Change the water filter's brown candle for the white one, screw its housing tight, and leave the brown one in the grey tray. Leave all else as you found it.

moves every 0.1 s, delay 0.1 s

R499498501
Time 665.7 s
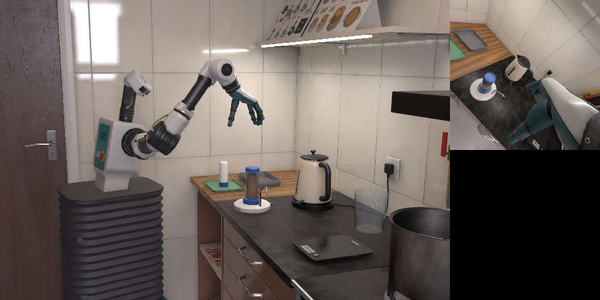C510 R513548683500600500585500553096t515488623i521606624m504606625r487607622l472604602e441559661

hold
Ri501500500r500489501l500498501
Ri502500500m501500500r500458494l502476507
Ri502500500m502500500r502437467l506446496
Rm502500500r503450448l507439468
Rl505462455
Rl501489465
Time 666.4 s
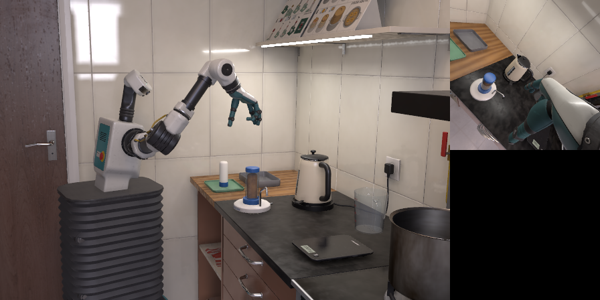C510 R513548683500600500585500553096t515488623i523605624m506606625r489543590l477549597e441559661

Rl500500486
Rr500501495l501500495
R498496500l501501497
R498493500r500500498l501500498e501497500
R497487500r500500499l500501499e501492499
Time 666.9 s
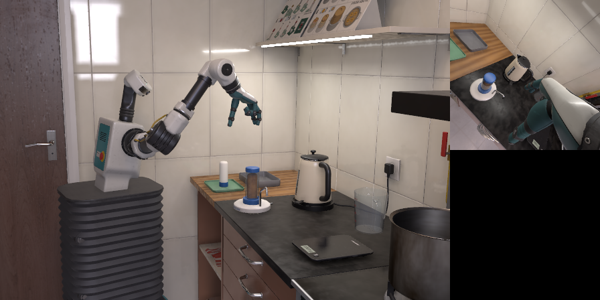C510 R513548683500600500585500553096t515488623i523606624m506606625r490540567l479538561e440558661

R498482500500500499500e500486498
R498478500e496478498
R498474501e492470497
R498469501e488460498
R499468501e487457499
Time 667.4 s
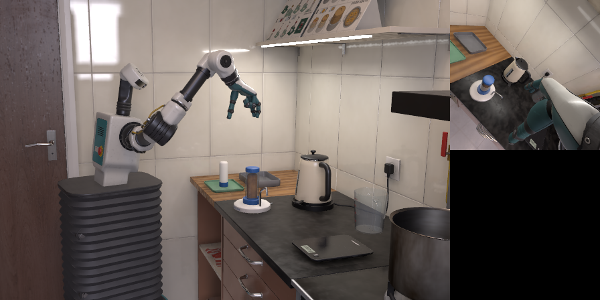C510 R512540682500600500584500553096t515488623i523606624m506606625r490540566l479539560e437548660

R499472501e492465499
R500475501e496473498
R501476501e498476498
R501474501e496471499
R500475501e497474498
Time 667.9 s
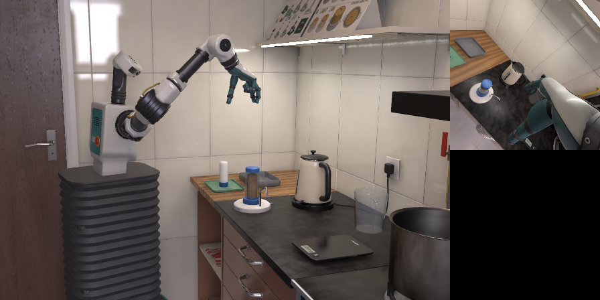C510 R512526682500600500585500553096t515488623i523606624m506606625r490540566l479539560e432529659

R499473502e496471499
R500473502e497471499
R500473501e497470500
R500477502e500477498
R500477502e499476499
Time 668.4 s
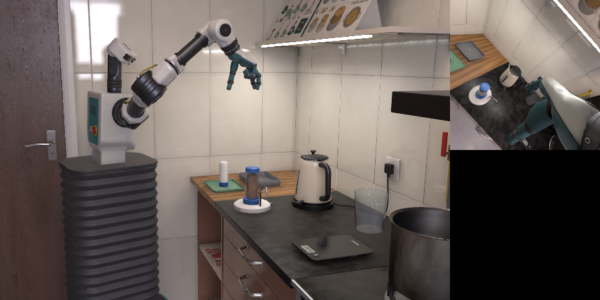C510 R512514682500600500585500553096t515488623i523606624m506606625r490540566l479539560e430513659

R500478502e500477499
R500476502e499475500
R500476502e500475500
R500476502e499475500
R500479502e501479499
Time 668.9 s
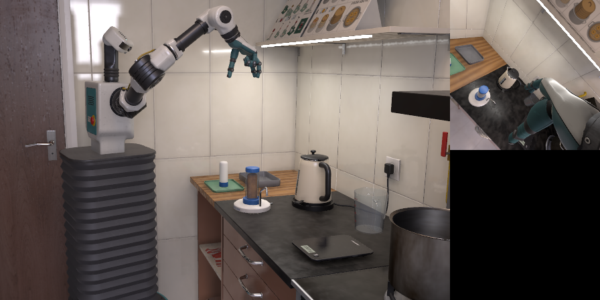C510 R512503682500600500585500553096t515488623i523606624m506606625r490540566l479539560e428500659

R501480502e501480499
R501480502e502480499
R501479502e501479500
R500479502e501480500
R500480502e502482499
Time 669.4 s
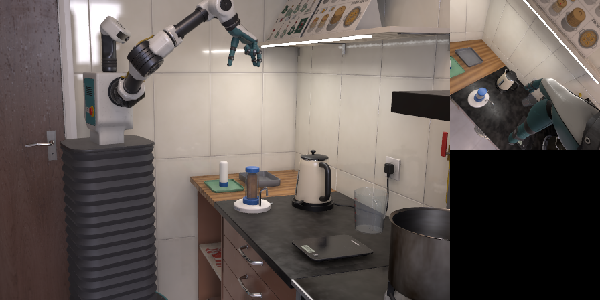C510 R513493682500600500585500553096t515488623i523606624m506606625r490540566l479539560e427489659

R500480502e502482499
R500482502e503484499
R500484502e504489498
R500490502500500501500e507497496
R500494502
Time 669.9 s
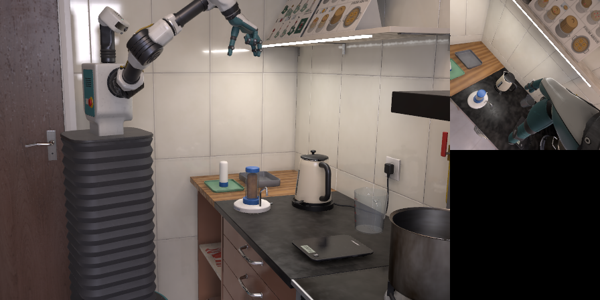C510 R513484682500600500585500553096t515488623i523606624m506606625r490540566l479539560e427480658

hold
hold
hold
hold
hold
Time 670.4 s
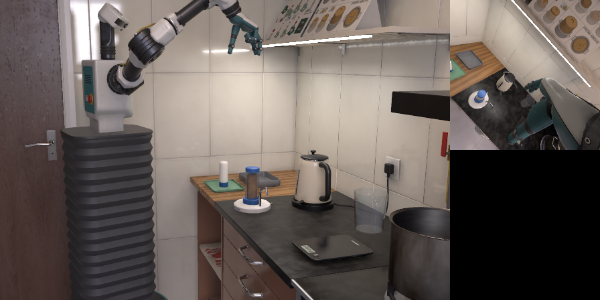C510 R513483683500600500585500553096t515488623i523606624m506606625r490540566l479539560e428480658

hold
R502500502
R504504503
R507510504499499500500
R510515505499499501500
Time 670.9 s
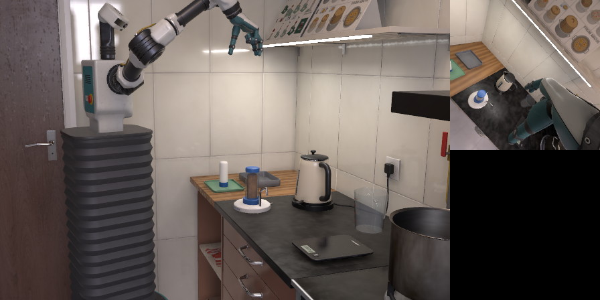C510 R514485683500600500585500553096t515488623i523606624m506606625r490540566l479539560e429480658

R513519506499499502500
R516524507499499502500
R518529509499498502500
R519534512499498502500
R520538514498498502500
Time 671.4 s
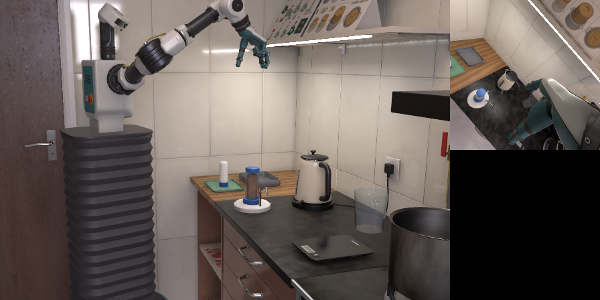C510 R521497685496600499583504556096t515488623i523606624m506606625r490540566l479539560e436488658

R521542517498497501500
R521545519498497501500
R520548522498497502500e523543511
R518552525498497502500e522543514
R517553530499497501500e521546517
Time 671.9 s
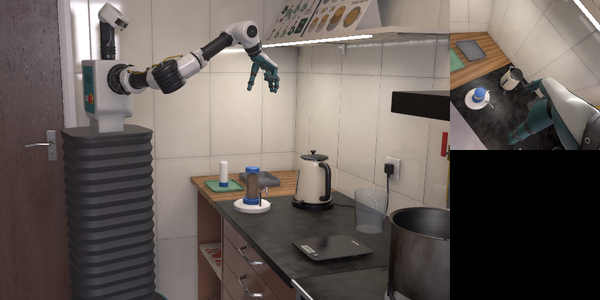C510 R531520694493600495580508559096t515488623i523606624m506606625r490540566l479539560e447505661

R515555532499497501500e518547519
R512554535499497501500
R510553537499497500500
R508553540499497499500
R505550541500497498500
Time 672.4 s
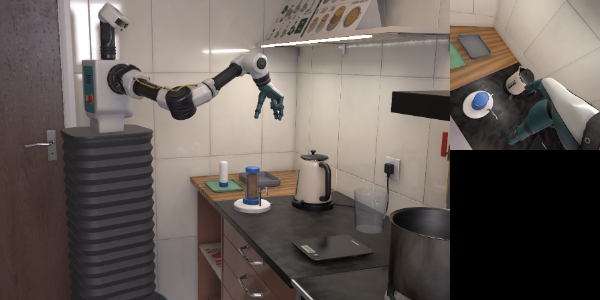C510 R538548710492599494577510563096t515488623i523606624m506606625r490540566l479539560e456528672

R502547543
R498544543500498498500
R495542544500498498500
R493539543501498498500
R492534542501499498500
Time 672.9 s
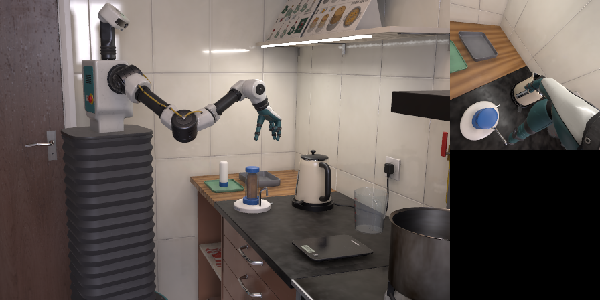C510 R539571731495600494575508566096t515488623i523606624m506606625r490540566l479539560e457552687

R490530541501500498500
R488526540502500498500
R487523537502500498500
R487520534502500498500
R487517531
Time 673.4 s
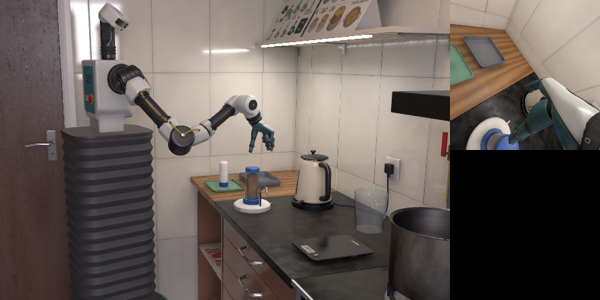C510 R534586751498600497575504567096t515488623i523606624m506606625r490540566l479539560e452568704

R487514528501500499500
R488510525501501499500
R489508521501501499500
R490506517501501499500
R492504512501500499500
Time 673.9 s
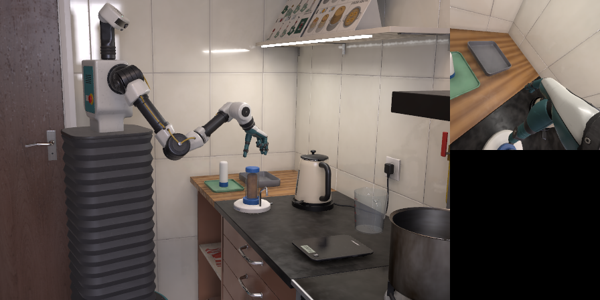C510 R529593763499600499575501566096t515488623i523606624m506606625r490540566l479539560e446577717

R494502509
R497500505
R498499503
hold
hold
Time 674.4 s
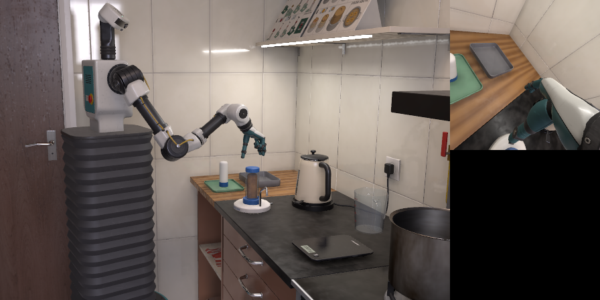C510 R527594766500600500575500566096t515488623i523606624m506606625r490540566l479539560e444579720

hold
hold
hold
R498496501
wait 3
B499499500
B496494500
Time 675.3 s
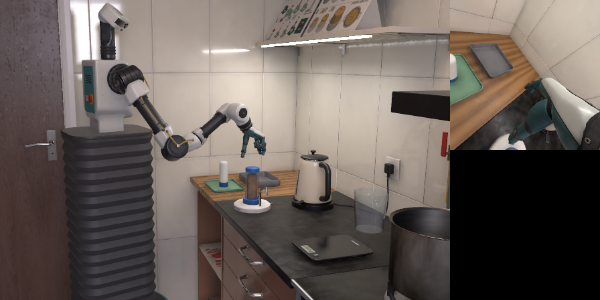C510 R527594767500600500575500566096t515488623i523606624m506606625r490540566l479539560e444579720

R498498500 B492487500
B487480500
B482474500
B479469500
B478466501
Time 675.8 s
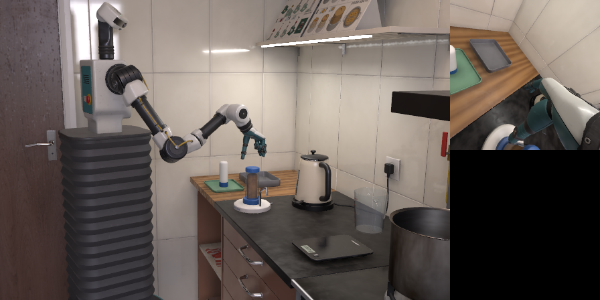C510 R527594756500600500575500566096t515488623i523606624m506606625r490540566l479539560e444579711

B477465501
B478467500
B480470500
B483474500
B487481500
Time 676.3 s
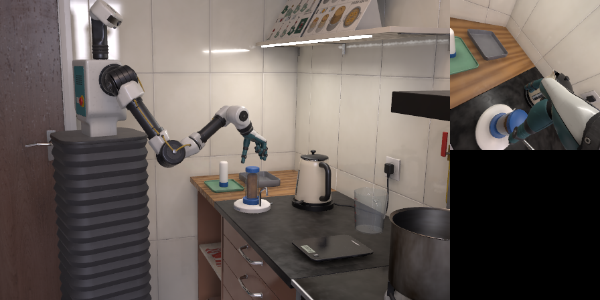C510 R526594736500600500575500566096t515488623i523606624m506606625r490540566l479539560e443579691

B492488500
hold
hold
hold
hold
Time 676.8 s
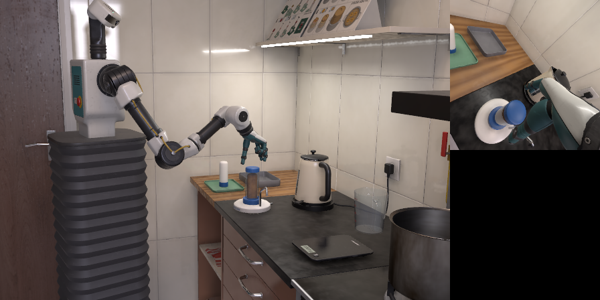C510 R526594731500600500575500566096t515488623i523606624m506606625r490540566l479539560e443579685

hold
hold
hold
hold
hold
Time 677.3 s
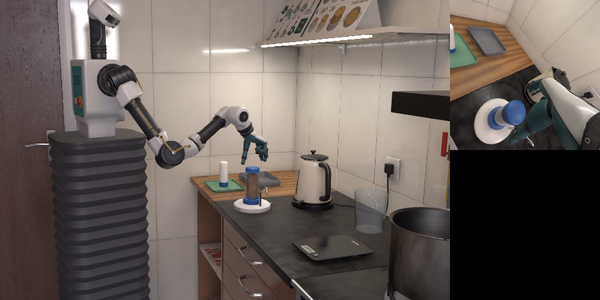C510 R526594731500600500575500566096t515488623i523606624m506606625r490540566l479539560e443579684

R498487501500508500500t500501500i500497501
R498475500500518500500t500507502i500493502m500496500r500500499l500500499
R498466500500527499500t500504501i500497501r500500499
R498467500500532500500t500509502i500495501m500495500
R498468500500534500500t500499500i500501500m500499500r500500501
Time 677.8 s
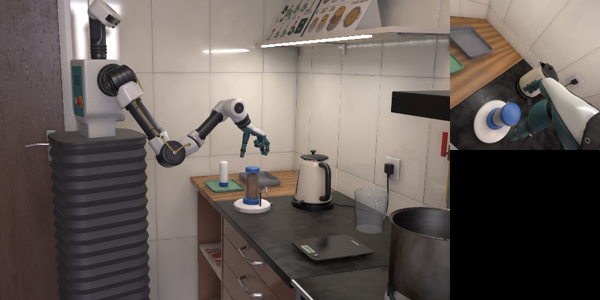C510 R526585731500600500590500544094t515493624i523601626m506603625r490540566l479539559e444579690

R497472500499533500500l500500501
R497487500499530500500
R497503500499528500500t500499500
R498518499499529500500
R498525500499532500500
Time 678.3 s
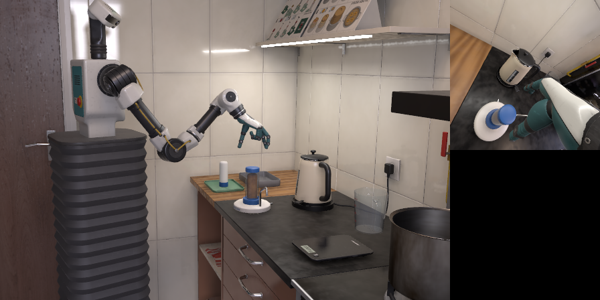C510 R525579730500600500600500492095t515491624i523602626m506602625r490540567l479539560e443578708

R498529501499531500500
R498527501500527500500
R499521500500519500500
R499514500500511500500
R499506500499505500500
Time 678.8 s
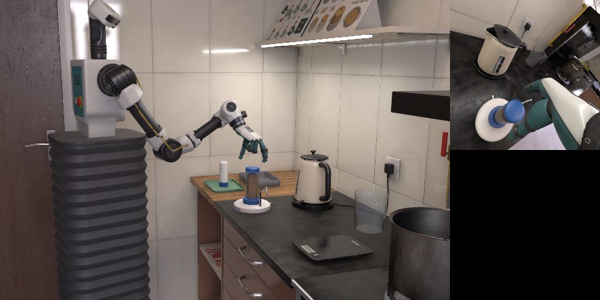C510 R525592730500600500587500450095t515492624i523602626m506602625r490540567l479539560e437579716

hold
hold
hold
R498505501t500512500i500491500m500488500
R499512501
R498520500i501492499m500488500
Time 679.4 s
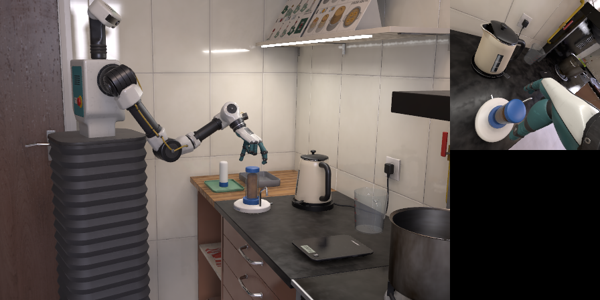C510 R525593730500600499585500448089t515495625i523599626m506599625r490540567l479539560e437580716

R499521500i501493499m500495500
R498521500t500504500i500497500m500496500
R499517500t500502500i500501500m500499500
R498510500t500507500i500499500m500497500r500500499l500500499
Rt500501500i500497500m500499500
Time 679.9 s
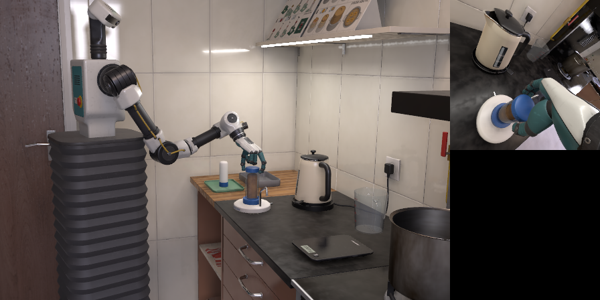C510 R525604730499600499585500448067t515506624i524589626m506587625r490540567l479539560e434582714

Rt500505500i500497500m500497500
Rt500499500m500501500
Rl501500501
R499500501t500504500i500496500m500495500
R499502501m500495500
R499502500i500495500m500495500
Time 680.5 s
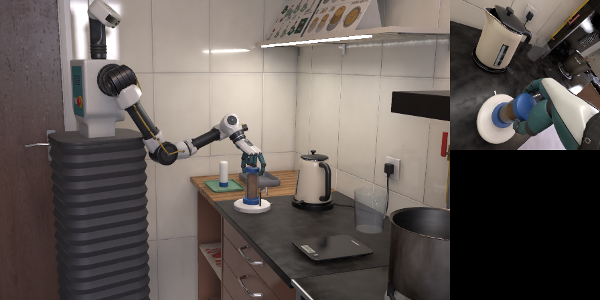C510 R525606730500600499585500448058t515511624i524584626m506583625r490540566l479539560e433582714

R499501500t500504500i500495500
Rt500499500i500495500m501500500
Ri500499500
Rt500510499i499496499m500494499r500500499l500500499
Rt501522497i499490499m499489498r500500497l500500497
Rt502530494i499486498m499486496
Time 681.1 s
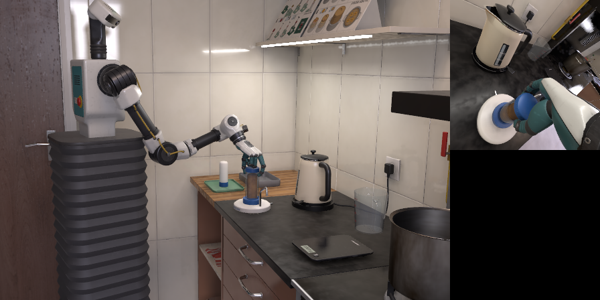C510 R525607730500600499585500448052t515513624i523579625m507580625r490540565l479539559e433582714

R498498500500499500500i499486498r500500497l501500497
R498498500501495500500t502530493i499484497m500485496r500500497l501501497
R498498500500489500500
R499498500500481499500r500500497l500500498
R499498501500474499500t498529494r500500497l500500498
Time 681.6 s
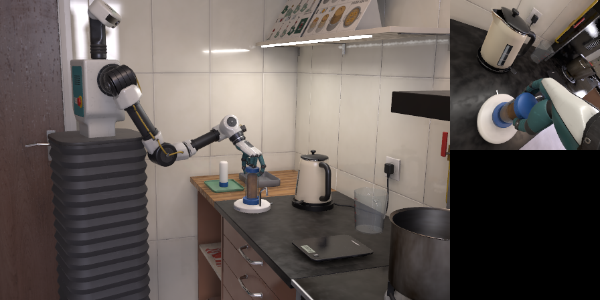C510 R525607730499600499590500456050t519514624i524579625m506579625r490540561l479540555e432583713

R499498501501466500500
R499498501500458500500t495530493r499501498l500501498
R499498501500450500500
R499498501500444500500
R499499500501441500500i499485498r500501499l500501499
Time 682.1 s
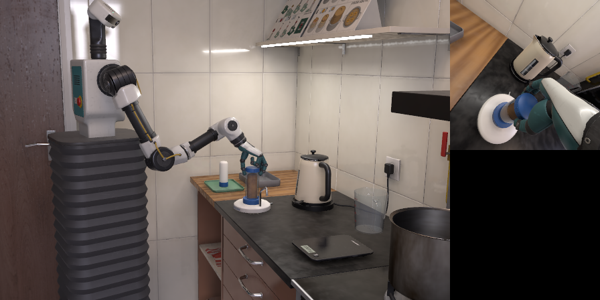C510 R525606730499600499597501522050t515514624i524578625m506579625r490541557l479540552e432586699

R499499500501441500500
R500499500501442500500
R500499500500441500500i498486498r500502499
R500499500500441500500
R501499500501441501500
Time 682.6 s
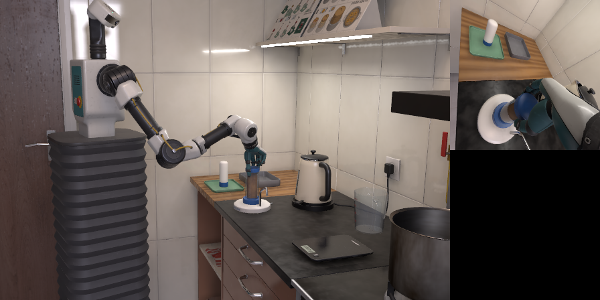C510 R525606730501600499533501594050t514514624i524578625m506579625r490542556l478541551e445577680

R501499500501444501500
R501499501500446501500
R500499501500452500500
R500499501500460500500
R500499501500475500500
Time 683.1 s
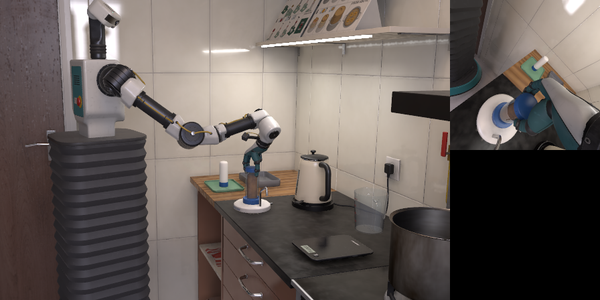C510 R525606730501600501447500585050t516514624i524578625m507579625r490543556l478541551e462562694

R500499502499489501500
R500499502499497500500
hold
hold
R499499502500502500500t499518497i499491499m500491498
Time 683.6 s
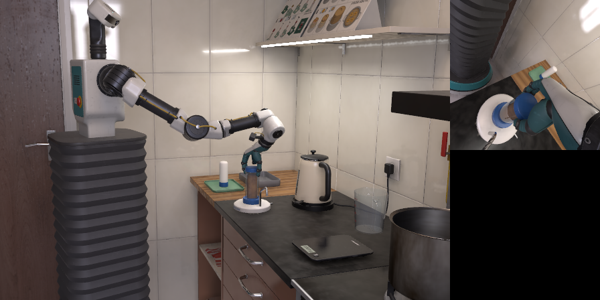C510 R525606730501600501434500575050t516514624i524578625m507579625r490543556l478541551e466556701

R499498502500504501500t500503500i500498500m500498500
R499498502500505501500t500498500i500502500m500502500
R500499502499506500500t500497500i500504500m500504500
R499499501499515500500t499495500i499506500m500506500r500499501l500499501
R498499500499526500500i499505500m500504500r500499502l501498503
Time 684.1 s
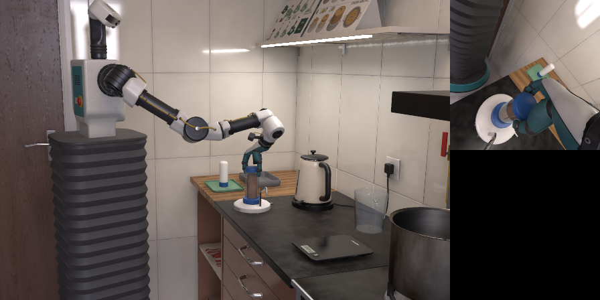C510 R526606730500600500440500580057t516510624i525581626m507582625r490543556l478541551e466557700

R497498498500540500500t499498500i499502500m499501500r500498506l501498505
R497498499500550500500t499501500r500499504
R497498499500557500500r500499507
R498499501500559500500t500502500l500500502
R499499502501559499500t500501500r500499503
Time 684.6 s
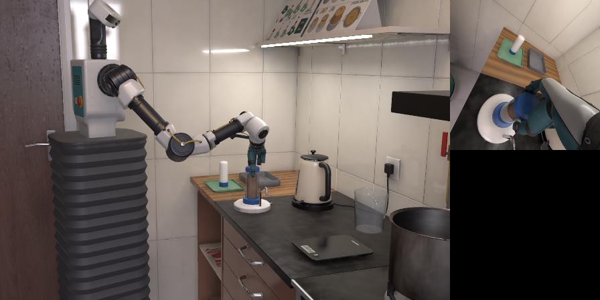C510 R525606730500600499513501599061t515508624i524585626m506585625r490541564l479539556e453571683

R499499502501559499500r500500501l500500502
R499498501500558499500r500500501l500500502
R499499501499558500500
R500499501499558500500
R499500500499559500500
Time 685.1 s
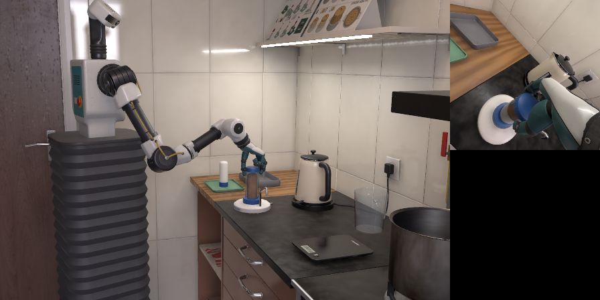C510 R525606730499600501591500543061t515509624i524585626m506585625r490540566l478539559e436584687

R500499500498559500500
R499499501498560500500
R499498501498560500500
R499499501498560500500
R499498501498560501500
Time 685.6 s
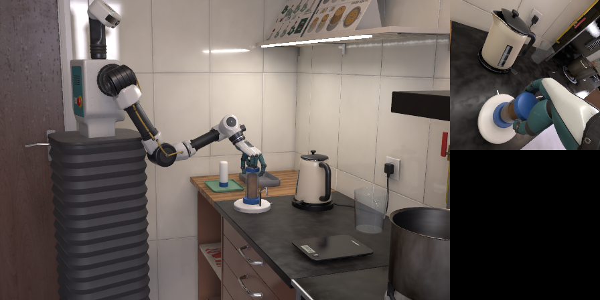C510 R525606730500600501584500445061t515509624i524585626m506585625r490540566l478539559e432583712

R499498501499559501500
R498497501499552501500
R498497500499542501500
R498497500499525500500
R498497499499511500500
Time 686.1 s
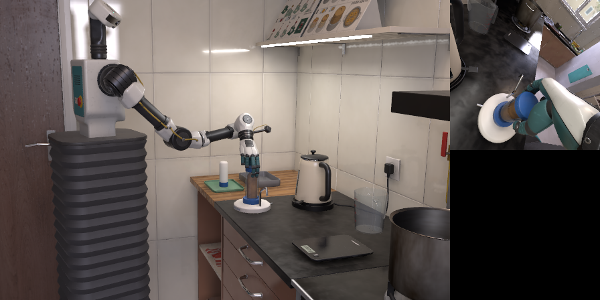C510 R525606730500600500513500401061t515509624i524585626m506585625r490540566l478539559e447569725

hold
hold
hold
R499498501500502500500t500505500i500496500m500495500
R499498501500503500500
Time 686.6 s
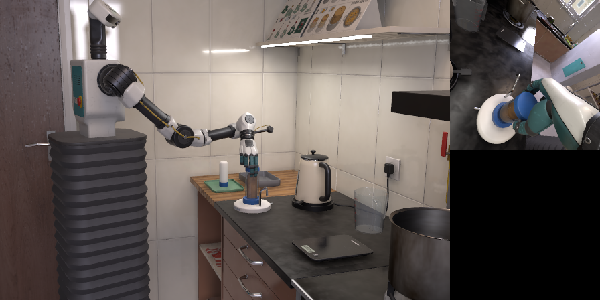C510 R525606730500600500508500400060t515509624i523585626m506584625r490540566l478539559e449567726

Rt500505500i500495500m500495500
R498498500500499500500t500504500i500501500m501500500
R498498500500489500500t500506500i500497500m500497500r500500499
R498498501500477500500t501514498i500494499m500493498r500500497l501501498
R499499500500461500500t501520497i499489499m500489498
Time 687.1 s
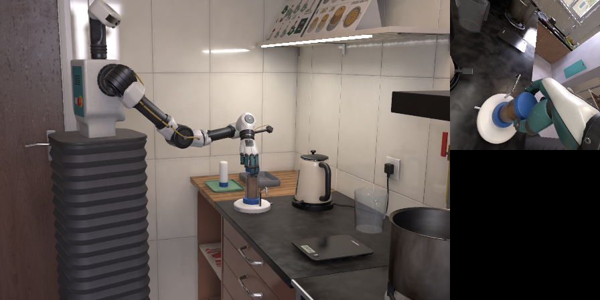C510 R525606730499600500515500401053t515513625i524582626m506581625r490540566l478539559e448567726

R499499500500449500500r500500497l501500497
R499498500500441499500t501520497i499488499m500488498r500500497l500500498
R499498500500440499500l500500498
R499499500500440500500r500500497l500500498
R499499501500440500500
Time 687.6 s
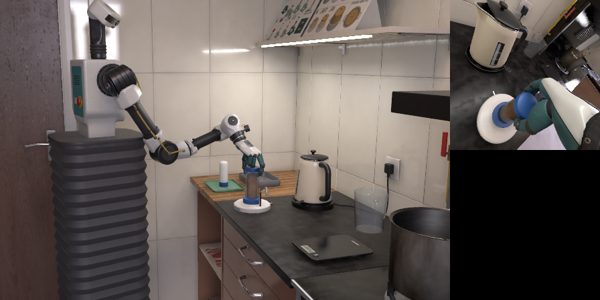C510 R525606730500600500587500450051t515514625i523580625m506580625r490540561l479540555e434582715

R499499501500440500500t501521496i499490499m500490498r500500497l500501498
R499499501501440500500
R499499501501441500500r500501498l500501498
R499499501501442500500
R499499501500442500500
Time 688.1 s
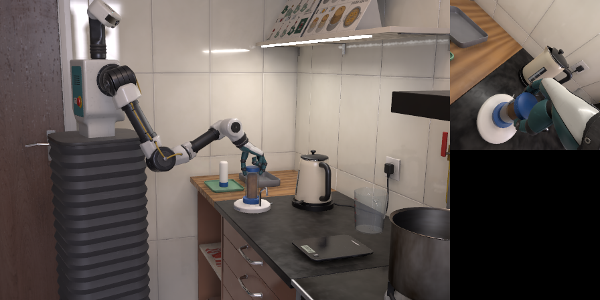C510 R525606730500600499588500548051t515514624i523580625m506579625r491541558l478541552e434585691

R499499501500441501500i500490499r499501499l500501499
R499499501500441501500
R499499501501443501500
R499499501501450501500r500501499
R499499501501458501500
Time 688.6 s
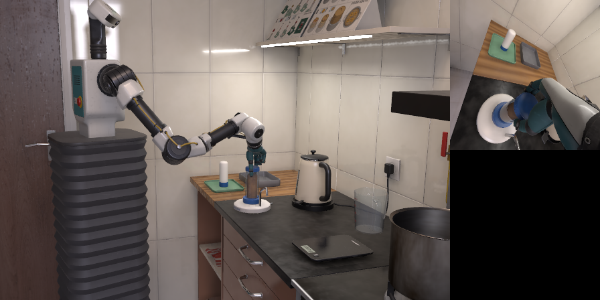C510 R525606730501600500509500600051t515514624i524580625m506579625r490542557l478542551e450574681

R498499501500473501500
hold
R498499501500498500500
hold
hold
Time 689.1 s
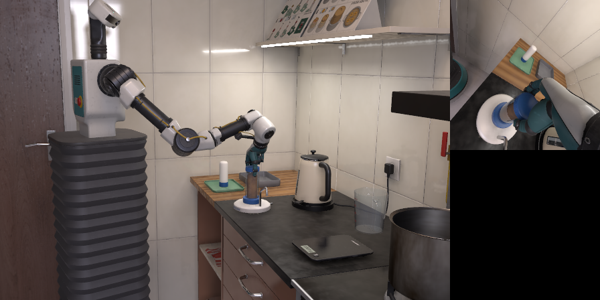C510 R525606730500600500478500597051t516513624i524580625m506579625r490542556l478542551e458567687

R498498501500502500500t500513499i499494500m500494499
R498498501500503500500t500502500i500499500m500499500
R498498501500504500500t500498500i500502500m500502500
R499498501500506500500t501497500i500504500m500504500
R499498500500515500500t501497500i500505500m500504500
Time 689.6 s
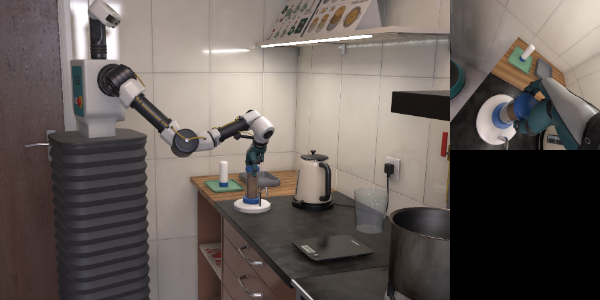C510 R525606730500600500482500598055t515510624i524581626m506580625r490542556l478542551e457568687

R498498500499526500500i500503500m500503500
R498499499499540500500
R498498500500550500500r500500503l501498502
R498499500500556499500t500501500r500499504l500499503
R498498502500558499500t499501500r500497504l500498505
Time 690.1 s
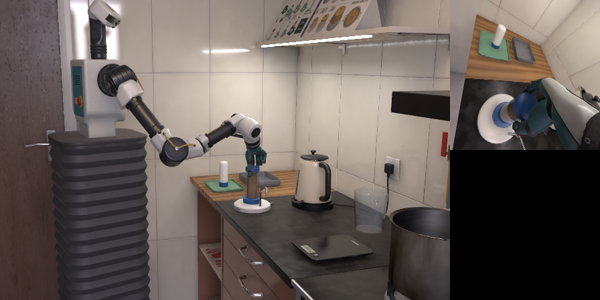C510 R525606730499600500541501591061t516508625i524584626m506584625r490542558l479541552e448575679

R499498502500558499500r500499505
R500498502500558499500
R500499501499558500500r500500504l501500502
R499499501499558500500r500500502
R499499501499559500500r500500502l500500502
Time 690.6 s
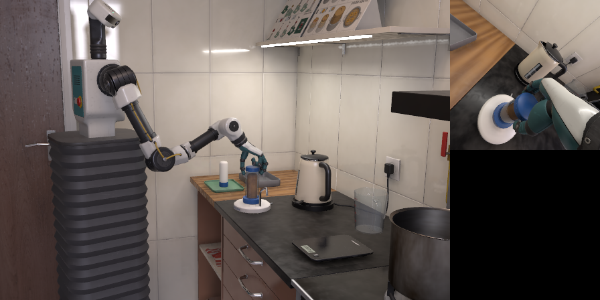C510 R525606730500600501599500516060t515509625i524584626m506584625r490540564l479539557e433585694

R499499501498558500500l500500502
R499498501498558501500r500500501
R499498501499558501500
R499498501499559500500
R499498501499557500500
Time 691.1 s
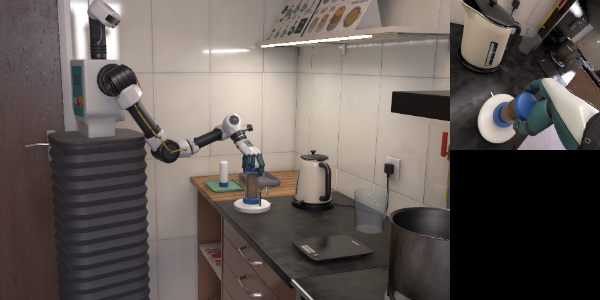C510 R525606730500600501567501426060t515509625i524584626m506584625r490540566l478539559e435580717

R498497501498549501500
R498497500499538501500
R498497499499522500500
R498497499500509500500
R498498500
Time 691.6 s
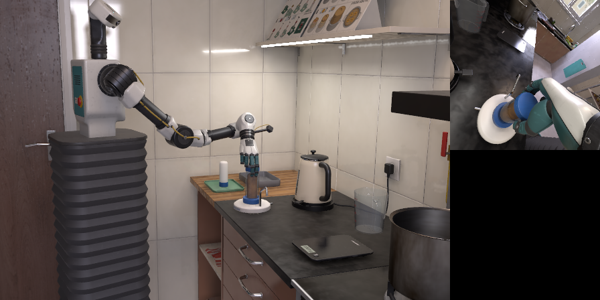C510 R525606730500600500508500400060t515509625i524584626m506584625r490540566l478539559e448567726

hold
hold
R499498501500501500500t500505500i500496500m500495500
R499498501500503500500
Ri500495500m500495500
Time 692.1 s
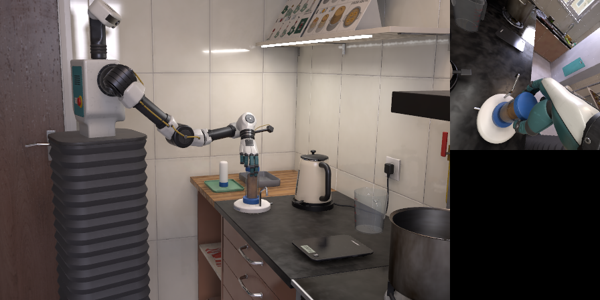C510 R525606730500600500507500400056t515511625i524582626m506582625r490540566l478539559e449566726

R499498501500499500500t500499500i499500500m500499500
R498498501500489500500t501507499i499497499m500496499r500500499l500500499
R498498501500477500500t501515498i499493499m500492498r500500497l500500497
R498499501500461500500t501521497i500489499m500489498l501500497
R499499500500448499500t500519497r500500497
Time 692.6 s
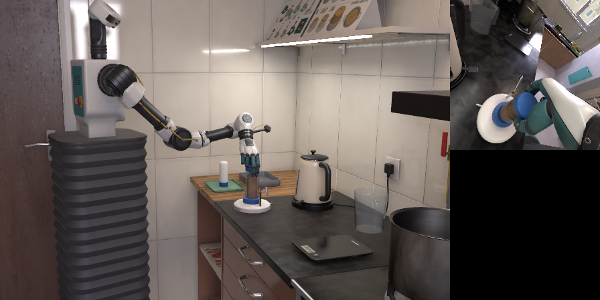C510 R525606730499600500525500403052t516514624i523581625m506581625r490540564l478540558e446569725

R498498500500441499500t501520497i499488499m500488498r500500497l501501498
R499499500500440500500l501501498
R499499500500441500500r500500497l500500498
R499499501500440500500l500500498
R499499501501440500500i499490499r500501497l500500498
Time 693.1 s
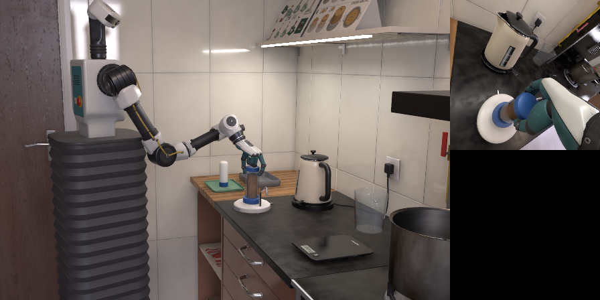C510 R525606730499600499595500468051t515514624i523580625m506580626r490540560l479540554e432583712

R499499501501440500500
R499499501501441500500t500521497r500501498l500501498
R499499501500442500500
R499499501500442500500i500490499r499501499
R499500501501441501500
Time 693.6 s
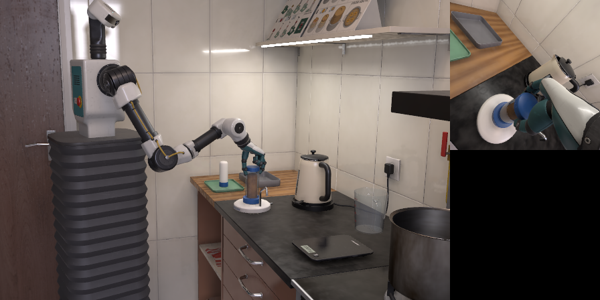C510 R525606730501600499577500564051t515513624i523579625m506579626r490541557l478541552e437583687

R499500501501442501500
R499500500501443501500r500501499l500501499
R499499501501450501500
R499499501500459501500
R499499501500474501500
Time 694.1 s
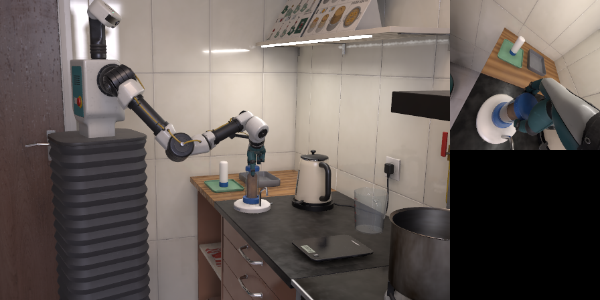C510 R525606730501600500494500600051t515513625i524579626m506579626r490543556l478542551e453571683

R499499501500488501500
hold
hold
R499499501500502501500t499519497i499493499m500492498
R499498501500504501500t500508499i500497499m500497499
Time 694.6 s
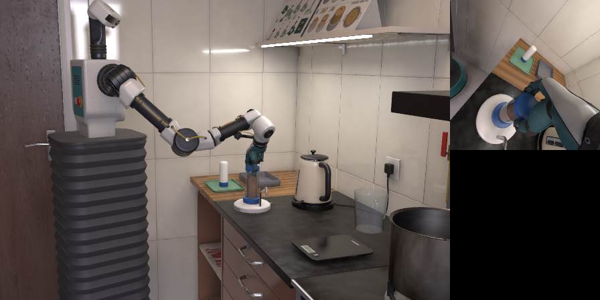C510 R525605730501600500478500598051t516513625i524579626m506579626r490543556l478542551e457567687

R499498501500505501500t500499500i500501500m500501500
R499498501500507501500t500497500i500503500m500503500
R499498501500515500500t501496500i500505500m500505500
R498499500500526500500i500504500m500504500
R497499499499540500500
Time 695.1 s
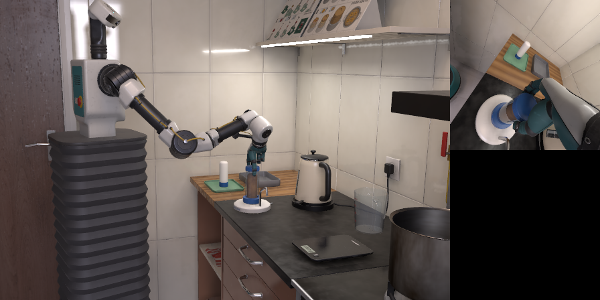C510 R525605730500600500494500600059t515508624i524583625m506583625r490543556l478542551e456569685

R498499499500550500500t499500500i500501500r500499502l500499501
R498498501500556500500t499501500r500497503l501497503
R499498501500557500500i499500500r500498506l500498504
R499498502500558499500t500501500r500499504l501499506
R499499501499558499500l501499505
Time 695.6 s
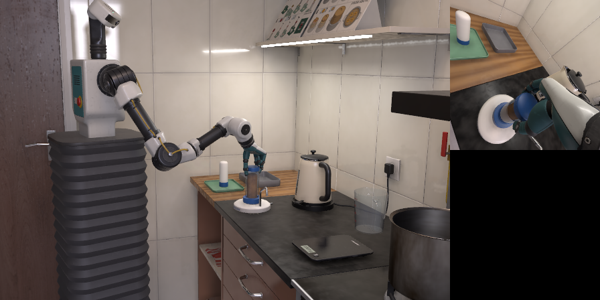C510 R525605730499600500573500568061t515509624i524584625m506584625r490540560l478540554e441580681

R499499501499559500500r500500502
R499500501499558500500r500500502l500500502
R499499501499558500500r500500502
R499499501499558500500r500500502l500500501
R499498501498558501500r500500502
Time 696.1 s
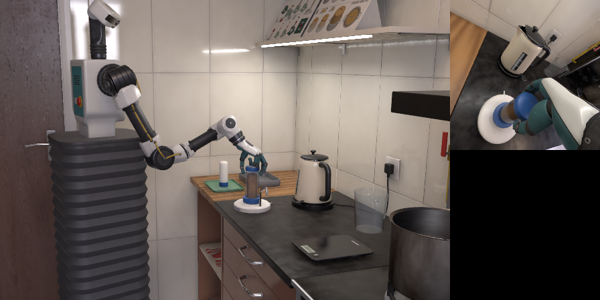C510 R525605730500600501597500476060t515509624i523584625m506584625r490540564l478539559e431585705

R499499501498558501500r500500502
R499499501499558501500
R499498501499557500500
R498497501499549501500
R498497500499538501500
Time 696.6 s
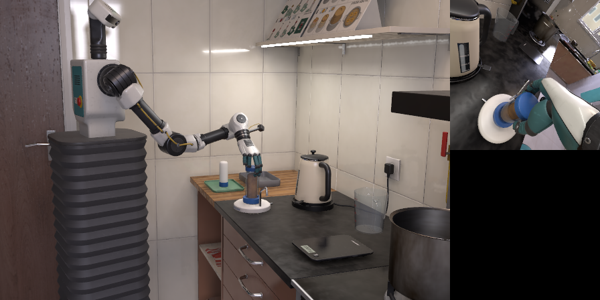C510 R525606730500600501534500406060t515509624i523584625m506584625r490540566l479539559e442574722

R498497499499522500500
hold
hold
R498498501
hold
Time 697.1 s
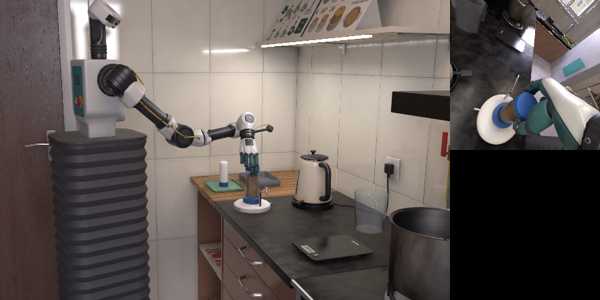C510 R525605730500600499508499400060t515509624i523584625m506584625r490540566l479539559e449567726

hold
R499498501500502500500t500505500i500495500m500495500
R499498501500503500500
R499498500t500505500i500495500m500495500
R498498500501499500500t500504500i500501500m500500499
R498498501500489500500i500498500m500498499
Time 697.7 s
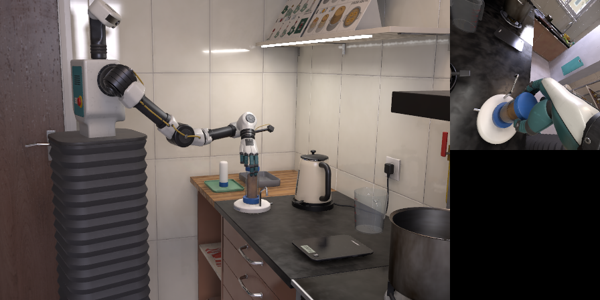C510 R525605730500600500505500400054t515512624i524581625m506581626r490540566l479539559e449566726

R499498501500477500500t501512499i500494500m500494499r500501498l500501498
R499499501500461500500t500518497i499489499m500489498r500500497l501500497
R499499500500449500500t500519497i499489499m500488498r500500497l501501497
R498499500500441500500t501520497i499488499m500487498r500500497l501501498
R498499500500440500500r500500497l500500498
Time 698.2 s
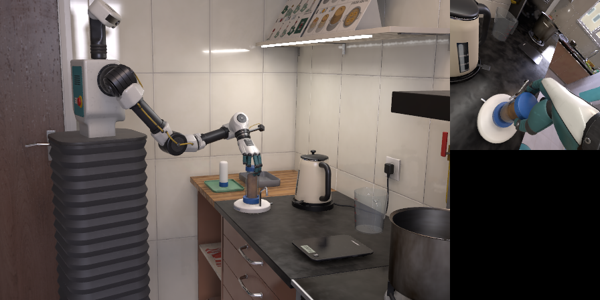C510 R525605730499600500550500414051t515515624i524580626m506581625r490540563l479539557e440575722

R499499500500440500500m500488498r500500497l500500498
R499499501500440500500i499490498r500500497l500500498
R499499501501440500500
R498499501501440500500t501521496m501490497r500501497l500501498
R499499501501441500500
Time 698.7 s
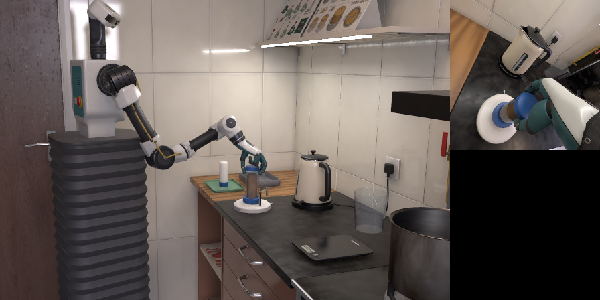C510 R525605730500600499600500499051t515514625i524579625m505580625r490540559l479540554e432585702

R499499501501442500500
R499499501501441500500i499491499m500490498r499501499l500501499
R499499501501441501500
R499499501500441501500
R499499501501441501500r500502499
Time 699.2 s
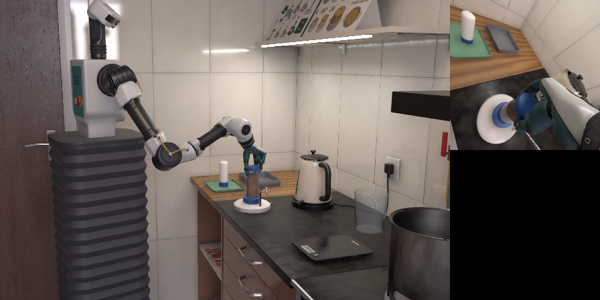C510 R525605730501600499555500584051t515514624i524579625m506580625r490542557l478542552e443579680

R499499501501449501500
R499499501501459501500
R499499501500475501500
hold
Rt498522496
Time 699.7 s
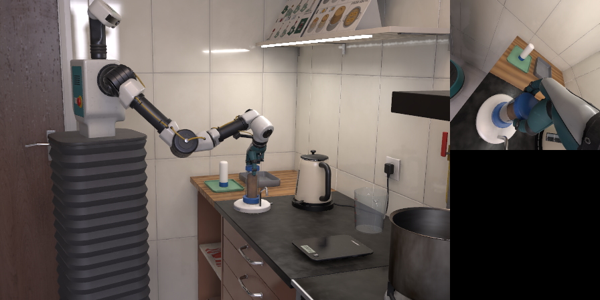C510 R525605730501600500480500598051t517513624i524579625m506579625r490543556l478542551e457568687

R498499501
hold
R499499501500501501500t499512499i499495500m500495500
R499498501500503501500t501501500i500499500m500499500
R499498501500504501500t501498500i500502500m500502500
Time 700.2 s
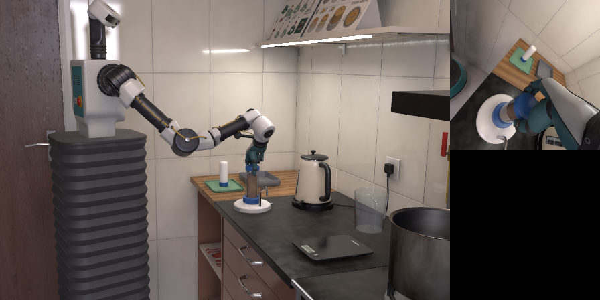C510 R525605730501600500478500598051t516513624i524579625m506579625r490543556l478542551e457568687

R499498501500505501500t501497500i500504500m500504500
R499498500500509500500t501497500i500504500
R498498500500518500500
R497499499500531500500t500499500
R498499500500545500500t499500500r500498503l501498502
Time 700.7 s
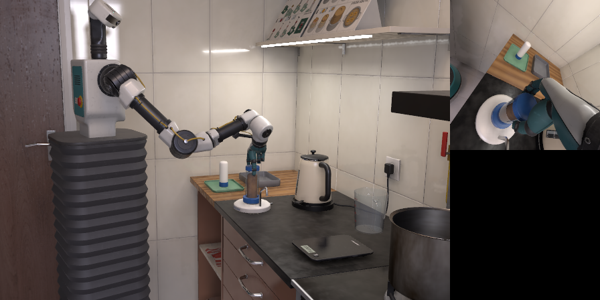C510 R525605730500600500493500600060t517509624i524583625m506583625r490543556l478542551e455570684

R498499500500554500500m500501500l500498503
R498498501500557500500t499501500r500498506l501497504
R499498502500557500500t499501500r500499505l500499505
R499498502500558500500
R499499501499558499500r500500503l500501503
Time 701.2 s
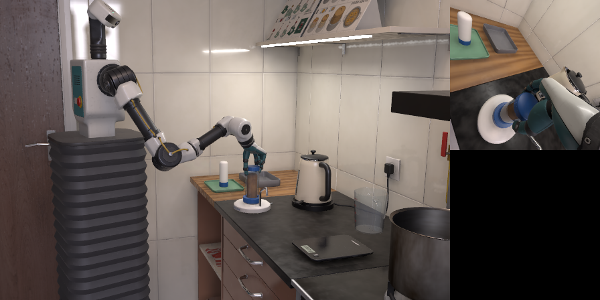C510 R525605730499600500572500569060t516509624i524583625m506584625r490541562l479539556e440581682

R499499501499558500500l501500502
R499500501498558500500r500500502
R499499501498558500500r500500502
R499499501498558500500
R499498501499558500500
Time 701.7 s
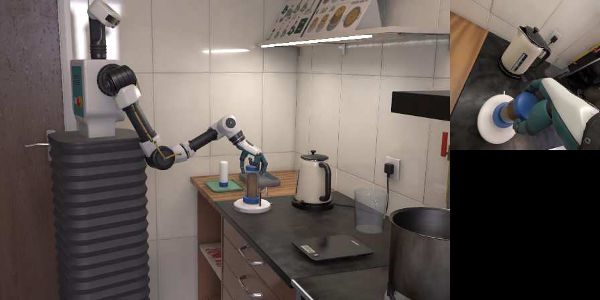C510 R525605730500600501597500478060t515509624i524583625m506584625r490541565l479539559e431585707

R499498501499559501500
R499498501499558501500
R499498501499553501500
R498498501499545501500
R498497500499532500500
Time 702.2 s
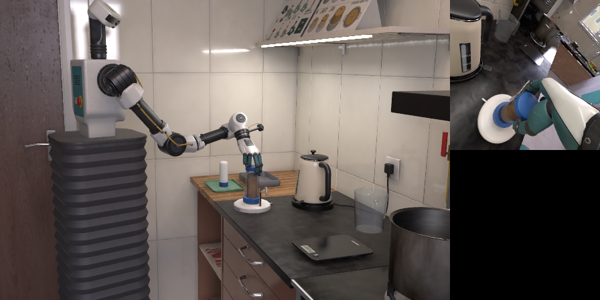C510 R525605730500600501537501407060t515509624i524583625m506584625r490541566l479539559e443573723

R498497500499516500500
R498497500500505500500
R498498500
hold
Rt500505500i500495500m500495500
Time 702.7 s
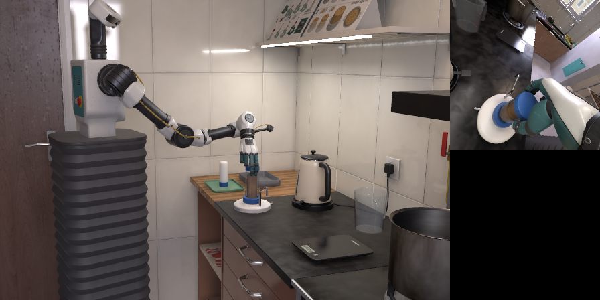C510 R525605730500600500508500400060t515509624i524583625m506584625r490541566l479539559e449567726

R499498501500501500500
R499498501500503500500t500505500i500495500m500495500
R499498501500503500500t499500500i499499500m500499500
R499498501500500500500t500507499i499496500m500496499r500500499l500500499
R498498501500490500500t502515498i499492499m500492498r500500497l500500498
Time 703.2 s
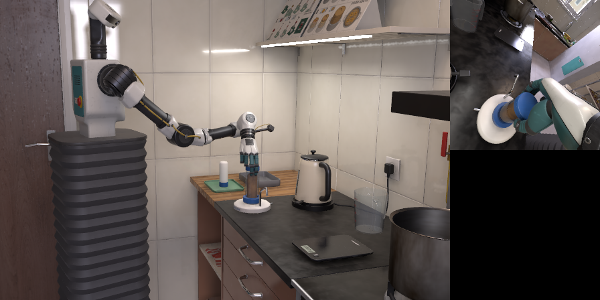C510 R525605730500600500505500400054t515512625i524581625m506581626r490541566l479539559e449566726

R498498501500478500500t503521497i499489499m500489498l501500497
R498498501500463500500t502519497m500490498r500500497
R499498501500450500500t501520497i499488499m500488498r500500497l501501497
R499498500500442499500r500500497
R499498500500440499500r500500497l500500498
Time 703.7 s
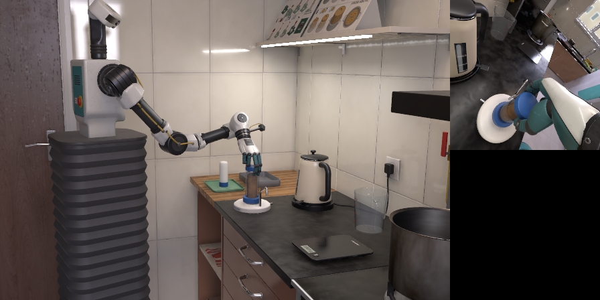C510 R525605730499600500549500413051t516515624i524581625m505580625r490540562l479539556e441575722

R499499500500440500500r500500497l500500498
R499499501500440500500
R499499501500440500500
R499499501500441500500m501490498r500501498l500501498
R499499501500442500500
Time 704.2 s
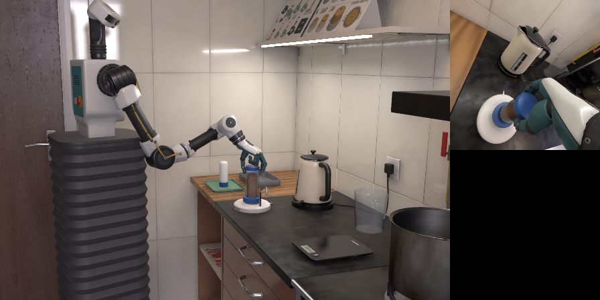C510 R525605730500600499600500497051t515514624i524580625m505579626r490540558l479540553e432585703

R499499501501442500500
R499499501501441501500r499501499l500501499
R499499501500441501500
R499499501500441501500
R499500501501442501500r500502499
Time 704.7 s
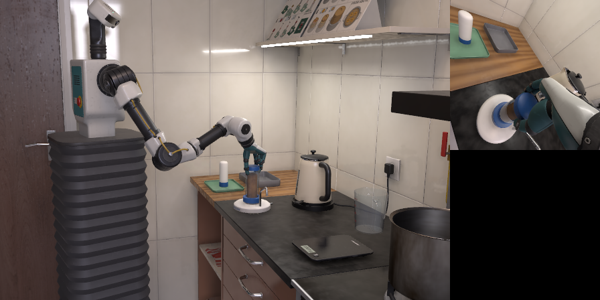C510 R525605730501600499556501583051t516513624i524579625m506579626r490542556l478541551e443579681

R499499501501448501500
R499499501501457501500
R498499501500473501500
hold
Rt499522497
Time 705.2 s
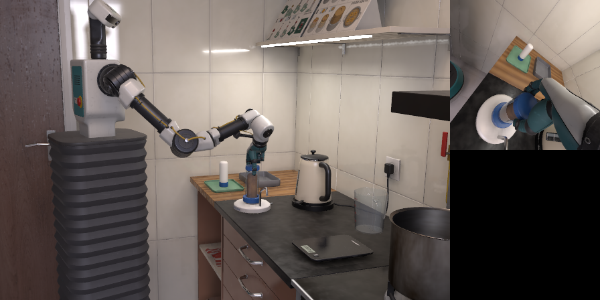C510 R525605730500600500481500598051t517513625i524579626m506579625r490543556l478542551e457568686

R498499501500500500500
hold
hold
R498499501500502500500t499513498i499494499m500495498
R499498501500503500500t500502500i500499500m500499500
R499498501500504500500t500498500i500502500m500502500
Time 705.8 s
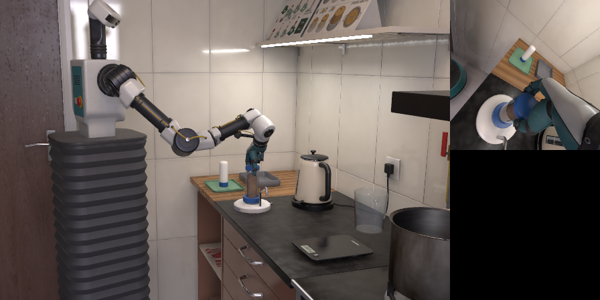C510 R525605730501600500480500598051t516513625i524579625m506579625r490543556l478542551e457568687

R499498500500506500500t501497500i500504500m500504500
R498498500500514500500t501497500i500505500m500505500
R498498500500525500500
R498499500500538500500
R498499500500548500500t499500500r500498502l500499502
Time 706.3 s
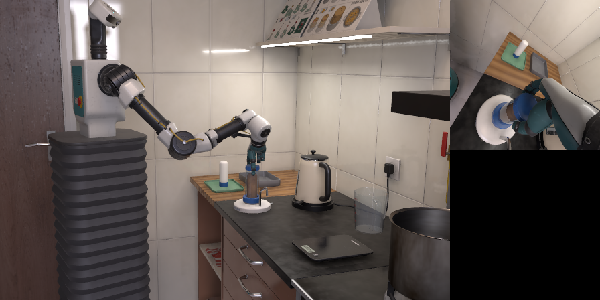C510 R525605730500600500500500600061t516508625i524584626m506584625r490543556l478542551e454571683

R498499500500554500500t499501500r500499504l500499503
R499498501500556499500r500498507l501498506
R499498502500556499500l500500504
R499498502500556499500r500500504l500500502
R499498501499556500500r500500502l500500502
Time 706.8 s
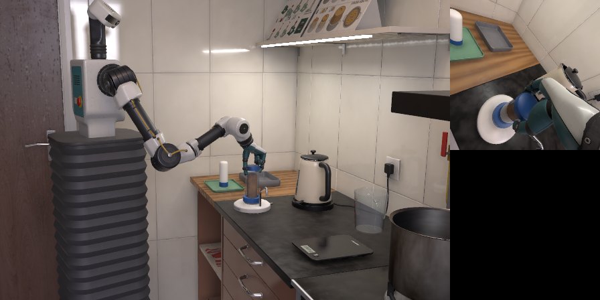C510 R525605730500600500577500563060t516509625i524585626m506584625r490541562l478540556e438582684

R499499500499556500500r500500502
R499499501499556500500
R499499501499555500500r500500501l500500501
R499499501498555501500r500499501l500500501
R499499501498556501500
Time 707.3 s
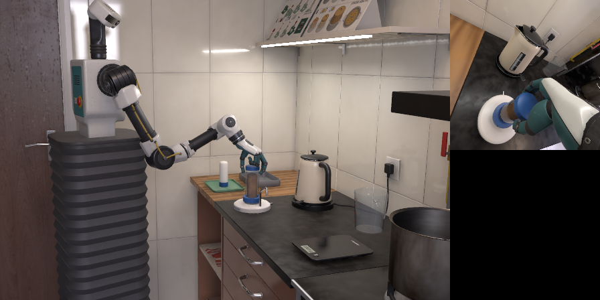C510 R525605730500600501597500474060t515509625i524585626m506584625r490541565l478540558e431585707

R499498501499556501500
R499498501499554500500
R499497501499547500500l501499501
R498497501499537501500
R498497500499521501500
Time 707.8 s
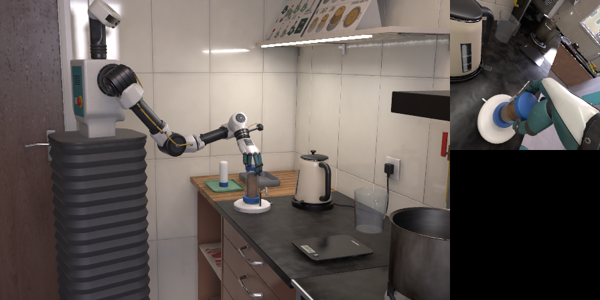C510 R525605730500600500538500408060t515509625i524585626m506584625r490540566l478539559e442573723

hold
R498498500500501500500
hold
hold
R499499500500501500500t500504500i499495500m500495500
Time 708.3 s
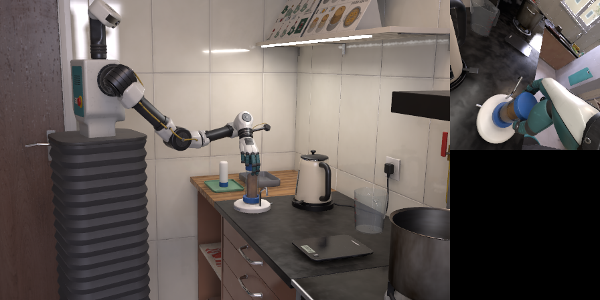C510 R525605730500600500520500402060t515509625i524585626m506584625r490540566l479539560e446569725

R499499500500503500500
Rt499504500i500495500m500495500
R498498501500500500500t499504500i500501500m500500499
R498498501500490500500t500504500i500498500m500498500
R498498501500478500500t501512499i499494500m500494499r500500498l500501498
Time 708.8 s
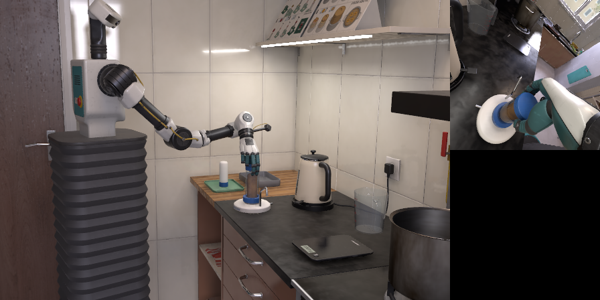C510 R525605730499600500519500402054t515512625i524582626m506581625r490540566l479539560e447569725

R499498501500462500500t501518497i499489499m500489498r500500497l501500497
R499498501500451500500t501519497i499489499r500500497l501500497
R499498500501445499500t501520496i499487498m500487497r500500497l501500497
R499498500501443499500r500500497
R499498501500443499500r500500497l500500498
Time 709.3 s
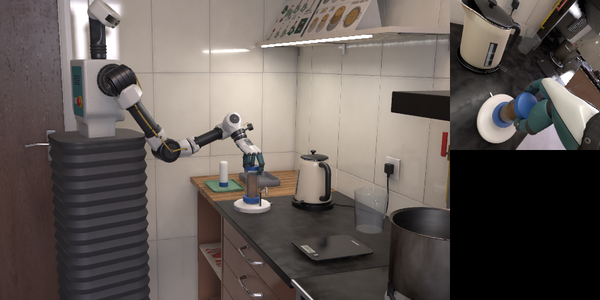C510 R525605730499600500580501440051t515514624i524580625m506580625r490540562l479539556e436580717

R499498501500443500500i499489499m500489498r500500497l500500498
R498498501500443500500
R498498501500443500500r500501498l500501498
R499498501500444500500
R499499501500443500500
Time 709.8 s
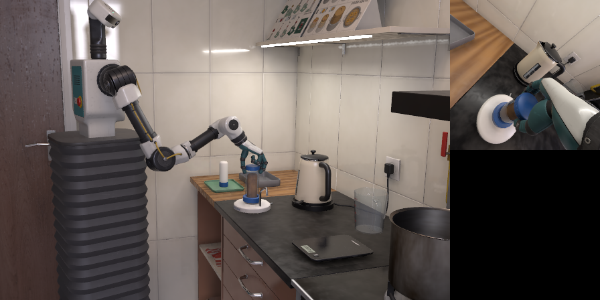C510 R525605730500600499594500533051t515513624i524579626m505579625r490540558l479540553e433585696

R499499501501443501500t501521497r499501499l500501499
R499499500501443501500
R499499500501443501500
R499499500500444501500r500501499l500501499
R499499501500450501500
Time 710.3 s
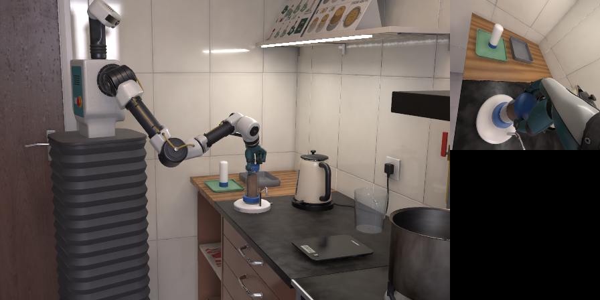C510 R525605730501600500526500597051t516513624i524579626m505578625r490541557l478541552e447576679

R499498501500459501500
R499496501500470501500
R498494500500479501500
R498494500500489501500
hold
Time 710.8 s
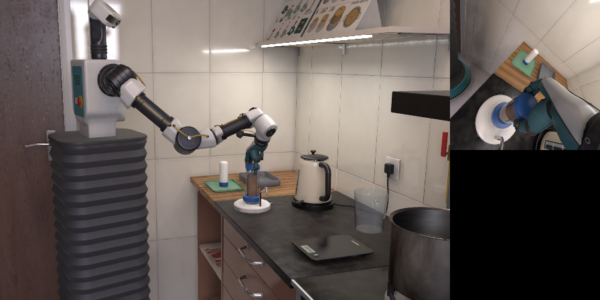C510 R525604730500600500469500595051t516513624i524579626m506578625r490542556l478542551e459566689

R498497500500499500500
hold
hold
R499489500499502500500
R499478500499504500500
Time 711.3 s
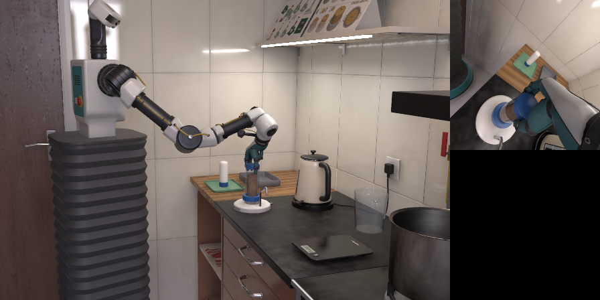C510 R525603730500600500468500595051t516513624i524579626m506578625r490542556l478542551e460565690

R498463500500507500500
R498456500500508500500
R498451500500508500500
R499451500500507500500
R498451500500506500500
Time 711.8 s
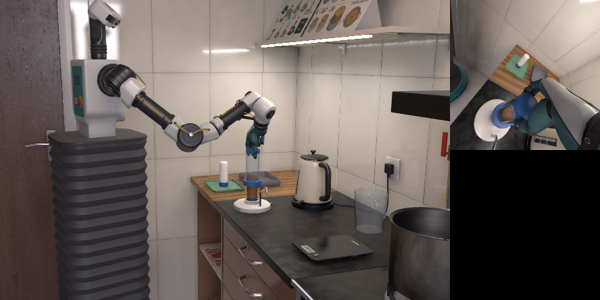C510 R525585730500600500479500598051t516513624i524579626m506578625r490542556l478542551e462563686

R498451498500505500500
R494460489500504500500t499522497m501490498r500501499
R491472478500503500500
R489493464500502500500
R490508454500502500500
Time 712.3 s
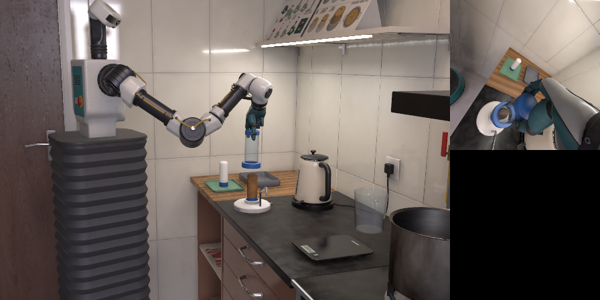C510 R523567724501600500486500599051t514513624i524579626m506579626r490543556l478542551e465557679

R493521449
R496528450t502522496m500490497
R500533452501501500500
R503535454
R507536456500501500500
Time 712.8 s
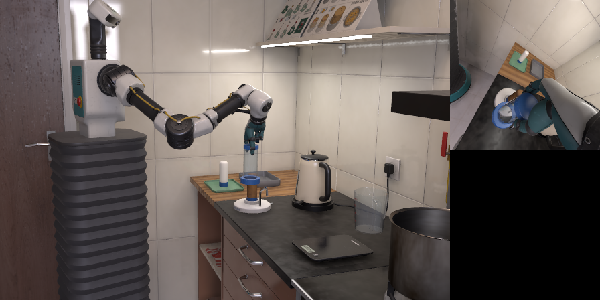C510 R522580700500600500488500599051t514513624i524579626m506579625r490543556l478542551e456552651

R509538458
R512540461500501500500t503521496
R514542463499501500500
R514541470499501500500
R511537477499501500500
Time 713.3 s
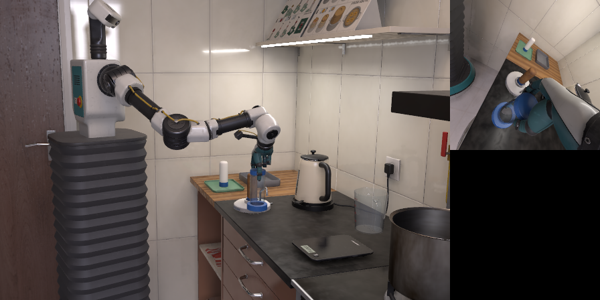C510 R528600679500600500490500600051t516513624i524579626m506579625r490543556l478542551e454551648

R506528488
R502519495
R499511500
R498506501
R498502501
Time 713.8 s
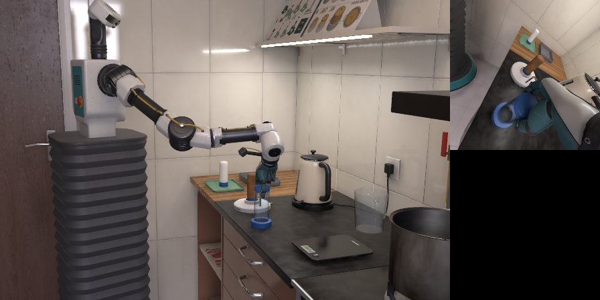C510 R531613674500600500491500600051t516513624i524579626m506579625r490543556l478542551e458554656

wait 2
Rt500516498i498492499m500492498
R499497501t500505500i499497500m500497500
Rt500499500i500501500m500501500
R499495500t500497500i500503500m500503500
R498488500t500496500i500505500m500505500
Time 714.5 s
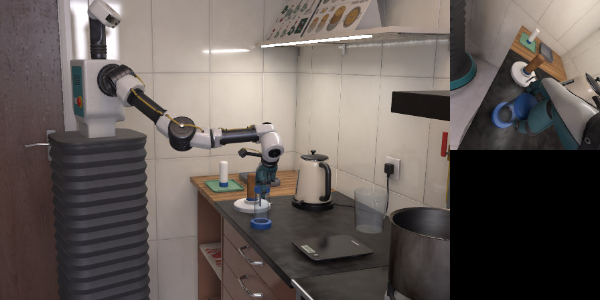C510 R531613674500600500491500600054t516511624i524580626m506580626r490543556l478542551e458555657

R498480501t500490500i500511500m500511500r500498504l500498504
R498472501t499492500i500509500m500509500r500499503l500499503
R497468504t499496500i500505500m500505500r500498507l501498506
R496469513r500499504l500500503
R495474526l500500503
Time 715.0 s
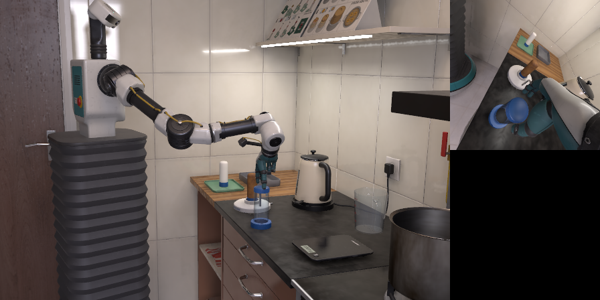C510 R531602675500600500491500600073t515503624i524591626m506590625r490541561l478540556e457552652

R495482540r500500502l500500502
R494489550501499500500r500500502
R494495555r500500502
R494499555500499500500r500500502l501500501
R494501555
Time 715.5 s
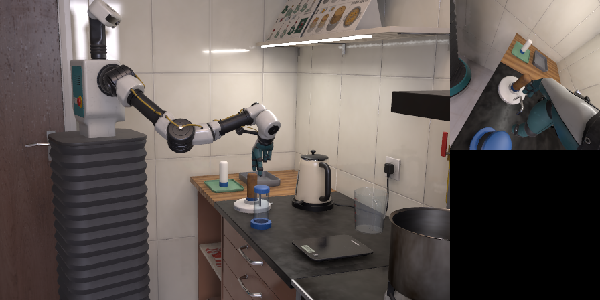C510 R528596697500600500490500599073t515503624i524591626m506590626r490540564l478540558e457556657

R493502556
R493503554l500499501
R493504552500499500500
R494503545
R495502534
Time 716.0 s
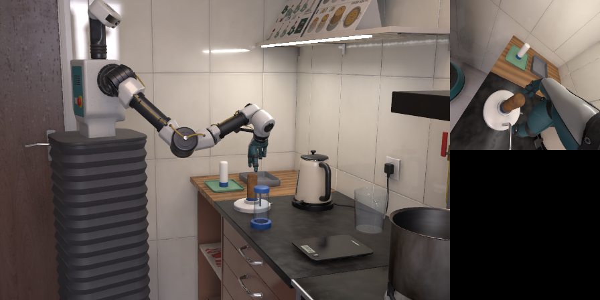C510 R526599723500600500489500599073t515503624i524591626m506590626r490540566l479539560e457566677

R497500518
hold
hold
R498498500
hold
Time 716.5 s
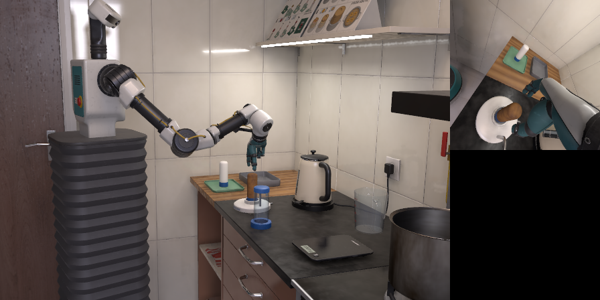C510 R525599730500600500489500599073t515503624i524591626m506590626r490540566l479539560e457568684

R498502501t500505500i500497500m500495500
R499509500
R499517500m500495500
R499521501t500504500i500497500m500495500
R498521501t500504500m500495500
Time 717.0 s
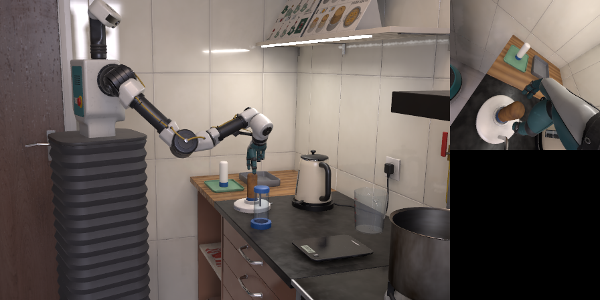C510 R525604730500600500489500599064t515508624i524588626m506585626r490540566l479539560e456568685

R498519501t500504500i500497500m500495500
R498515500t500504500i500497500m500495500
R499510500t500504500i500497500m500495500
R499505500t500504500i500496500m500495500
Rt500504500i500496500m500494500
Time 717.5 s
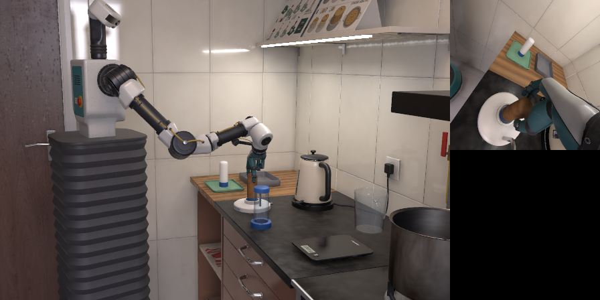C510 R525613730500600500489500599051t515514624i524583626m506577626r490540566l479539560e455570687

Rt500504500i500496500m500494500
Rt500504500i500495500m500494500
Rt500504500i500494500m500494500
Rt500499500i500494500m500499500
Ri500493499
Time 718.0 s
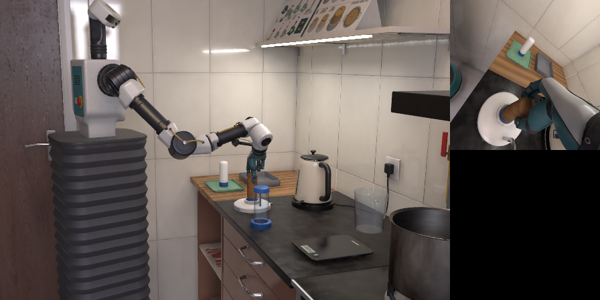C510 R525613730500600500489500599040t515518625i524575626m506570626r490540566l479539560e455570687

Ri500493500
Ri500494500
Rt500502500i499500500m500498499
Rt500510499i499498499m500495498r500500499l500500499
R498497500t501515498i499496499m500493498r500500497l501500497
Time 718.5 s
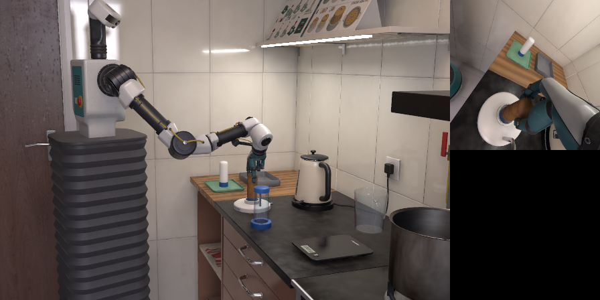C510 R525613730500600500489500599039t515516625i524570626m506570625r490540566l479539560e455570687

R498490500500502500500t501514498i500494499m500493498
R499481501500505499500t501514497i499492498m500492497r500500497l501501497
R501471504500509499500t500515497m500491497r500500497l501500497
R502466508500513500500t500514497l500500498
R507470517500516500500t501516497i499492498r500500497l500500498
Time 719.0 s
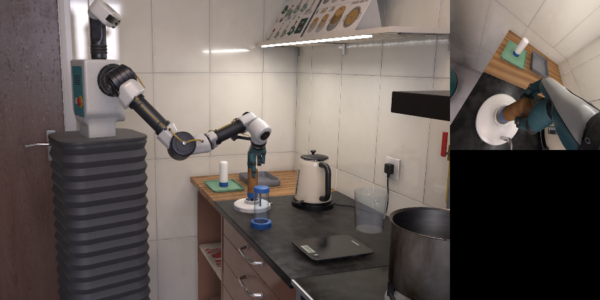C510 R526606731500600500497500600036t515518624i523569625m506569625r490540561l479539555e454570685

R511477526500518500500t501518496i499491498m500491497l500500498
R514486533500519500500t501520496m500490497r500501497l500501498
R515491533500519500500l500501498
R514495532500519500500
R513497531500519499500i499490498r499501499l500501499
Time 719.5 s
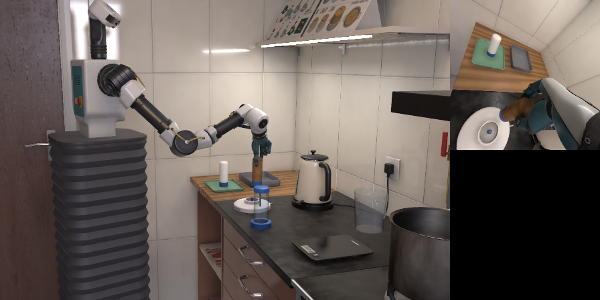C510 R532598744499600500528500596035t515519624i524569625m506569625r491541557l479540552e455570696

R513498531500520499500
R514500531500520499500
R515501533500520499500r500501499l500501499
R515503534499519499500
R516507537499519499500
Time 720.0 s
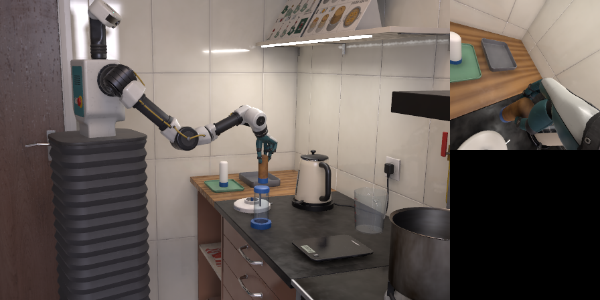C510 R540599760499600500559500581035t515518624i524569626m506569625r490542556l478542551e454568712

R517510536500518499500
R513514529500515499500
R507514518500510499500
R502510508
hold
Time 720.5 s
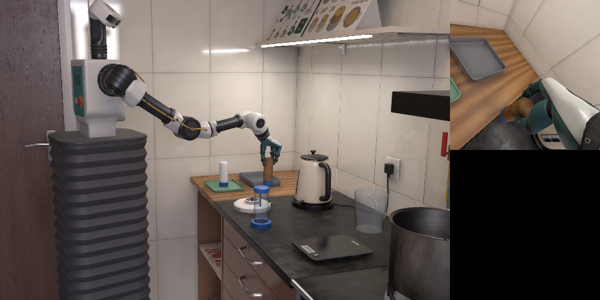C510 R547605774499600500576501564035t515518624i524569626m506569625r490542556l478542551e455559727

hold
hold
hold
B502501505
B508506518
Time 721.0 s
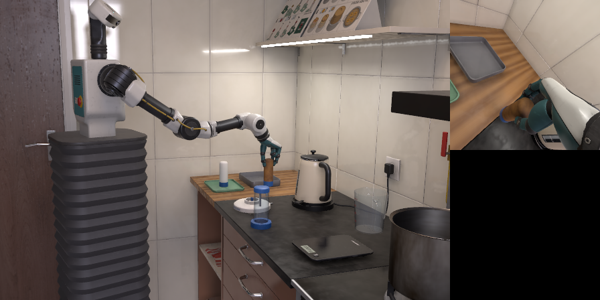C510 R547606774500600500577500564035t515518624i524569626m506569625r490542556l478542551e455559727

B516512536
B523518552
B526521560
B526521560
R499498500 B523518552
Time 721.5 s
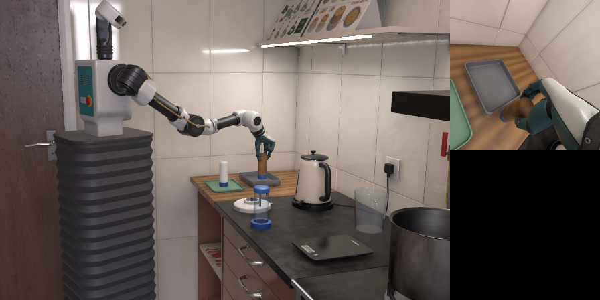C510 R541606813500600500565500576035t515518624i524569626m506569625r490542556l478542551e458558749

B516512536
B507505517
hold
hold
hold
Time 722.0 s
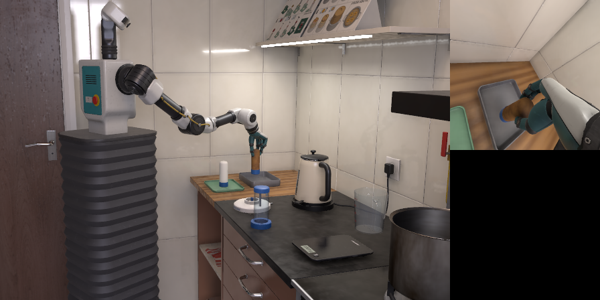C510 R536606833500600500559500581035t515518624i524569626m506569625r490542556l478542551e458560766

hold
hold
hold
hold
Rt502520496r500501500
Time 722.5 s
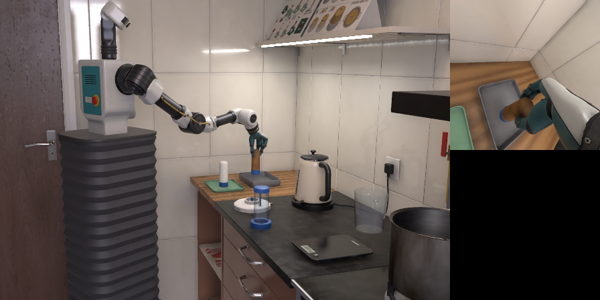C510 R536606834500600500559500581035t515518624i524569626m506569625r490542556l478542551e458558766

hold
hold
R498506500
R498513501
R498519500
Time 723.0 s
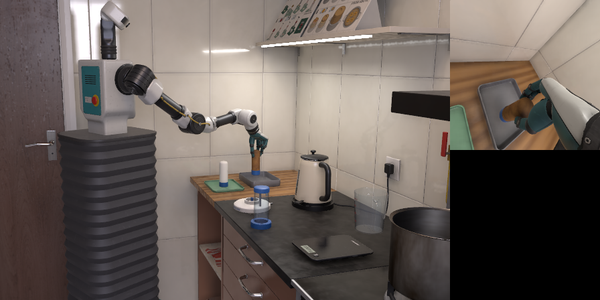C510 R536608833500600500559500581035t516518624i524569626m506568625r490543556l478542551e458559766

R499517500
R499515499
R498511499
R498508500
R498506500
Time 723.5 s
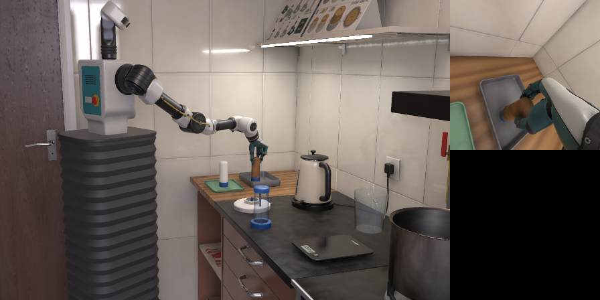C510 R536617833500600500559500581035t516518624i524569626m506568625r490543556l478542551e459558767

R498503500
R498502500
hold
hold
hold
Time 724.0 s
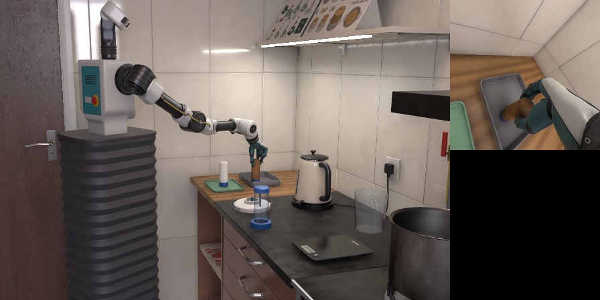C510 R536619833500600500559500581035t516518624i524569626m506568625r490543556l478542551e459557767

Rt501510499i499495499m500495499
R498498499t500499500i500499500m500499500
R498497499t500498500i500502500m500502500
R498495499t500496500i500504500m500504500
R498488500500498500500t500491500i500514500m500514500r500499502l500499501
R499480500500496499500t500484499i500521499m500521499r500500504l501497503
R498471499500494499500t500490499i500516499m500516499r500499503l500499504
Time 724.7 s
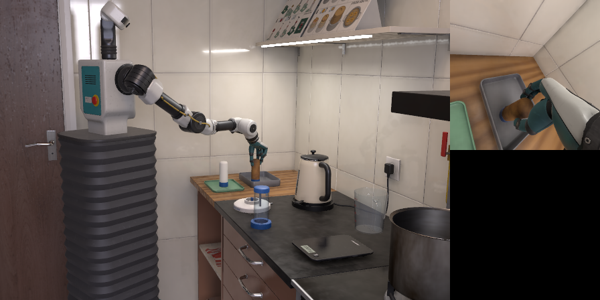C510 R536617833500600500558500581047t515513625i524575626m506575626r490543556l478542551e459558767

R495466498500492500500t500495500r500498506l500499503
R486467495500489500500t499500500r500498505l501499505
R475474491500487500500r500499505
R463485486500484501500t500501500r500500502l501500504
R456491484500482501500r500500502
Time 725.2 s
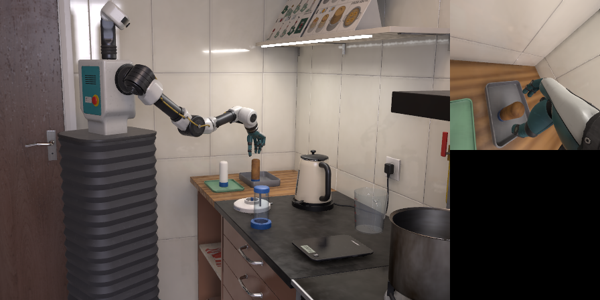C510 R531604831501600500545499589073t515503624i524591625m506590625r490540564l479539558e457563763

R452498482499481501500
R451501482499481501500
R449504481500481501500
R450506481500483501500
R456506484500487501500
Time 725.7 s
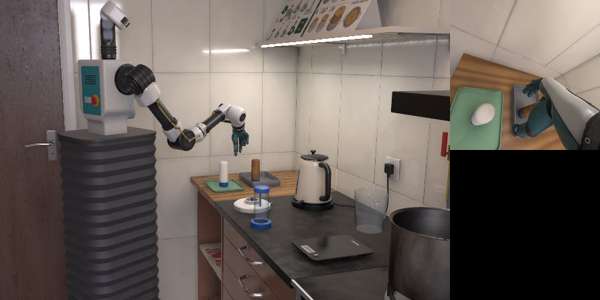C510 R509602823501600500515500599072t515503624i524591625m506590625r490540566l479539560e447577754

R466505488500491501500
R480502493
hold
R498499500
R499499501499500500500
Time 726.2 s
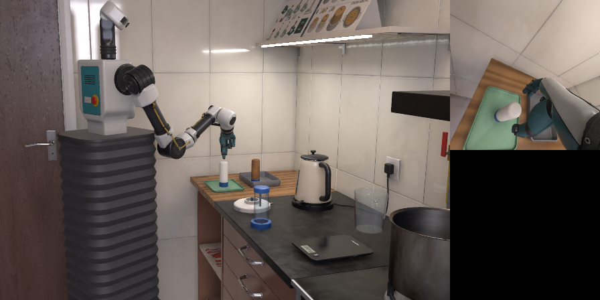C510 R495604817500600501502499600072t515503624i524591625m506590625r490540566l479539560e438583749

hold
hold
hold
R498506500t500506500i500493500m500495500
R497513500
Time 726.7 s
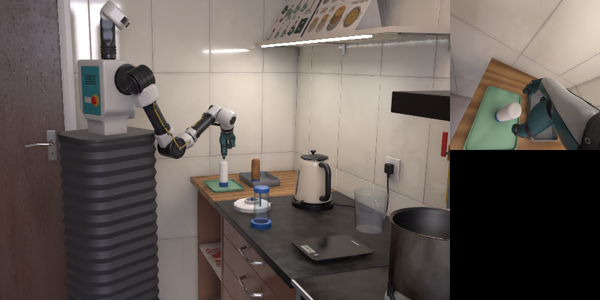C510 R495605817500600500502500600072t515503624i524590625m506590625r490540566l479539560e438583749

R496520500t500506500i500493500m500495500
R497521501t500505500i500494500m500495500
R498521500t500505500i500494500m500495500
R499518500t500504500i500495500m500495500
R499513500t500504500i500495500m500495500
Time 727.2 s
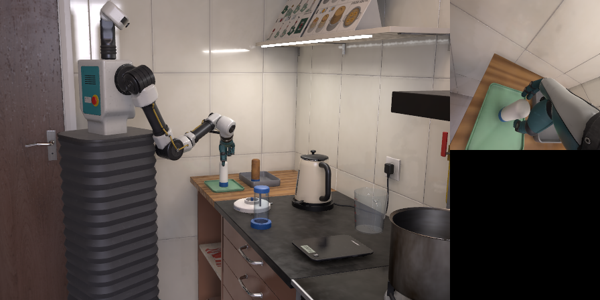C510 R495615818500600500501500600053t515513624i524579625m506582625r490540566l479539560e436584748

R498508500t500504500i500495500m500495500
R498503500t500504500m500495500
Rt500504500i500496500m500495500
Rt500504500i500496500m500495500
R499498500t500504500i500496500m500496500
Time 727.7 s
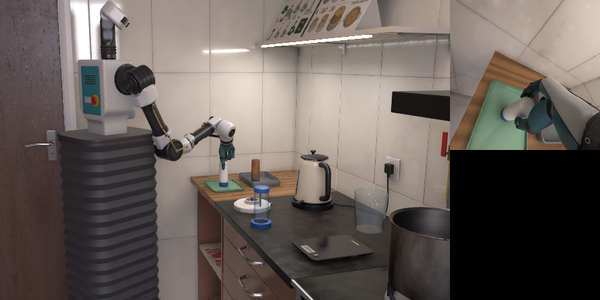C510 R494619818500600500502500600040t515518624i524573625m506574625r490540566l479539560e435585747

Rt500499500i500501500m500499500
Rt500506499i499498500m500498499r500500499l500500499
Rt501514497i499495499m500495498r500500497l500500497
Rt501519496i499491498m500492497
Rr500500497l501500497
R499493500i499491498m499490497r500500497l501501498
R499484500t501517497m499491498r500500497l501501498
R501474498r500500497l500500498
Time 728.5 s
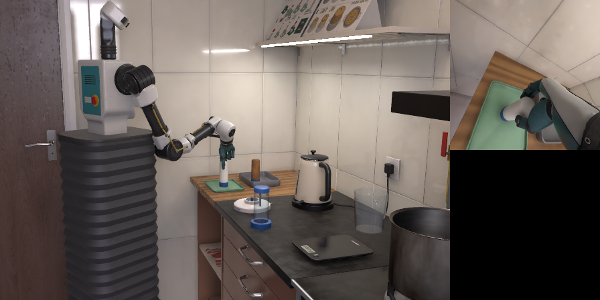C510 R495618817500600500502500600036t515521624i524571625m506572625r490540562l479540556e435585747

R504467494t501518496r500500497l500500498
R512467486
R523472474500501500500r500501498l500501498
R533481464
R538488458
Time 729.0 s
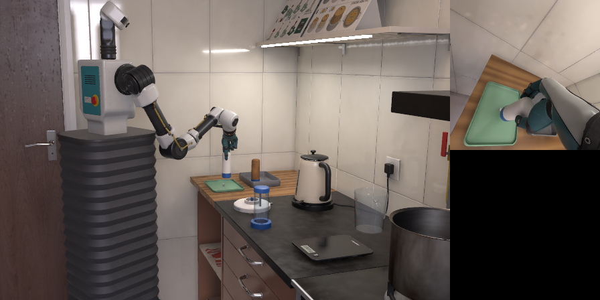C510 R500605812500600500502500600035t515521624i524571625m506572625r491540558l479540553e442583744

R539493457r499501499l500501499
R538497457500501500500
R534499462
R528499468r500501499
R518499479
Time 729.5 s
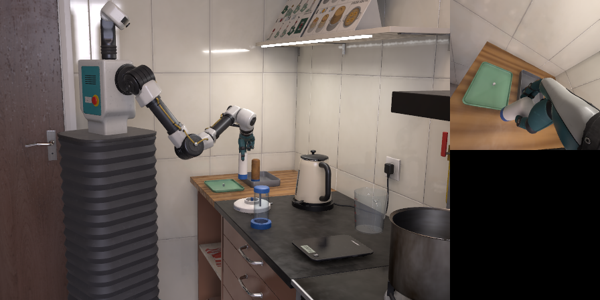C510 R519603791500600500503500600035t515521624i524571625m506572625r490542557l478542551e460577723

R508498490
hold
hold
B500500499
B496496489
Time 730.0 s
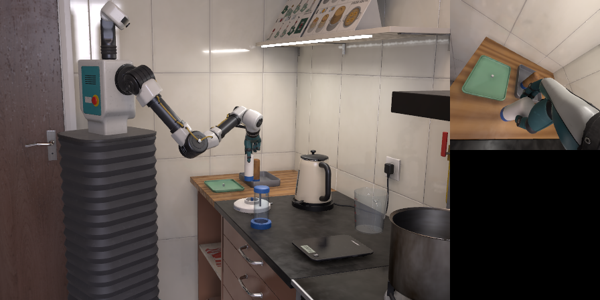C510 R524603786500600500503500600035t515521624i524571625m506572625r490542556l478542551e463575718

B488491473
R499497497 B480485455
B474481443
B473480439
B474482444
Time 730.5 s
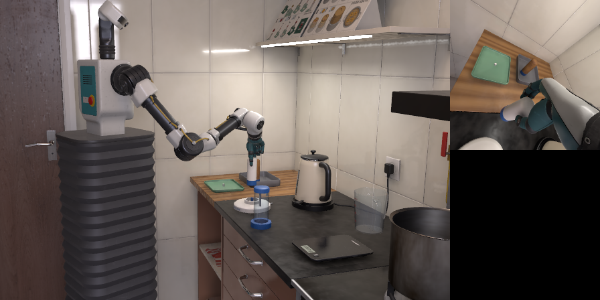C510 R527603761500600500515500599035t515521624i524571625m506572625r490542556l478542551e458575698

B480486456
B490492475
hold
Rt500517496r500501499
hold
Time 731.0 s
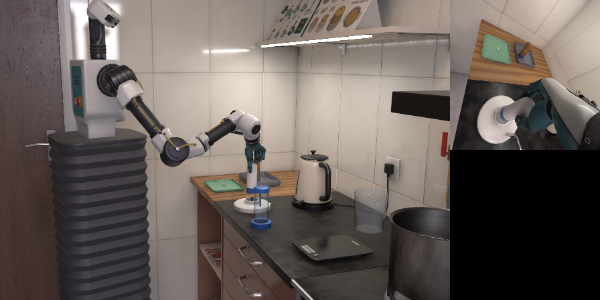C510 R524602730500600500527500596035t515521624i524571625m506572625r490542556l478542551e449575680

hold
hold
hold
hold
hold
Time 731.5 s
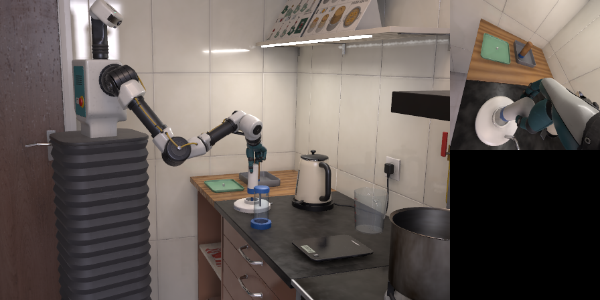C510 R525603731500600500527500596035t515521624i524571625m506572625r490543556l478542551e450575679

R499498501
R498501499
R497504497
R497507497
R498507498
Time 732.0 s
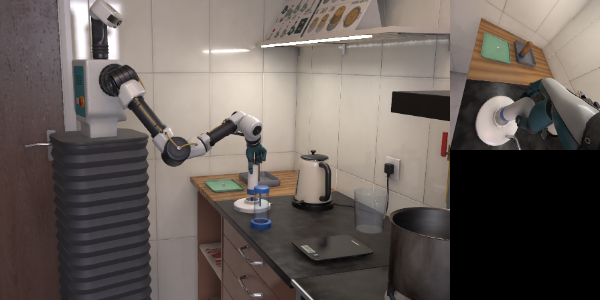C510 R525604731500600500527500596035t515521624i524571625m506572625r490543556l478542551e449575679

R499508499
R499508500
R498508500
R498508501
R499507501
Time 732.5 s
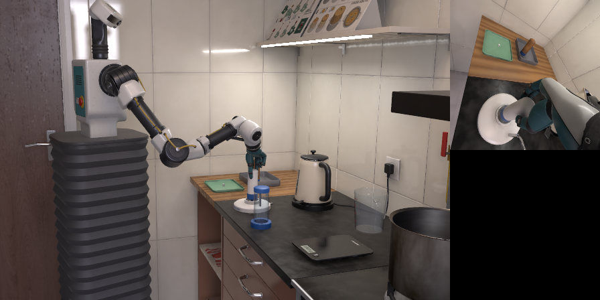C510 R525609730500600500527500596035t515521624i524571625m506572625r490543556l478542551e448576679

R499507501
R499505500
R498503500
hold
hold
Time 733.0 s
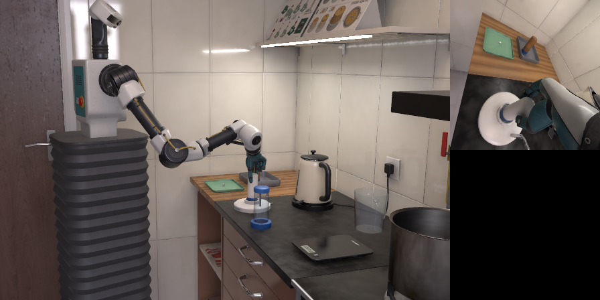C510 R525613730500600500527500596035t515521624i524571625m506572625r490543556l478542551e447577680

R499499501
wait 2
Rt501509499i499496500m500495499
R499498500t500501500i500499500m500499500
Rt500498500i500502500m500502500
R499496500t500496500i500504500m500504500
R499489501500499500500t500490500i500511500m500511500r500499502l500499501
R499480501500498500500t500480500i500521500m500521500r500497503l500500503
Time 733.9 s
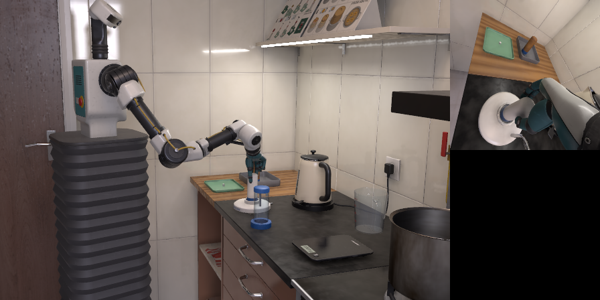C510 R525613730500600500527500596041t515518624i524573625m506574625r490543556l478542551e447577680

R499472500500496500500t500484500m500517500r500498506l500499503
R499468497500495500500r500499504l501498506
R500469487500494500500
R501474475500493500500r500500502l500500503
R503483461500491500500r500500502l500500502
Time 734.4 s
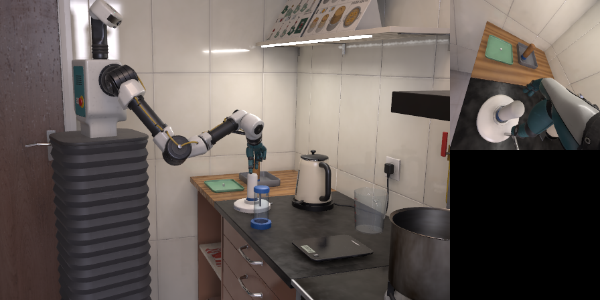C510 R525601728500600500521500598079t515500624i524594625m506594625r490541561l479539557e451573676

R504489452500489500500r500500502
R504495447500487500500r500500502
R504498446500487500500r500500502
R504501447500487501500m501500500r500500502
R505502446500488501500
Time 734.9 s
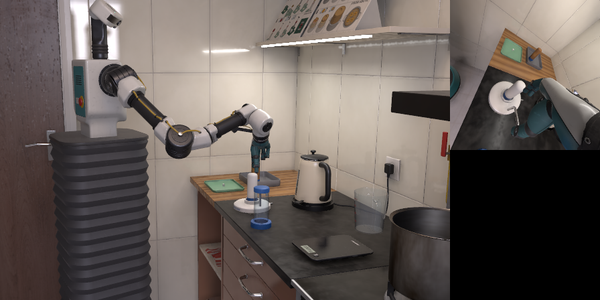C510 R527596705501600500502500600080t515499624i524594625m506594625r490540565l479539559e455561658

R505503447500489500500
R504503449500490500500
R502503457499492500500
R501502468499495500500
R500501482
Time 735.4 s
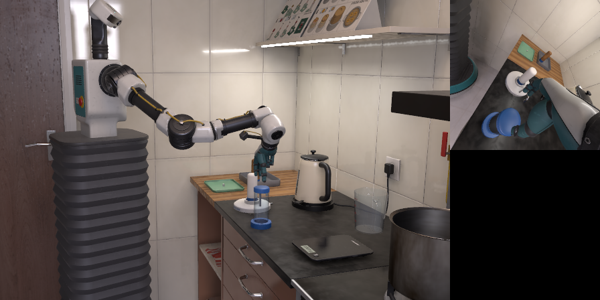C510 R530599679500600500483500599080t515499624i524594625m507594625r490540566l479539559e458552652

R499499494500499500500
hold
hold
hold
R499505500t500505500i500494500m500495500
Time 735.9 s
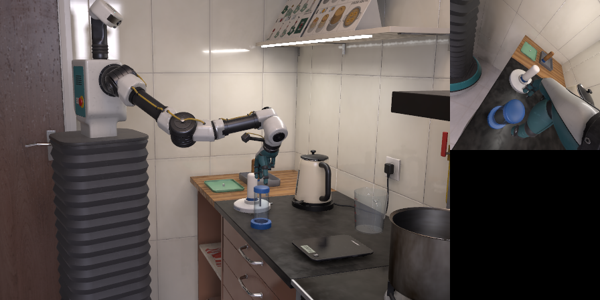C510 R531599675500600500481500598080t515499624i524594625m507594625r490540566l479539559e459550652

R498513500
R498519501t500505500i500495500m500495500
R498520501t500505500i500495500m500495500
R498520501t500505500i500495500m500495500
R498518501t500505500i500495500m500495500
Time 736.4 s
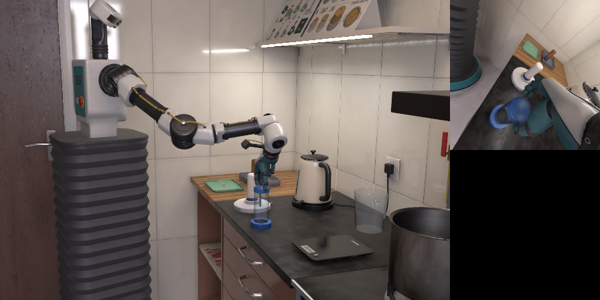C510 R531606675500600500481500598067t515505624i524587625m507588625r490540566l479539559e460553655

R498513501t500504500i500495500m500495500
R498508501t500504500i500495500m500495500
Rt500499500i500495500m500495500
Rt500499500i500495500m500495500
Ri499500500m500495500
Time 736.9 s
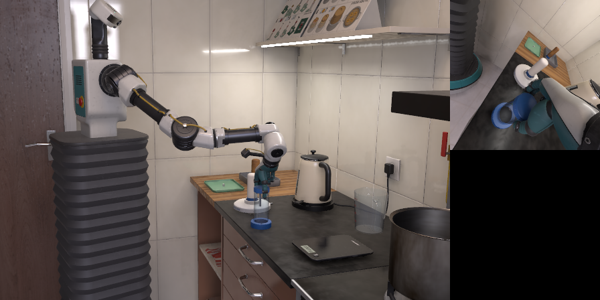C510 R531613675500600500481500598055t515510624i524579625m507580626r490540566l479539559e460554658

Ri500501500m500494500
Rt501507500i500498500m500498499
Rt501516499i500492499m500495498r500500498l500500498
Rt501525497i499488498m499491497r500500497
Rt501524497m499489497l501500497
Rt501525496i499487498m500487497r500500497
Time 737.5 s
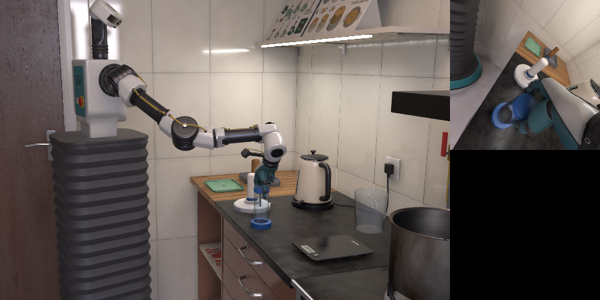C510 R531613675500600500481500598051t515511624i524577625m506577625r490540564l478539558e460554658

Rt502524496m500487497r500500497l501501498
Rl500501498
R498491501r500500497l500500498
R498479501500501500500l500500498
R498463503500502500500i498487498r500501497l500501498
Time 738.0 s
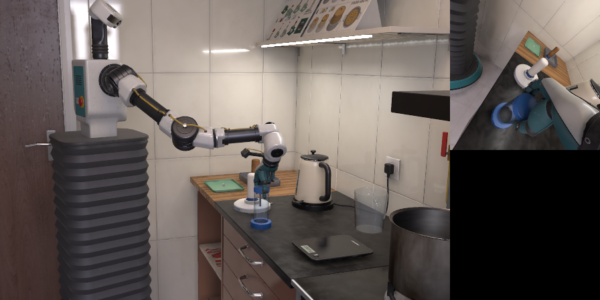C510 R531613675500600500481500598050t515511624i524577625m506577625r490540560l479540554e460554658

R498449508500503500500
R496443516500503500500
R496443524500503500500r499501499l500501498
R495449533500504500500
R495455541500504500500
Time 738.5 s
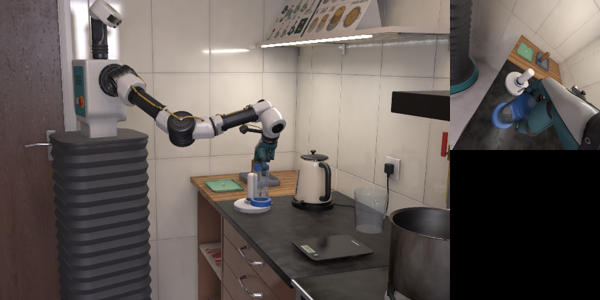C510 R530590680500600500485500599050t515511624i524577625m506576625r490541557l478541552e458549649

R495461547500504500500r500501499
R494467552501504500500
R494474555501505500500
R493479557500504500500
R493484558500504500500
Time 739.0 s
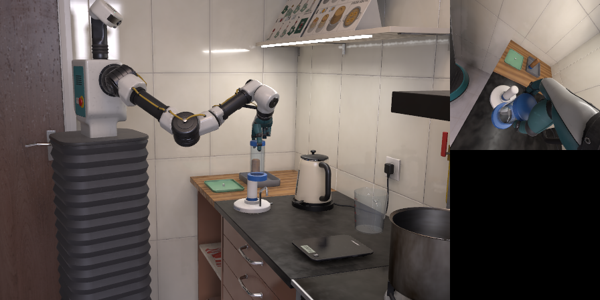C510 R528573703500600500493500600050t515511624i524577625m506576625r490543556l478542551e462551657

R493489558500503500500
R494497550501503500500
R495505536
R497508518
R498504507
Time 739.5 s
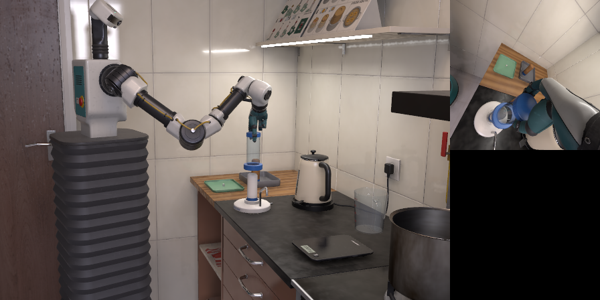C510 R525570729500600500498500600050t515511624i524577625m506576625r490543556l478542551e465559679

hold
hold
hold
R498501501
R498504502
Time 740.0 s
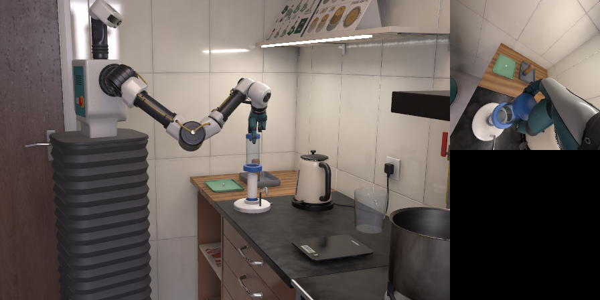C510 R525571730500600500498500600050t515511624i524577625m506576625r490543556l478542551e464561681

R498508501
R498509501
R498512501
R498516501
R498522500
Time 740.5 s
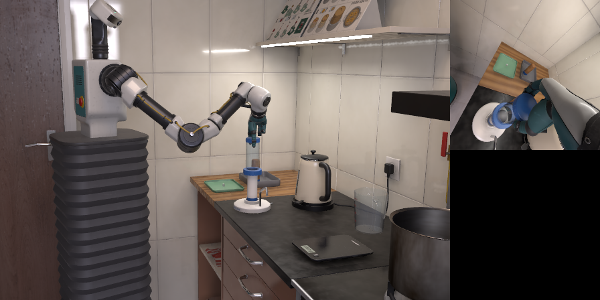C510 R525576731500600500498500600050t515511624i524577625m506576625r490543556l478542551e463562681

R499526500499500499500
R499528500
R498530501
R498529500
R498526500
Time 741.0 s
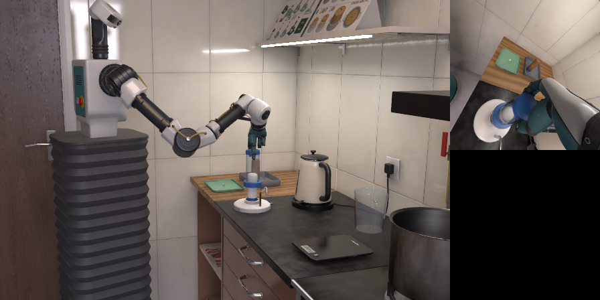C510 R525590731500600500498500600050t515511624i524577625m506576625r490543556l478542551e458567682

R499521500
R498517501t501525496m500488497
R499512501
R499509500
R499506500
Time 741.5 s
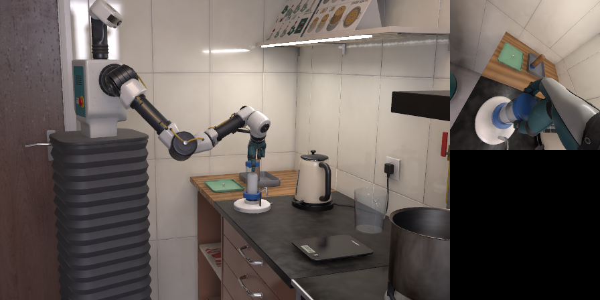C510 R525601731500600500498500600050t515511624i524577625m506576625r490543556l478542551e455570682

R498505500
R498503500
R498503500
hold
hold
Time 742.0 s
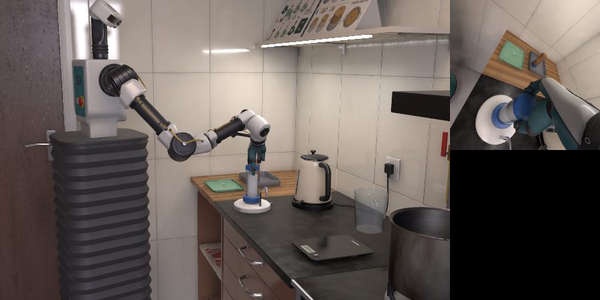C510 R525604730500600500498500600050t514511624i524577625m506576625r490543556l478542551e455571683

R499500500500507500500
R498500500500515500500
R498500499500526500500
R498500499500535500500
R498500500500546500500
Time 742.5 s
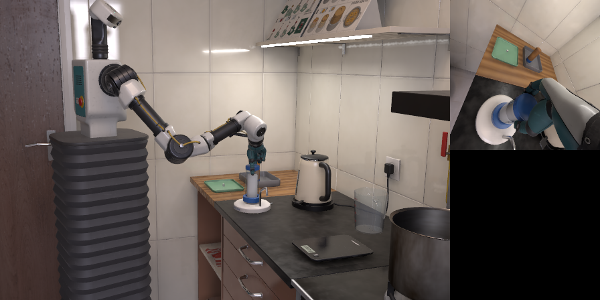C510 R525604730500600500516500599050t513511624i524577625m506577625r490543556l478542551e451574680

R498500500500554500500
R498500500500558500500
R498500501500558500500t505524496
R498500501500559500500
R497500501500560500500
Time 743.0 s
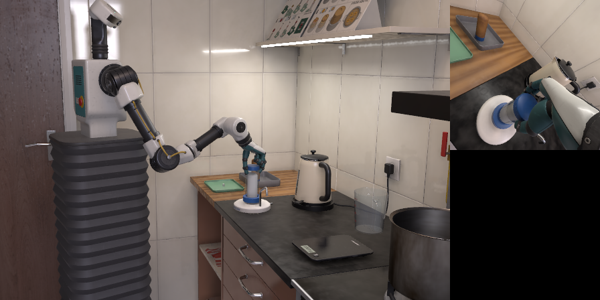C510 R526605730500600500586500551050t512511624i524577625m506577625r490543556l478542551e437584687

R497499501499560500500
R497499502499561500500
R497499502499560500500
R497499503500560500500
R498499503500560501500
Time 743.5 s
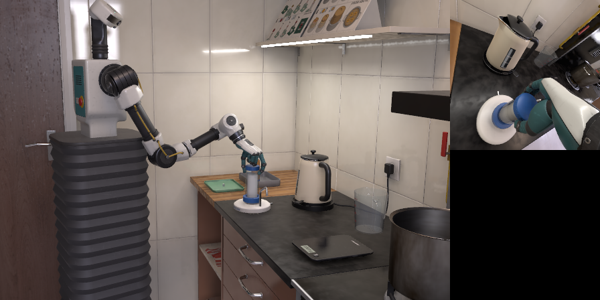C510 R525605730500600500588500453050t513512624i524577625m506577626r490543556l478542551e433583712

R498499503500559501500
R498499503499551500500
R498498503499541500500t506523497i498486498
R499498503500525500500
R499498503
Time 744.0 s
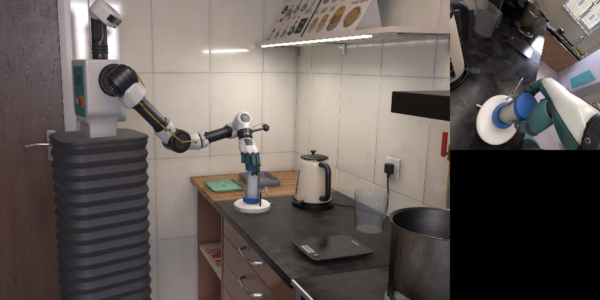C510 R525605729500600499518499402050t514513624i524578626m506578626r490543556l478542551e447570725

hold
hold
hold
R500499503501498500500t501512499i499491499m500492498
R500499503501497500500t500501500i500499500m500499500
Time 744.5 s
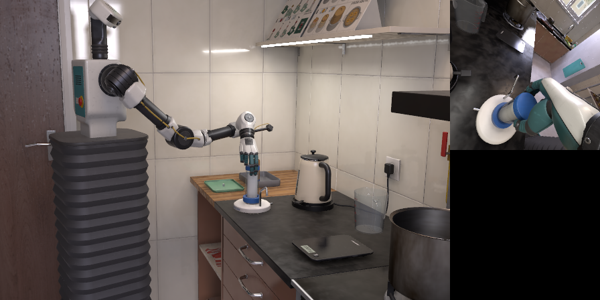C510 R525605730500600500509500400050t515513624i524578626m506578626r490543556l478542551e449568726

R500498503501496500500t500498500i500502500m500502500
R500498503500494500500t500496500i500504500m500504500
R500499502500485500500t500495500i500504500m500505500r500499502l500499501
R499499501500474500500t500498500i500503500r500499504l500498504
R498499500501460500500m501502499l501497504
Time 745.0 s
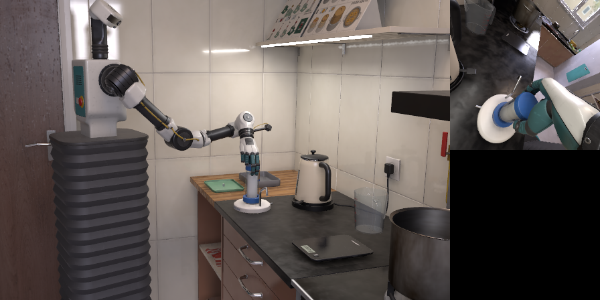C510 R525605730500600500520500402060t515509624i524583626m505584626r490542556l478542551e447570725

R498498500501449500500t500501500m501500500r500499506l501499505
R498498499500443499500i500499500m501499500
R498498499500442499500m500499500r500499505l500500503
R498498500500442499500r500500502l500499502
R499498501500441500500r500500502l500500502
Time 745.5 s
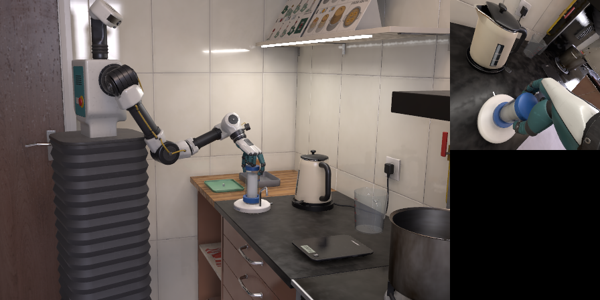C510 R525605730499600500586501449060t515509624i524584626m507584626r490540564l479540557e434583714

R499498501500441500500
R499498501500441500500
R499499501501442500500
R499498501501442500500
R499498500501441501500
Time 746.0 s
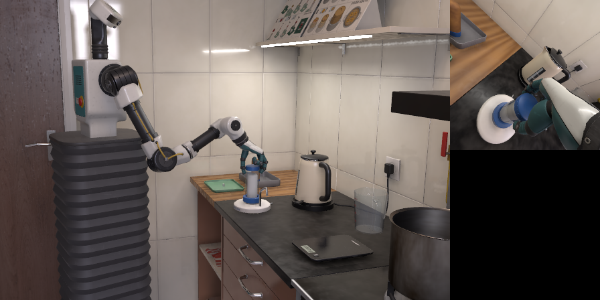C510 R525605730500600499589501546060t515509624i524584626m506584625r490540566l478539559e436585690

R499498500501441501500
R499498500501442501500
R499498500501444501500
R499497501501451501500
R499497501501461501500
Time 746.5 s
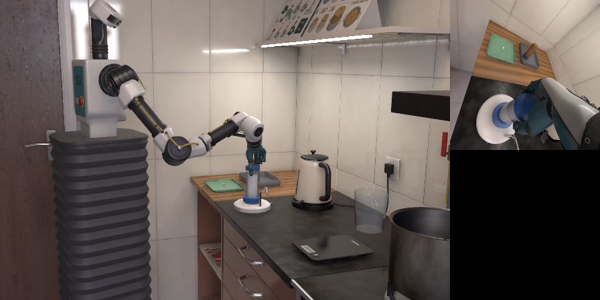C510 R525605730501600499510501599060t515509624i524584626m506584625r490540566l478539559e452573681

R499497501501477501500
hold
Rt500501500
hold
hold
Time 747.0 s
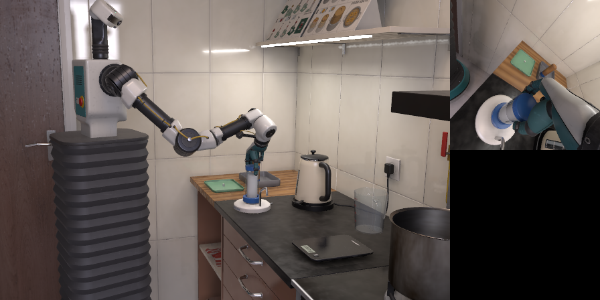C510 R525605730500600500474500596061t515508624i524584626m506584625r490540566l478539559e459567687

hold
R498499501499498500500t500505500i500496500m500495500
R498499500499497500500
Rt499500500i500496500m500495500
R499498501500501500500t500499500i500495500m500495500
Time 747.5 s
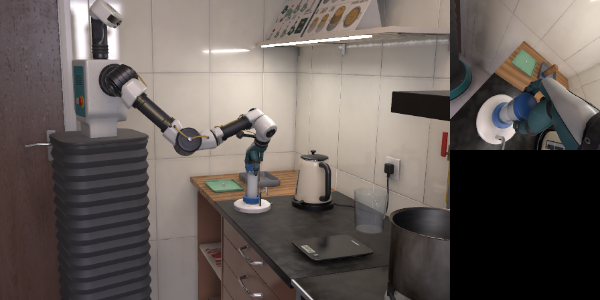C510 R525605730500600499471501596055t515510624i524580626m506580626r490540566l478539559e460567688

R499498501500511500500i500495500m500499500
R499499500500523500500t500501500i500499500
R498499499500539499500t501510499i500498499m500497499r500500499
R498499499500550499500t501517499i499493499m500492498r500500497l501500498
R498498500500557499500t502521497i499489498m500490497
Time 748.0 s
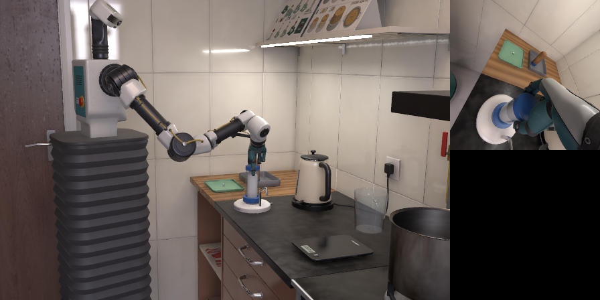C510 R525605730500600499509501600052t514511624i524579626m506578625r490540566l478539559e454571683

R498498501500559500500t503519498r500500497l501500497
R498498502500559500500t503520497i499487498m500488497r500500497
R498498502500559499500r500500497l500500498
R498498502500558499500r500500497l500500498
R498497502500558499500
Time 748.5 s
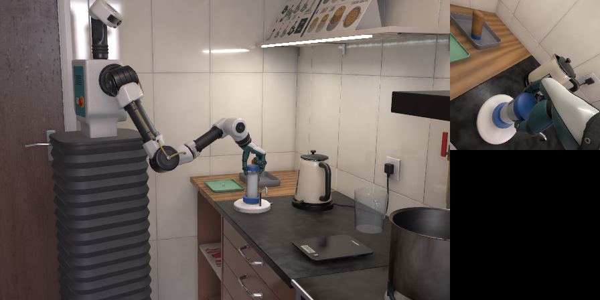C510 R525605730499600500589500546050t513512624i524578625m507577625r490540561l479540555e438584686

R498497502499559500500t505521497i498488498r500501497l500501498
R498497502499560500500
R498497503499560500500t506521497m499488497r500501498l500501498
R498497503499561500500
R498497503499562500500r499501498l500501498
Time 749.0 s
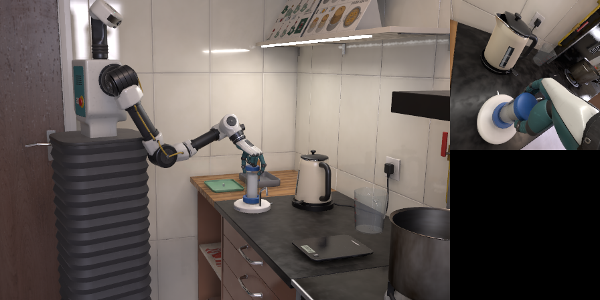C510 R525605730500600501586501449050t514512624i524578625m506578625r490541557l478541552e433584711

R498497503499560500500
R499497504499553500500
R499496503499544501500
R499496503500528501500
R499496503500513500500
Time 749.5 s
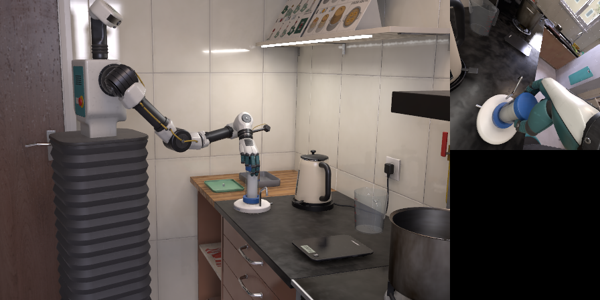C510 R525605730500600500514500401050t514513624i524578625m505578625r490542556l478542551e446571725

R499496503500503500500
hold
hold
R500497503500498500500t502513499i499491499m500492498r500501500
R500497503500496500500t500503500i500498500m500498500r500501500
R499497503500495500500t500499500i500502500m500502500r500499500
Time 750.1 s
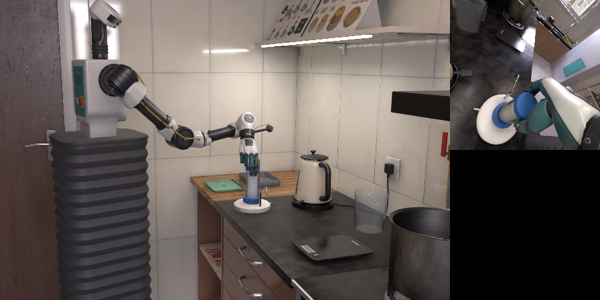C510 R525605730500600500509500400051t515513624i523579625m505578625r490542556l478542551e449568726

R499497503500493501500t500496500i500503500m500503500r500499500
R500497503500485501500t500495500i500503500m500504500
R499498502500474501500t500497500i500502500
R498499501500460500500
R497499500500449500500
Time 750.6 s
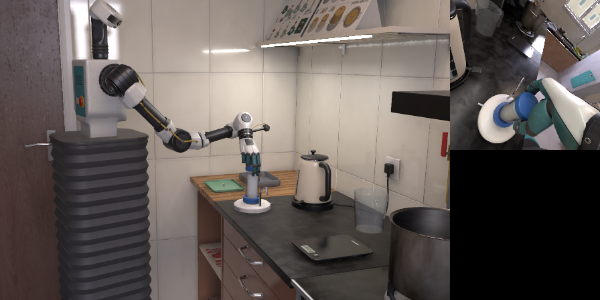C510 R525605731500600500530500404060t514508624i523583626m505584626r490541556l478542551e445572724

R498498500500443500500
R499498499500442500500
R499498500500442499500r500500501l500499501
R499499500500441499500m501500500r500499504
R499498501501442500500t501501500r500501505l500499504
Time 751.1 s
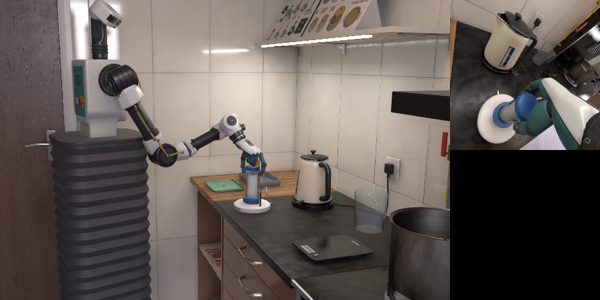C510 R525605730499600500595501467061t514508624i523584626m505584626r490541556l478541551e433584710

R499498500501442500500r500499506l501499503
R499498501501441500500l501499506
R498499501500441500500r500498504
R498499501500441501500r500500502l500499504
R499498500501442501500r500500502l500500502
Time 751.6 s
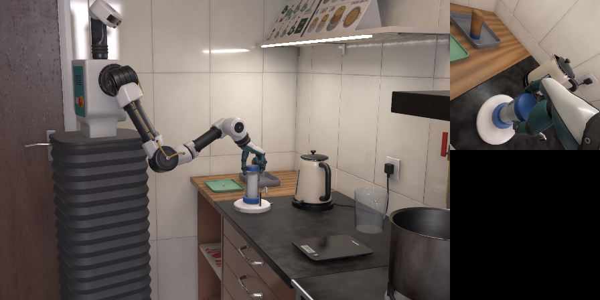C510 R525605730501600499578500562060t515509624i523584626m506584626r490540564l479539557e438583685

R500498500501442502500
R500498500501443501500r500500501
R499497501501450501500
R499497500501462501500
R498497501500478501500
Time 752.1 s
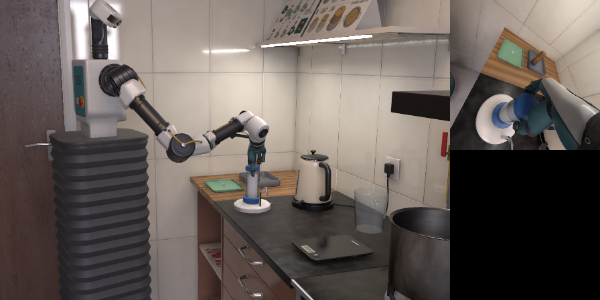C510 R525605730501600499494501600060t515509624i523584626m506584626r490540566l478539559e455571683

R498497500500491501500
hold
hold
hold
hold
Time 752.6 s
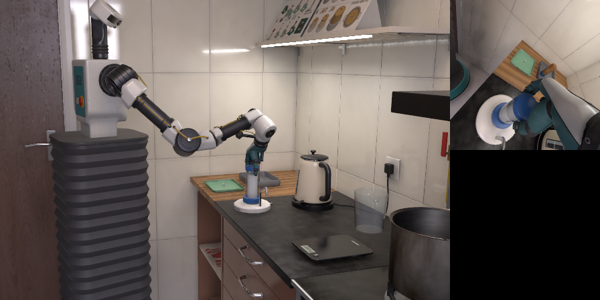C510 R525605730500600500474500597060t515509624i523584626m506584626r490540566l478539559e459567687

R498499501500499500500t500506500i500496500m500495500
R498500501500497500500
Rt500501500i500495500m500494500
R499499501500500500500i500495500m500494500
R499498501500511500500i500495500m500499500
R499498500500523500500t500504500i500499500m500498499
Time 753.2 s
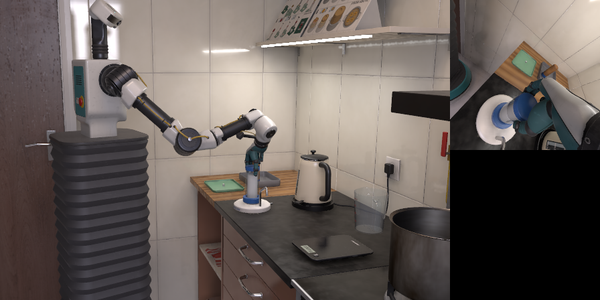C510 R525605730500600500472500596054t515510624i523579626m506578626r490540566l478539559e459567688

R498499499500539499500t500514499i500497499m500496498r500501498l501500498
R498499499500550499500t502521498i499493499m500491498r500500497
R498498500500557500500t502522497i499490498m500490497r500500497l501500497
R498498501500559500500t503522497i499488498m500488497r500500497
R498498502500559500500t503521497r500500497l501500498
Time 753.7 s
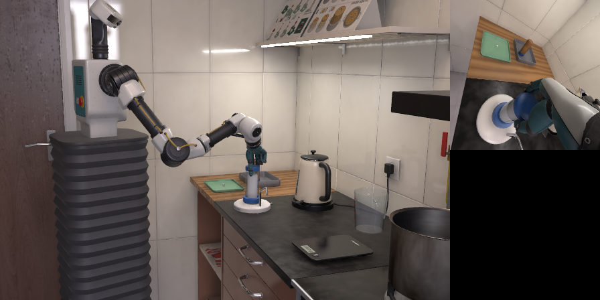C510 R525605730499600500538501592051t514513624i524579625m506578625r490540563l479539557e447577679

R498498502500558499500t504521497r500500497l500500498
R498498502500558499500t505521497r500500497l500500498
R498498502499558500500
R498498502499559500500r500501497l500501498
R498498502499560500500
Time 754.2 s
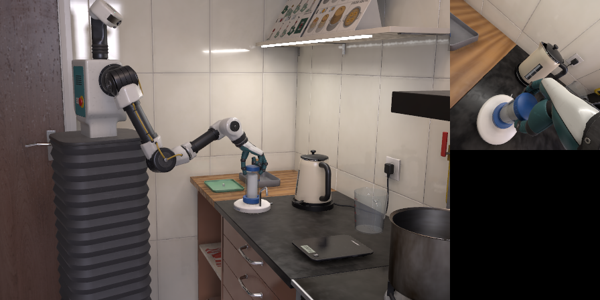C510 R525606730499600501598500518050t514512624i524578625m506578625r490540559l479539554e433586696

R498498503499561500500
R498497503499561500500t505521497i498489498r500501499l500501498
R498497503499561500500
R499497503499560500500
R499497504499554501500t505521497r499501499
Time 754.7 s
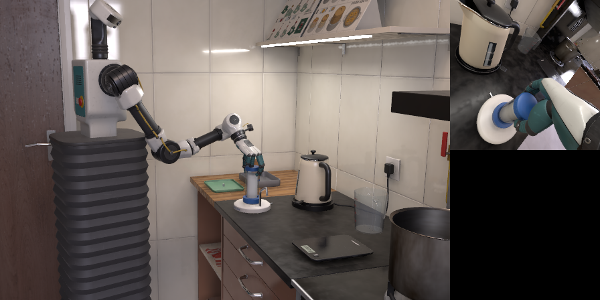C510 R525606729500600501566501425051t514513624i524578625m506578625r490541557l478541551e437580718

R499497503499544501500
R499496503500528500500
R499496503500513500500
hold
hold
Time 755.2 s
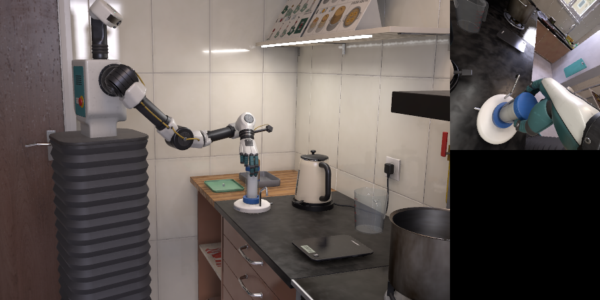C510 R525606730500600500508500400050t515513624i524579625m506578625r490542556l478541551e448568726

R500497503500498500500t505518498i498488499m500489498r500501500
R500497503500496500500t502508499i499495499m500495499
R500497503500495500500t500499500i500501500m500501500r500499500
R500497503500493501500t499497500i501502500m500502500r500499500
R500498502500485501500t499495500i500504500m500504500
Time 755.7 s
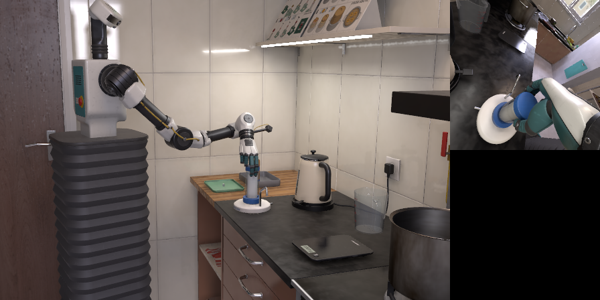C510 R525606730500600500511500401052t516513624i524581625m505580626r490543556l478541551e448569726

R499498502500474500500t500496500
R498498501500460500500i500501500
R498498500500449500500
R498498499500443500500m501500500
R498498500500442500500
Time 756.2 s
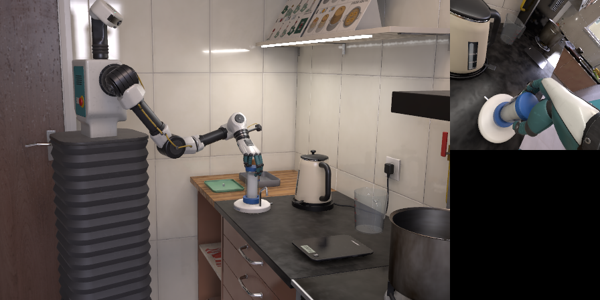C510 R525606731499600500559501420061t515508624i524584625m505584626r490542556l478541551e439578720

R499498500500441500500t500501500r500500503l500500503
R499499501500441499500r500499504l500499503
R499499501501442499500r500499507l501498506
R499499501501443500500l500499504
R499498500500442500500r500499504l500500503
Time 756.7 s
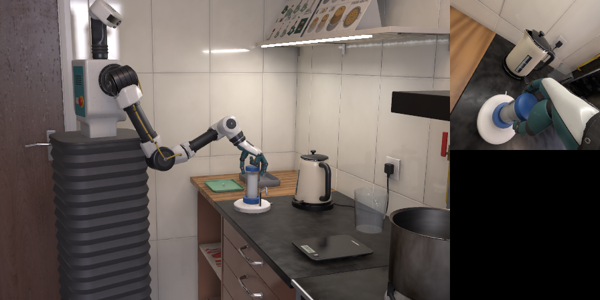C510 R525606730500600500600500506060t515509624i524584625m506584626r490541561l478540554e432586700

R499498500500442501500r500500502l500500502
R498499500501441501500r500500502
R499498501501441501500
R499498500501442501500r500500501l501500501
R500497501501443501500
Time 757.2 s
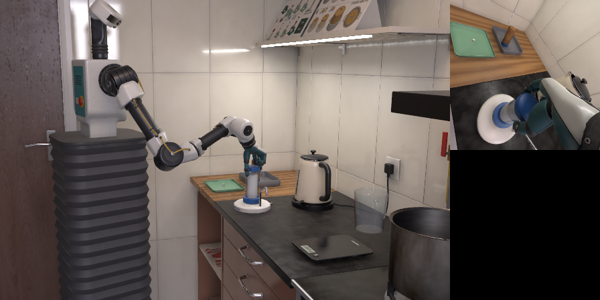C510 R525606730501600499549501587060t515509624i524584625m506584626r490540565l478539558e444579679

R499497501501451501500
R499497501501461501500
R498498500500478501500
hold
hold
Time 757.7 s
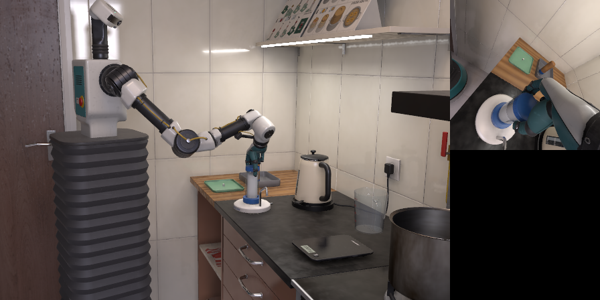C510 R525606731501600500477500597060t515509624i524584625m506584626r490540566l479539559e458568687

hold
hold
R499498501500498500500t500505500i500495500m500495499
R499499501500497500500
Rt499500500i500495500m500495500
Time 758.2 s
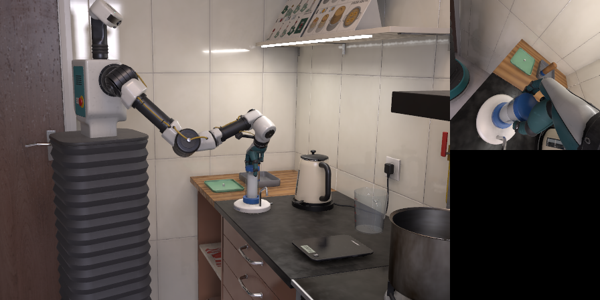C510 R525606730500600500475500597058t515510624i524583625m506583626r490540566l479539559e459568687

R498499500500501500500t499500500i500495500m500495500
R498498500500510500500i499500500m500501500
R499499500500523500500t500510500i499498500m500498500r500500499
R499499500500540500500t501518498i499495499m500495498r500500497l500500498
R498499500500552500500t503522497i499490499m500491498
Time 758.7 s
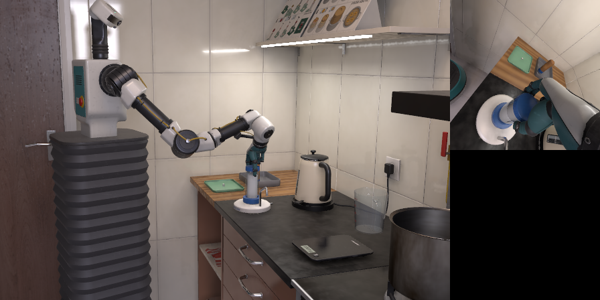C510 R525606730500600499487501599054t514510624i524579625m506579625r490540566l479539559e457570685

R497498501500558500500r500500497l501500497
R498498502500560499500t504521497i499487498m500489498r500500497
R498498502500559499500l501501498
R497498502500559499500t505521497r500500497l500500498
R498498502500559500500l500500498
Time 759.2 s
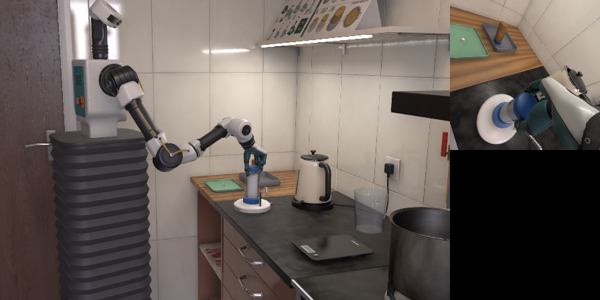C510 R525606730499600500573501569050t513513624i524578625m506578625r490540561l479540555e440582682

R498498503500558500500r500501497l500500498
R498498503499559500500
R498498503499560500500t506521497r500501498l500501498
R498498503499560500500
R498497503499560500500
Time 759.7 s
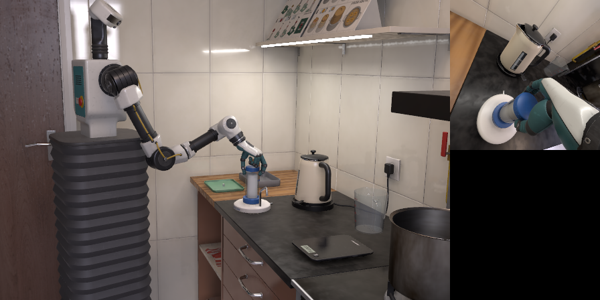C510 R525606729499600501597501475050t513513624i524578625m506578625r490541558l479540552e432585707

R499497504499560500500t507521497r499501499l500501499
R499497504499560500500
R499497504499553500500
R500497504500543500500
R500496503500526500500
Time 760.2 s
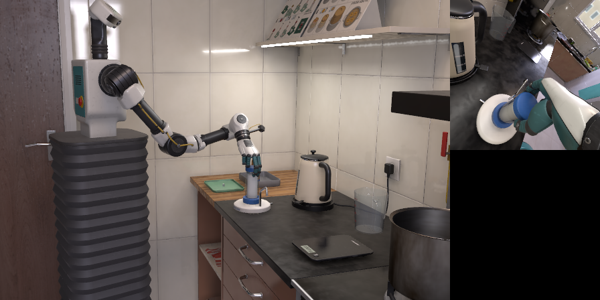C510 R525606730500600500531500405050t515513624i524579625m506578625r490542556l478542551e444573723

hold
hold
hold
R501497503500498500500t503513499i499492500m499493499
R501497503500497500500t500502500i500499500m500499500
R500497503500496500500t500498500i500501500m500502500
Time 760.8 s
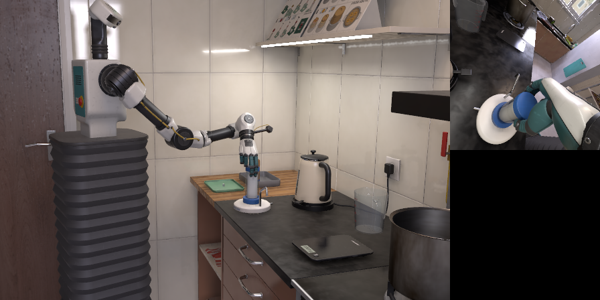C510 R525606730500600500509500400051t515513624i524579625m506578626r490542556l478542551e448569726

R500498503500494500500t500496500i500503500m501503500
R500498502500485500500t501495500i500503500m501503500
R499498502500474501500t500497500
R498498501501460501500
R498498500501449500500
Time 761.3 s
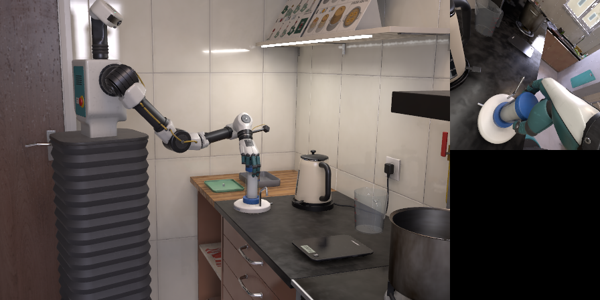C510 R525606730500600500529500404060t515508624i524584626m506584626r490542556l478542551e445572724

R498498499500443499500m500500499
R498498500500442499500
R499498500500442499500m500501500r500500501l500500501
R499499500500442500500r500499504l501498502
R499499500500442500500t500501500l501497503
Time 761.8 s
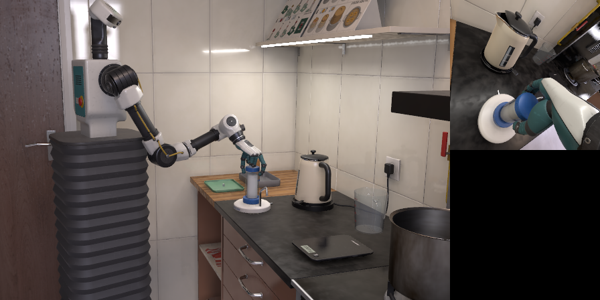C510 R525606730499600500594501467061t515508624i524584626m507584625r490542556l478542551e432585710

R499499501500442500500r500499507l501498505
R499498501501442500500l500499505
R499498501501442500500r500500504
R499498500501442501500r500500502
R499498500501442501500l501500502
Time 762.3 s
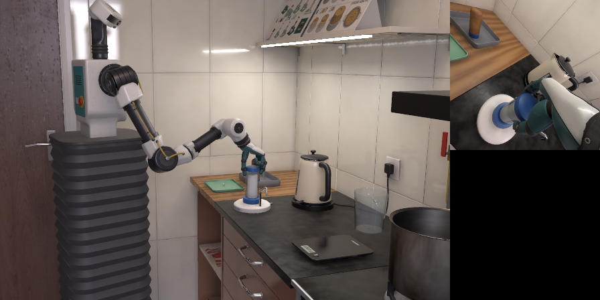C510 R525606730500600499579500561061t515509624i524584626m507585626r490541564l478539558e438583685

R499498500501442501500
R499498500501444501500r500500501
R500498501501451501500
R499497501500461501500
R498497501500478501500
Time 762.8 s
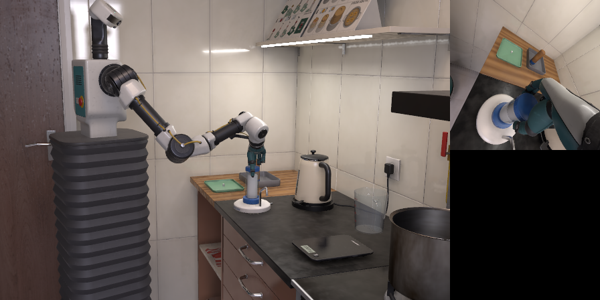C510 R525606730501600500496500600061t515509624i524584626m507585626r490540566l479539560e455571683

hold
hold
R499498499500500500500t500501500
R499498500
hold
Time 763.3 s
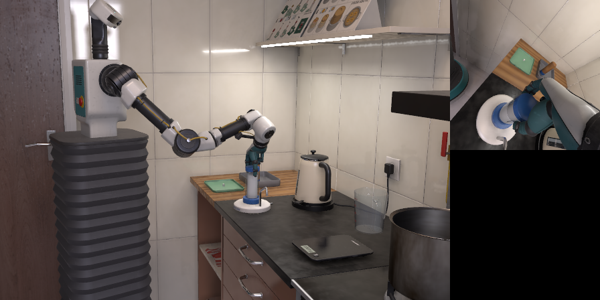C510 R525606730500600500477500597061t515509624i524584626m507585626r490540566l479539560e458568687

R499498501500499500500t500505500i500496500m500495500
R499499500500498500500
R499499500500497500500t500499500i500495500m500495500
Rt500499500i500495500m500494500
R498499501500505500500i500495500
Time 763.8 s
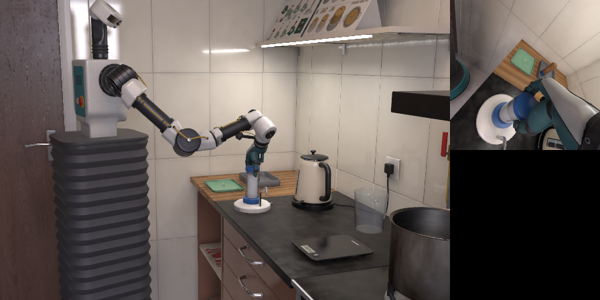C510 R525606730500600500475500597055t516511625i524581626m507580626r490540566l479539560e459568688

R498499500500517500500t500502500i500499500m500499500
R499499499500532500500t500511500i500498500m500498499r500500499l500500499
R499499499499546499500t501519498i499494499m499494498r500500497l500500497
R498498500500556499500t502522497i499490498m499491497l501500497
R498498501500560499500m499490497r500500497
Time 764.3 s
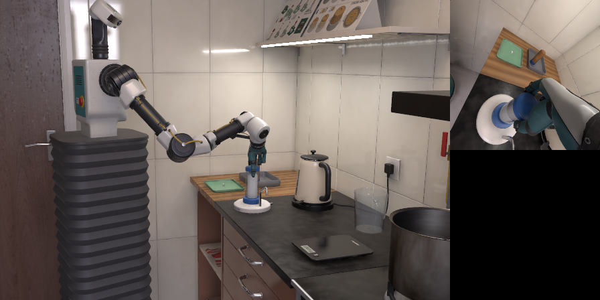C510 R525606730500600499512501599052t514512625i524579626m507578626r490540565l479539558e452573681

R498498502500559500500t503521497i499487498m500488497r500500497l501501497
R498498502500559500500
R498498502500559499500t504521497r500500497l500500498
R498498502499559499500t505521497r500501497l500500498
R498497502499559500500
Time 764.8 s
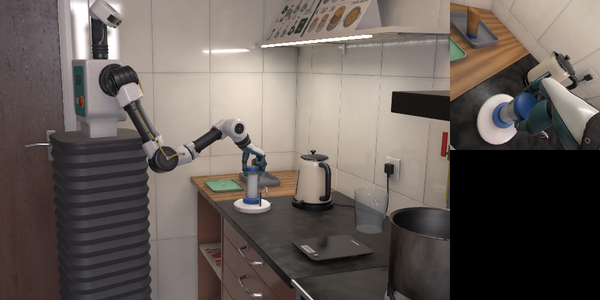C510 R525606730499600500591501542050t513513624i524578625m506578625r490540561l479540554e435585689

R498497502499561500500r500501497l500501498
R498497503499560500500
R498497503499560500500
R499497503499560500500t505521497r500501499l500501499
R499497503499561500500
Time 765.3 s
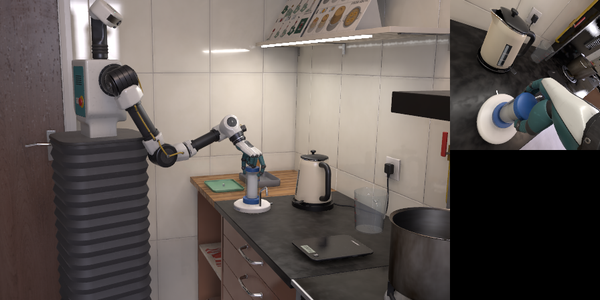C510 R525607729499600501583501445050t514513624i524578625m506578625r490541557l479540552e434583714

R499497504499556500500
R499496503499547500500
R500496503500532500500
R500496503500517500500
hold
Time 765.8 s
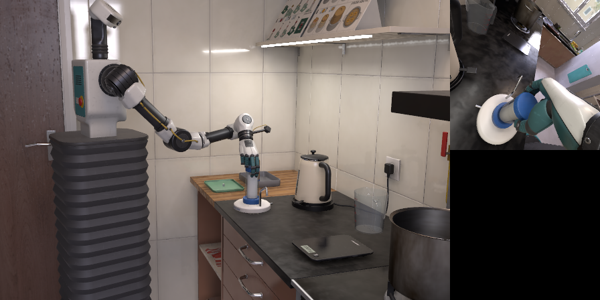C510 R525607730500600500513500401050t514513624i524579625m506578625r490542556l478541551e447570725

Rt507521497i498487498r500501499l500501500
hold
Rt505517498i498489499m500490498
R500497503500498501500t501506500i500496500m500496500
R500497503500496501500t499499500i501501500m500501500r500499501l500499500
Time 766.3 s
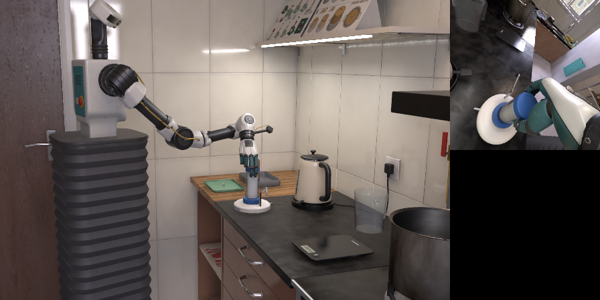C510 R525607730500600500508500400051t515513625i523579625m506578625r490543556l478542551e449568726

R500497503500495500500t499497500i501502500m500503500
R500498503500494500500t499495500i500504500m500504500
R499498502500486500500t500496500i500503500
R499498501500475500500t500498500
R498498500501460500500m501500499
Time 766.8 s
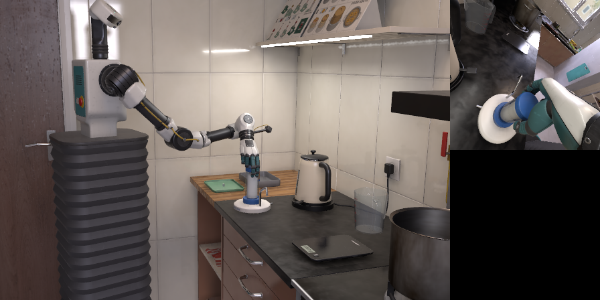C510 R525606730500600500519500402060t514508625i524584626m505584626r490542557l478541551e447570725

R498498500500449500500
R498498500500442500500
R498498500500440500500m500501500
R499498500500440500500r500499504l501500501
R499499500500441499500t501501500l501498505
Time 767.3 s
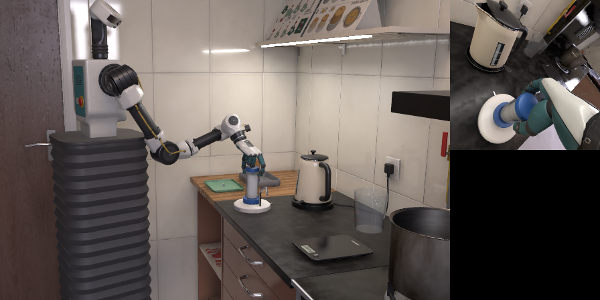C510 R525606730499600500586501449061t514508625i524584626m506584625r490542557l478541551e434583713

R499499500500441499500l501499504
R499499501501442500500r500499505l501498504
R499498501501443501500r500499505l501499503
R499498501501443501500
R499499500501443501500t500501500l500500502
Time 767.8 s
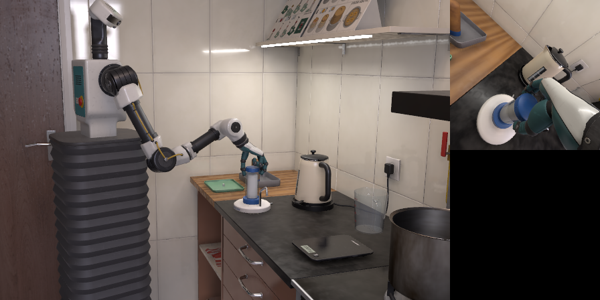C510 R525606730500600499589501545061t515509625i524584626m506585625r491540564l479539557e436585689

R499499500501442501500
R499498500501441501500l500500501
R499497501501440501500l500500501
R499497501501447501500
R499497501501457501500
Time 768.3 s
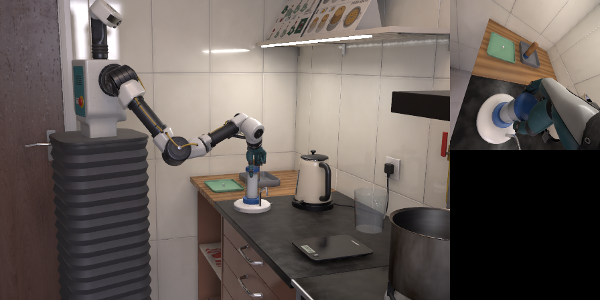C510 R525607730501600499510501599060t515509625i524584626m506585625r490540565l479539559e452573681

R498497501501473501500
R498497500500487501500
hold
R498498500500500500500
hold
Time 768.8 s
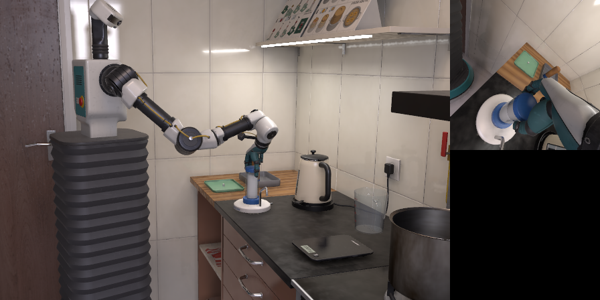C510 R525606730500600500467500595060t515509625i524584626m506585625r490540566l479539559e460566690

hold
R499498501500498500500t500504500i500496500m500495500
R499499501500497500500
Rt500499500i500495500m500495500
R498498501500501500500t500499500i500495500m500495500
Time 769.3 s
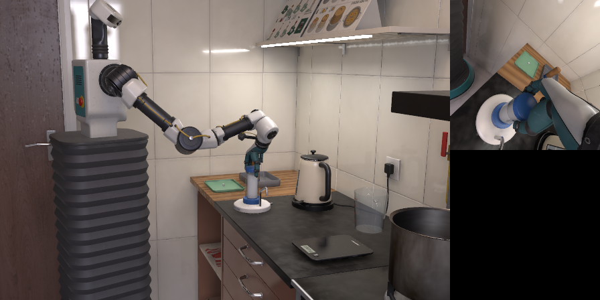C510 R525606730500600500466500594056t515510625i524581626m506581625r490540566l479539559e461566690

R498498501500510500500i500495500m500495500
R498498500500522500500i500495500m500495500
R498499499499538500500t501505500i499498500m500499500
R499499499499551500500t502514499i499496499m500496499r500500498l500501498
R499499499500557499500t502521498i499492498m500492497r500500497l501500497
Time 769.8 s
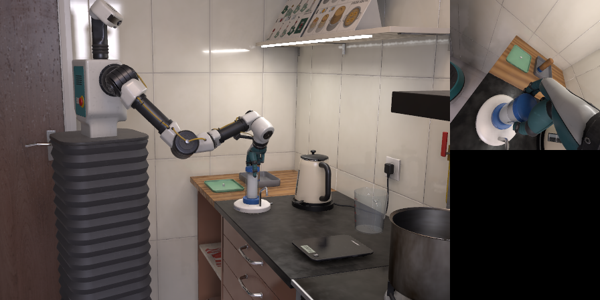C510 R525607731499600500493500600054t514508625i524577626m506577626r490540566l479539559e456571684

R498498500500559499500t502521498i499490498m500490497l501501497
R498498501500559499500t502521497i499487498m500487497r500500497l501501497
R498498501500559499500r500500497
R498498501500559499500l500500498
R498498501500559500500t504521497i498488498r500500497l500500498
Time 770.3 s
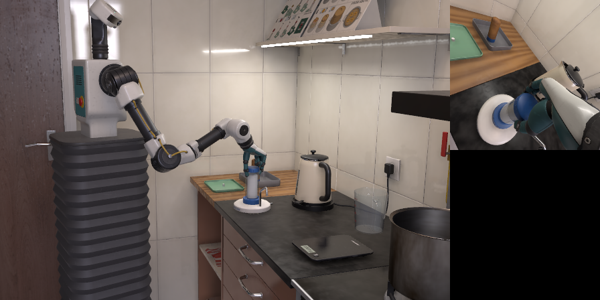C510 R525607730499600500579500561051t513511624i524576625m506577625r491540561l479540555e438583684

R498498501499559500500
R497498501499559500500r499501497l500501498
R497498502499559500500
R497498502499558500500
R497497503499551500500t504520497r500501499l500501499
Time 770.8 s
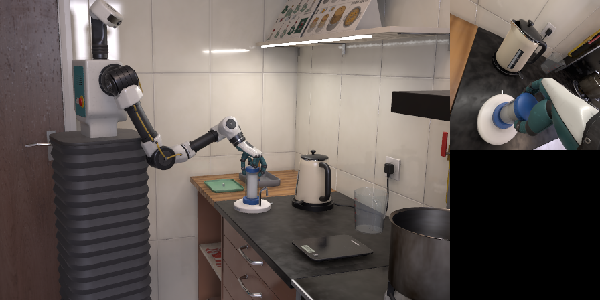C510 R526607730500600501594501467051t514512624i524577625m506578626r490541557l479541552e432585709

R498497503499542500500
R498497503499533501500
R498497503500527501500m499486496r500502499
R498497503500521500500
R498498504500516500500
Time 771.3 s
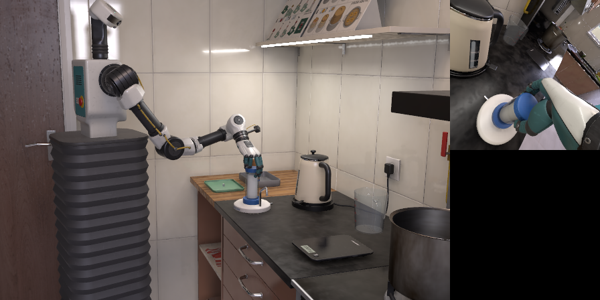C510 R525607729500600500552500414051t514512624i524577626m506578626r490542556l478542551e440577721

R498498504500509500500
hold
hold
R498497503501508501500t506520498
R498497503501515501500
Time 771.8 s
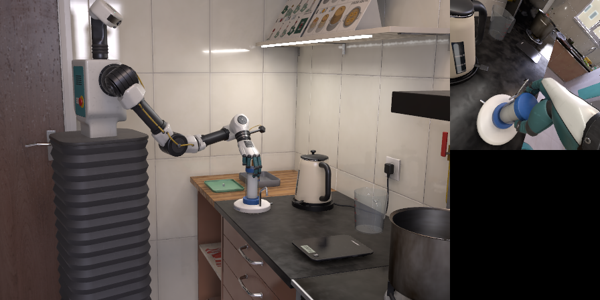C510 R525607730500600500538500408050t513512624i524577626m506578626r490543556l478542551e442574723

R498498504500513500500
hold
hold
hold
R499497503501509501500
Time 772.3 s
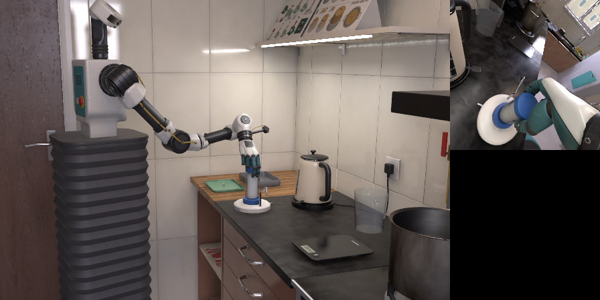C510 R525607730500600500525500403050t513513624i524578626m506578626r490543556l478542551e445572724

R499497503500516501500
R498498503500514500500t508519498
hold
R498497503
hold
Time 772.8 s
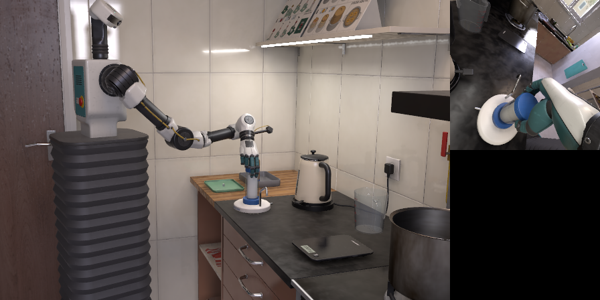C510 R525607730500600500510500401050t512513624i525577626m506579626r490543556l478542551e448569726

hold
R498498503500499500500t505510499i499493499m500492498
R498498503500497500500t500501500i500500501m500499500
R498498503500496500500t500498500i500502500m500502500
R498498502500495501500t500496500i500503500m500503500
R499498501500488501500t501495500i500505499m500504499r500499502l500499501
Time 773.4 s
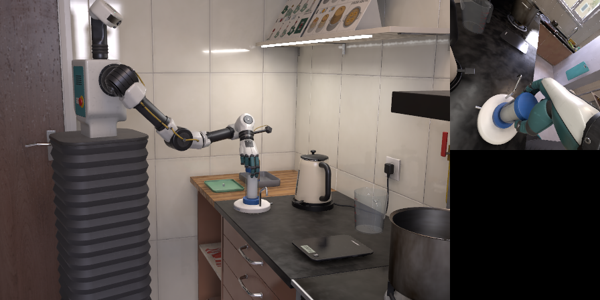C510 R525607730501600500514500401054t513512624i525580626m506581626r490543556l478542551e447569725

R499498501500479500500t501498500i499504499m500503499r500497503l501497503
R499498501501467500500t502500500r500499505l500498505
R498498500500459500500i499500500r500499504l500499503
R498498499500461500500m500499500l500500502
R498498499500469499500r500500502l501500502
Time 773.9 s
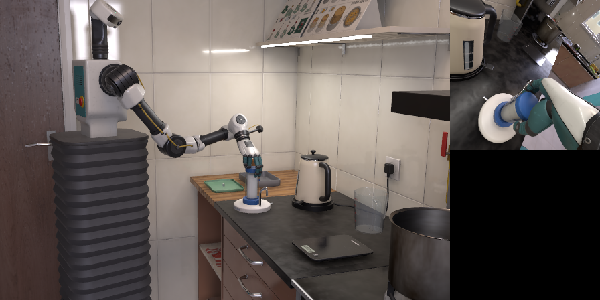C510 R525607731499600501553501415062t514508624i524585625m506585625r490541561l478539555e440577721

R499498500500483499500r500500502
Rr500500502l500500502
R499499502500499500500r500500502l500500502
Rr500500502
Rr500500502l500500502
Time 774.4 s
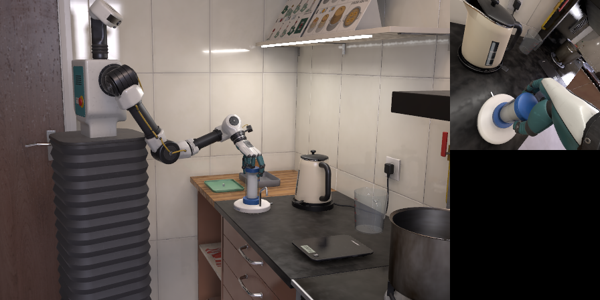C510 R525607730500600500575500434060t515509624i524584625m506584625r490541564l478539558e435581717

R498498500500499500500t500505500i500495500m500495500r500499502
R499498500500498500500
R499498500500497500500t500505500i500495500m500499500
Rt500499500i500501500m500501500
Rt501512499i500495500m500494499r500500499l501500499
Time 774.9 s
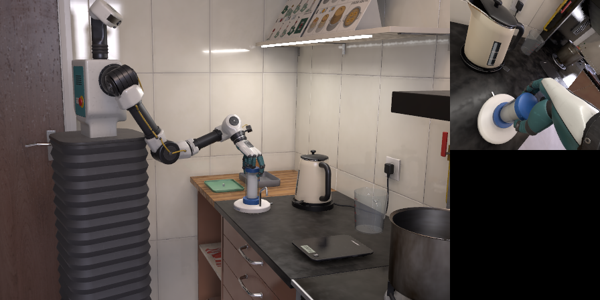C510 R525607730500600500577500436054t515512624i524580625m506582625r490540566l478539560e435581716

Rt502524496i499488499m500488498r500500497l501500497
R499498501500502500500t503533492i498483497m500483496
R499498500500506500500r500500497l501500497
R499498500500514500500t503533492i498482497m500482496r500500497l501500497
R499498500500524500500r500500497
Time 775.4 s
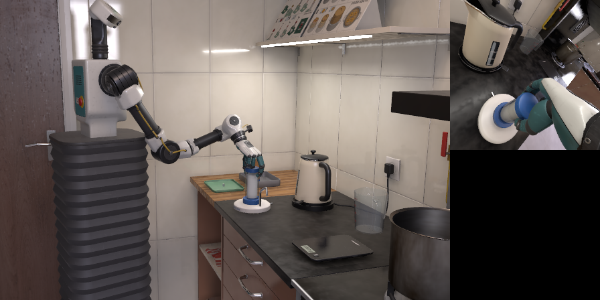C510 R525607730500600500574501433050t513515624i524579625m506581625r490540563l479539556e435581717

R498498500500526500500r500500497l500500498
R497498500499519500500t509533491m499481495r500500497l500500498
R497498500500510500500
Rt513533492r499501498l500501498
Rt515533492
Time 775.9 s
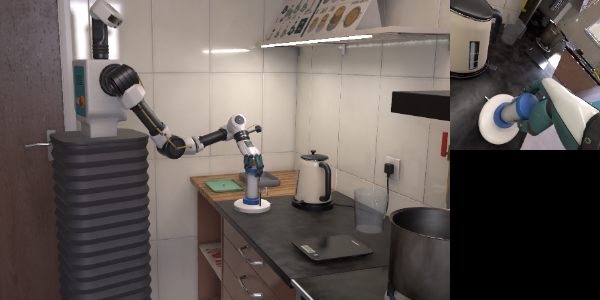C510 R526607731500600500552500414049t507516624i526578625m507581625r491539559l479539553e440577721

hold
Rt516534491r500501499l500501499
Rt513526495i497487498m499485497
R497497500t504509499i499496499m499495499
Rt499499500i500501500m500501500r500499501l500499501
R497496500t500497500i500503500m500503500
R498494500t500495500i499505500m500505500
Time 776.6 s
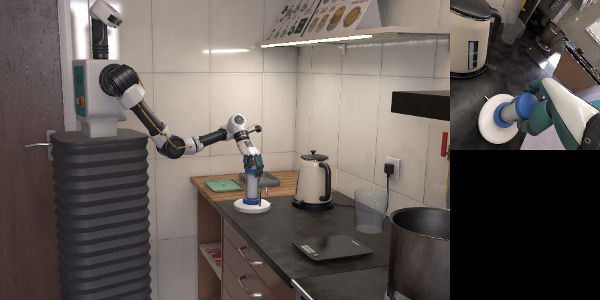C510 R525607730500600500551500414053t508514624i527580625m507583625r490540557l478540552e440577721

R498486500t504482500i499516500m500516500r500500503l501499503
R499476500500499500500t505476499i498525499m500523500r500500504l501499504
R497465500500491500500t505480498i498518499m499517499r500499503l500500503
R493459500500481500500i498507499m499508499r500501504l500500502
R483462500500470500500t502497500i499501500r500501504l500500502
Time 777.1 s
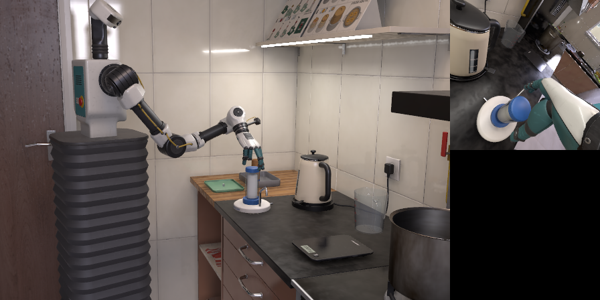C510 R525596730500600501557501418096t513489623i524604625m506606625r490539562l478539556e441576722

R475470500499465500500
R472480500499472500500r500500502l500500502
R477488500500485500500
R486494500500494500500l500500502
hold
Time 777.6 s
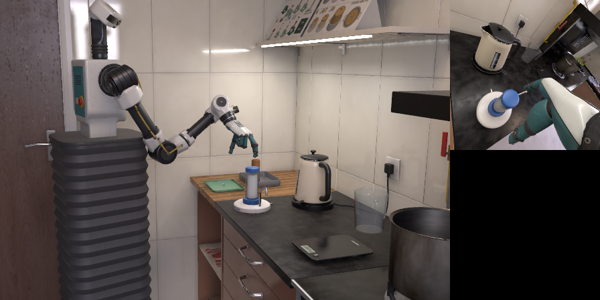C510 R514585730500600500585500448096t515488623i524604625m506606625r490540566l478539559e432582719

hold
hold
hold
hold
hold
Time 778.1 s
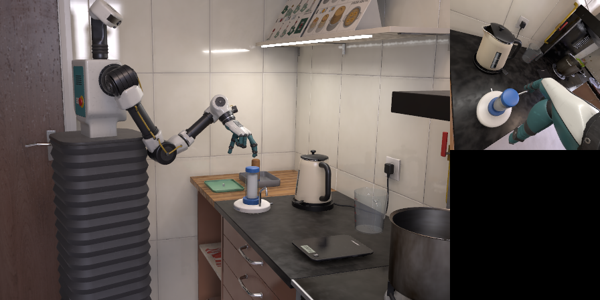C510 R514585730500600500586500449096t515488623i524604625m506606625r490540566l478539560e431582719

hold
hold
hold
hold
hold
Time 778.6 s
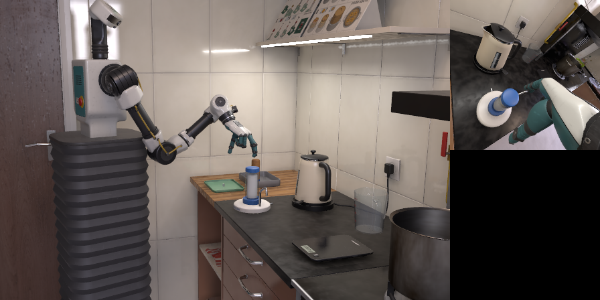C510 R514585730500600500586500449096t515488623i524604625m506606625r490540566l478539560e431582719

hold
hold
hold
hold
hold
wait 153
done
